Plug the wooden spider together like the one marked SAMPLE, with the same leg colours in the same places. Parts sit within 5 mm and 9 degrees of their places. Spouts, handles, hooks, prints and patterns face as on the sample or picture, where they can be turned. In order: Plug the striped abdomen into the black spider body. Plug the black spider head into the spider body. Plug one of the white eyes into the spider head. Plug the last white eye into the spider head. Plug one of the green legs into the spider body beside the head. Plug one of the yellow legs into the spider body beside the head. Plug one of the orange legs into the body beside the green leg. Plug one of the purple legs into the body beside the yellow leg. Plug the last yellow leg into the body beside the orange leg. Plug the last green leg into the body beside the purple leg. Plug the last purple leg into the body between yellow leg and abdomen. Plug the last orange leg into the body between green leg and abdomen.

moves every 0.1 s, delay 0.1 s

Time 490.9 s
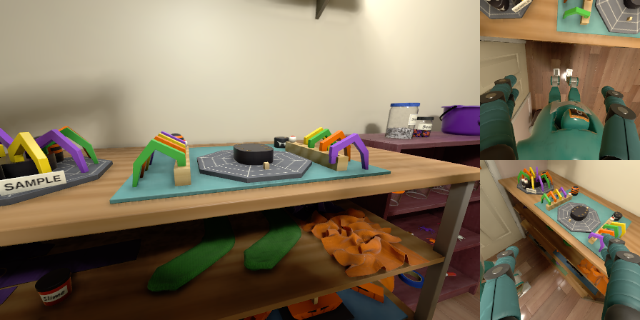C514 R567479292431555547547485587126t500425646i512574647m488574647e636510237 L466468287501600499596500528126t500575645i512426647m488426647e401424254 E484514

hold
R500496500e498501507 L500496499e500503504
R500488499501500500500e494500517 L501487498501500500500e500504508
R501479498502500500500e491494521 L501478498e502500508
R501473498e492486521 L500472498501500500500e504494505
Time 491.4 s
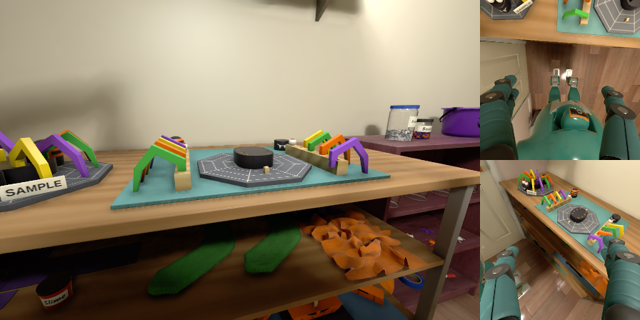C514 R567479291431554548547483587126t500425646i512574647m488574647e634514243 L467467285500600501596499528126t500575645i512426647m488426647e402430256 E484514

R500473499500500500500e493481519 L500472499e506491502
R500476500e493481515 L500476500e507491500
R500482501e492485509 L500484501e507493498
R499492502498500499500e490492502 L499495503498500500500e505498496
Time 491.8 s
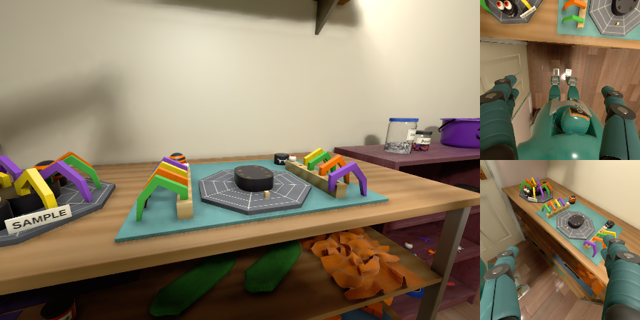C514 R568480289431554548547483587126t500425646i512574647m488574647e632519248 L467468284500600501596499528126t500575645i512426647m488426647e404438255 E484514

R499501503e493499501 L499503504e503506501
Re497502501 L499505503
R500503501499500500500
L501495499501500500500
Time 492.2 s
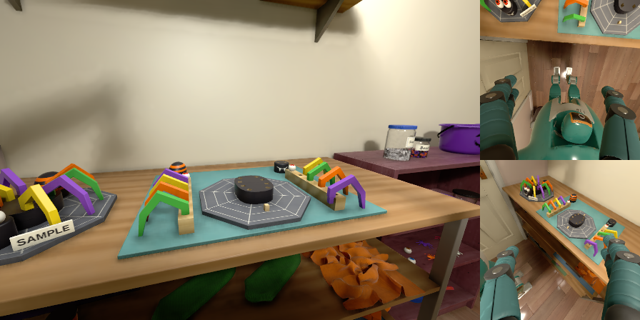C514 R567486290431555546547485587126t500425646i512574647m488574647e629524248 L466475285500600499596500528126t500575645i512426647m488426647e405445255 E484514

hold
E505505
L500499500 E524522
E548545
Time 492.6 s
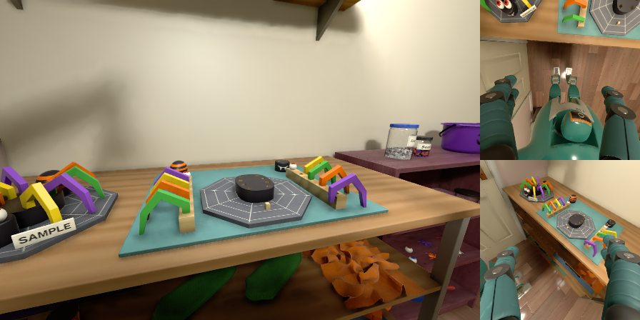C515 R568485289431555547548485587126t500425646i512574647m488574647e629523247 L467474285500600499596500527126t500575645i512426647m488426647e406444256 E484515

E563559
E557553
hold
hold
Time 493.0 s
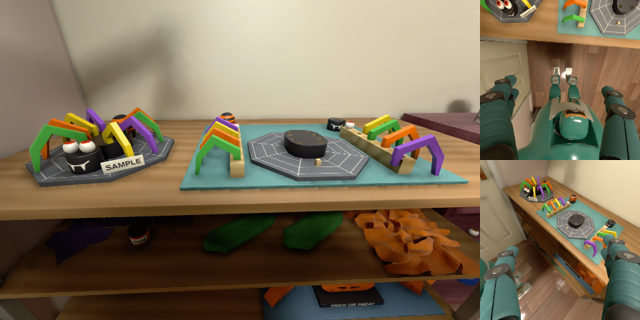C527 R581480271444555562567485573126t500425646i512574647m488574647e630518216 L482469291500600499600500504126t500575645i512426647m488426647e415439277 E498527

hold
hold
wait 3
B501499500
B505495500
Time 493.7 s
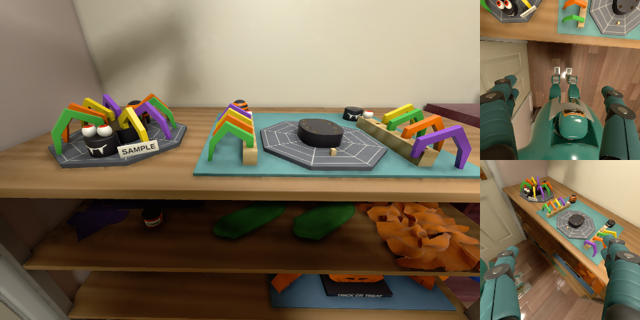C529 R582479269447555564569485571126t500425646i512574647m488574647e630517212 L484468291500600499600500501126t500575645i512426647m488426647e417438280 E500529

B510489499
B516483499
B521478499
B525474499
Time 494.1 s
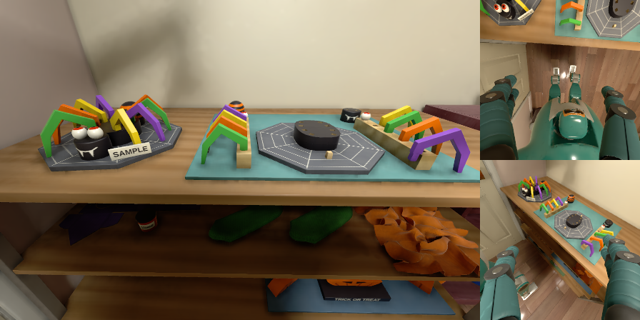C529 R582479269447555564569485571126t500425646i512574647m488574647e630517212 L484468291500600499600500501126t500575645i512426647m488426647e417438280 E500529

B528470498
R500500500 B531467498
B533465498
B534464498
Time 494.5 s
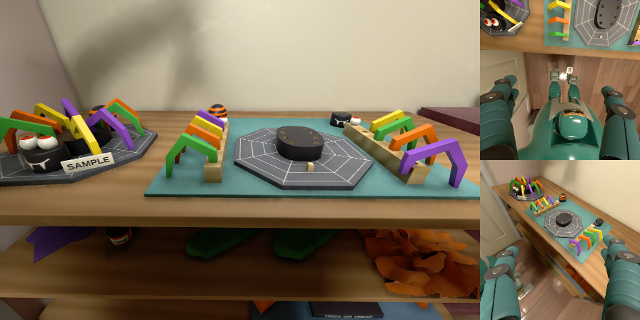C529 R582479269447555564569485571126t500425646i512574647m488574647e632517213 L484468291500600499600500501126t500575645i512426647m488426647e419438282 E500529

B534464498
B533466498
B530469498
B527472498
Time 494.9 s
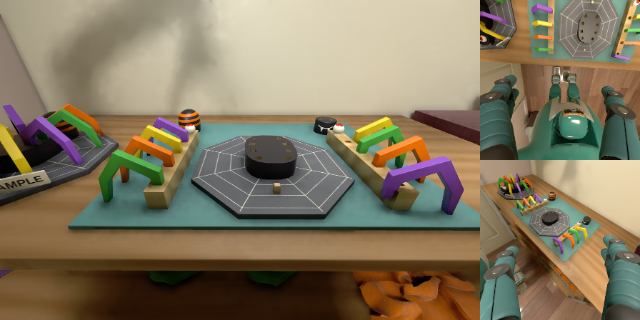C529 R582479269447555564569485571126t500425646i512574647m488574647e631517213 L484468291500600499600500501126t500575645i512426647m488426647e418438281 E500529

B523476498
B518481499
B513486499
B508491500
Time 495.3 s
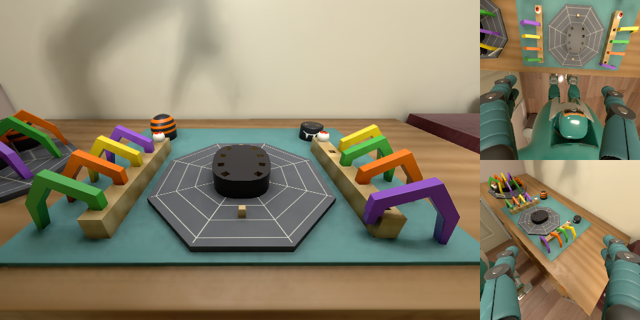C529 R582479269446555564569485571126t500425646i512574647m488574647e630517211 L484468291500600499600500501126t500575645i512426647m488426647e417438279 E500529

hold
hold
hold
hold
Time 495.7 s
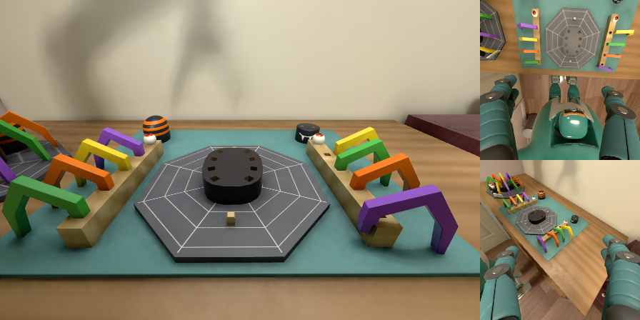C529 R582479269446555564569485571126t500425646i512574647m488574647e630517211 L484468291500600499600500501126t500575645i512426647m488426647e417438279 E500529

hold
R499502505499501500500e503496497 L499503505
R495505510497503499500t500504500i500496500m500496500e506491495 L495507509500501500500t500496500i500504500m500504500e494498497
R490509518494506498500t500512500i500488500m500488500e509484500 L491512516501502500500t500488500i500512500m500512500e489495494
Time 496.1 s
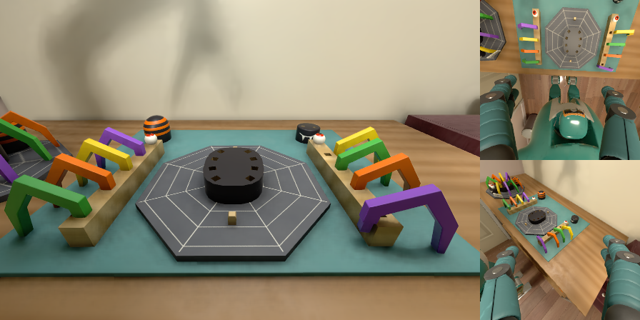C529 R582479269447555564570485570126t500425646i512574647m488574647e630516211 L484468292500600499600500501126t500575645i512426647m488426647e417438280 E500529

R486511526492508498500i500489500m500489500e511477507 L488515523502502500500t500488500i500512500m500512500e487493491
R483515534489510498500t500510499i500490499m500490499 L485523531501502500500t500490500i500511500m500511500e487500494
R481516539488511498500t500507499i500490499m500490499 L483525535502503500500t500493500i500511500m500511500
R481517540488511498500t500506500i500489500m500489500 L482526536502503500500t500495500i500511500m500511500
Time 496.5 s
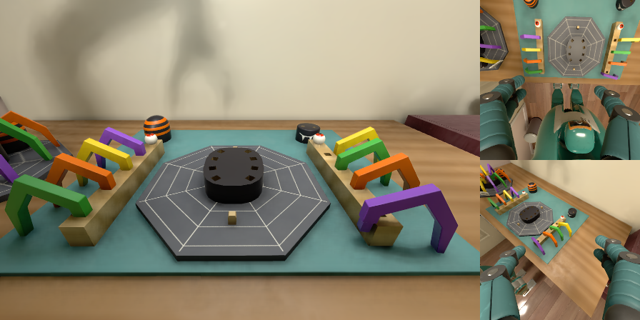C529 R575485282457567561578493562103t500439646i512559647m488559647e637501216 L478477304500600501600500497103t500561646i512441647m488441647e411438277 E500529

R481517538488512498500t500506500i500488500m500488500 L483525534502503500500t500495500i500511500m500511500
R483515536489512497500t500507500i500488500m500488500e502455536 L484523532502503499500t500494500i500511500m500511500
R485514534490510497500t500508500i500495500m500495500e494467541 L485521530502503499500t500492500i500504500m500504500
R484514534490510498500t500508500i500495500m500495500e488480546 L486521529502502500500t500491500i500504500m500504500
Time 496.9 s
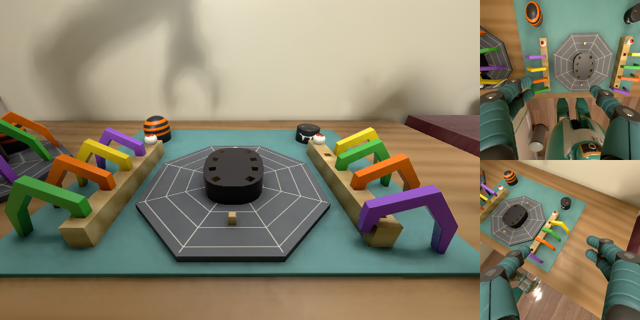C529 R569492297468577555586499551084t500446645i512547647m488547647e639486227 L471486317501600503600499493085t500555646i512453647m488453647e409444278 E500529

R484514535490510498500t500508500e481492551 L486522530502502500500t500491500i500503500m500503500
R483515536489510498500t500502500i500494500m500494500 L485524531502503500500t500501500
R481516538488511498500i500499500m500499500 L484523533502503500500t500492499i500510499m500510499
R480517540488512497500t500503500 L482524535502503500500t500498500i500501500m500501500
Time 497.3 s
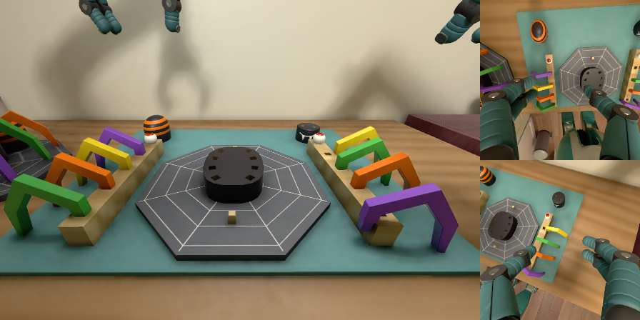C529 R561499314480587544593504535070t500454646i512541647m488541647e627482254 L464497331501600506599500488072t500547646i512458647m488458647e408451281 E500529

R480515541488512497500t500509500i500494500m500494500 L482524536502503500500t500497500i500499500m500499500
R480512541488511497500t500503500i500501500m500501500 L482522536502503500500
R480508540488511497500e459484537 L483523535502503500500
R480506540488512497500e457477534 L485526531503503500500
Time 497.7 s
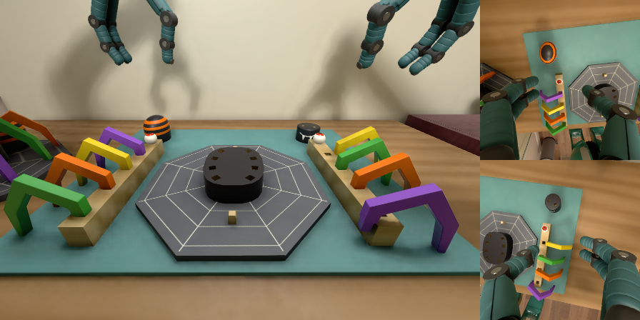C529 R553505329489594531598505520062t500459646i512538647m488538647e613482270 L457506345501600507599500484067t500544646i512459647m488459647e411456283 E500529

R481506540488512497500 L488528524
R482513539489511498500 L492530516501501500500
R484519535490510498500 L496524509
R486526531491509498500 L499519504
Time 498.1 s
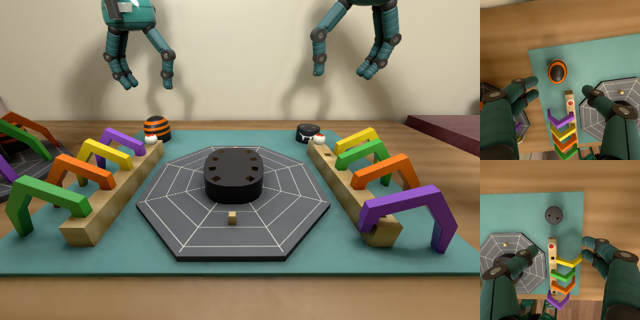C529 R545509346497599513600503502067t500457646i512542647m488541647e592475283 L451518356502600509598500481067t500543646i512459647m488459647e415463285 E500529

R489530524494507499500 L500513501
R493531516496504499500 L500507500
R497527509498502500500 L500503499
R499521504500501500500 L500502499
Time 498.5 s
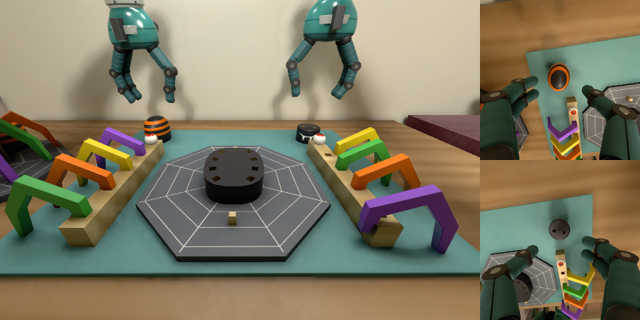C529 R540522356500600502600500491067t500457646i512542647m488542647e573475289 L451524357502599510598500481067t500543646i512459647m488459647e416466286 E500529

R500514502 L500501500
R500508500
R500504500
R500503500
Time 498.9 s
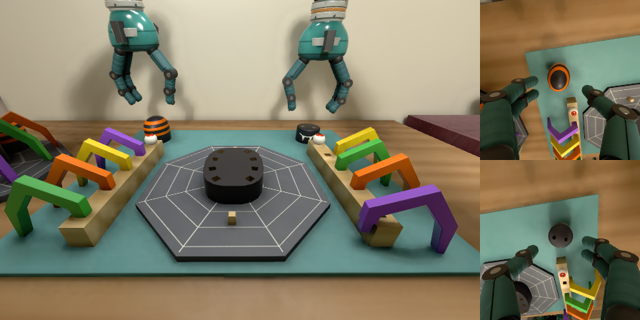C529 R540528357500600502600500490067t500457646i512542647m488542647e572478289 L451525357502599510598500481067t500543646i512459647m488459647e416466286 E500529

hold
hold
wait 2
L500506500500502500500
L499513500500504500500
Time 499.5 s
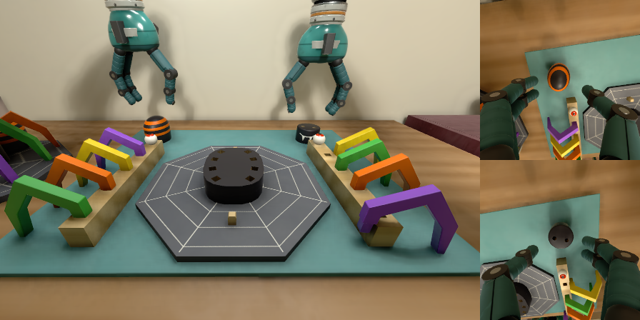C529 R540529357500600502600500490067t500457646i512542647m488542647e572478289 L451525357502599510598500481067t500543646i512459647m488459647e416466286 E500529

L499522501501505500500
L499527502501505499500
L500529500
L500527500500501500500t500496500i500504500m500504500
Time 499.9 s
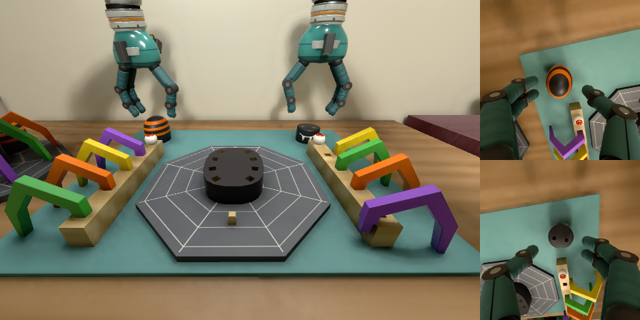C529 R540529357500600502600500490067t500457646i512542647m488542647e572478289 L450535357503599510597500474067t500543646i512459647m488459647e415472285 E500529

L500520500t500489500i500512500m500512500
L500512501t500488500i500512500m500512500
L500505501t500488500i500512500m500512500
Lt500498499i500501499m500502499
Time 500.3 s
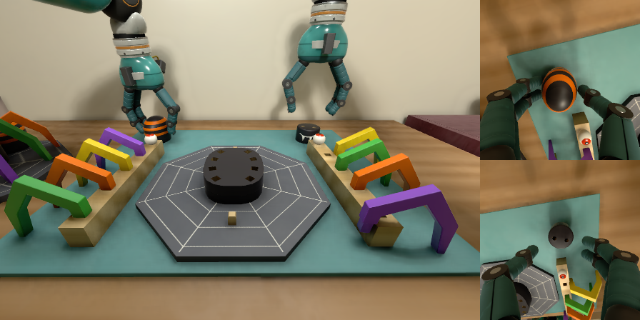C529 R540529357500600502600500490067t500457646i512542647m488542647e572478289 L451542357503599510596500473050t500535646i512467647m488467647e416475286 E500529

Lt500489497i500507498m500508498
Lt500479493i500514496m500515496
Lt500475491i500518495m500519495
hold
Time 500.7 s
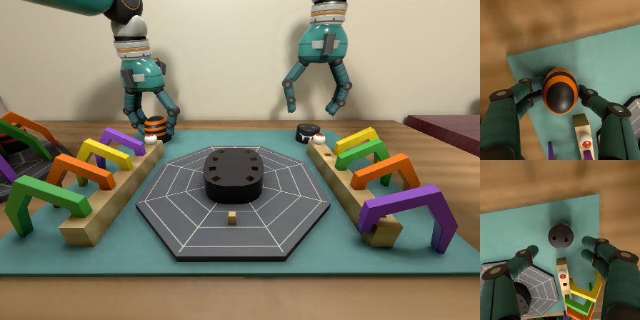C529 R540529357500600502600500490067t500457646i512542647m488542647e572478289 L451543358503599510596500473045t500532645i512470646m488469646e416476286 E500529

Lt500475491i500521494m500522494
Lt500475492
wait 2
L503497498
L507494496500499500500
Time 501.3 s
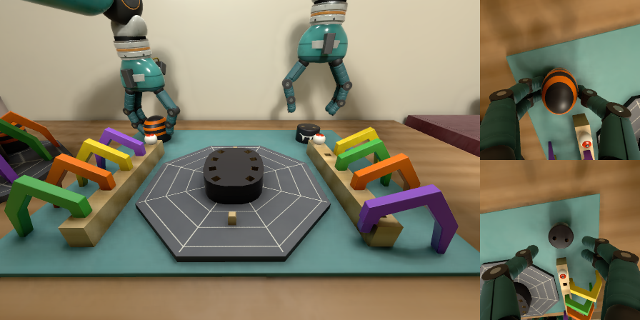C529 R540529357500600502600500490067t500457646i512542647m488542647e572478289 L451543358503599510596500473044t500531645i512470646m488469646e416476286 E500529

L519491491500497500500
L531489485500495500500
L540490480500494500500
L544491478500493501500
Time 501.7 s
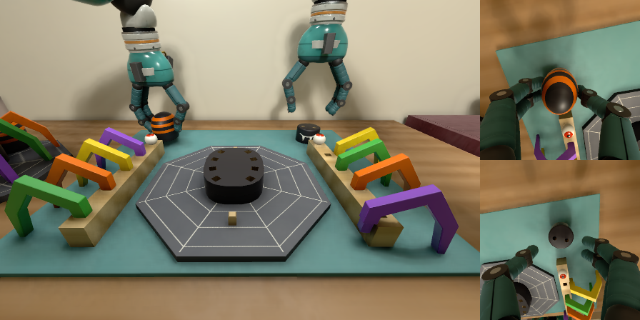C529 R540529357500600502600500490067t500457646i512542647m488542647e572478289 L461539353502599511598500479044t500530645i512470646m488469646e418473286 E500529

L546491477500492501500
L546491477500492500500
L546491477500493500500
L545492478500493500500
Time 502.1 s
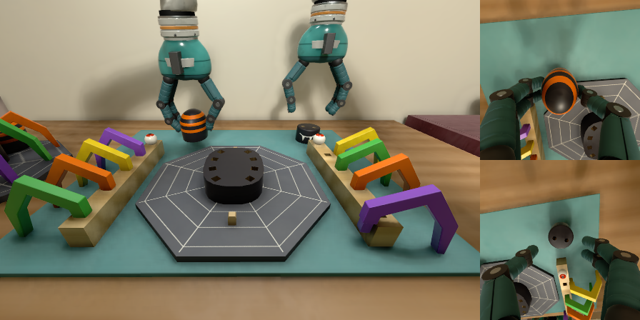C529 R540529357500600502600500490067t500457646i512542647m488542647e572478289 L478535344500599511599501489044t500531645i512470646m488469646e423471288 E500529

L540495481500493500500
L531499484500495500500
L518502491
L507504497500499500500
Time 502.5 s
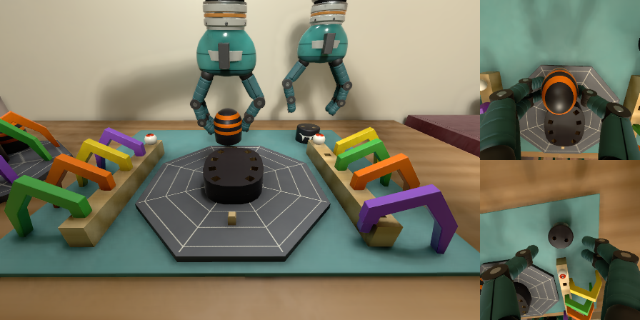C529 R540529357500600502600500490067t500457646i512542647m488542647e572478289 L495533336499599511600501498044t500531645i512470646m488469646e433470290 E500529

L501504499
L500502500
L500501500
hold
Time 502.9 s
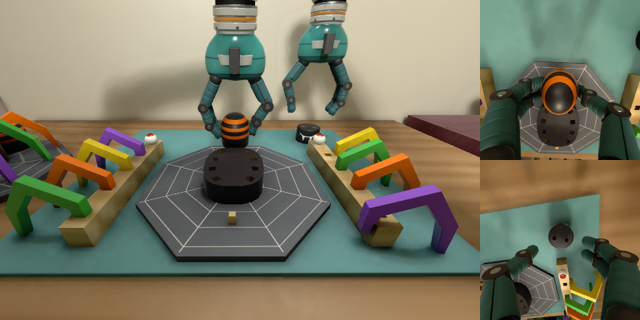C529 R540529357500600502600500490067t500457646i512542647m488542647e572478289 L497535335499599511600501499044t500531645i512470646m488469646e435470290 E500529

hold
hold
R500504501
R501510501500499500500 L500500500500499500500
R501518502500498501500 L500501500
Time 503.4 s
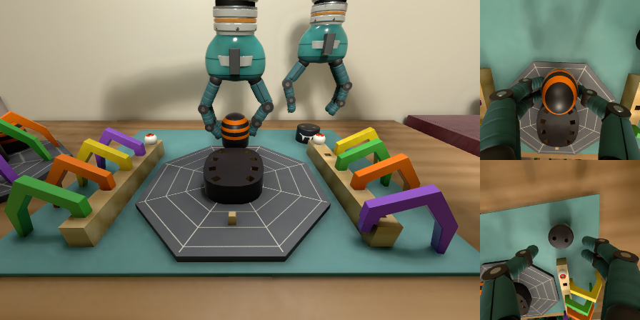C529 R540530357500600502600500490067t500457646i512542647m488542647e571479289 L497535335499599511600501499044t500531645i512470646m488469646e435470290 E500529

R501524502501497501500 L500503500
R500525501 L500505500
R500521500t500504500i500496500m500496500 L500506500
R500515500t500512500i500488500m500488500 L499506500
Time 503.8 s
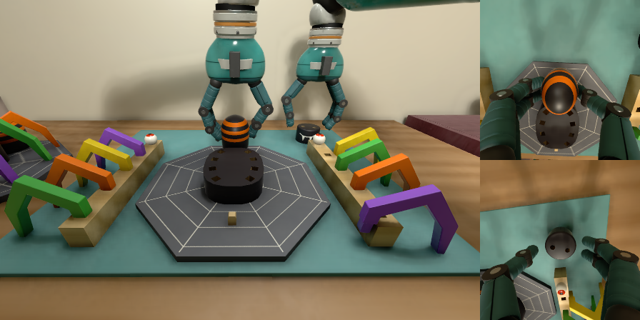C529 R540539358499600502600501493067t500457646i512542647m488542647e571483289 L497536335499599511600501500044t500531645i512470646m488469646e435471290 E500529

R500509500t500512500i500488500m500488500 L499507500
R500503500t500512500i500488500m500488500 L500508500
Rt500503500i500498500m500498500 L500511500
Rt500512497i500492498m500492498 L500513500
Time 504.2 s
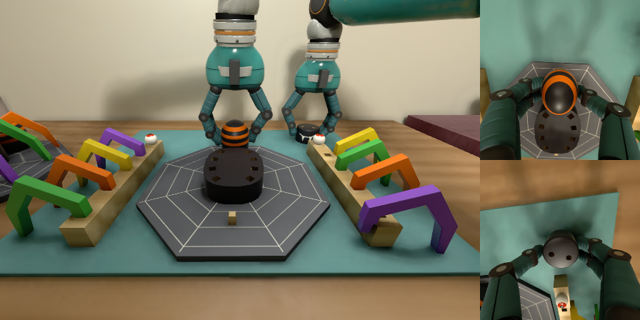C529 R540543358499600503600501493047t500468646i512531647m488531647e571485288 L497539335499599512600501500044t500530645i512470646m488469646e435472290 E500529

Rt500522493i500485496m500485496 L500515501
Rt500526491i500481495m500481495 L500515501
Ri500481495 L500514500
Rt500526491i500478494m500479494
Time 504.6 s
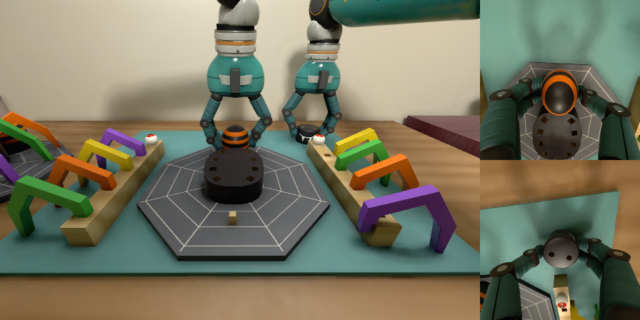C529 R540543358499600503600501493044t500470645i512531646m488530646e571485289 L497541335499599512600501500043t500530645i512470646m488469646e436474290 E500529

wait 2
R500500502 Lt500487497i500511498m500511498
L499510500t500501500i500501500m500501500
L499508500t500502500i500499500m500499500
L500505500t500502500i500498500m500498500
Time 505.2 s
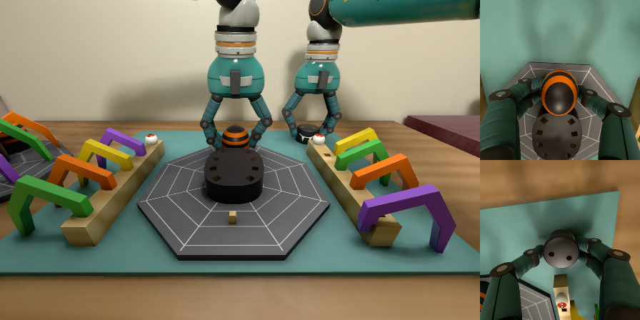C529 R540543358500600502600501493043t500470645i512531646m488530646e571485289 L497541335499599512600501500045t500531645i512469646m488469646e436474290 E500529

R501495502 L501496501t500502500i500496500m500496500
R501490501 L500493500t500506500i500493500m500493500
R499479499500498500500 L500489500
R497471495500497500500 L500487499t500496501i500504501m500504501
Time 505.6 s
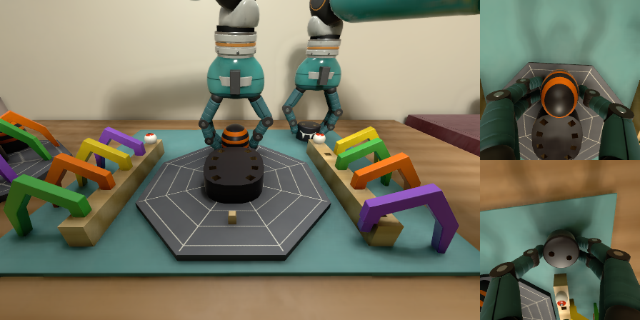C529 R540540358500600502600501494043t500470645i512530646m488530646e572483289 L497541335499599511600501500056t500537645i512464646m488463646e435473290 E500529

R491472486500496500500 L500481499500502500500t500489501i500511501m500512501
R486481476499495500500 L499476500500505500500t500488500i500512500
R480489467499495500500e517508495 L496475500500509500500t500497500i500503500m500502500
R476495461500495500500 L491478500499513500500t500489497i500509498m500509498
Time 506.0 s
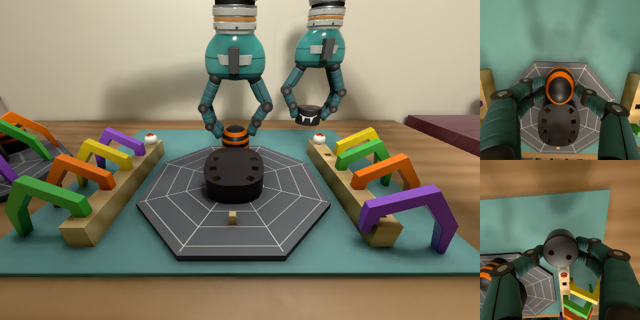C529 R537530352500600503600500500043t500470645i512530646m488529646e576480288 L497533335499599512600501496040t500529646i512472647m488471647e434469290 E500529

R475498459500495500500 L483487500498516500500t500497499i500503499m500503499
R475497459499495500500e510500497 L475494500498517500500t500490497i500508498m500509498
R474498459499495500500e507495499 L470501500499517500500t500503502i500499501m500499501
R475497460499495500500e504491500 L469502501499517500500t500504502
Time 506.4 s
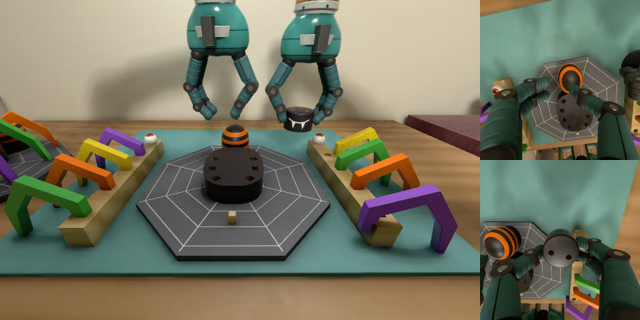C529 R526528335499600503600500507043t500470645i512530646m488529646e582484286 L490526335502600510597501474027t500522644i512478645m488477646e427466289 E500529

R474498458499495500500e500493501 L467503500498517501500m500497501
R475497459500495500500e496495502 L467502500498517501500
R475498459499495500500e494492503 L468504500499517501500
R474497460499495500500e490491504 L468504500499517501500
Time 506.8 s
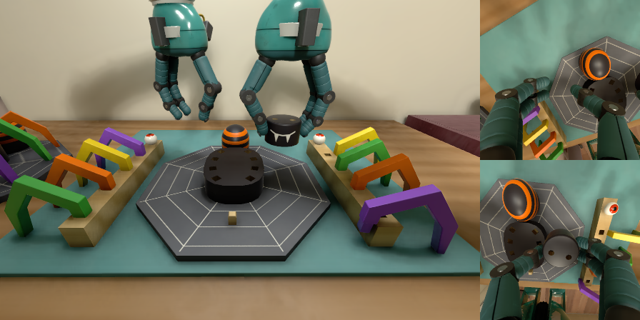C529 R514526315500600503599500516043t500470645i512530646m488529646e582480287 L475527334504600507585501448032t500525646i512476647m488476647e413467285 E500529

R474496460500495500500 L468502500499517501500
R475498460499495500500 L469504500498516501500
R478503464499495500500 L474506500499514500500
R482509470500496500500 L480507500499510500500
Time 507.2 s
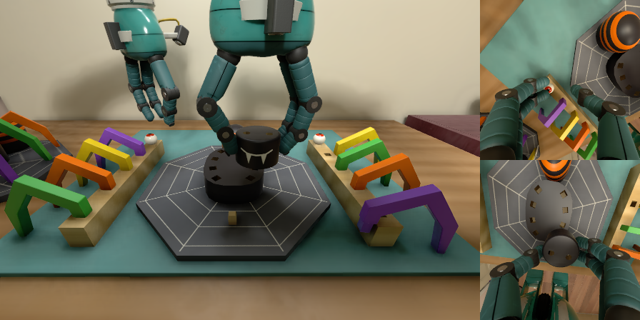C529 R504525299500600503598500522043t500470645i512530646m488529646e577479288 L462528334504600505571501430032t500525646i512476647m488476647e406467282 E500529

R488517480500497501500 L489507500499506501500
R494522490499498501500 L496505501
R498518497499499500500 L499504500
R500510500 L500503500
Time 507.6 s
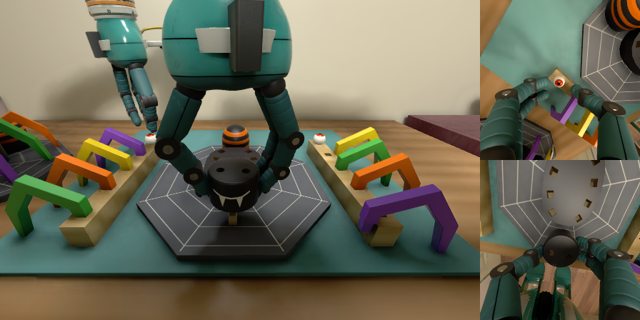C529 R498532290499600503596500527043t500470645i512530646m488529646e573483288 L457531334504600503564500423032t500525646i512476647m488475647e403468280 E500529

R500505500
R500503500
hold
L500500500
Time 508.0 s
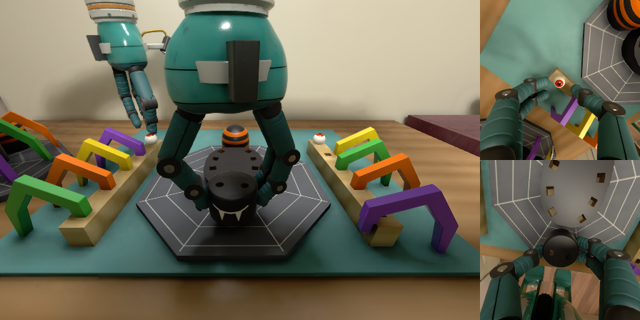C529 R498535290499600503596500527043t500470645i512530646m488529646e573485288 L457532334504600503564500423032t500525646i512476647m488475647e403469280 E500529

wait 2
R500500501501498500500 L500503500
R500501501501497500500 L501507500500501499500
R500501501502496500500 L501513500e500503500
R499502501502496500500 L501516500
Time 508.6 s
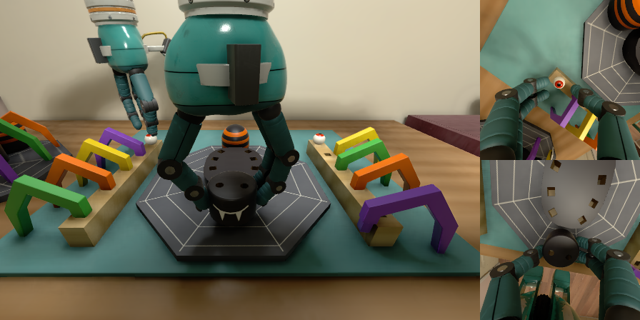C529 R498535290499600504596500529043t500470645i512530646m488529646e573485288 L457533334504600503564500423032t500525646i512476647m488475647e402469280 E500529

R499504500501497499500 L501514500
R500506500 L500510500t500496500i500504500m500504500
R500507500 Lt500489500i500511500m500511500
R500508500 L500502500t500493498i500505499m500505499
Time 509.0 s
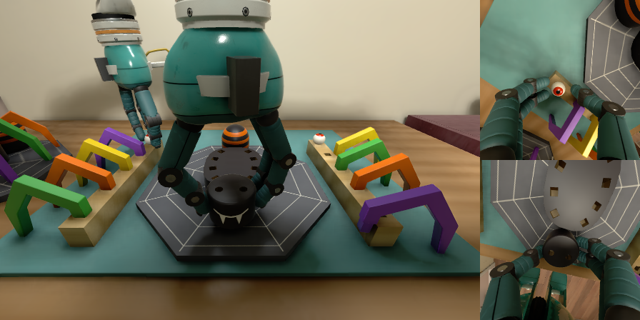C529 R498537290500600505594498533043t500470645i512530646m488529646e572485288 L457539334505600503563500423031t500524646i512477647m488476647e403471280 E500529

R500509499 Lt500500499i500500499m500502500
R500513499 Lt500494498i500505498m500503499
R500516499 Lt500485495i500513496m500511497
R501518499 Lt500476490i500520493m500518493
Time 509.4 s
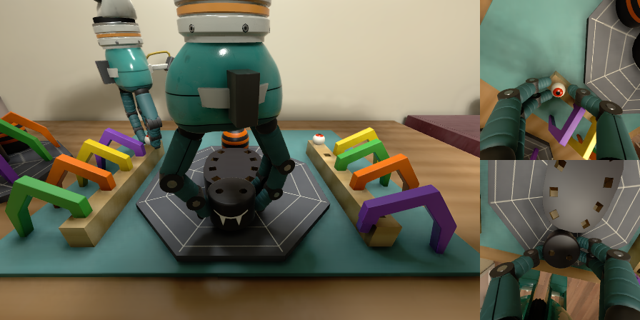C529 R498538291499600506594499533042t500471645i512531646m488529646e572486288 L457539334505600504563500423023t500520645i512479647m488481646e403472280 E500529

R501520499 Lt500473488i500523492m500521492
R502521499499500499500
hold
R500500501500500500500 L500501501500500500500
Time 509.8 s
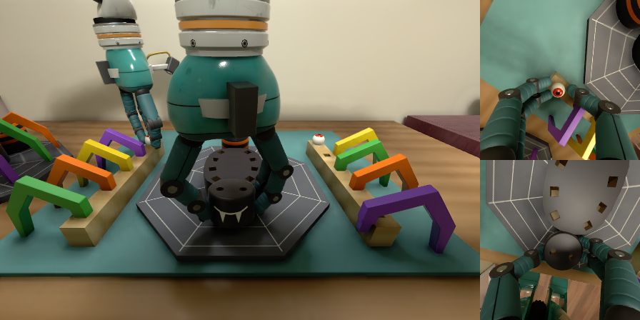C529 R497540291498600506594499534042t500472644i512533646m488530645e573487288 L457539334505600504564500423021t500519645i512479647m488481647e403472280 E500529

hold
R498494503t500526491i500479495m500481495
L500501500
hold
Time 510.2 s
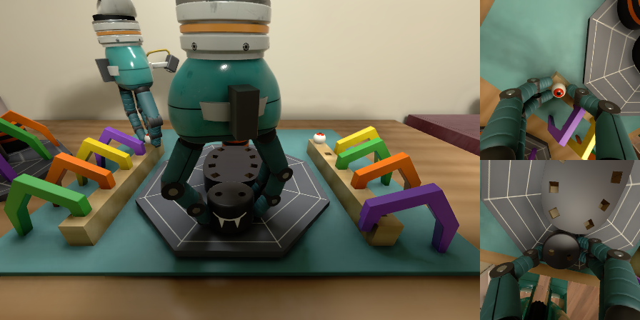C529 R497540291499600506594499534043t500470645i512531646m488529646e573487288 L457539334505600504566500425020t500519646i512480647m488482647e403471280 E500529

hold
L500501499499503500500
R500499500502500500500 L500501498499504500500
R500499499503501499500 L500501498499504501500
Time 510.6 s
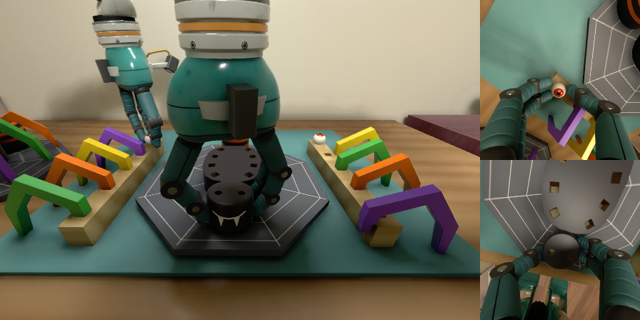C529 R497540291498600507594499534043t500470645i512531646m488529646e573487288 L457539334505600504565500424020t500519646i512480647m488482647e403472280 E500529

R500499498504501499500
R500500498505501499500
R500501498505501499500
R500502498
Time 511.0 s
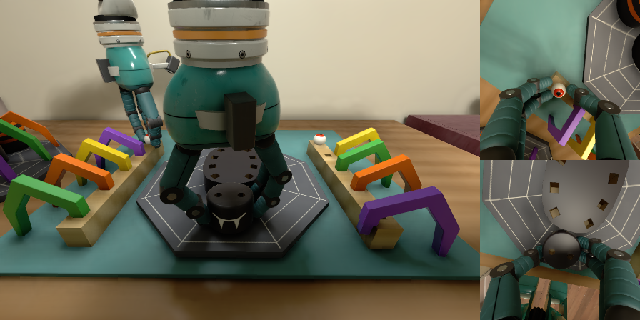C529 R497541291500599513595496532043t500470645i512531647m488529646e572487288 L457539334504600503565500424020t500519646i512480647m488482647e403471280 E500529

R501505499501500500500
R501507500
R501507500
hold
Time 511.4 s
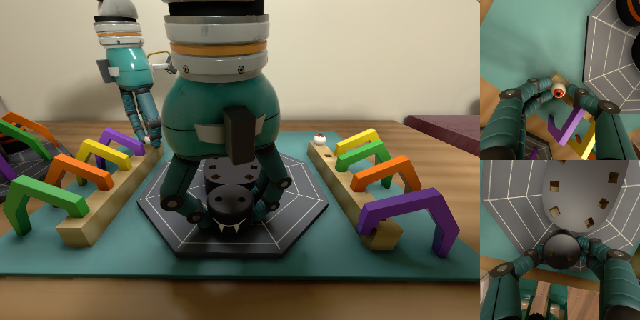C529 R497542291500599516595495532043t500471645i512531646m488529646e572487288 L457539334504600503565500424020t500519646i512480647m488482647e403472280 E500529

hold
Lt500475488i500521492m500519492
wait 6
Lt500483493i500515495m500513495
Lt500495498i500505498m500504498
Lt500502500i500500499m500498500
Lt500503500i500499500m500498500
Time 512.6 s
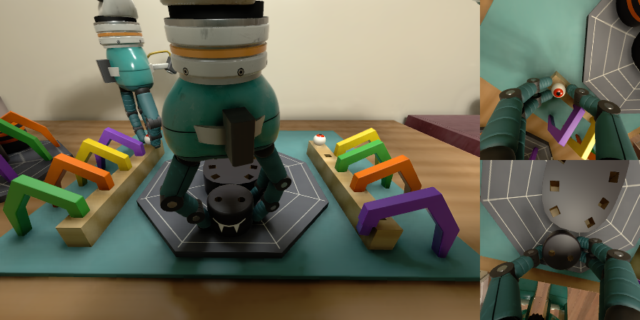C529 R497542291500599516595495532043t500471645i512531646m488529646e572487288 L457539334504600503564500423021t500519645i512480647m488481647e403472280 E500529

L499501499t500504500m500498500
Lt500502500i500501500
L499499499i500501499
L499498499
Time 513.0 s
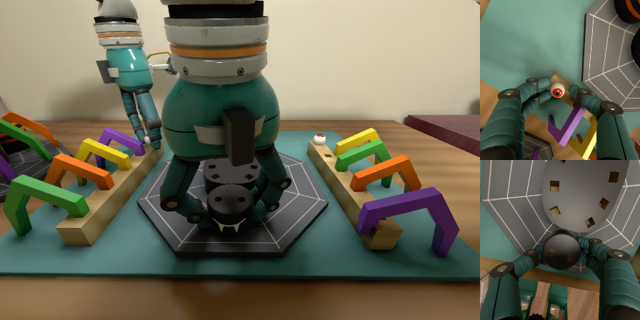C529 R497542291500599516595495532043t500471645i512531646m488529646e572487288 L457539334504600503562500422026t500522645i512478647m488479647e403472280 E500529

Li500502499
Li500503499
L499499500500500500500t500495500i500502499m500505500
Li500501500
Lt500495500m500505500
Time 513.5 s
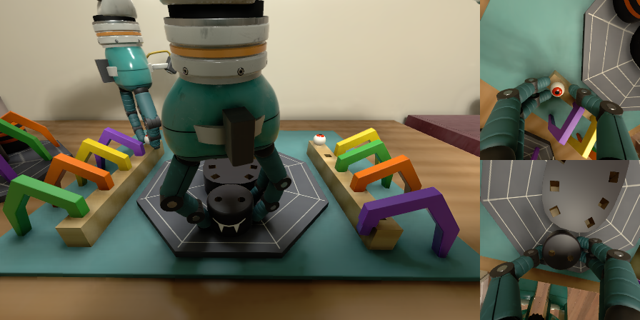C529 R497542291500599516595495532043t500471645i512531646m488529646e572487288 L457539334504600503562500422025t500521645i512477647m488480647e403471280 E500529

Lt500497499i500503499m500502499
Lt500488495i500510497m500509497
Lt500479490i500517494m500516493
Lt500474487i500519493m500520491
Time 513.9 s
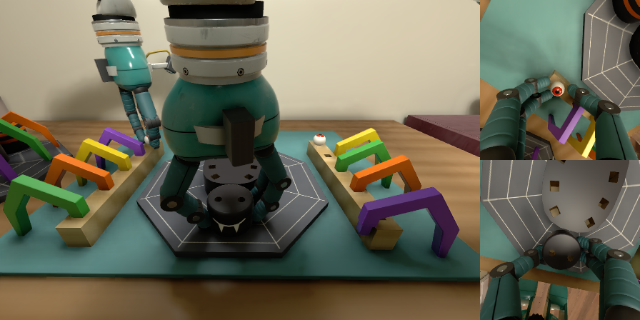C529 R497542291500599516595495532043t500471645i512531646m488529646e572487288 L457539334504600503562499422022t500520646i512479646m488481647e403471280 E500529

hold
Li500510496
Li500510496
hold
hold
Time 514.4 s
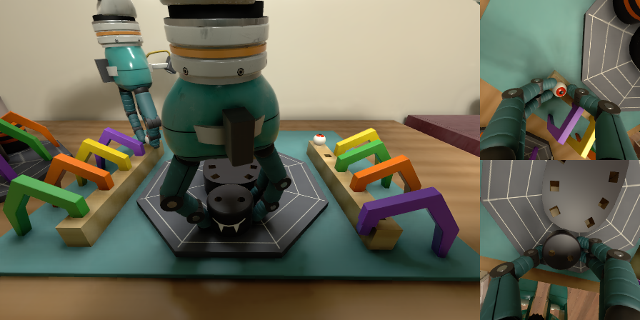C529 R497542291500599516595495532043t500471645i512531646m488529646e572487288 L457539334504600503563499423017t500519645i512487644m488481647e403471280 E500529

Lt500476488i500509496m500520492
Lt500484493i500504499m500513495
Lt500497498i500495502m500503498
Lt500504500i500491503m500497500
Lt500505500i500490503m500496500
Lt500505500
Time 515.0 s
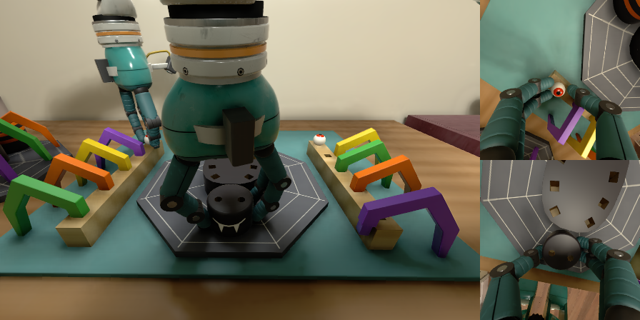C529 R497542291500599516595495532043t500471645i512531646m488529646e572487288 L457539334504600503563500422023t500521645i512481646m488480646e403471280 E500529

Li500497500
Lt500501500
Lt500499500
hold
Ri500480496m500480494 Li500501500
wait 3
L500499500
hold
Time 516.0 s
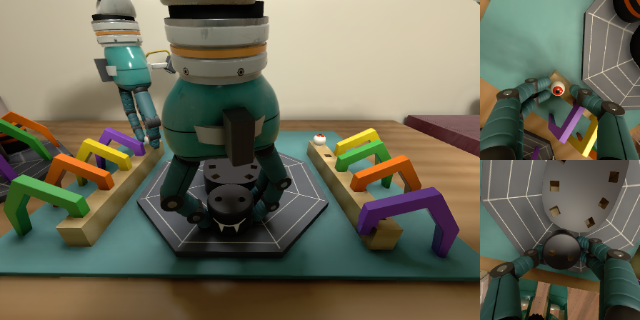C529 R497542291500599516595495532043t500471645i512531647m488529646e572487288 L457539334504600503562500422028t500523645i512478647m488477647e403471280 E500529

hold
hold
L501501501500499503500
L502500502500498506500t500497500i500504500m500505500
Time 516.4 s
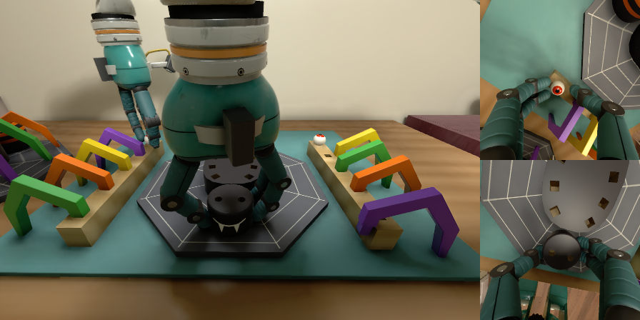C529 R497542291500599516595495532043t500471645i512531647m488529646e572487288 L457538334504600503562500422028t500523645i512478646m488477647e403471280 E500529

R501505500 L502500502501499505500t500496500i500505500
Lt500496500i500505500m500506500
L499501500500500501500t500496500i500505500m500506500
Lt500496500i500505500m500505500
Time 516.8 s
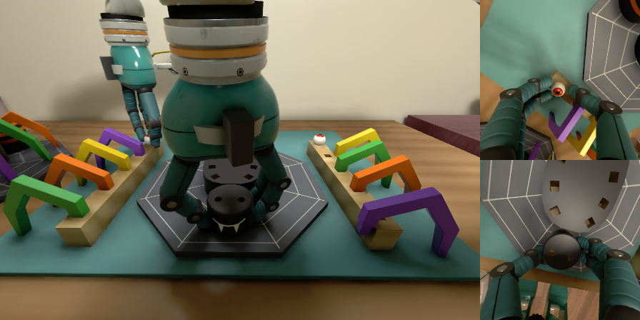C529 R497542291500599516595495532043t500471645i512531647m488529646e572487288 L457538334498600504563504423020t500520645i512482647m488482647e405470282 E500529

Lt500496500
Lt500497499i500503499m500504499
Lt500489495i500509496m500510496
Lt500482491i500514494m500515493
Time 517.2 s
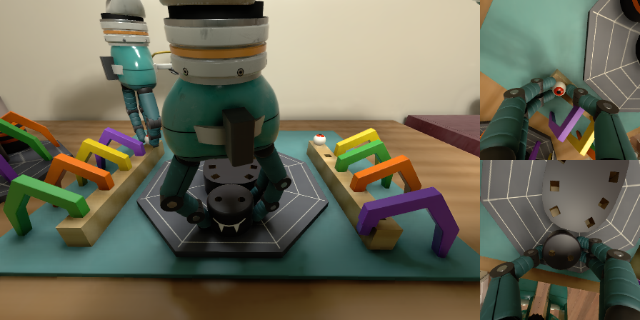C529 R497542291500599516595495532043t500471645i512531647m488529646e572487288 L457539334497600503563504423014t500517645i512485647m488485647e406470282 E500529

Lt500484493i500512495m500514494
Lt500484493i500512495m500514494
Li500513495m500515494
Lt500484493
hold
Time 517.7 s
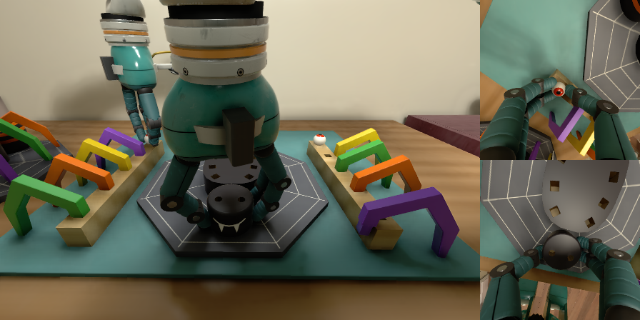C529 R497542291500599516595495532043t500470645i512532647m488530646e572487288 L457539334497600503563504423011t500515644i512487646m488487646e406470282 E500529

hold
Rt500514496i500490498m500490497
R501504500t500501500i500499500m500499500
R501502500t500499500i500501500m500501500
R501501500t500497500i500502500m500502500 L500499500
R500499500500500500500t500497500i500503500m500503500 L500496500
R500496500t500493500i500506500m500507500 L501491500
R500491500i500504500 L502483499500501500500
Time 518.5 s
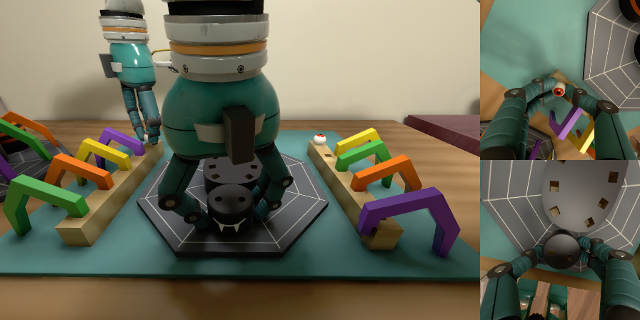C529 R497541291500599516595495532050t500467645i512535647m488533646e572487288 L457537334497600503563504423011t500515644i512487646m488487646e405470281 E500529

R500487501t500504501i500495500m500495500 L504477495500503500500
R502482503500498500500t500511501i500488500m500488500 L510478487500506500500
R507478507499495500500i500488500 L518485478499507500500i500511495m500514494
R515481517498493499500t500505499i500497499m500498500 L525492469499507500500
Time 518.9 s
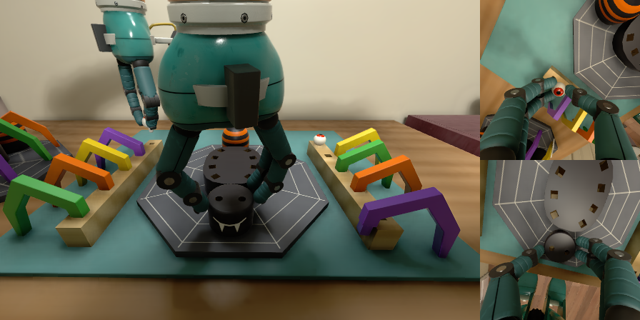C529 R498533292499599516593495536041t500469646i512528647m488527646e573482288 L462528329498600503557504418011t500515644i512487646m488487646e405465281 E500529

R524487527497491499500t500510497i500494498m500494499 L530498464500507500500
R529492532496489499500t500510498i500493499m500493499 L532501463500508500500
R532495535496488499500t500500501i500498501m500498501 L532501463500508500500
R533496537497488498500t500503500i500497500m500497500 L531501462499508500500
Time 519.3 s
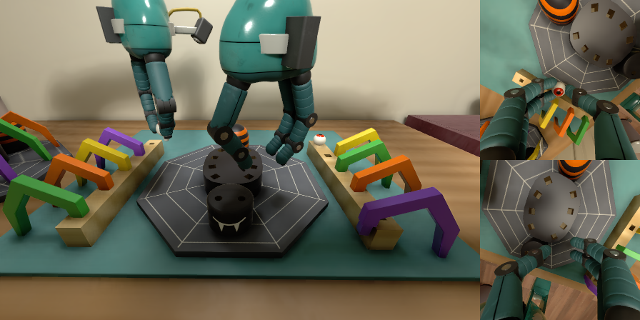C529 R510529305499599511587496550026t500479644i512523646m488522646e584478286 L475527313498600504548505412011t500515644i512487646m488487646e408464282 E500529

R533497537498488498500t500496501i500502501m500502501 L531501462499508500500
R532497536498487498500m500502500 L531501462499507500500
R532497536497487498500 L530501464500507500500e522498507
R533496537497488498500 L526504469500506500500e521499506
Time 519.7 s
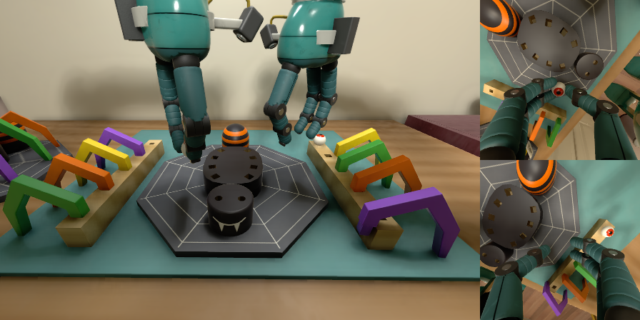C529 R523528319500600507577495563031t500476645i512524647m488524647e590476284 L487528298498600504539504408011t500515644i512487646m488487646e414465285 E500529

R532496536498489498500 L520506476499505500500
R527501530498490498500 L511508486
R520503523499492499500 L504506495
R511505513500495499500
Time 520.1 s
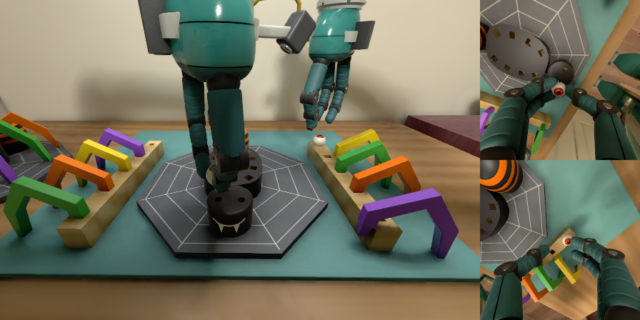C529 R535527333502600504566496575032t500475645i512524647m488524647e592474283 L494530290498600503533504406011t500515644i512487646m488487646e421466287 E500529

R505505505 L500502500
R501504501500499500500
hold
R500501500 L500500500
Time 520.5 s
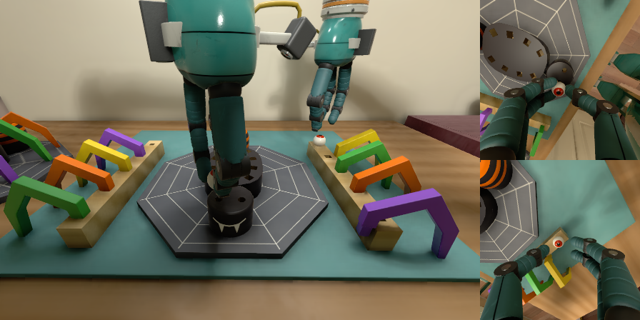C529 R538529336502600504564496577032t500475645i512524647m488524647e592474283 L494531289498600503533503406011t500515644i512487646m488487646e422466287 E500529

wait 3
R499501499 L500500500500501500500
R499504498 L500501500
R500508497 L500502500
R500512497 L500503501500500501500
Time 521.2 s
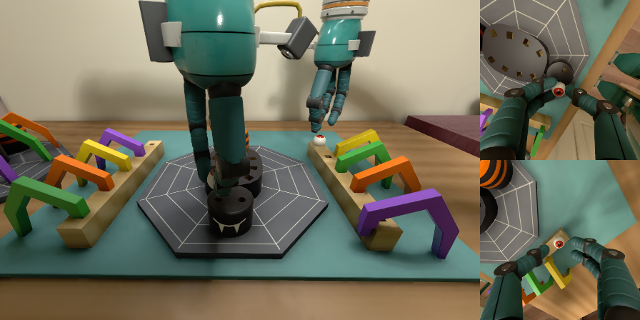C529 R538530335502600504564496577032t500475645i512524647m488524647e592475283 L494531289498600503532504405011t500515644i512487646m488487646e422466287 E500529

R500515498500500499500 L500504501
R500515499 L500505500
R500511499 L500507500i500512496m500515494
R500507499t500504500i500495500m500496500 L500509500
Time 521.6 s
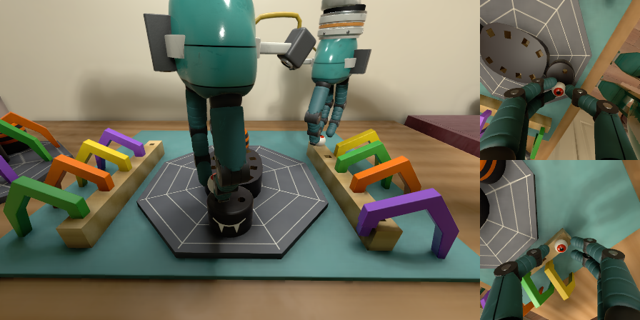C529 R538536335503600504564496577032t500475645i512524647m488524647e592478283 L494533290497600503532504405011t500515644i512487646m488487646e422467287 E500529

Rt500511500i500489500m500489500 L500510500
Rt500506499i500495499m500495499 L500511500
Rt500501500i500497500m500498500 L499510501
Rt500501500i500498500m500499500 L499509501
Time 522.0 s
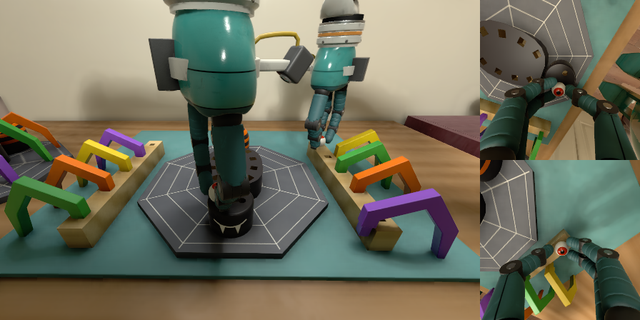C529 R538538334503600504564495577018t500483645i512517647m488517646e592478283 L494536290498600503532504405010t500515644i512488646m488487646e422469287 E500529

Rt500511496i500491497m500491497
Rt500502500i500497500m500497500
Rt500502500i500496499m500498500
Rt500510496i500490496m500492497 Lt500484493i500513495
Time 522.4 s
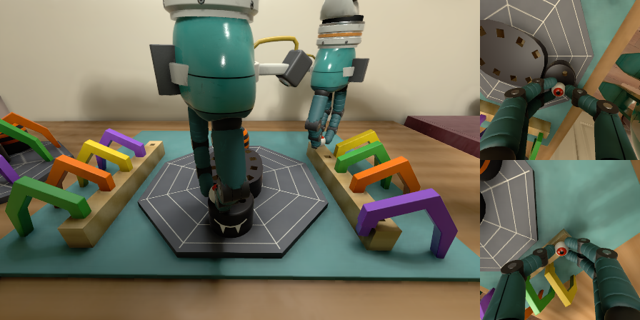C529 R538538334503600504564496577014t500485644i512515646m488515646e592479283 L494536290498600503532504405010t500515644i512487646m488487646e422470288 E500529

R500500501t500518491i500484493m500486494
Rt500518491m500486494
Rt500518492i500484494m500485495
Rt500519491i500483493m500484494
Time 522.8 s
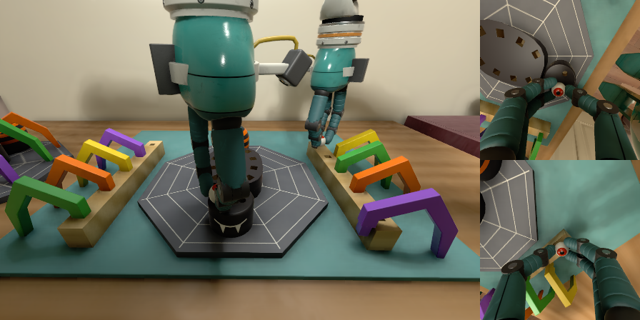C529 R538538334503600504564496577011t500486644i512514646m488514645e592479283 L494536290498600503532504405010t500515644i512487646m488487646e422470288 E500529

R500499502t500520490
Ri500483493m500484493
R500499502
Rt500519491
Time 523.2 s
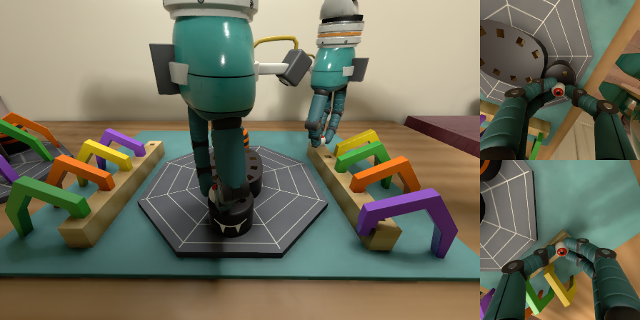C529 R538538335503600504564496577011t500486644i512513646m488514646e592479283 L494536290498600503532504405010t500515644i512487646m488487646e422469288 E500529

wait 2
Rt500518492i500484494m500485494 Lt500491496i500507497m500508497
L500507501t500500499i500501500m500501500
R500497501 L500506500t500501500i500499500m500499500
R500493500 L500504500t500502500i500497500m500497500
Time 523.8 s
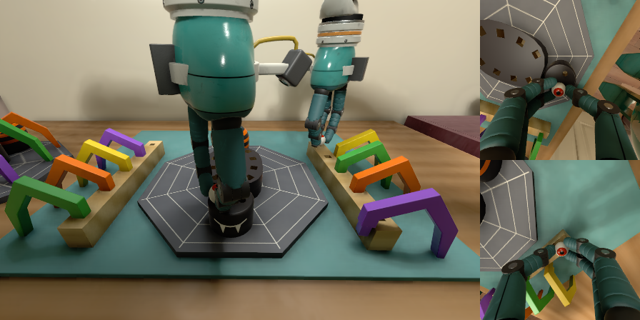C529 R538537335503600504564496577011t500486644i512513646m488514646e592478283 L494536290498600503532504405012t500516643i512487646m488486646e422469288 E500529

R498487497500499500500t500517492i500486494m500486495 L500502500500501500500t500504501i500496501m500496501
R494483493500497500500 L500500500t500507502i500491501m500492501
R486484484500495500500t500516493m500487495 L499495500t500509502i500490501m500491501
R478490474500494500500i500487494 L495491499500501500500t500508502i500495500m500495500
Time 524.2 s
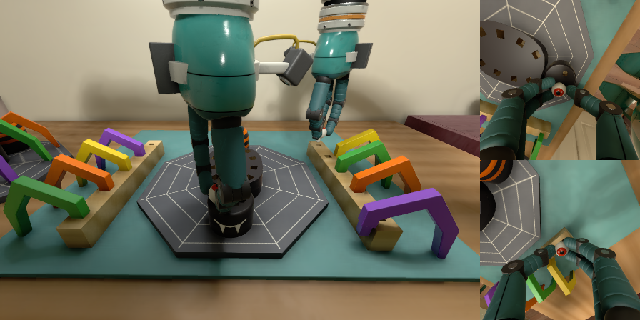C529 R536532333503600504562495578011t500486644i512513646m488514646e592476283 L494536290498600503532504405018t500518644i512483646m488482646e422469287 E500529

R473494468500493500500t500515493m500488495 L485488499500503502500t500501501i500499500m500499500
R470497464499493500500i500487495 L474488499499505504500t500498501i500502500m500502500
R470498464499493500500 L463489499498508506500t500497500
R470499464499492499500 L455491499497510507500i500501500m500501500
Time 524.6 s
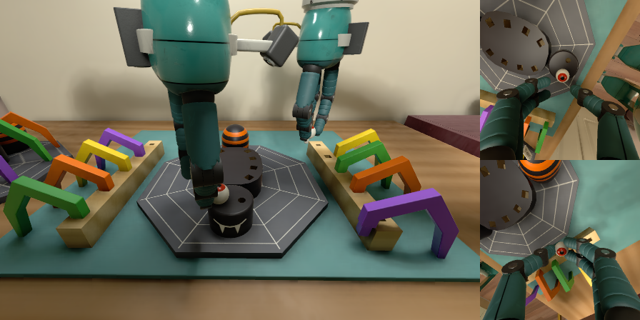C529 R525529320502600504554495584011t500486644i512513646m488514646e591475284 L488531289495600503528504404028t500524646i512478646m488478647e417466286 E500529

R470499464499492499500 L452492499497510507500
R469499463499493500500 L451492499497510507500
R470498464500493500500 L452492498497510508500
R472499466500493500500 L453493498498510508500e471488481
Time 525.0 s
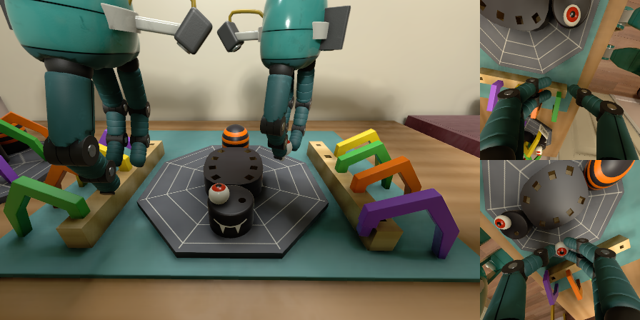C529 R512528304503600504544495590011t500486644i512513646m488514646e584475286 L468527289486599501512502401026t500522645i512479646m488479647e403462279 E500529

R476502471499494500500 L460497499498508506500e476490482
R482505478499495500500 L470501499498506505500
R490505489 L483503500499504503500
R497506496 L493505500
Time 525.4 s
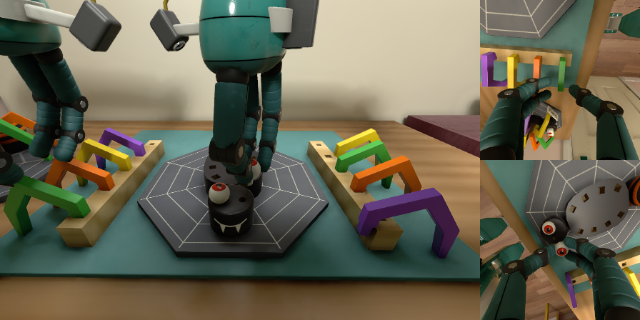C529 R501528291502600504535495594011t500486644i512513646m488514646e574476289 L449525287476597500499500400026t500522645i512479646m488479647e391458271 E500529

R500504499 L499504500
R500502500 L500502500500500501500
hold
R500501500
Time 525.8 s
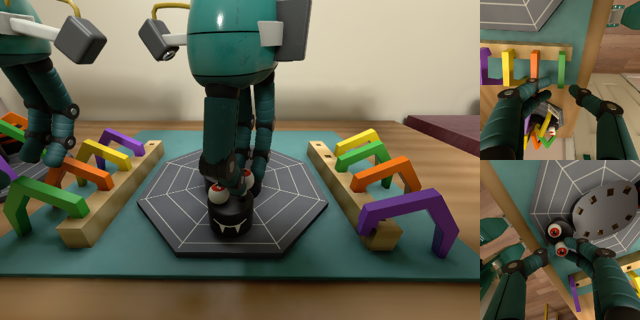C529 R501530290502600504535495594011t500486644i512513646m488514646e574477289 L448527287476597500498500400026t500522645i512479646m488479647e391458271 E500529

hold
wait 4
R500501499
hold
hold
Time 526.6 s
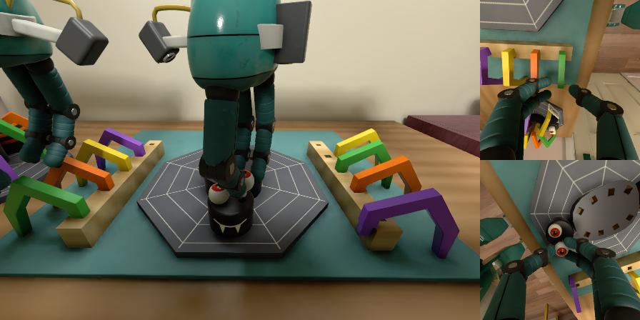C529 R501530290502600504535495594011t500486644i512513646m488514646e574477289 L448527288475597500498500400026t500522645i512479646m488479647e391458271 E500529

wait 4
L502503500
R499501500 L504507499
R499501501500499499500 L507513499
R499502501 L508517499t500496500i500504500m500504500
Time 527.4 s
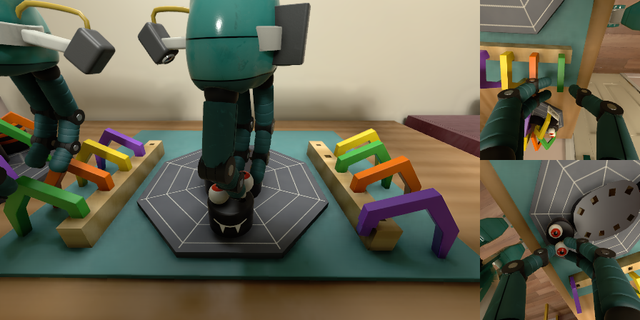C529 R500530290502600504535495594011t500486644i512513646m488514646e574477289 L449529287475597500498500400026t500522645i512479646m488479647e392459272 E500529

R500504501 L506516499t500495500i500505500m500505500
R500506500 L503511500500500499500t500495500i500505500m500505500
R500507500t500514494 Lt500495500i500505500m500505500
R500508500 Lt500495500i500505500m500505500
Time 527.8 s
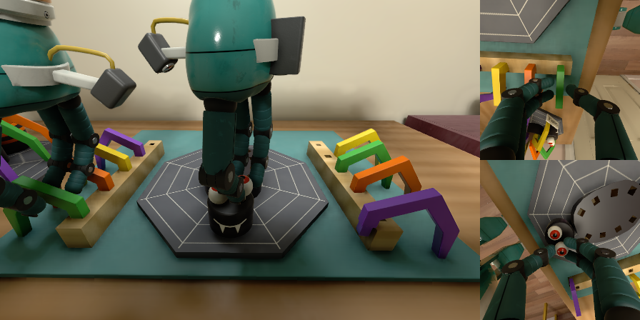C529 R500532290503600504534495594011t500486644i512513646m488514646e573478289 L452534287476597500498500400016t500517645i512484647m488484647e394463274 E500529

R500510500 L500500500t500495500i500505500m500505500
R500512500 Lt500495500i500505500m500505500
R500511500499500500500 Lt500499500i500501500m500501500
R501509500t500515493 Lt500491496i500507497m500507497
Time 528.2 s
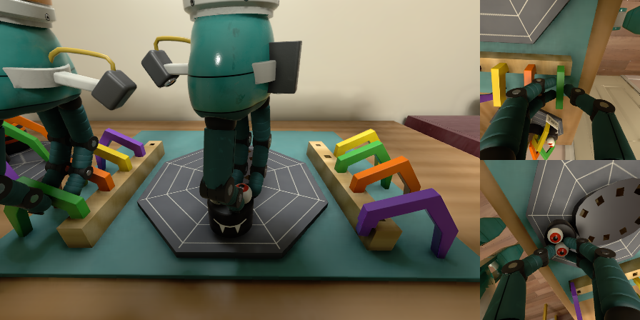C529 R500535290503600504534495594011t500486644i512513646m488514646e573480289 L452534287476597500498500400008t500513646i512488647m488488647e394464274 E500529

R501510501t500516493i500486494m500487495 Lt500482490i500514493m500514493
Lt500476486i500519490m500519490
Rt500518491i500484493m500485494 Li500519491
Rt500519491i500483493m500484494
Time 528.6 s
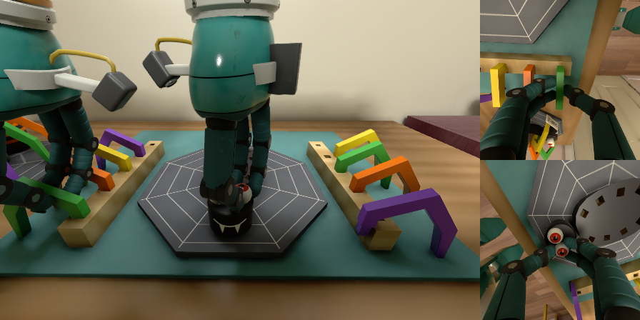C529 R500535290502600504534496594010t500486643i512513646m488514645e573480289 L452535287476597500498500400005t500511645i512489646m488489646e394464274 E500529

Rt500520491
Rt500520490i500482493m500483493
hold
Rt500521490 L500499502
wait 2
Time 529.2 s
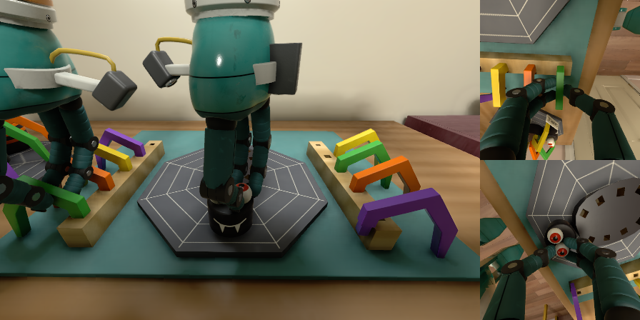C529 R500535290502600504534496594010t500487643i512513646m488514645e573480289 L452535287476597500498500400005t500511644i512489646m488489646e394464274 E500529

hold
R500508500t500511496i500491497m500491497
Rt500499500i500499500m500499500
R500506500t500498500i500501500m500501500
R500504500t500497500i500503500m500502500
R500502500t500496500i500504500m500504500
R500499500t500493502i500508501m500507501 L500499500
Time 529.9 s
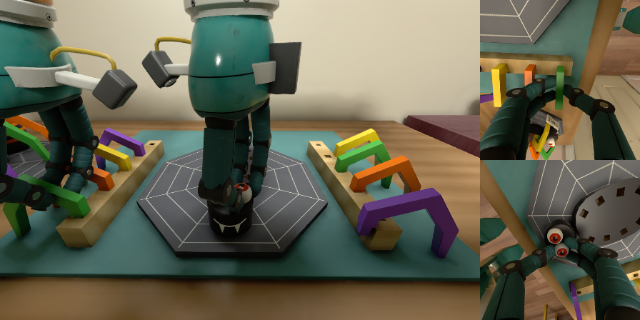C529 R500535290503600504534496594013t500485643i512515645m488516646e573480289 L452534287476597500498500400005t500511644i512489646m488489646e394464274 E500529

R500493500t500490503i500510502m500508501 L500496500
R501487500500499500500t500497503i500502502m500500501 L501492500
R507483504500497499500t500506499i500494499m500493499 L506488500499496500500
R515482510499496497500t500502500i500497500m500497500 L513485500499492500500
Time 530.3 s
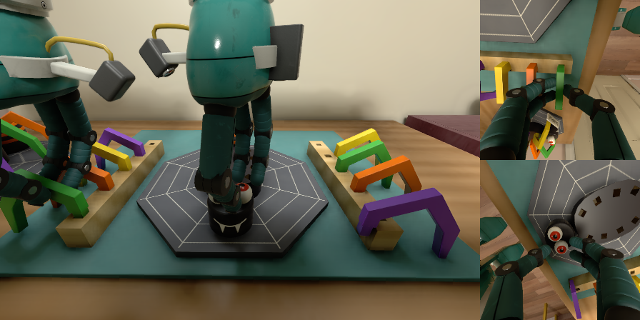C529 R500532290503600504534496594029t500477645i512523647m488522646e573478289 L452532287476597500498500400005t500511644i512489646m488489646e394462274 E500529

R526485518498495496500t500506498i500494498m500496499 L523486501500488500500
R535489524498493496500t500513496i500489497m500491497 L530489503500484500500
R540492526498493495500t500501500i500498500m500499500e527482493 L533493507499482500500
R541493527498493495500t500495502i500504501m500503501e525480492 L532495510499481500500
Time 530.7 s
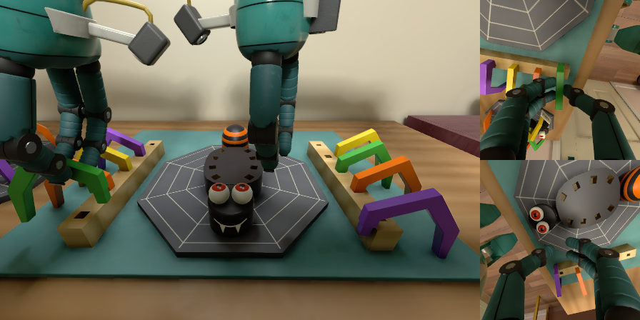C529 R511525297508600503526496597012t500486643i512514645m488515645e580473288 L461526288476597496516499401005t500511644i512488646m488489646e402461279 E500529

R541492528498493495500i500506502m500505502 L531497513500481499500
R541494527498493495500 L532498514500481499500
R541494527498493495500 L532498514500481499500
R541494527499492495500 L531498514500482500500
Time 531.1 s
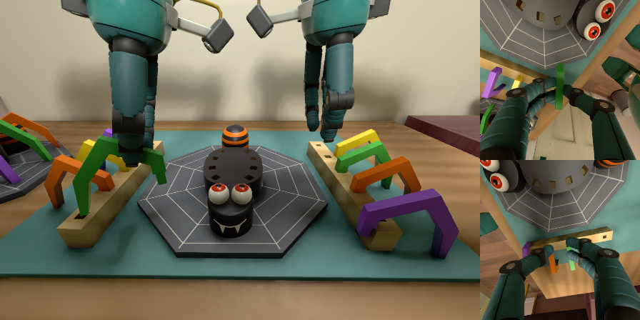C529 R529522309515599501515497599019t500481645i512517646m488518646e591466284 L475525293479597488543499410005t500511644i512488646m488489646e415461285 E500529

R539495526499492495500 L527501512500484500500
R536498523499493495500 L521505509500487499500
R527505518499495496500 L512506506500493499500t500478489i500520491m500519492e511501503
R517512511499496497500 L505506503500497500500
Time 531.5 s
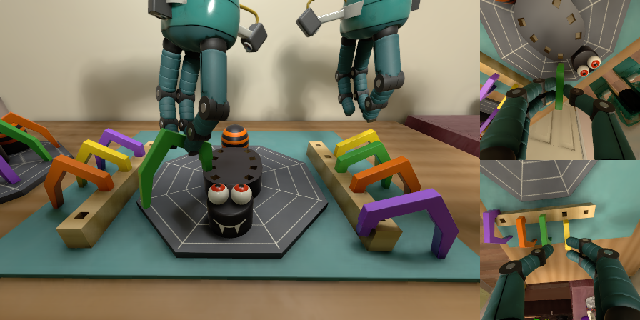C529 R546520320522598501504498600020t500481645i512518647m488518647e597464281 L486525299483597483564498423005t500511644i512488646m488489646e426463288 E500529

R508513505
R502508502 L500502500
R500505500
R499504500
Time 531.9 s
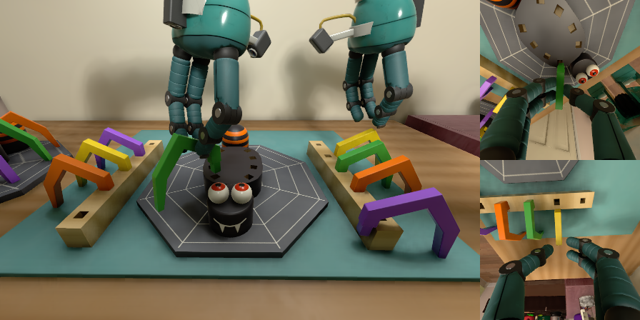C529 R551524324524597501500499600020t500481645i512518647m488518647e598466280 L488526299483597483566498425005t500511645i512489646m488489646e427462288 E500529

hold
R500501500
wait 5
L501501499
hold
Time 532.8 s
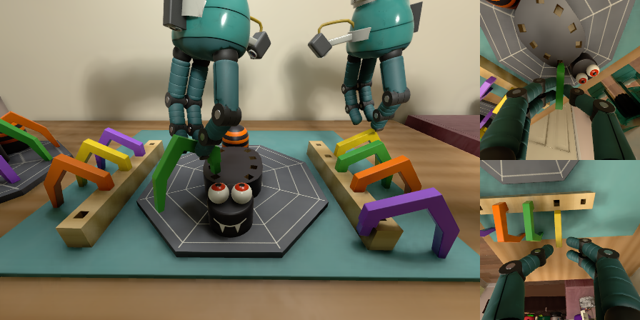C529 R551525324524597501500499600020t500481645i512518647m488518647e598466281 L488527299483597483566498425005t500511645i512489646m488489646e427463288 E500529

hold
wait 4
R498503499 L500501500
R496507499 L500501500501500501500
R493514499 L499502501501501502500
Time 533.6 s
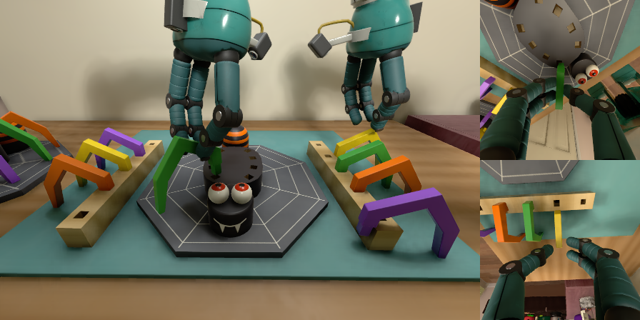C529 R551525323524597501500499600020t500481645i512518647m488518647e598467281 L488527299483597483566498425005t500511645i512489646m488489646e427463288 E500529

R491518499t500503500i500496500m500496500 L499503501501501503500
R493515500t500504500i500495500m500495500 L500505501
R497510500t500504500i500495500m500495500 L500506500501500501500
R499505500t500504500i500495500m500495500 L499508500
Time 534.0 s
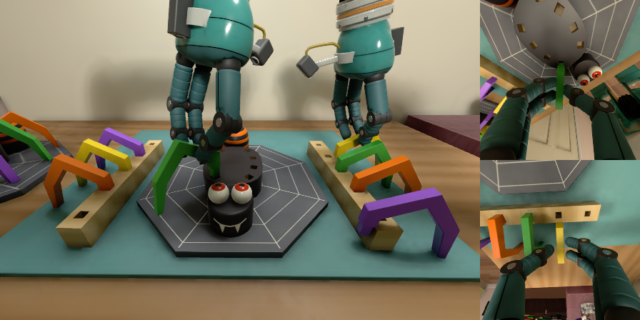C529 R548531323524597501500499600015t500483645i512515647m488515647e596470282 L488528299480597485565501424005t500511645i512489646m488489646e429463289 E500529

Rt500504500i500495500m500495500 L499509499
Rt500499500i500495500m500495500 L500509500
Rt500508496i500494497m500494497 L501509501
Rt500518492i500487494m500488494 L501509501
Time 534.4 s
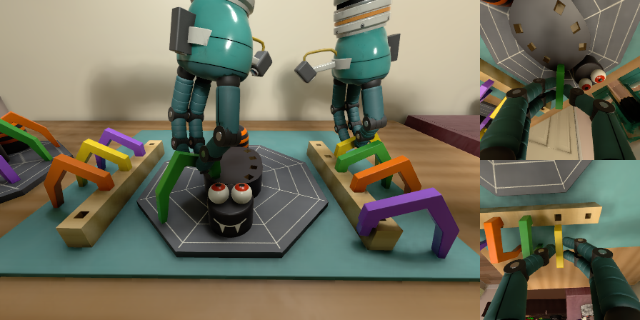C529 R547533323524597501500499600009t500485646i512510647m488510647e596471282 L488532299480597485565502424005t500511645i512489646m488489646e429465289 E500529

R500501500t500526487i500483491m500483491 L501509501
Rt500524487 L501511501
Ri500482491m500482491 L502512502t500477487i500519491m500519491
Ri500481491
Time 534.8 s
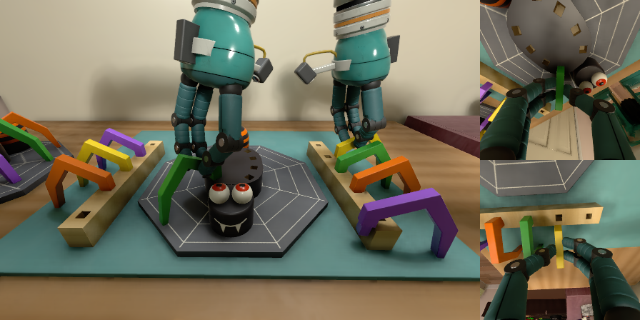C529 R547533323524597501500499600005t500488645i512510646m488510646e596471282 L488533300479597486565503424005t500511645i512489646m488489646e430466289 E500529

Rt500523488
hold
hold
L501510501t500488495i500510497m500510497
Lt500500501i500501500m500501500
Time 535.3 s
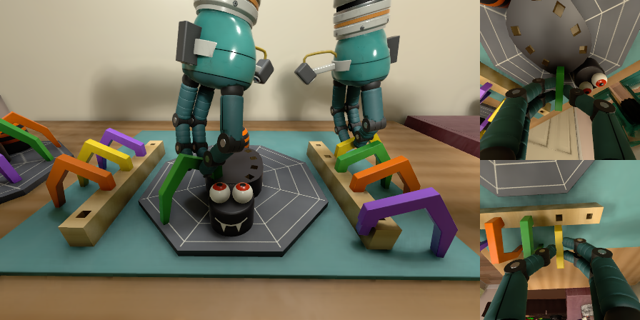C529 R547533323524597501500499600005t500488644i512510646m488510646e596471282 L488533300479597485565503424005t500511644i512488646m488489646e430466289 E500529

L501508501t500502500i500499500m500499500
L500505500t500503500i500498500m500498500
L499498500t500503500i500497500m500496500
R500499500 L499496500t500502500
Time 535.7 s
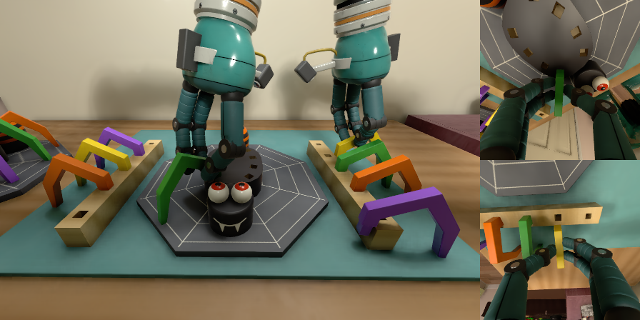C529 R547533323524597501500499600005t500488644i512510646m488510646e596471282 L488534300479597485565502424010t500514644i512486646m488487646e430466289 E500529

R500496500 L500495499t500502500m500497500
R499492500 L500493499t500502500i500498500m500498500
R492484500500504500500 L500488500500501500500t500503500m500498500
R483477500500508500500 L499482500500503500500t500506501i500496500m500496500
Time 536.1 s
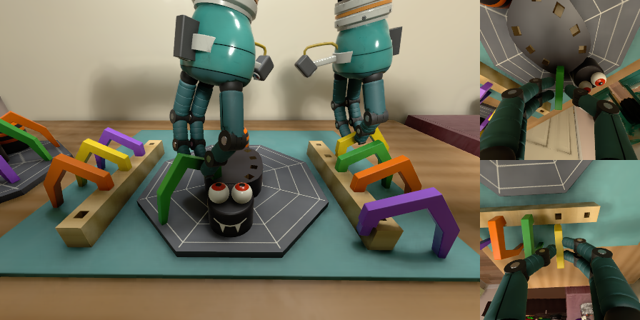C529 R547530323524597501501499600005t500488644i512510646m488510646e596470282 L488532300479597485565502424016t500516645i512484646m488483646e429465289 E500529

R472473501500512500500e474477510 L498474500500507500500i500496500m500496500
R465473501500516499500e466469510 L495470499499510500500
R462475497501518499500e465472509 L487475499499514499500
R462482491501518500500e468482507 L478485500499516499500
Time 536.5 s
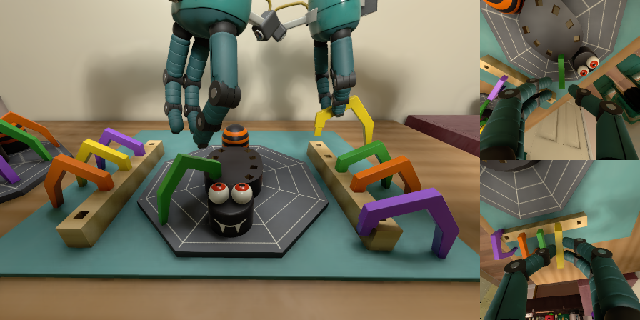C529 R532517322525597496524498597005t500488644i512510647m488510646e582458286 L485519299478597488553502415025t500522645i512480646m488479646e427458288 E500529

R464494481501518500500e474486504 L467497500499517500500
R466503473501519500500e479491502 L461504500500517500500
R467512466500519500500e482500503 L457509500499517500500
R468515464500519500500 L457509500499517500500
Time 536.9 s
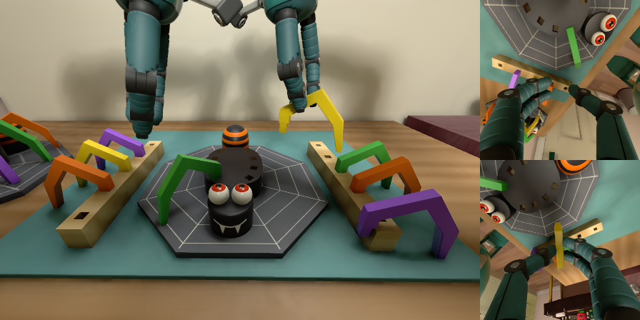C529 R518517313523597491547497588005t500488644i512510647m488510646e574454287 L472519299477597493532501405025t500522645i512479646m488479646e417457285 E500529

R473515468500516500500 L458509500499517499500
R478515475500513500500 L460509500499516499500
R487512485500508500500 L465510500499514500500
R495508494500503500500 L474511500500511501500
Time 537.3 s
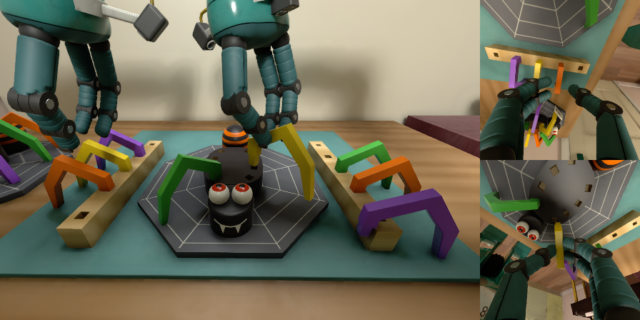C529 R507523301521597486565497576005t500488644i512510647m488510646e567457289 L454523299477597497508499400025t500522645i512479646m488479646e400459277 E500529

R500505499500501500500 L486509500500506501500
R500504500 L495507500
L499504501
L499502500500500500500
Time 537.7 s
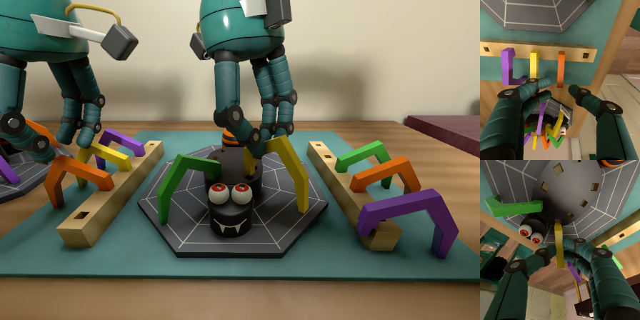C529 R507525300521597486567497575005t500488644i512510647m488510646e566458289 L448527299476597499500499400025t500522645i512479646m488479646e394461273 E500529

L500501500
L500501500
hold
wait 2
R500500500501500500500 L502503500500501500500
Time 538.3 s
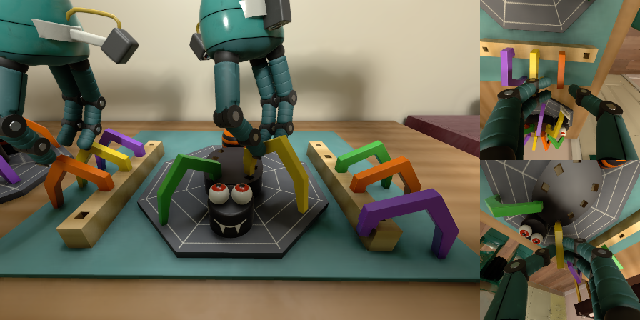C529 R507525300520597486567497575005t500488644i512510647m488510646e566458289 L448527299476597499500499400025t500522645i512479646m488479646e394461273 E500529

R501501500i500480490 L504506499
R501502500502500500500 L507513499500501500500
R501503500502499500500 L509517499t500496500i500503500m500504500
R500505500502499500500 L507515500t500495500i500504500m500505500
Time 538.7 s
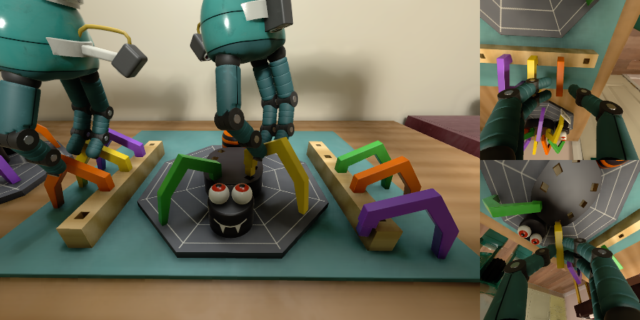C529 R507526300521597488566495575005t500488644i512510646m488510646e567458289 L451532299476597500498499400024t500521646i512480646m488480646e396464275 E500529

R500506500 L504510500t500495500i500504500
R500508499 Lt500495500i500504500m500505500
R501509499 Lt500495500i500504500m500505500
R500509499 L500500500t500495500i500504500m500505500
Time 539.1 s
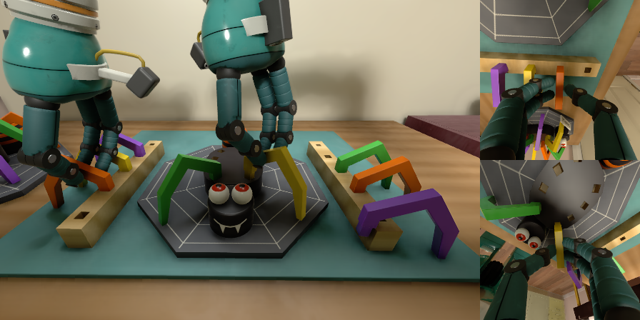C529 R507529300521597489566494575005t500488644i512510646m488510646e567460289 L452535299476597500498499400012t500514646i512485646m488486647e397465276 E500529

R500510500 Lt500495500i500504500m500505500
R499510501 Lt500500499i500505500m500501500
R499510501 Lt500491496i500506498m500507497
R499510501 Lt500482491i500512495m500514494
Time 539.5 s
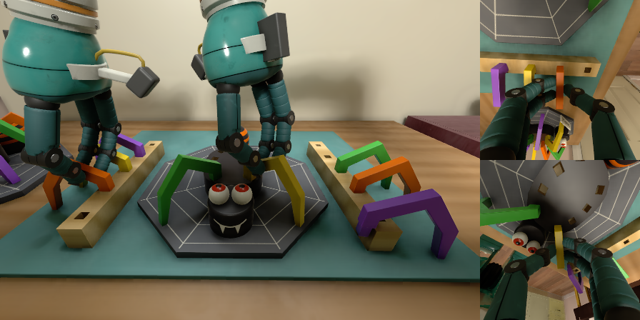C529 R507531300521597490566494575005t500488644i512510646m488510646e567461289 L452535299476597500498499400008t500513646i512487647m488488647e397465276 E500529

R499511501i500481491 Lt500474486i500517491m500519491
Lt500476487i500518491
Li500519491m500519491
hold
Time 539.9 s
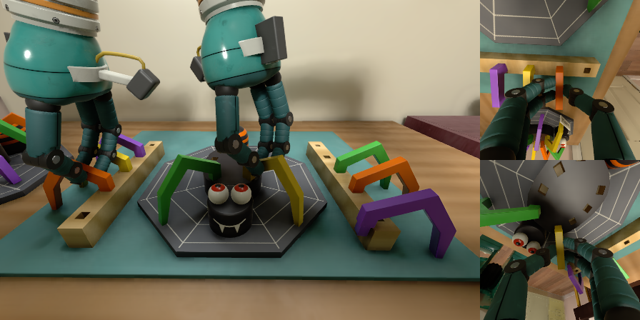C529 R507532300521597490566494575005t500489644i512510646m488511646e566462290 L452535299476597500498499400005t500510645i512488646m488489646e397466276 E500529

hold
hold
hold
L499499503
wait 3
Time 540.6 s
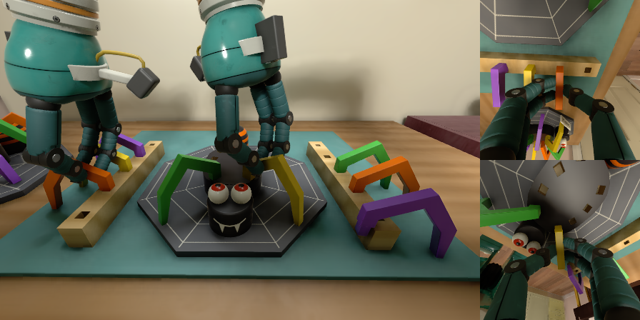C529 R507531300521597490566494575005t500489644i512511646m488511646e566462290 L452535299476597500498499400005t500511645i512488646m488489646e397465276 E500529

Rt500511495i500490496m500490496
R500509501t500501500i500499500m500499500
R500508501t500498500i500501500m500501500
R500505500t500497500i500502500m500502500
R500499500t500497500i500503500m500503500
R500496499
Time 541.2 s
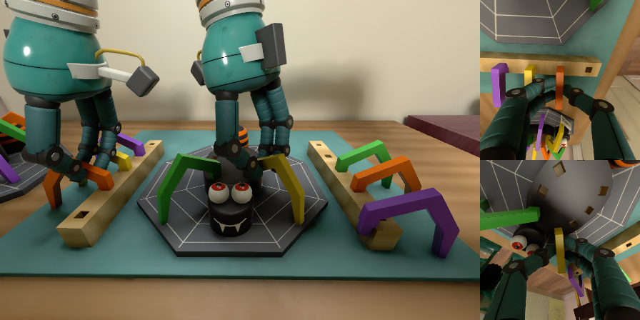C529 R507533300521597489566494575011t500486644i512513646m488513646e566462290 L452534299476597500498499400005t500511645i512488646m488489646e397465276 E500529

R500494499i500504500m500503500
R501492500t500498501
R500486500500499500500t500498501m500502500
R501480499500497500500t500495501i500504500m500505500
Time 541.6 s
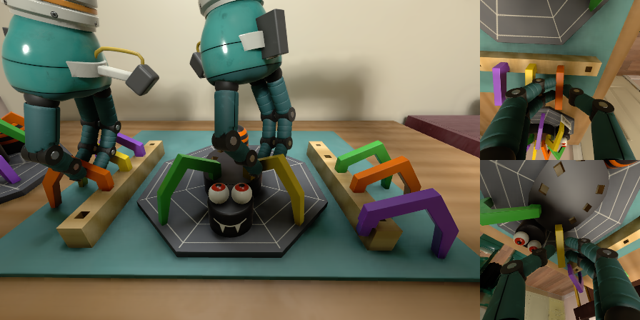C529 R507530300521597490566494575015t500484644i512516646m488516646e566461289 L452534299476597500498499400005t500511645i512488646m488489646e397465276 E500529

R507476497499492500500t500495500i500504500 L500497500
R515476494498488500500t500496500 L502493500
R528484488498486500500 L510487500500498500500e508490505
R538493484497484500500 L520483500500496500500
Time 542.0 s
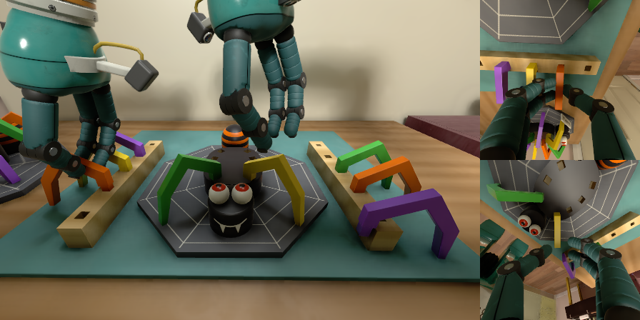C529 R510520299522597491557495582025t500479645i512520646m488520646e570455288 L452533299476597500498499400005t500511645i512488646m488489646e397464276 E500529

R545499481497483500500e542495488 L533484503501494500500
R546500481497484500500e544494484 L543487507501492501500
R544502481497484500500 L548491512501490501500
R541506482497485500500 L548495515501490501500
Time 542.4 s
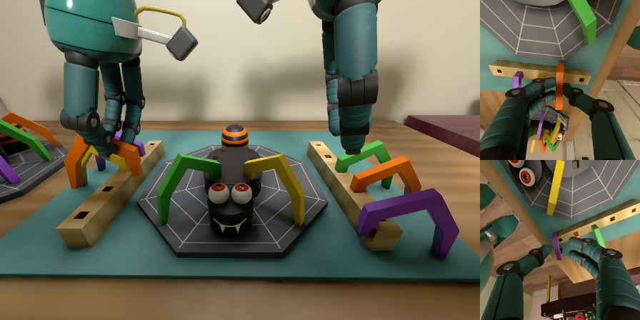C529 R528518291523597494536497593026t500478645i512521646m488521646e588452283 L465526301476597499507501400005t500511645i512488646m488489646e408461282 E500529

R530511487498488500500 L542498514501492500500
R519515492499491500500 L533502511501493500500
R509513496499495500500 L518505507
R502509499 L507506503
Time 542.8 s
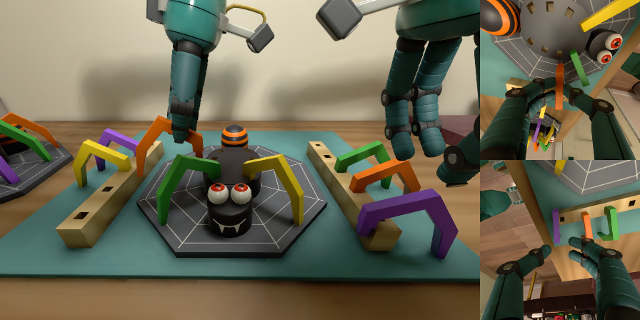C529 R541522285524597496517500598026t500478645i512521646m488521646e601454277 L483525307475597497520502402005t500511645i512488646m488489646e427462288 E500529

R499505500 L502504501
R499503500 L500503500
hold
R500501500 L500501500500499500500
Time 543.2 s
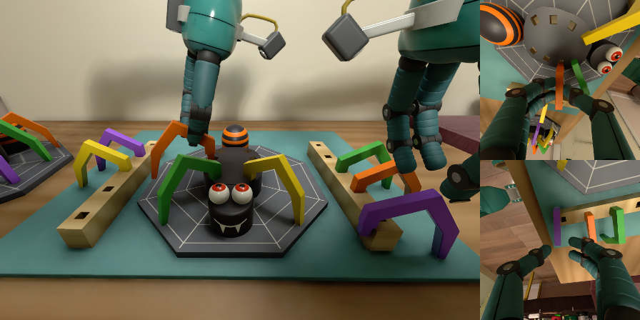C529 R542525285524597496516500599026t500478645i512521646m488521646e601456277 L485527308475597497521502402005t500511645i512488646m488489646e429463288 E500529

hold
hold
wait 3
L500501499
hold
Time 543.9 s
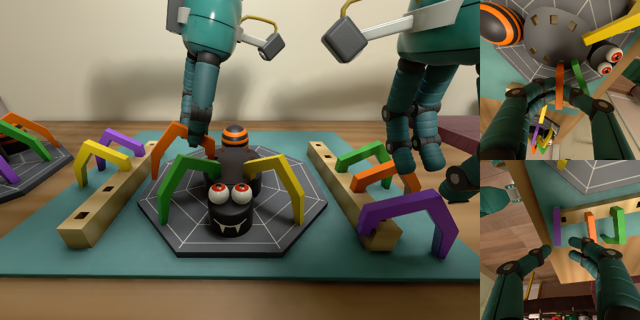C529 R542525285524597496516500599026t500478645i512521646m488521646e601456277 L485527308475597497522502402005t500511645i512488646m488489646e429463288 E500529

hold
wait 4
R499501500 L500500500500501500500
R497502499 L500501500
R493506499 L500502500500501499500
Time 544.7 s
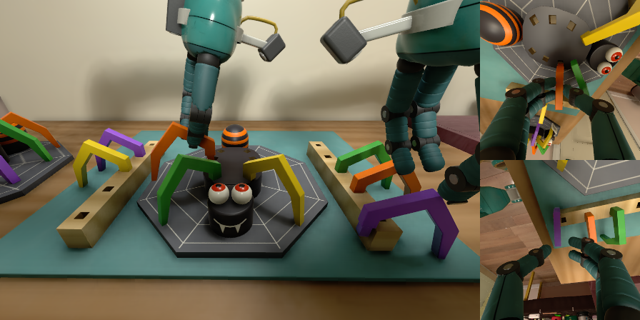C529 R542526285524597496516500599026t500478645i512521646m488521646e601456278 L485527308475597497521502402005t500511645i512488646m488489646e429463288 E500529

R491510499499501500500 L500503501
R491514500 L500505501500501499500
R493516501t500503500i500496500m500497500 L500507500
R496513501t500504500i500495500m500496500 L499508500
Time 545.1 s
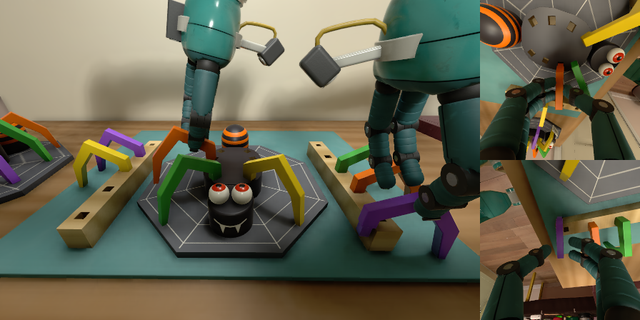C529 R538530285524597495517501599026t500478645i512521646m488521646e598459280 L485529308476597497520502402005t500511645i512488646m488489646e429464288 E500529

R498507500t500504500 L499508500
Rt500504500i500495500m500496500 L500509500
R500501500t500504500i500495500m500496500 L501510500
Rt500504500i500495500 L501510500
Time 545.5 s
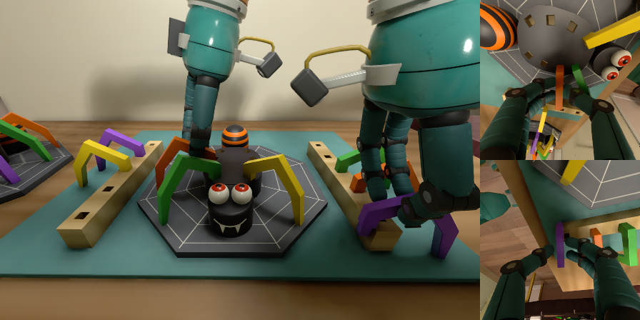C529 R537533285524597495517501599015t500483645i512515647m488516646e596461281 L485532308476597497520502402005t500511645i512488646m488489646e428465289 E500529

Rt500504500i500495500m500496500 L502508500t500478489i500519491
Rt500504500i500495500m500496500 L502510500
Rt500499500i500499500m500496500 L502511501t500477487i500518492
Rt500504498i500496498m500498499
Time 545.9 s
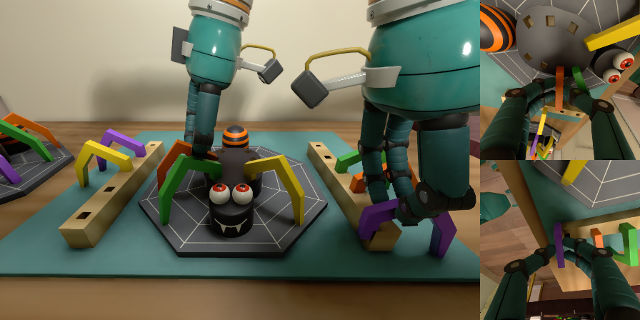C529 R537533285524597495517501599009t500486646i512511647m488512647e597462281 L485533308476597498520503402005t500510645i512488646m488489646e429467289 E500529

Rt500514493i500489495m500492496 L502511500
Rt500523488i500483492m500485493
Rt500524487i500481491m500483492
Rt500523488
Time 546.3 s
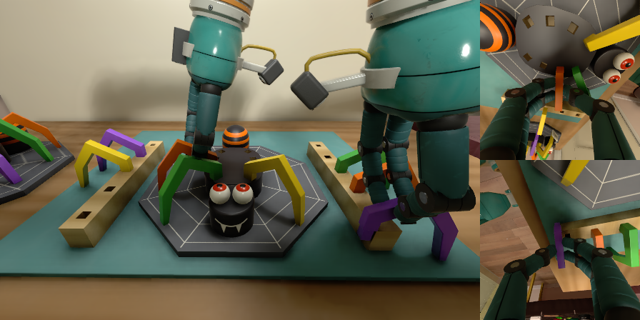C529 R537533285524597495517501599006t500488644i512510646m488512646e597462281 L485533308476597498520503402004t500510644i512488646m488489646e429467289 E500529

hold
R501499502t500522489
R501498503
hold
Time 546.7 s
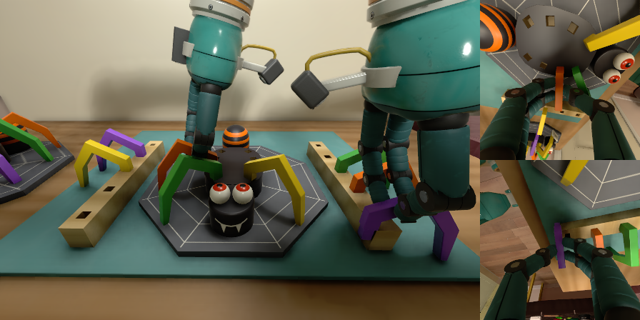C529 R538533285524597495517501599005t500489644i512510646m488512646e597462281 L485533308476597498520503402004t500510644i512488646m488489646e429467289 E500529

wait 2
L502510501t500488495i500509497m500510497
L502509501t500499500i500501500m500501500
L501508500t500501500i500499500m500499500
L500506500500500500500t500502500i500498500m500498500
L500502500t500503500i500498500m500498500
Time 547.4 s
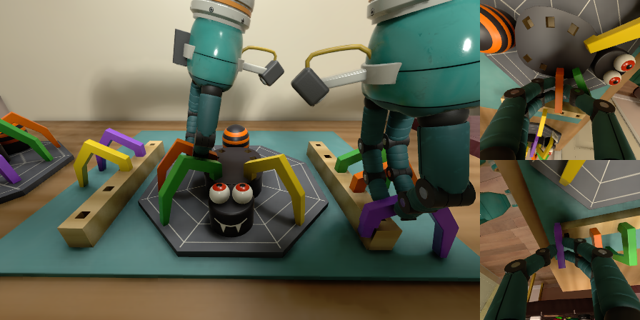C529 R538533285524597495517501599005t500489644i512510646m488512646e597461281 L485534308476597497520502402007t500511644i512486646m488487646e429467289 E500529

L500500500i500498500
L500497500
L500493500t500503501i500501500
R500498500 L500486500i500501500
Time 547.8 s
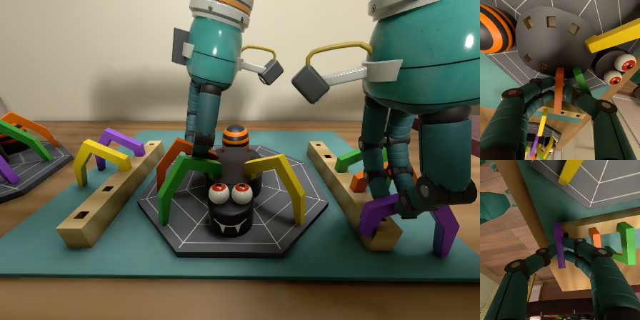C529 R538532285524597495517501599005t500489644i512510646m488512646e597461281 L485533308476597497520502402011t500513644i512484646m488485646e429466289 E500529

R500494500 L499480499500501500500t500506501i500497500m500496500
R500486500 L497473499500503500500t500507500i500495500m500494500
R498479501501500500500 L492469501499504500500t500506500
R492476506502501500500e493483501 L481478502499505500500t500503500
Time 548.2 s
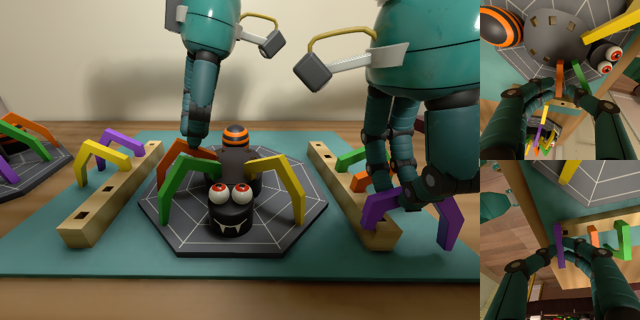C529 R538529285524597495517501599005t500489644i512510646m488512646e597459280 L485525308476597499518503402019t500519645i512482646m488482646e428462288 E500529

R485479513 L469490503499506500500i500498500
R476487521501502500500 L459502504499506500500
R468492528502502500500 L453507505499506500500
R465496530503502500500 L451511505499506501500
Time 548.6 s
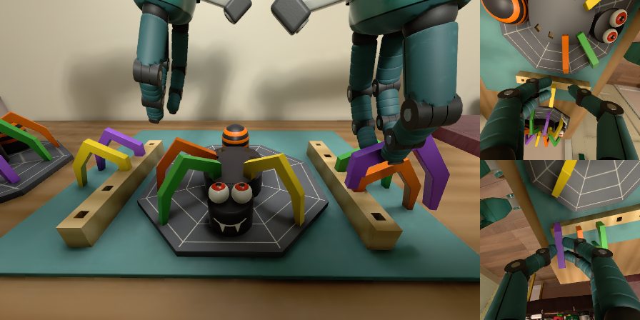C529 R531520291523597497519499598005t500489644i512510646m488512646e591454282 L473518309476597499510502400025t500522645i512479646m488479647e417458285 E500529

R465498530503502500500 L453511504499506501500
R467501529 L461512503499505500500
R471504526502501500500 L470512503499504500500
R480510518502501500500 L483510502
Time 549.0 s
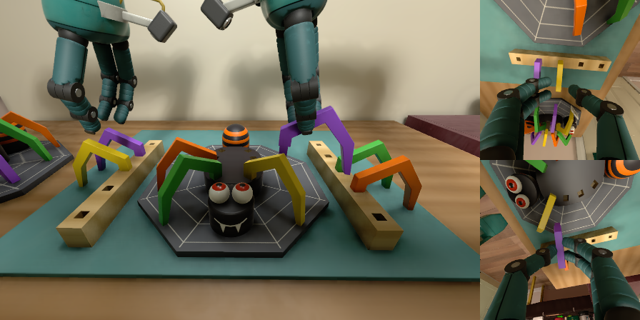C529 R516519304524597499522496598005t500489644i512510646m488512646e575455288 L453523311476597500501500400025t500522645i512479646m488479647e401460278 E500529

R488514511502501500500 L494507501
R495513505 L499504500
R498508502 L500502500
R500505500
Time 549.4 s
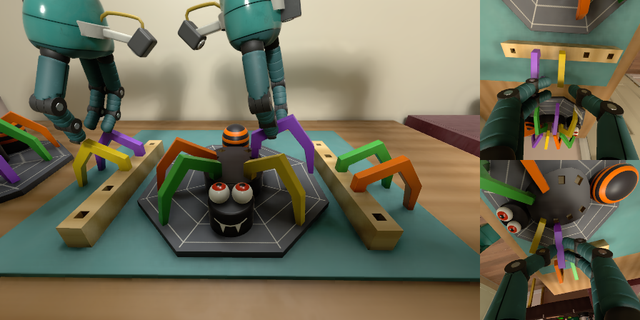C529 R510523309524597501523494597005t500489644i512510646m488512646e568458289 L448526311476597500499500400025t500522645i512479646m488479647e398461276 E500529

R500503499 L500501500
hold
hold
hold
hold
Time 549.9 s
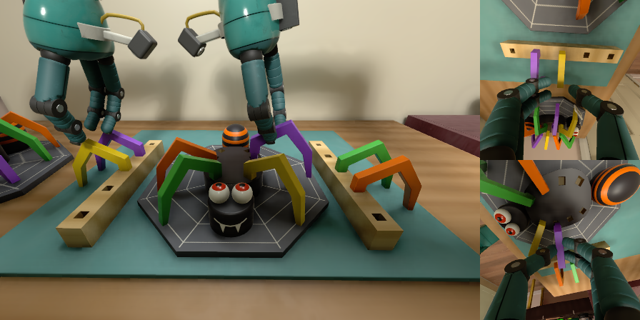C529 R510525309524597501523493597005t500489644i512510646m488512646e568459289 L448526311476597500499500400025t500522645i512479646m488479647e398462276 E500529

R500501500
R500502499
hold
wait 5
R500500499500501500500 L502504500
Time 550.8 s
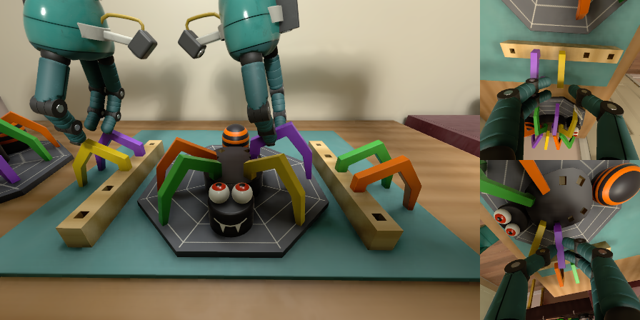C529 R510525309524597501523493597005t500489644i512510646m488512646e568459289 L448526311476597500499500400025t500522645i512479646m488479647e398462276 E500529

R499501499500503499500 L504508499500501501500
R499502499499504499500 L506513499e507503504
R500502499498503499500 L508517499499501500500t500497500i500503500m500504500
R500504499499502499500 L507515500t500496500i500504500m500505500
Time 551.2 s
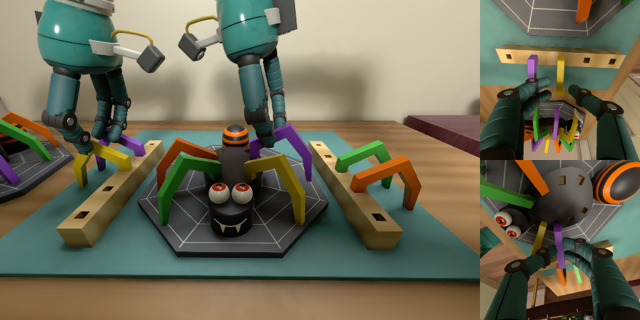C529 R510526308525597499527494596005t500489644i512510646m488512646e567459289 L450531311475597500498500400025t500522645i512479646m488479647e399463277 E500529

R500508500 L504512500m500505500
R500508500 Lt500496500i500504500m500505500
R501508500 L500501500t500496500i500504500m500505500
R500509500 Li500504501m500505500
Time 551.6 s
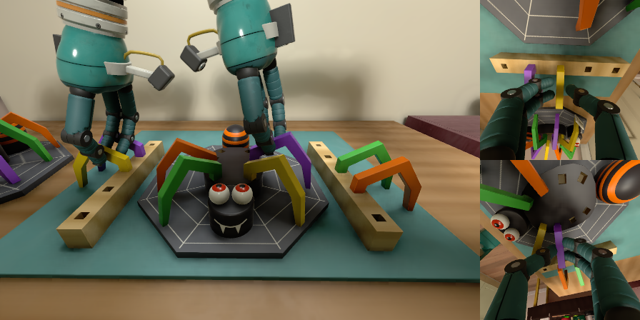C529 R510529308525597498528494596005t500489644i512510646m488512646e566461289 L452535311475597500498499400013t500516645i512484646m488486647e401465279 E500529

R499510500 Lt500496501i500504501m500505500
R499510500 Li500505500m500505500
R498509501t500521489i500480490m500482492 Lt500501500i500506500m500501500
R498510500 Lt500495498i500504498m500504498
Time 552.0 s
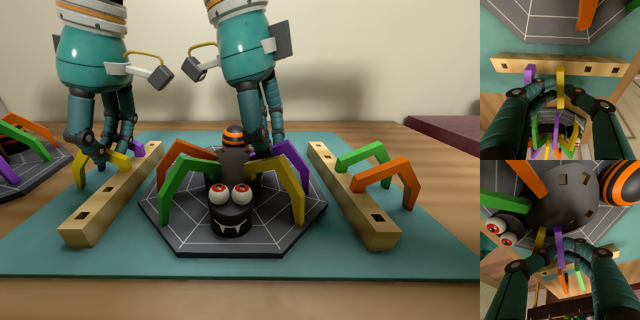C529 R509531309525597499528494596005t500489644i512510646m488512646e566462290 L452535311475597500498499400009t500514646i512488647m488489647e401465279 E500529

R498511500t500522488i500481491m500483492 Lt500485493i500510495m500511495
Lt500476488i500516492m500517492
R498511500 Lt500475486i500518491m500519491
Lt500476487i500519491
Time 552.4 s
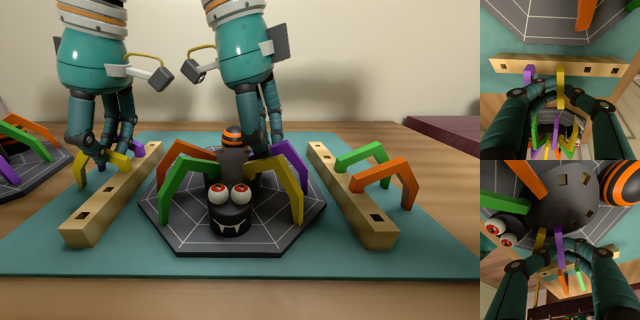C529 R509532309526597499528494596005t500489644i512510646m488512645e565463290 L452535311475597500498499400005t500512645i512489646m488490646e401466279 E500529

hold
Rt500516492i500485494m500487495
Rt500506498i500495499m500495499
R499509500t500499500i500501500m500501500
R499507500t500498500i500502500m500502500
R500502500t500497500i500502499m500502499
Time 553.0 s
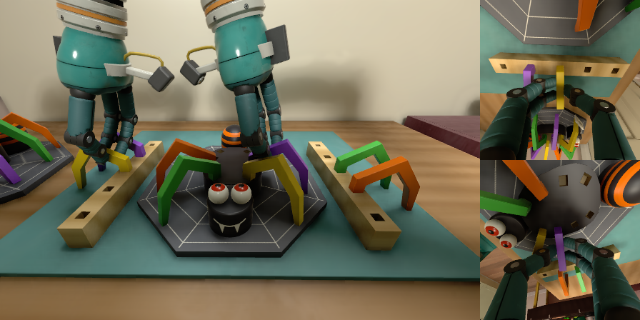C529 R509532309525597498528494596008t500489643i512513646m488514646e565463290 L452535311475597500498499400005t500512645i512489646m488490646e401465279 E500529

R501500500i500501500m500501500
R501498500501500500500
R501496500
R500492500m500499500
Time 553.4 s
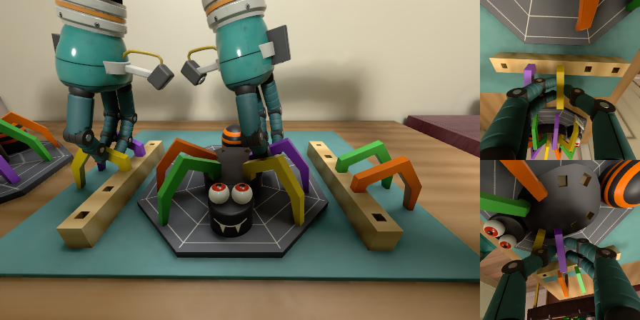C529 R509532309525597498528494596011t500487643i512514646m488516646e565463290 L452534311475597500498499400005t500512645i512489646m488490646e401465279 E500529

R500486500t500498501i500502500
R501479500500499500500t500493501i500506500m500505500
R503472500499496500500t500493502i500506500m500505501 L500497500
R508469501498494500500m500505501 L502492500
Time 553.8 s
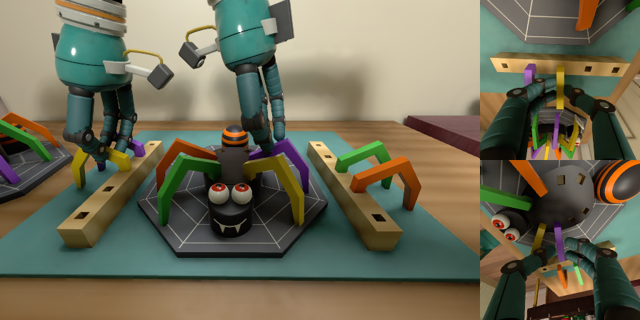C529 R509526309525597499528493596015t500484644i512516646m488516646e566460289 L452534311475597500498499400005t500512645i512489646m488490646e401465278 E500529

R520479502498492501500t500497501 L509484500500502500500
R532492503498492501500i500501500 L518479500501504500500
R542503504498492500500e537497493 L531478502501507500500
R546508504498492500500 L541482504501510499500
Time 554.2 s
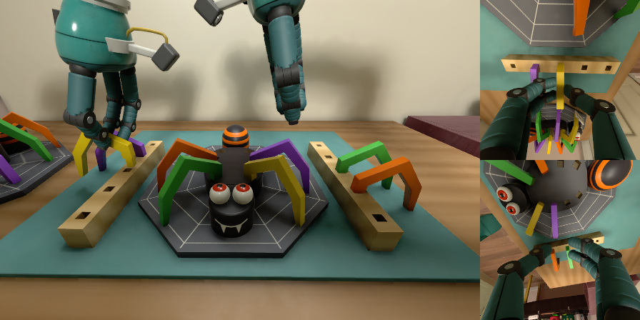C529 R518517309524597500517496598025t500478646i512520646m488520646e575455287 L456528311475597501495500400005t500512645i512489646m488490646e404462280 E500529

R548511504498492500500 L546491507501511499500
R547510504498491501500 L548498510501511499500
R540512503498493500500 L543505510501509499500
R529513503499495500500 L535508509501507499500
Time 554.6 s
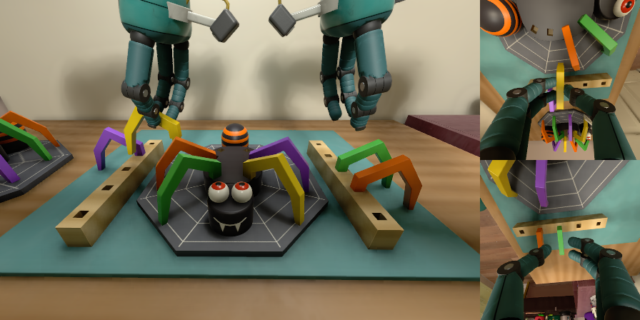C529 R538520311524597501504498600025t500478646i512520646m488521646e593455282 L475523314477597506479502402005t500512645i512489646m488490646e419461286 E500529

R516510502499497500500 L520508505500505500500
R507507501 L508507502500502500500
R501504500 L501505501
R500503500 L500503500
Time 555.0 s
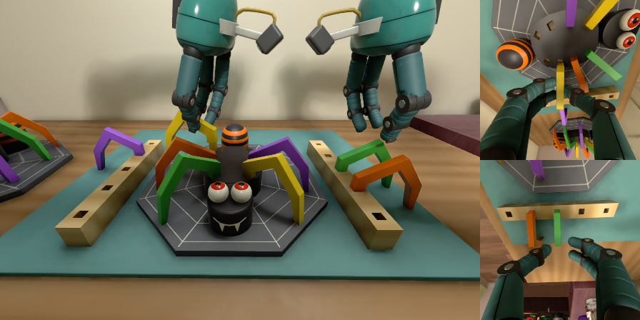C529 R547524312524597500499500600025t500478646i512520646m488521646e599457279 L485526317478597509472502404005t500512645i512489646m488490646e428463289 E500529

hold
L501501500
hold
hold
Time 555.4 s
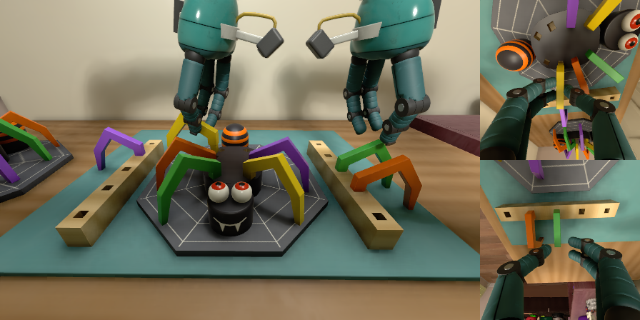C529 R547525312524597500499500600025t500478646i512520646m488521646e599457279 L485526317478597509472502404005t500512645i512489646m488490646e428463289 E500529

hold
L500500500500501501500
L500501500500501502500t500477488m500520490
L500502501500501503500
L500503501500501503500
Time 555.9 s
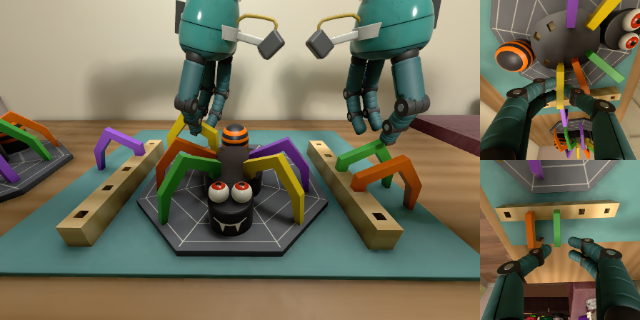C529 R547525312524597500499500600025t500478646i512520646m488521646e599457279 L485527317477597509471502404005t500512645i512489646m488490646e429463289 E500529

L500505501500501502500
L500507501
L499509500
L499509500
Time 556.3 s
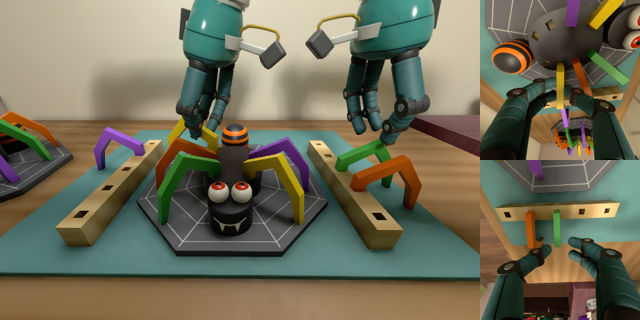C529 R547525312524597500499500600025t500478646i512520646m488521646e599457279 L485529318474596509470501405005t500512645i512489646m488490646e430464289 E500529

L500509500
L501510500
L502510500
L502509500
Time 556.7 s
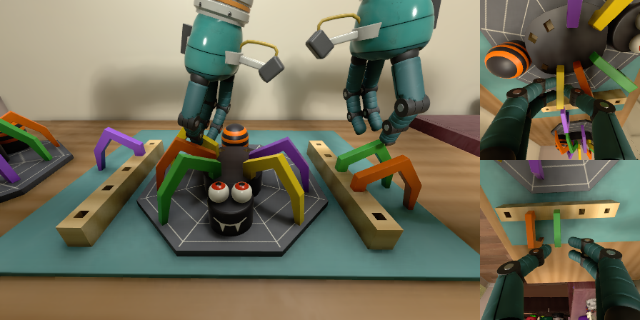C529 R547525312524597500499500600025t500478646i512520646m488521646e599458279 L485532318474596509470501405005t500512645i512489646m488490646e430466289 E500529

L502510499
L502511499
L502511499
L502511499
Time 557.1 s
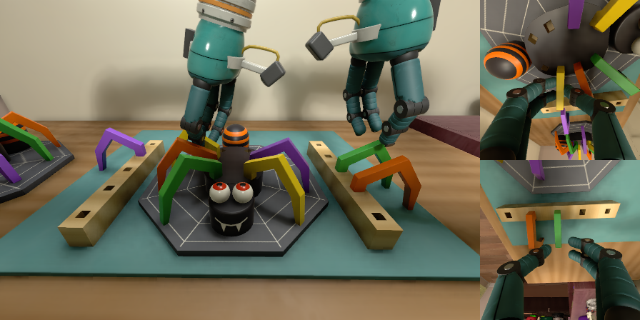C529 R547525312524597500499500600025t500478646i512520646m488521646e599458280 L485533318474596510470502405005t500512644i512489646m488490646e431466289 E500529

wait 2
Lt500488494i500510496m500510496
L501510499t500499500i500501500m500501500
L501508500t500501500i500499500m500499500
L500505500t500502500i500497500m500497500
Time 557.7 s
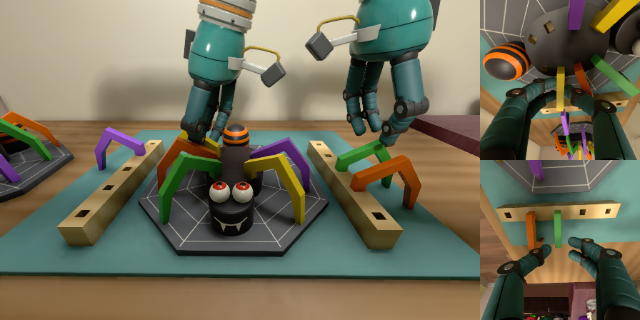C529 R547525312524597500499500600025t500478646i512520646m488521646e599458280 L485534318474596509470501405007t500513645i512488646m488489646e431466289 E500529

R498501500501500500500 L500499500501500500500t500503500i500497500m500497500
R496506498 L499497500t500503500
R493513498 L499494500t500503500
R491517498501500499500t500505500i500496500m500496500 L499491500t500505500i500496500m500495500
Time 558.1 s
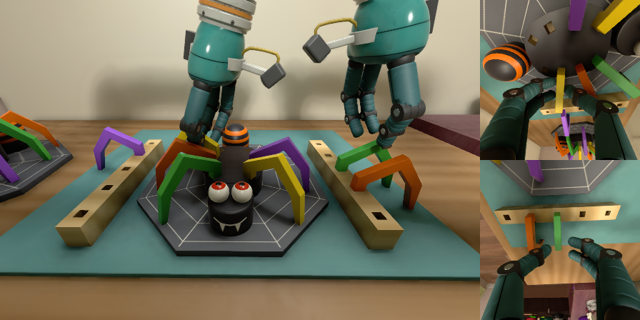C529 R545528312524597501499499600025t500478646i512520646m488521646e598459280 L485533318474596510470502405013t500516644i512485646m488486647e431466289 E500529

R493516499m500495500 L498485501500499500500t500505501i500495500m500493500
R496511500t500506500i500496500m500495500 L494480501500498500500t500504501i500495500
R498506500t500505500i500495500m500495500 L483481502500495499500
Rt500505500m500495500 L471486504499492499500
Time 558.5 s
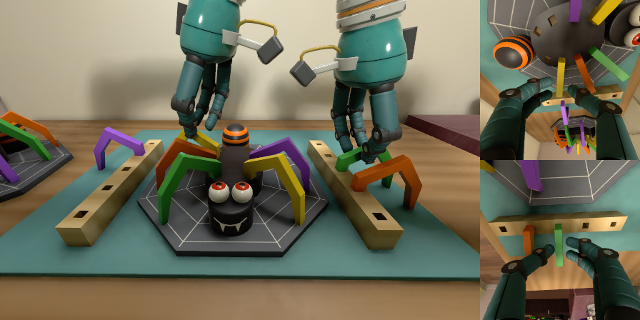C529 R543532312525597502499498600015t500484646i512516646m488516647e596461281 L483526318474596510472502404023t500521645i512481646m488480647e430463289 E500529

Rt500505500i500495500m500495500 L459493506499491499500t500501500
Rt500505500i500495500m500495500 L451498508499490499500
Rt500500499i500498500m500500499 L449500508499490499500
Rt500510495i500494497m500493497 L451500507499490499500
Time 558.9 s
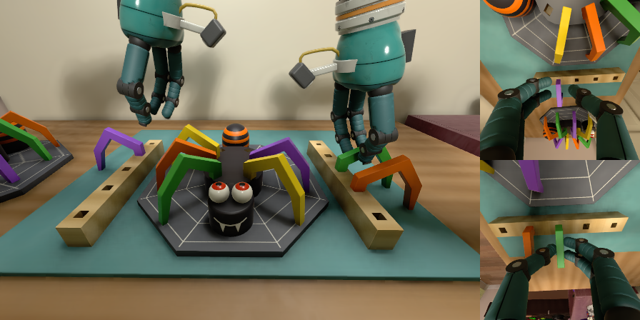C529 R543533312525597502499498600008t500487646i512513647m488512647e596462282 L465523321475597505487502401025t500522645i512480646m488479647e416461285 E500529

Rt500520490i500487494m500486494 L458503506499491499500
Rt500526486i500482491m500480491 L466506505499493499500e479499489
L480507503
Rt500523487i500482491 L492505501
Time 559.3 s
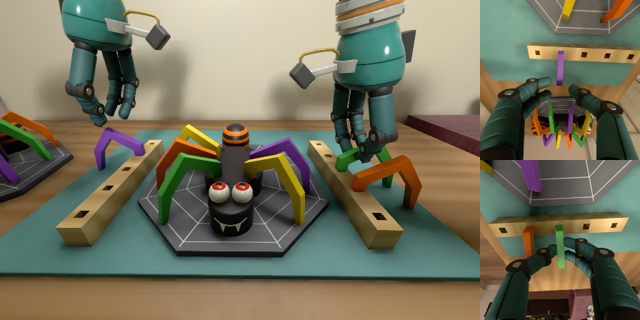C529 R543533312525597502499498600005t500489645i512512646m488512646e596462281 L447525323476597501498500400025t500522645i512480646m488479647e402461279 E500529

L498504501
L500503500500499501500
R500500500 L500502500
L500501500500500500500
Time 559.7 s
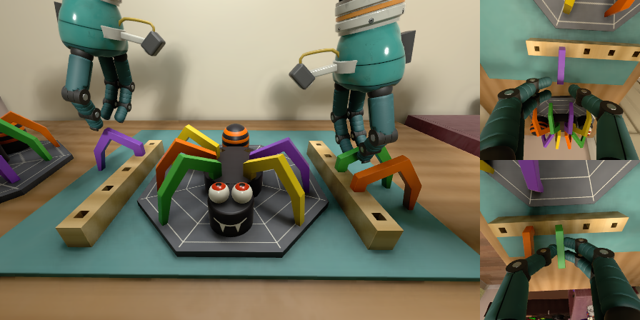C529 R543533311525597502499498600005t500489645i512512646m488512646e596462282 L447526323475597501499500400025t500522645i512480646m488479647e402461279 E500529

hold
hold
R500496500
R498492500
R490486501500499500500
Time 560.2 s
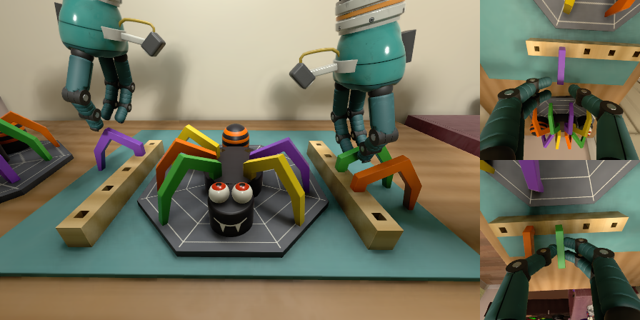C529 R543532311525597502499498600005t500489645i512512646m488512646e596461281 L447526323476597501499500400025t500522645i512480646m488479647e402461279 E500529

R480482501501497500500
R466480501501494501500
R456482501501493500500
R452487506502492500500e459492512
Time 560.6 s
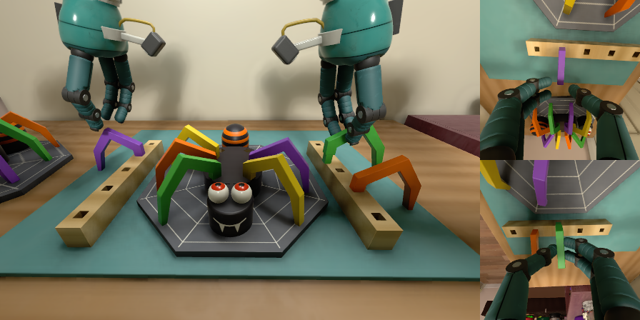C529 R535525312524597504495497600005t500489645i512512646m488512646e590458284 L447526323476597501499500400025t500522645i512480646m488479647e402461279 E500529

R454493510502492500500
R460501513501493500500
R469507513501495500500
R482507509501497501500
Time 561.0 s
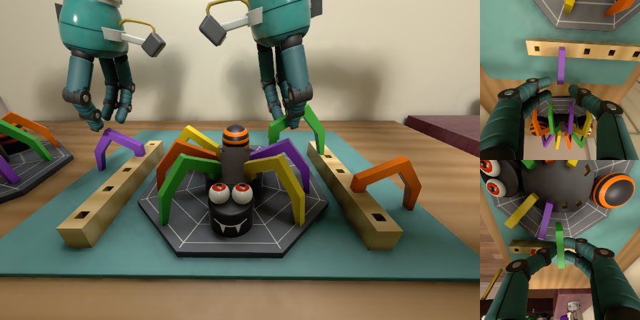C529 R515522316524597508484495599005t500489645i512512646m488512646e572457288 L447526323476597501499500400025t500522645i512480646m488479647e402461279 E500529

R493506504
R498504501
R499503501
hold
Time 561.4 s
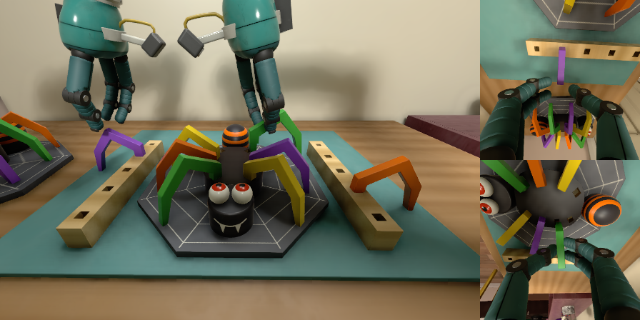C529 R510525318523597510481495598005t500489645i512512646m488512646e567459289 L447526323476597501499500400025t500522645i512480646m488479647e402461279 E500529

hold
hold
R501501499501498499500 L502503500
R501502499501497499500 L505507499
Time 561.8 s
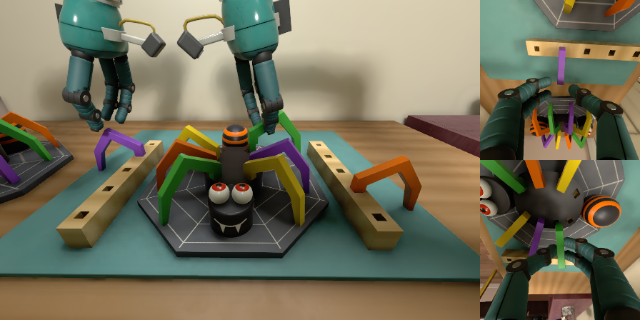C529 R510525318523597510481494598005t500489645i512512646m488512646e567459289 L447526323476597501499500400025t500522645i512480646m488479647e402461279 E500529

R501503499500496499500 L508514499499500500500
R501504499500496498500 L509518500t500496500i500503500m500504500
R500505500 L507515500t500495500i500504500m500505500
R500506500 L504510500i500504500m500505500
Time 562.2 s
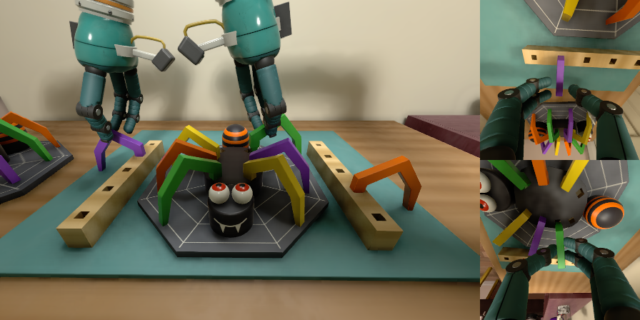C529 R510526318524596512476494597005t500489645i512512646m488512646e567459289 L450532323476597500499499400024t500521645i512480646m488480647e404464280 E500529

R501508500500499500500 Lt500495500i500504500m500505500
R501510499 Lt500495500i500504500m500505500
R500512499 Lt500495500i500504500m500505500
R499514500 Lt500495500i500504500m500505500
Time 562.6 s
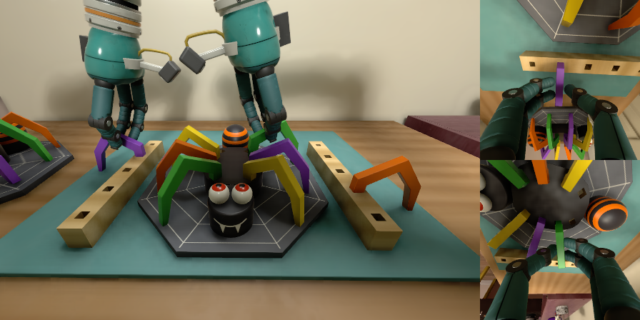C529 R510528318524596513475494596005t500490645i512511645m488512646e567461290 L451534323476597500499500400012t500515645i512485646m488486647e405466281 E500529

R498515499 Lt500501500i500504500m500501500
R497517498 Lt500495498i500503499m500505498
R497519498 Lt500485493i500510496m500512495
R496519498 Lt500476487i500516492m500517491
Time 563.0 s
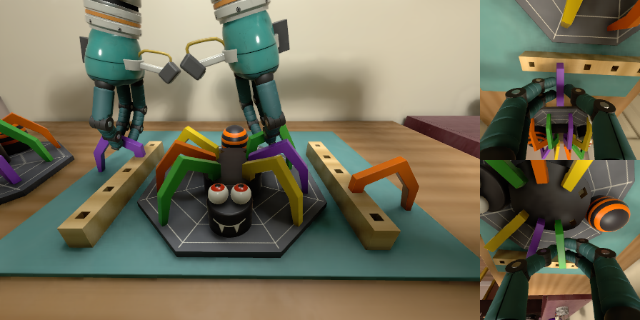C529 R510530319524596514475493596005t500490644i512512644m488512646e566462290 L451534323476597500499500400008t500514646i512487647m488488647e405466281 E500529

R496519498 Lt500476487i500518492m500519491
R499501502500500500500 L499501502i500518491m500519491
hold
Li500518492
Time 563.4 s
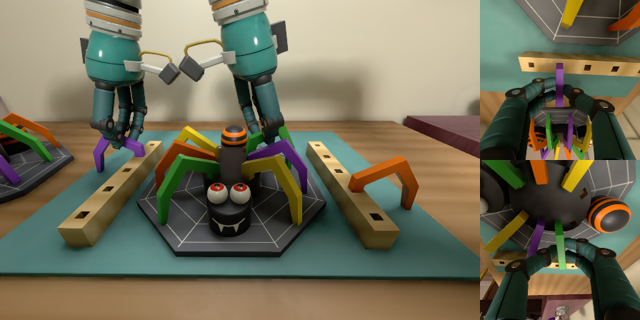C529 R510529319525596514475493596005t500490644i512512645m488512646e566461290 L451535323476597500499499400005t500511645i512488646m488489646e405466281 E500529

hold
hold
R499501500
R499498500499500500500
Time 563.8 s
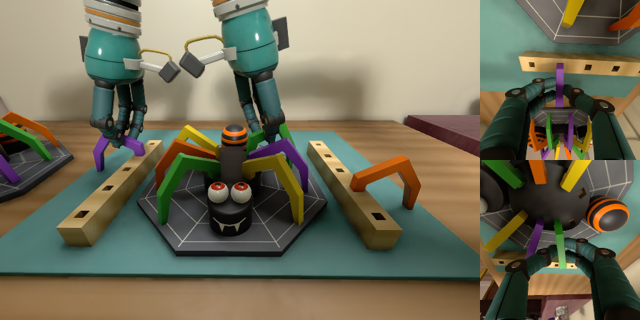C529 R510529319525596514475493596005t500490644i512512645m488513647e566461290 L451534323476597500499500400005t500511645i512488646m488489646e405466281 E500529

R500494500
R500492499499501500500
R500493499
R500496500
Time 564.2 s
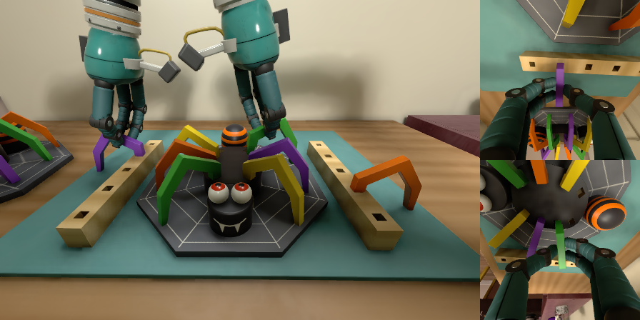C529 R510527318524596513475494597005t500490644i512512645m488512647e567460289 L451534323476597500499500400005t500511645i512488646m488489646e405466281 E500529

R500498500
hold
hold
hold
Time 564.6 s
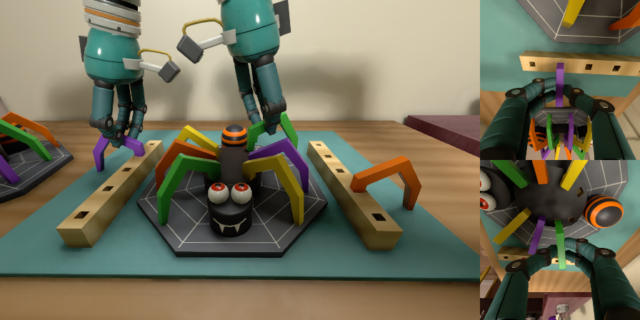C529 R510526318525596512475494597005t500490644i512512645m488512647e567459289 L451534323476597500499500400005t500511645i512488646m488489646e405466281 E500529

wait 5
R500502499500500498500
R499502499501500497500
R498501499503499494500
R499501499504499492500
R499502499503500493500
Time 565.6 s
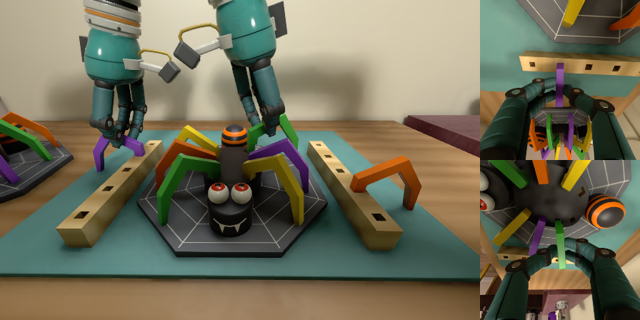C529 R510526318531594515474493596005t500490644i512512645m488512647e562459289 L451534323476597500499500400005t500511645i512488646m488489646e405466281 E500529

R499501499502500496500
R500501499501500497500
R500501500
hold
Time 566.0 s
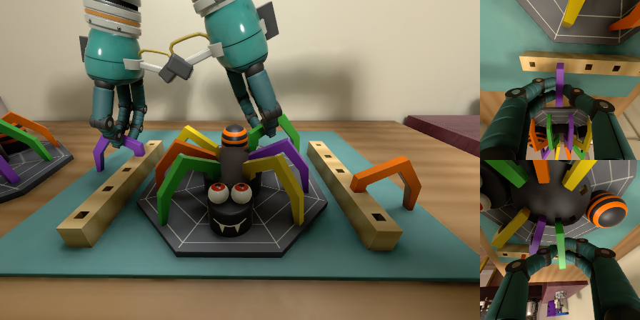C529 R510526317536591518474492596005t500490644i512512645m488512647e560458290 L451534323476597500499500400005t500511645i512488646m488489646e405466281 E500529

hold
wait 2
Ri500480491m500481491
R500500500
hold
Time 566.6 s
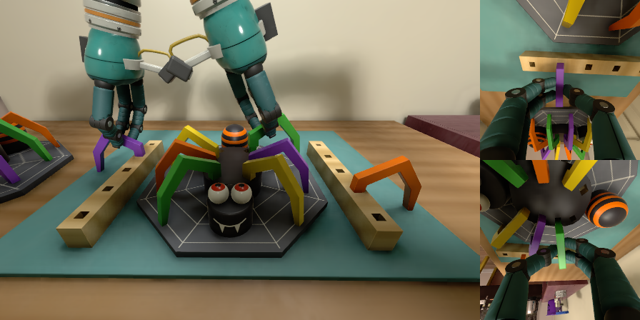C529 R510526317537591518474492596005t500490644i512512645m488512646e559458290 L451534323476597500499500400005t500511645i512488646m488489646e405466281 E500529

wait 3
R500501500500500499500
R500502500
R500504500
R500506500
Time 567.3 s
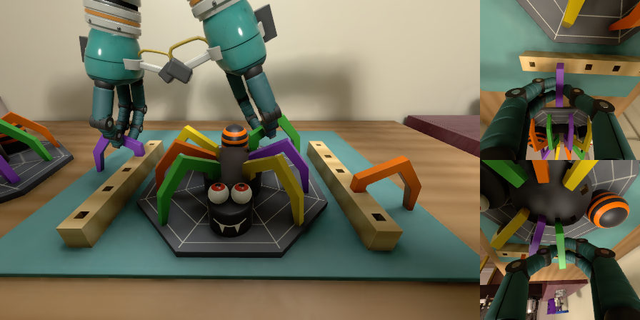C529 R510527317538591518474492596005t500490644i512512645m488512646e559459290 L451534323476597500499500400005t500511645i512488646m488489646e405466281 E500529

R500508500
R501509500
R500510500
R499510499
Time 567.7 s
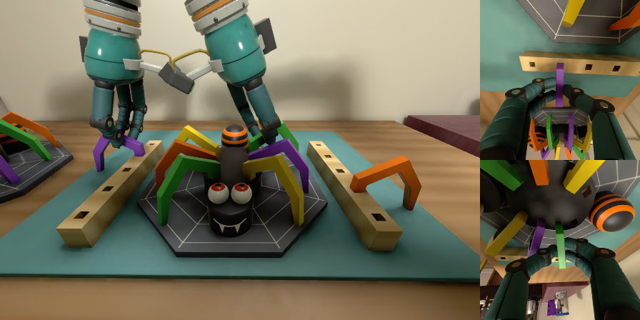C529 R510531318537591518474492596005t500490644i512512645m488512646e559461290 L451534323476597500499500400005t500511645i512488646m488489646e405466281 E500529

R499510499
R498509499
R498510499500499500500
R498511499500499500500
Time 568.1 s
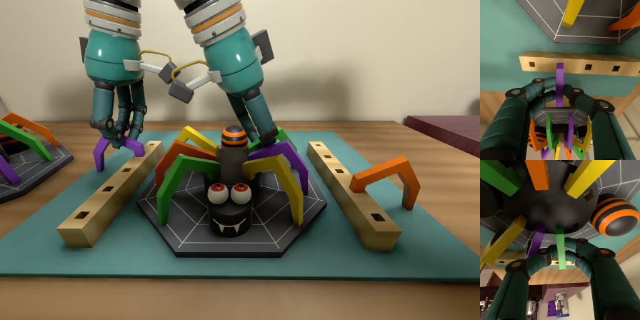C529 R509532318538591518474492596005t500490644i512512645m488512646e558462290 L451535323476597500499500400005t500511645i512488646m488489646e405466281 E500529

Ri500482492m500480491
Li500519491
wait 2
Rt500512495i500491497m500490496
R499509499t500499500i500499500m500499500
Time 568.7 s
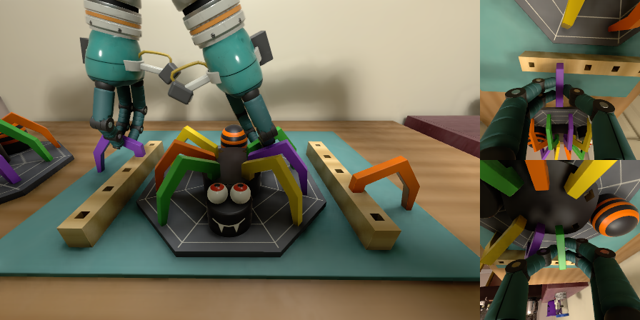C529 R509532318538591519473491596005t500490644i512512645m488512646e558462290 L451535323476597500499500400005t500511645i512488646m488489646e405466281 E500529

R499508500t500498500i500501500m500501500
R499506500t500497500i500502500m500502500
R500503500i500502500
R500501499501500500500t500497501
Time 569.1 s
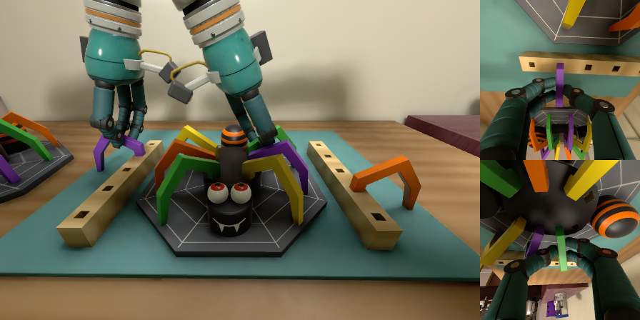C529 R509532318538591518473492596009t500490643i512515646m488516647e558462290 L451534323476597500499499400005t500511645i512488646m488489646e405466281 E500529

R500498500t500496501
R501494500i500499499
R501487500t500496501 L500497500
R501480500500501500500t500494501i500503500m500504500 L501493500
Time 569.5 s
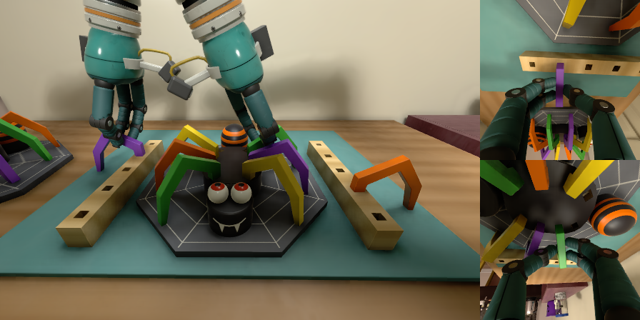C529 R509531318538591518473492596012t500486644i512515645m488516647e558461290 L451534323476597500499499400005t500511645i512488646m488489646e405466281 E500529

R502473499499503501500t500494501i500505501m500505500 L504485500500503500500
R505469498498504503500t500495501 L509478500500506500500
R515474493497505504500t500496501i500503501e519477494 L517470500500510500500
R526484488497506504500i500502501e529478493 L523466500499514500500
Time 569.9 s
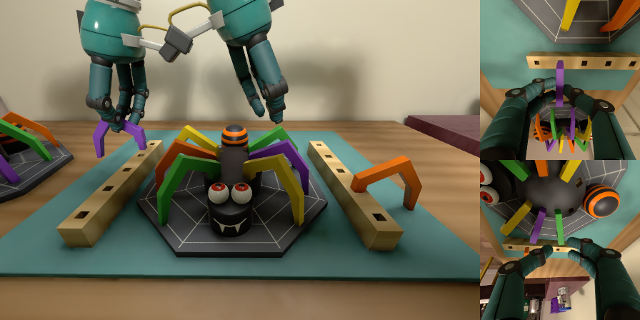C529 R511519317536592515478493597022t500480645i512519646m488520647e561455289 L453526323476597502493500400005t500511645i512488646m488489646e406463281 E500529

R536494484497507504500 L527462500499516500500
R542503480496507504500 L528465500500517501500
R544503479497507504500 L528468501500517501500
R544504479497507504500 L528478501500517500500
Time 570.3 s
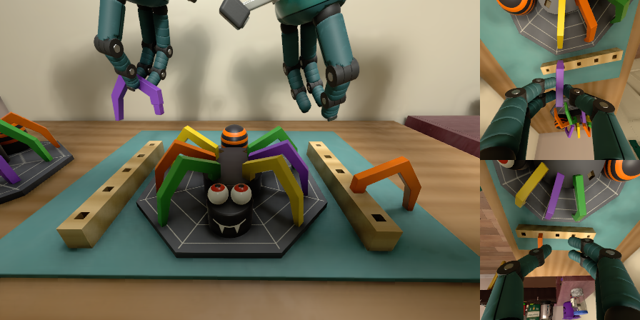C529 R527516309531595508488496599025t500478645i512520647m488521647e577449286 L465510323476597508468500405005t500511645i512488646m488489646e413455283 E500529

R542506480496506504500 L528498502500517500500
R538508482497506504500 L528516504500517500500
R528513487497505503500 L528529505500517500500
R517516492498504502500 L527535505500517500500
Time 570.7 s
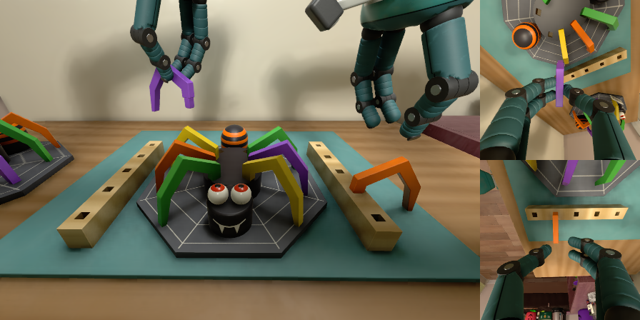C529 R544519301525597502497499600025t500478645i512520647m488521647e598451278 L477511325479597513445499416005t500511645i512488646m488489646e422454286 E500529

R508514497 L522535504500514500500
R502508499 L516529503500510500500
R500505500 L509519502500506500500
Re498498501 L504510501
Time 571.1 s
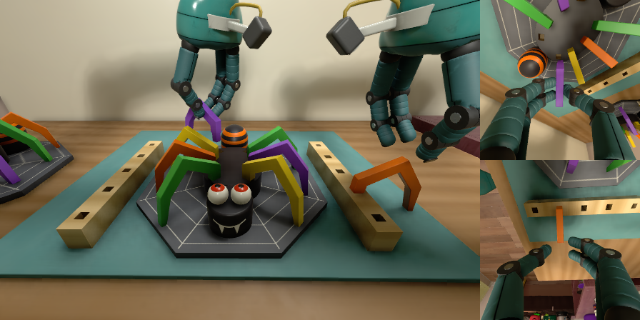C529 R547524299524597500500500600025t500478645i512520647m488521647e603453276 L486525326481597516430499428005t500511645i512488646m488489646e429461288 E500529

L501505500
L500504500500500499500
R500501500
hold
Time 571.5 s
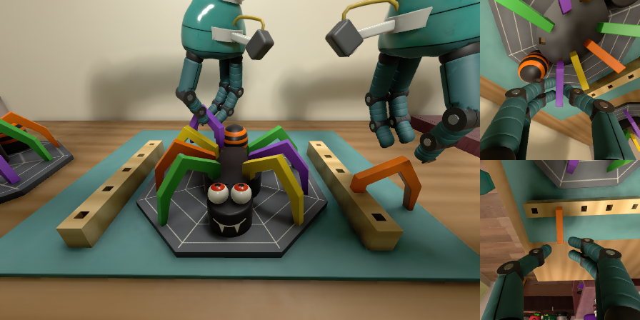C529 R547524299524597500500500600025t500478645i512520647m488521647e603452276 L487526327482597517430500429005t500511645i512488646m488489646e429463289 E500529

hold
hold
R498503500
R495508500 L499501500
R492514500 L499502500
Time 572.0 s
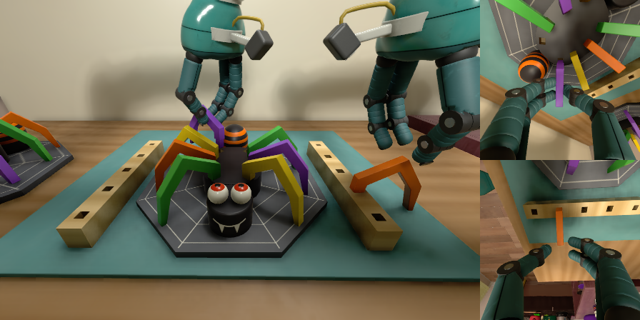C529 R547525299524597500500500600025t500478645i512520647m488521647e602453276 L487527327482597517430500429005t500511645i512488646m488489646e429463289 E500529

R490518500501500500500t500504500i500495500m500496500 L499503500500499500500
R493515500t500505500m500495500 L500505500
R496510500t500505500i500494500m500495500 L500507500
R499505500t500505500i500494500m500495500 L500508500
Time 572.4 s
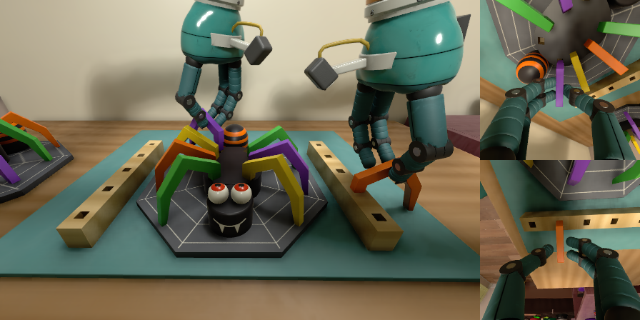C529 R543532299524597501500500600016t500483645i512516647m488516647e599457279 L486529327482597517430500428005t500511645i512488646m488489646e429464289 E500529

Rt500505500i500494500m500495500 L500509501
Rt500505500i500494500m500495500 L500510500
Rt500501500i500499500m500494500 L500510499
Rt500501500i500498499m500499500 L501510499
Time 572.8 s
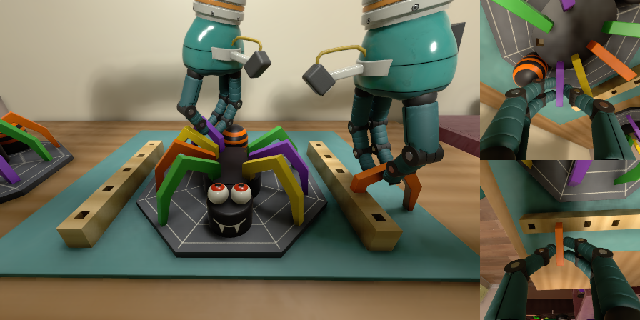C529 R543533299524597501500499600009t500486646i512512648m488512647e599457279 L486532327482597517430500428005t500511645i512488646m488489646e429466289 E500529

Rt500510496i500491496m500493497 L501509499
Rt500520490i500484493m500487493 L501510498500500500500
Rt500526486i500479490m500481491 L502512498
Rm500482491 Li500517492
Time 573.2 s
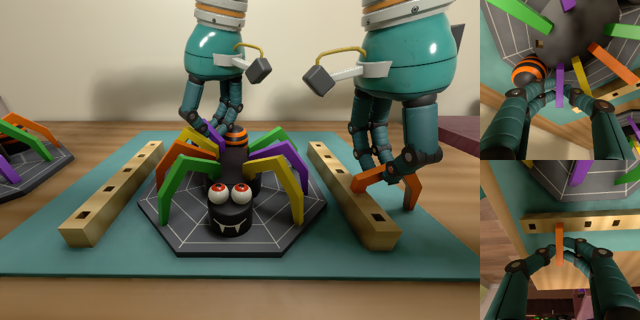C529 R543533299524597501500499600006t500488645i512511647m488510646e599458279 L487533327482597518431501428005t500511644i512489645m488489646e429467289 E500529

R500500501t500524487
Ri500479490
hold
Lt500482491i500513495m500515494
Lt500494498i500505499m500505499
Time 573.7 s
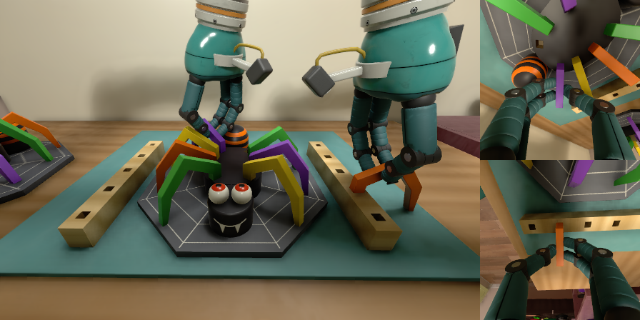C529 R543533299524597501500500600005t500488645i512511647m488510646e599458280 L487533327482597518431501428005t500511644i512489645m488489646e429467289 E500529

L501510499t500501500i500499500m500499500
L501508499t500502500i500498500m500498500
L500503500500500500500t500503500i500497500m500497500
L499500500
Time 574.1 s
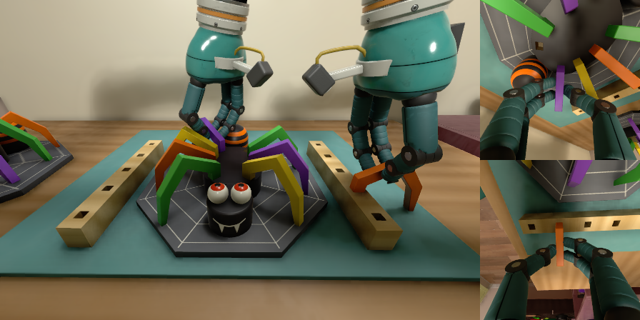C529 R543533299524597500500500600005t500488645i512511647m488510646e599457279 L487534326482597517430500428008t500513644i512486645m488487646e430467289 E500529

L499498500
L499496500501500500500i500501500
R500499500 L500493500t500502501
R500497500 L500487500500500499500t500501500
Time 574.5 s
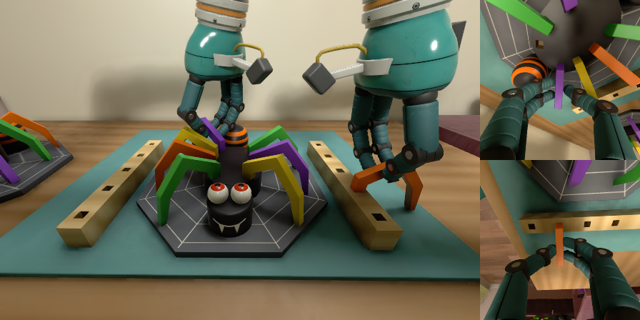C529 R543532299524597501500499600005t500488645i512511647m488510646e599457279 L487532327482597518431500428012t500515644i512485646m488485646e429466289 E500529

R499493501 L500480500499500498500t500504500i500497500m500496500
R493486505500497500500 L498472499496500497500t500513500i500488500m500487500
R485481511499493500500 L493467498494500495500t500512501i500488501
R475479519499488500500 L483471494492500493500t500509501i500490501
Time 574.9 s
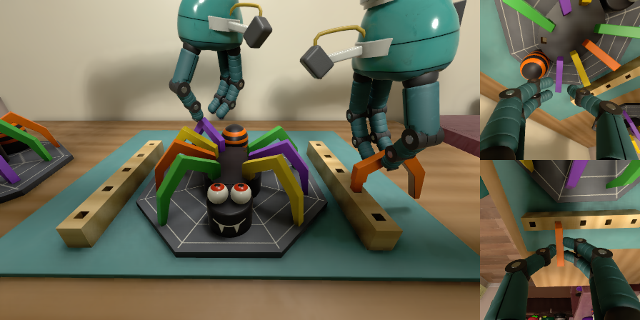C529 R540526302524597502495500600005t500489645i512511647m488511646e596455280 L486520326487598514431501428031t500525645i512477646m488476646e426460288 E500529

R468479524500484500500 L472480490491501492500
R464479527500482500500 L463487486491501491500t500510500i500490500m500490500
R464478528500482500500e464490510 L457492483491500491500t500511500i500489500m500489500
R464478528500482500500 L455495482490500491500
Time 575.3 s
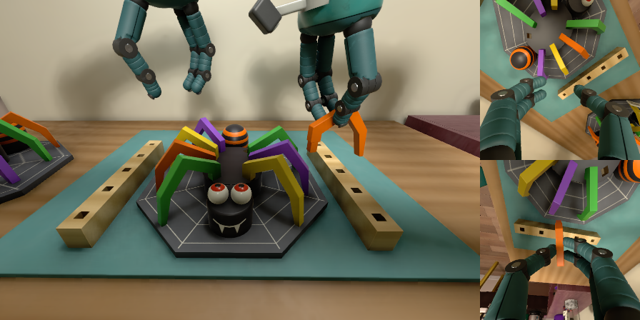C529 R528518311524597506473500596005t500489645i512511647m488511646e586452284 L474514321498600503430501428047t500533646i512469647m488469647e414459284 E500529

R464479527500482500500 L456495482490500492500
R466483526500482500500 L458496483491501493500
R469487524500482500500 L462496485492501493500
R477504518500484500500 L474497490494500495500
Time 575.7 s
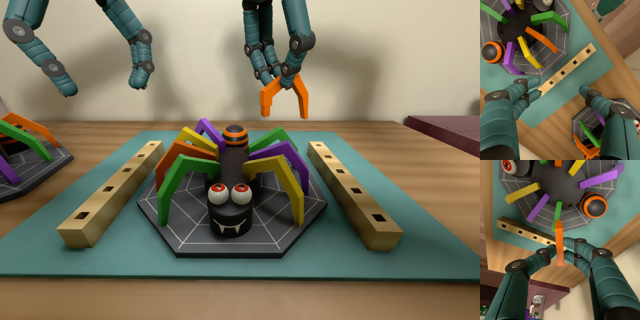C529 R511509324521597513445501584005t500489645i512511647m488511646e567449287 L453511312512599488430500429059t500539646i512463646m488462646e391461271 E500529

R486521511500487500500 L486499494497500497500
R495533505500490500500 L494500497498500499500e495497495
R499535501501492500500 L497500499
R500525500501495500500 L499499500
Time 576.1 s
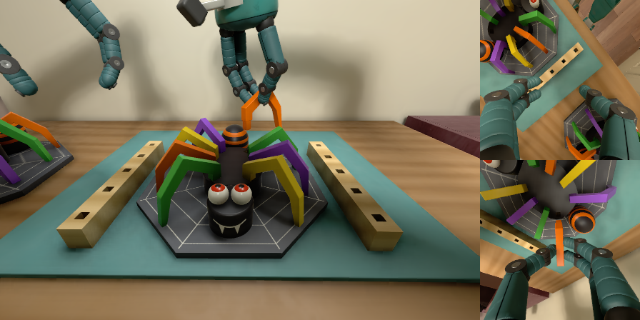C529 R507519328519597515433501575005t500489645i512511647m488511646e564454289 L449511310515598485430499429059t500539646i512463646m488462646e388461268 E500529

R500514500
R500506500
R501504499
hold
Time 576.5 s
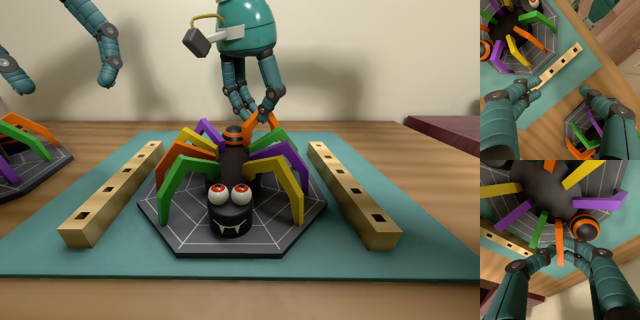C529 R507525328519597517431501573005t500489645i512511647m488511646e564458289 L449510310514598485430499429059t500539646i512463646m488462646e388460268 E500529

R500501500
hold
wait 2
R501501500500500501500
R501501499501500502500
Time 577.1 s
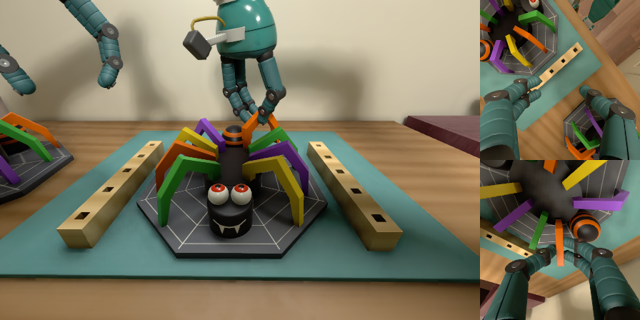C529 R507525327519597517431501573005t500489645i512511647m488511646e564458289 L449511310514598485430499429059t500539646i512463646m488462646e388460268 E500529

R502502499502500502500
R502503499502500502500
R501505499
R500506500501500501500
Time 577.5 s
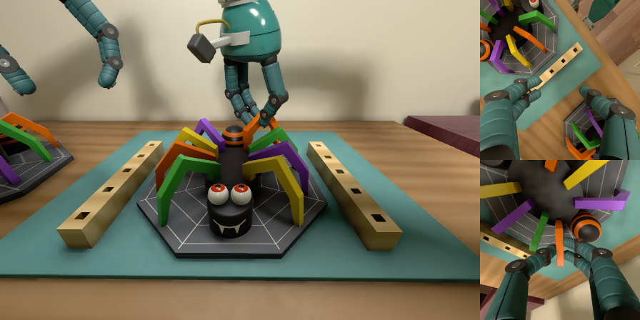C529 R507526327516597519431497573005t500489645i512511647m488511646e567458289 L449511310514598485430499429059t500539646i512463646m488462646e388460268 E500529

R500508500
R501509500
R501510500
R500510500
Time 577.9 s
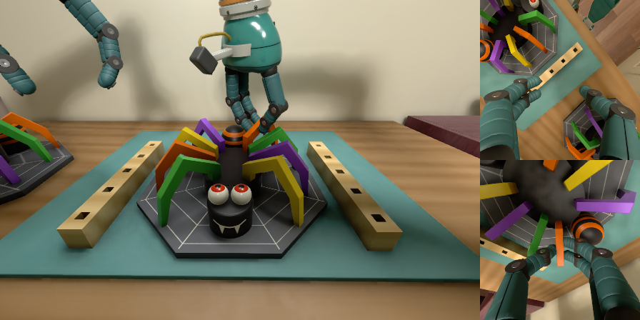C529 R508530327515597520431496573005t500489645i512511647m488511646e568460289 L449511310514598485430499429059t500539646i512463646m488462646e388460268 E500529

R499509499
R499509499
R498511498
R498512498
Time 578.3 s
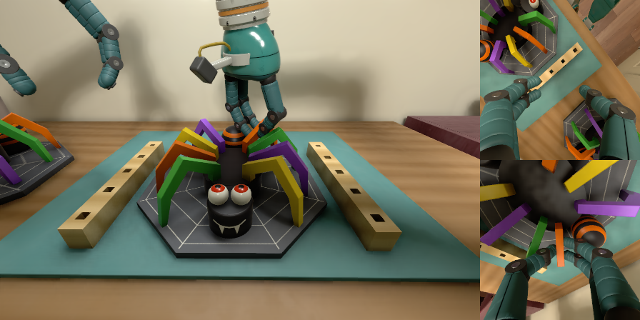C529 R507531327515597521431495573005t500489645i512511646m488511646e567461289 L449511310514598485430499429059t500539646i512463646m488462646e388461268 E500529

hold
hold
hold
hold
Rt500518491i500485493m500486494
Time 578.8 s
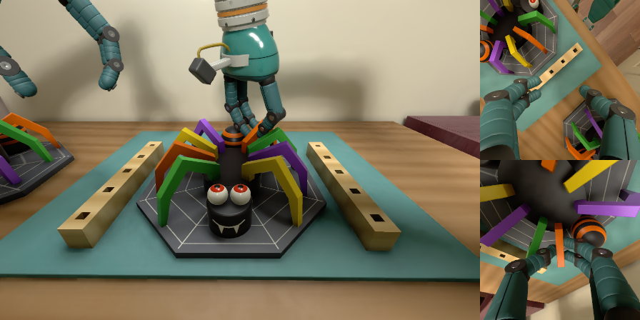C529 R507531327515597521432495573005t500489644i512511646m488511646e567461290 L449511310514598484430499429059t500539646i512463646m488462646e388461269 E500529

R499510499t500506497i500494498m500495498
R499508499t500499500i500501500m500501500
R499507499t500498500i500502500m500502500
R500503500500500500500t500497500i500503500m500503500
R500498500t500497500i500503500m500503500
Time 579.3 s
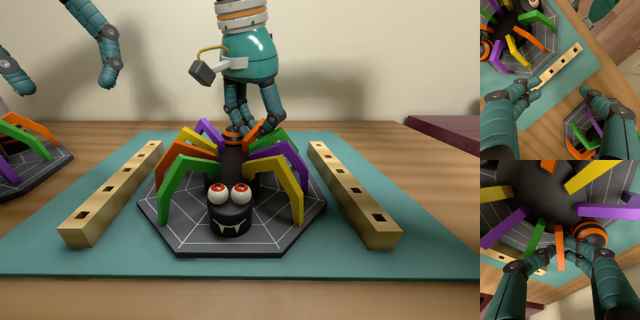C529 R507532327515597520431496573009t500487644i512513646m488513646e567462289 L449511310514598484430499429059t500539646i512463646m488462646e388460268 E500529

R501496500
R501493500t500497501
R500487501500500501500
R500480501499500502500t500495501i500505500m500505500
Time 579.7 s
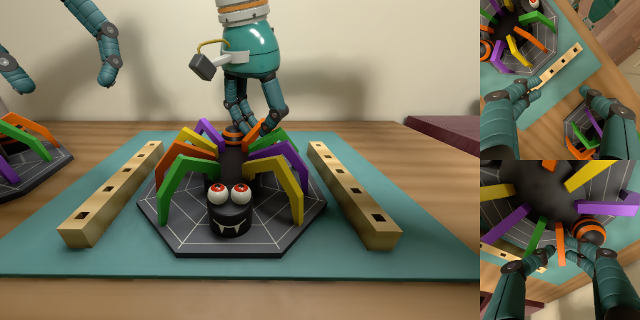C529 R507530327515597520431495573015t500484645i512515647m488515646e567461289 L449510310514598485430499429059t500539646i512463646m488462646e388460268 E500529

R502472500496500503500t500488500i500512500m500512500
R507468498494500505500t500489500
R516471494492500507500t500492500i500508500
R527479489491499508500 L500501500
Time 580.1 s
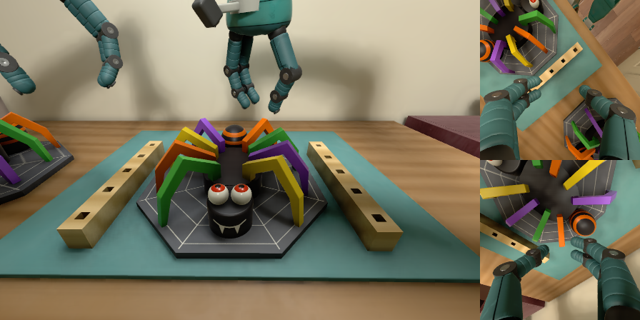C529 R510516326507599513432496573037t500472645i512526647m488526646e574455287 L449510310514598485430499429059t500539646i512463646m488462646e388460268 E500529

R537488485490499508500t500490500i500510500m500510500
R543493483490500508500t500489500i500511500m500511500
R545495482490500508500
R544495482490500508500e545501478
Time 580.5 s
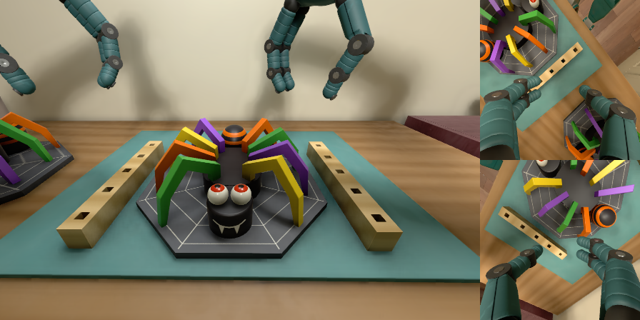C529 R525512319497600500431497573055t500463645i512535647m488535646e589455283 L449510310514598485430499429059t500539646i512463646m488462646e388460268 E500529

R541495483491500508500
R537496485492500507500
R527497489494499505500
R516498493496499503500
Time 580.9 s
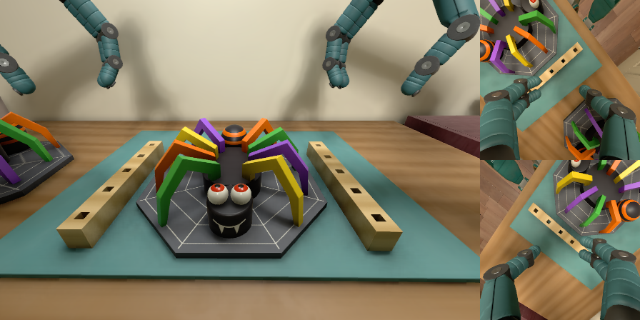C529 R542509312485598489431498573060t500461645i512538647m488538646e607456273 L449510310514598485430499429059t500539646i512463646m488462646e387460268 E500529

R507500497497500501500
hold
hold
hold
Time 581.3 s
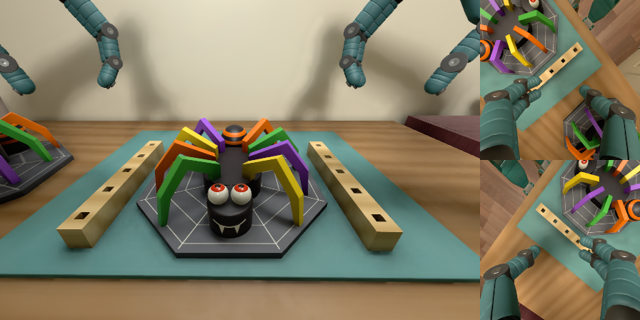C529 R545509311483598485431499573060t500461645i512538647m488538646e611456270 L449510310514598485430499429059t500539646i512463646m488462646e388460268 E500529

hold
hold
hold
hold
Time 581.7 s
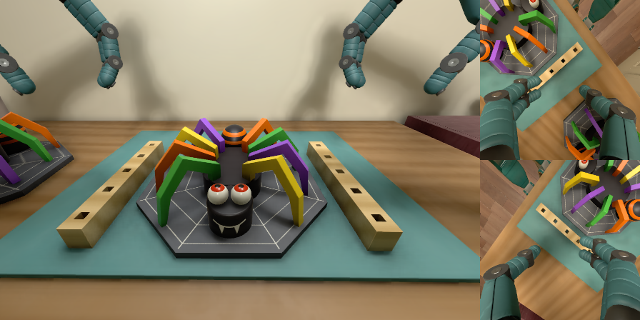C529 R545509311484598485431499573060t500461645i512538647m488538646e611456271 L449510310514598485430499429059t500539646i512463646m488462646e388460268 E500529

hold
hold
hold
hold
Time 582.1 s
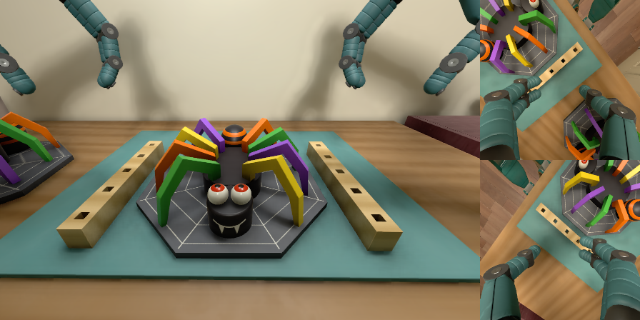C529 R545509311484598485431500573060t500461645i512538647m488538646e611456271 L449510310514598485430499429059t500539646i512463646m488462646e388460268 E500529

done
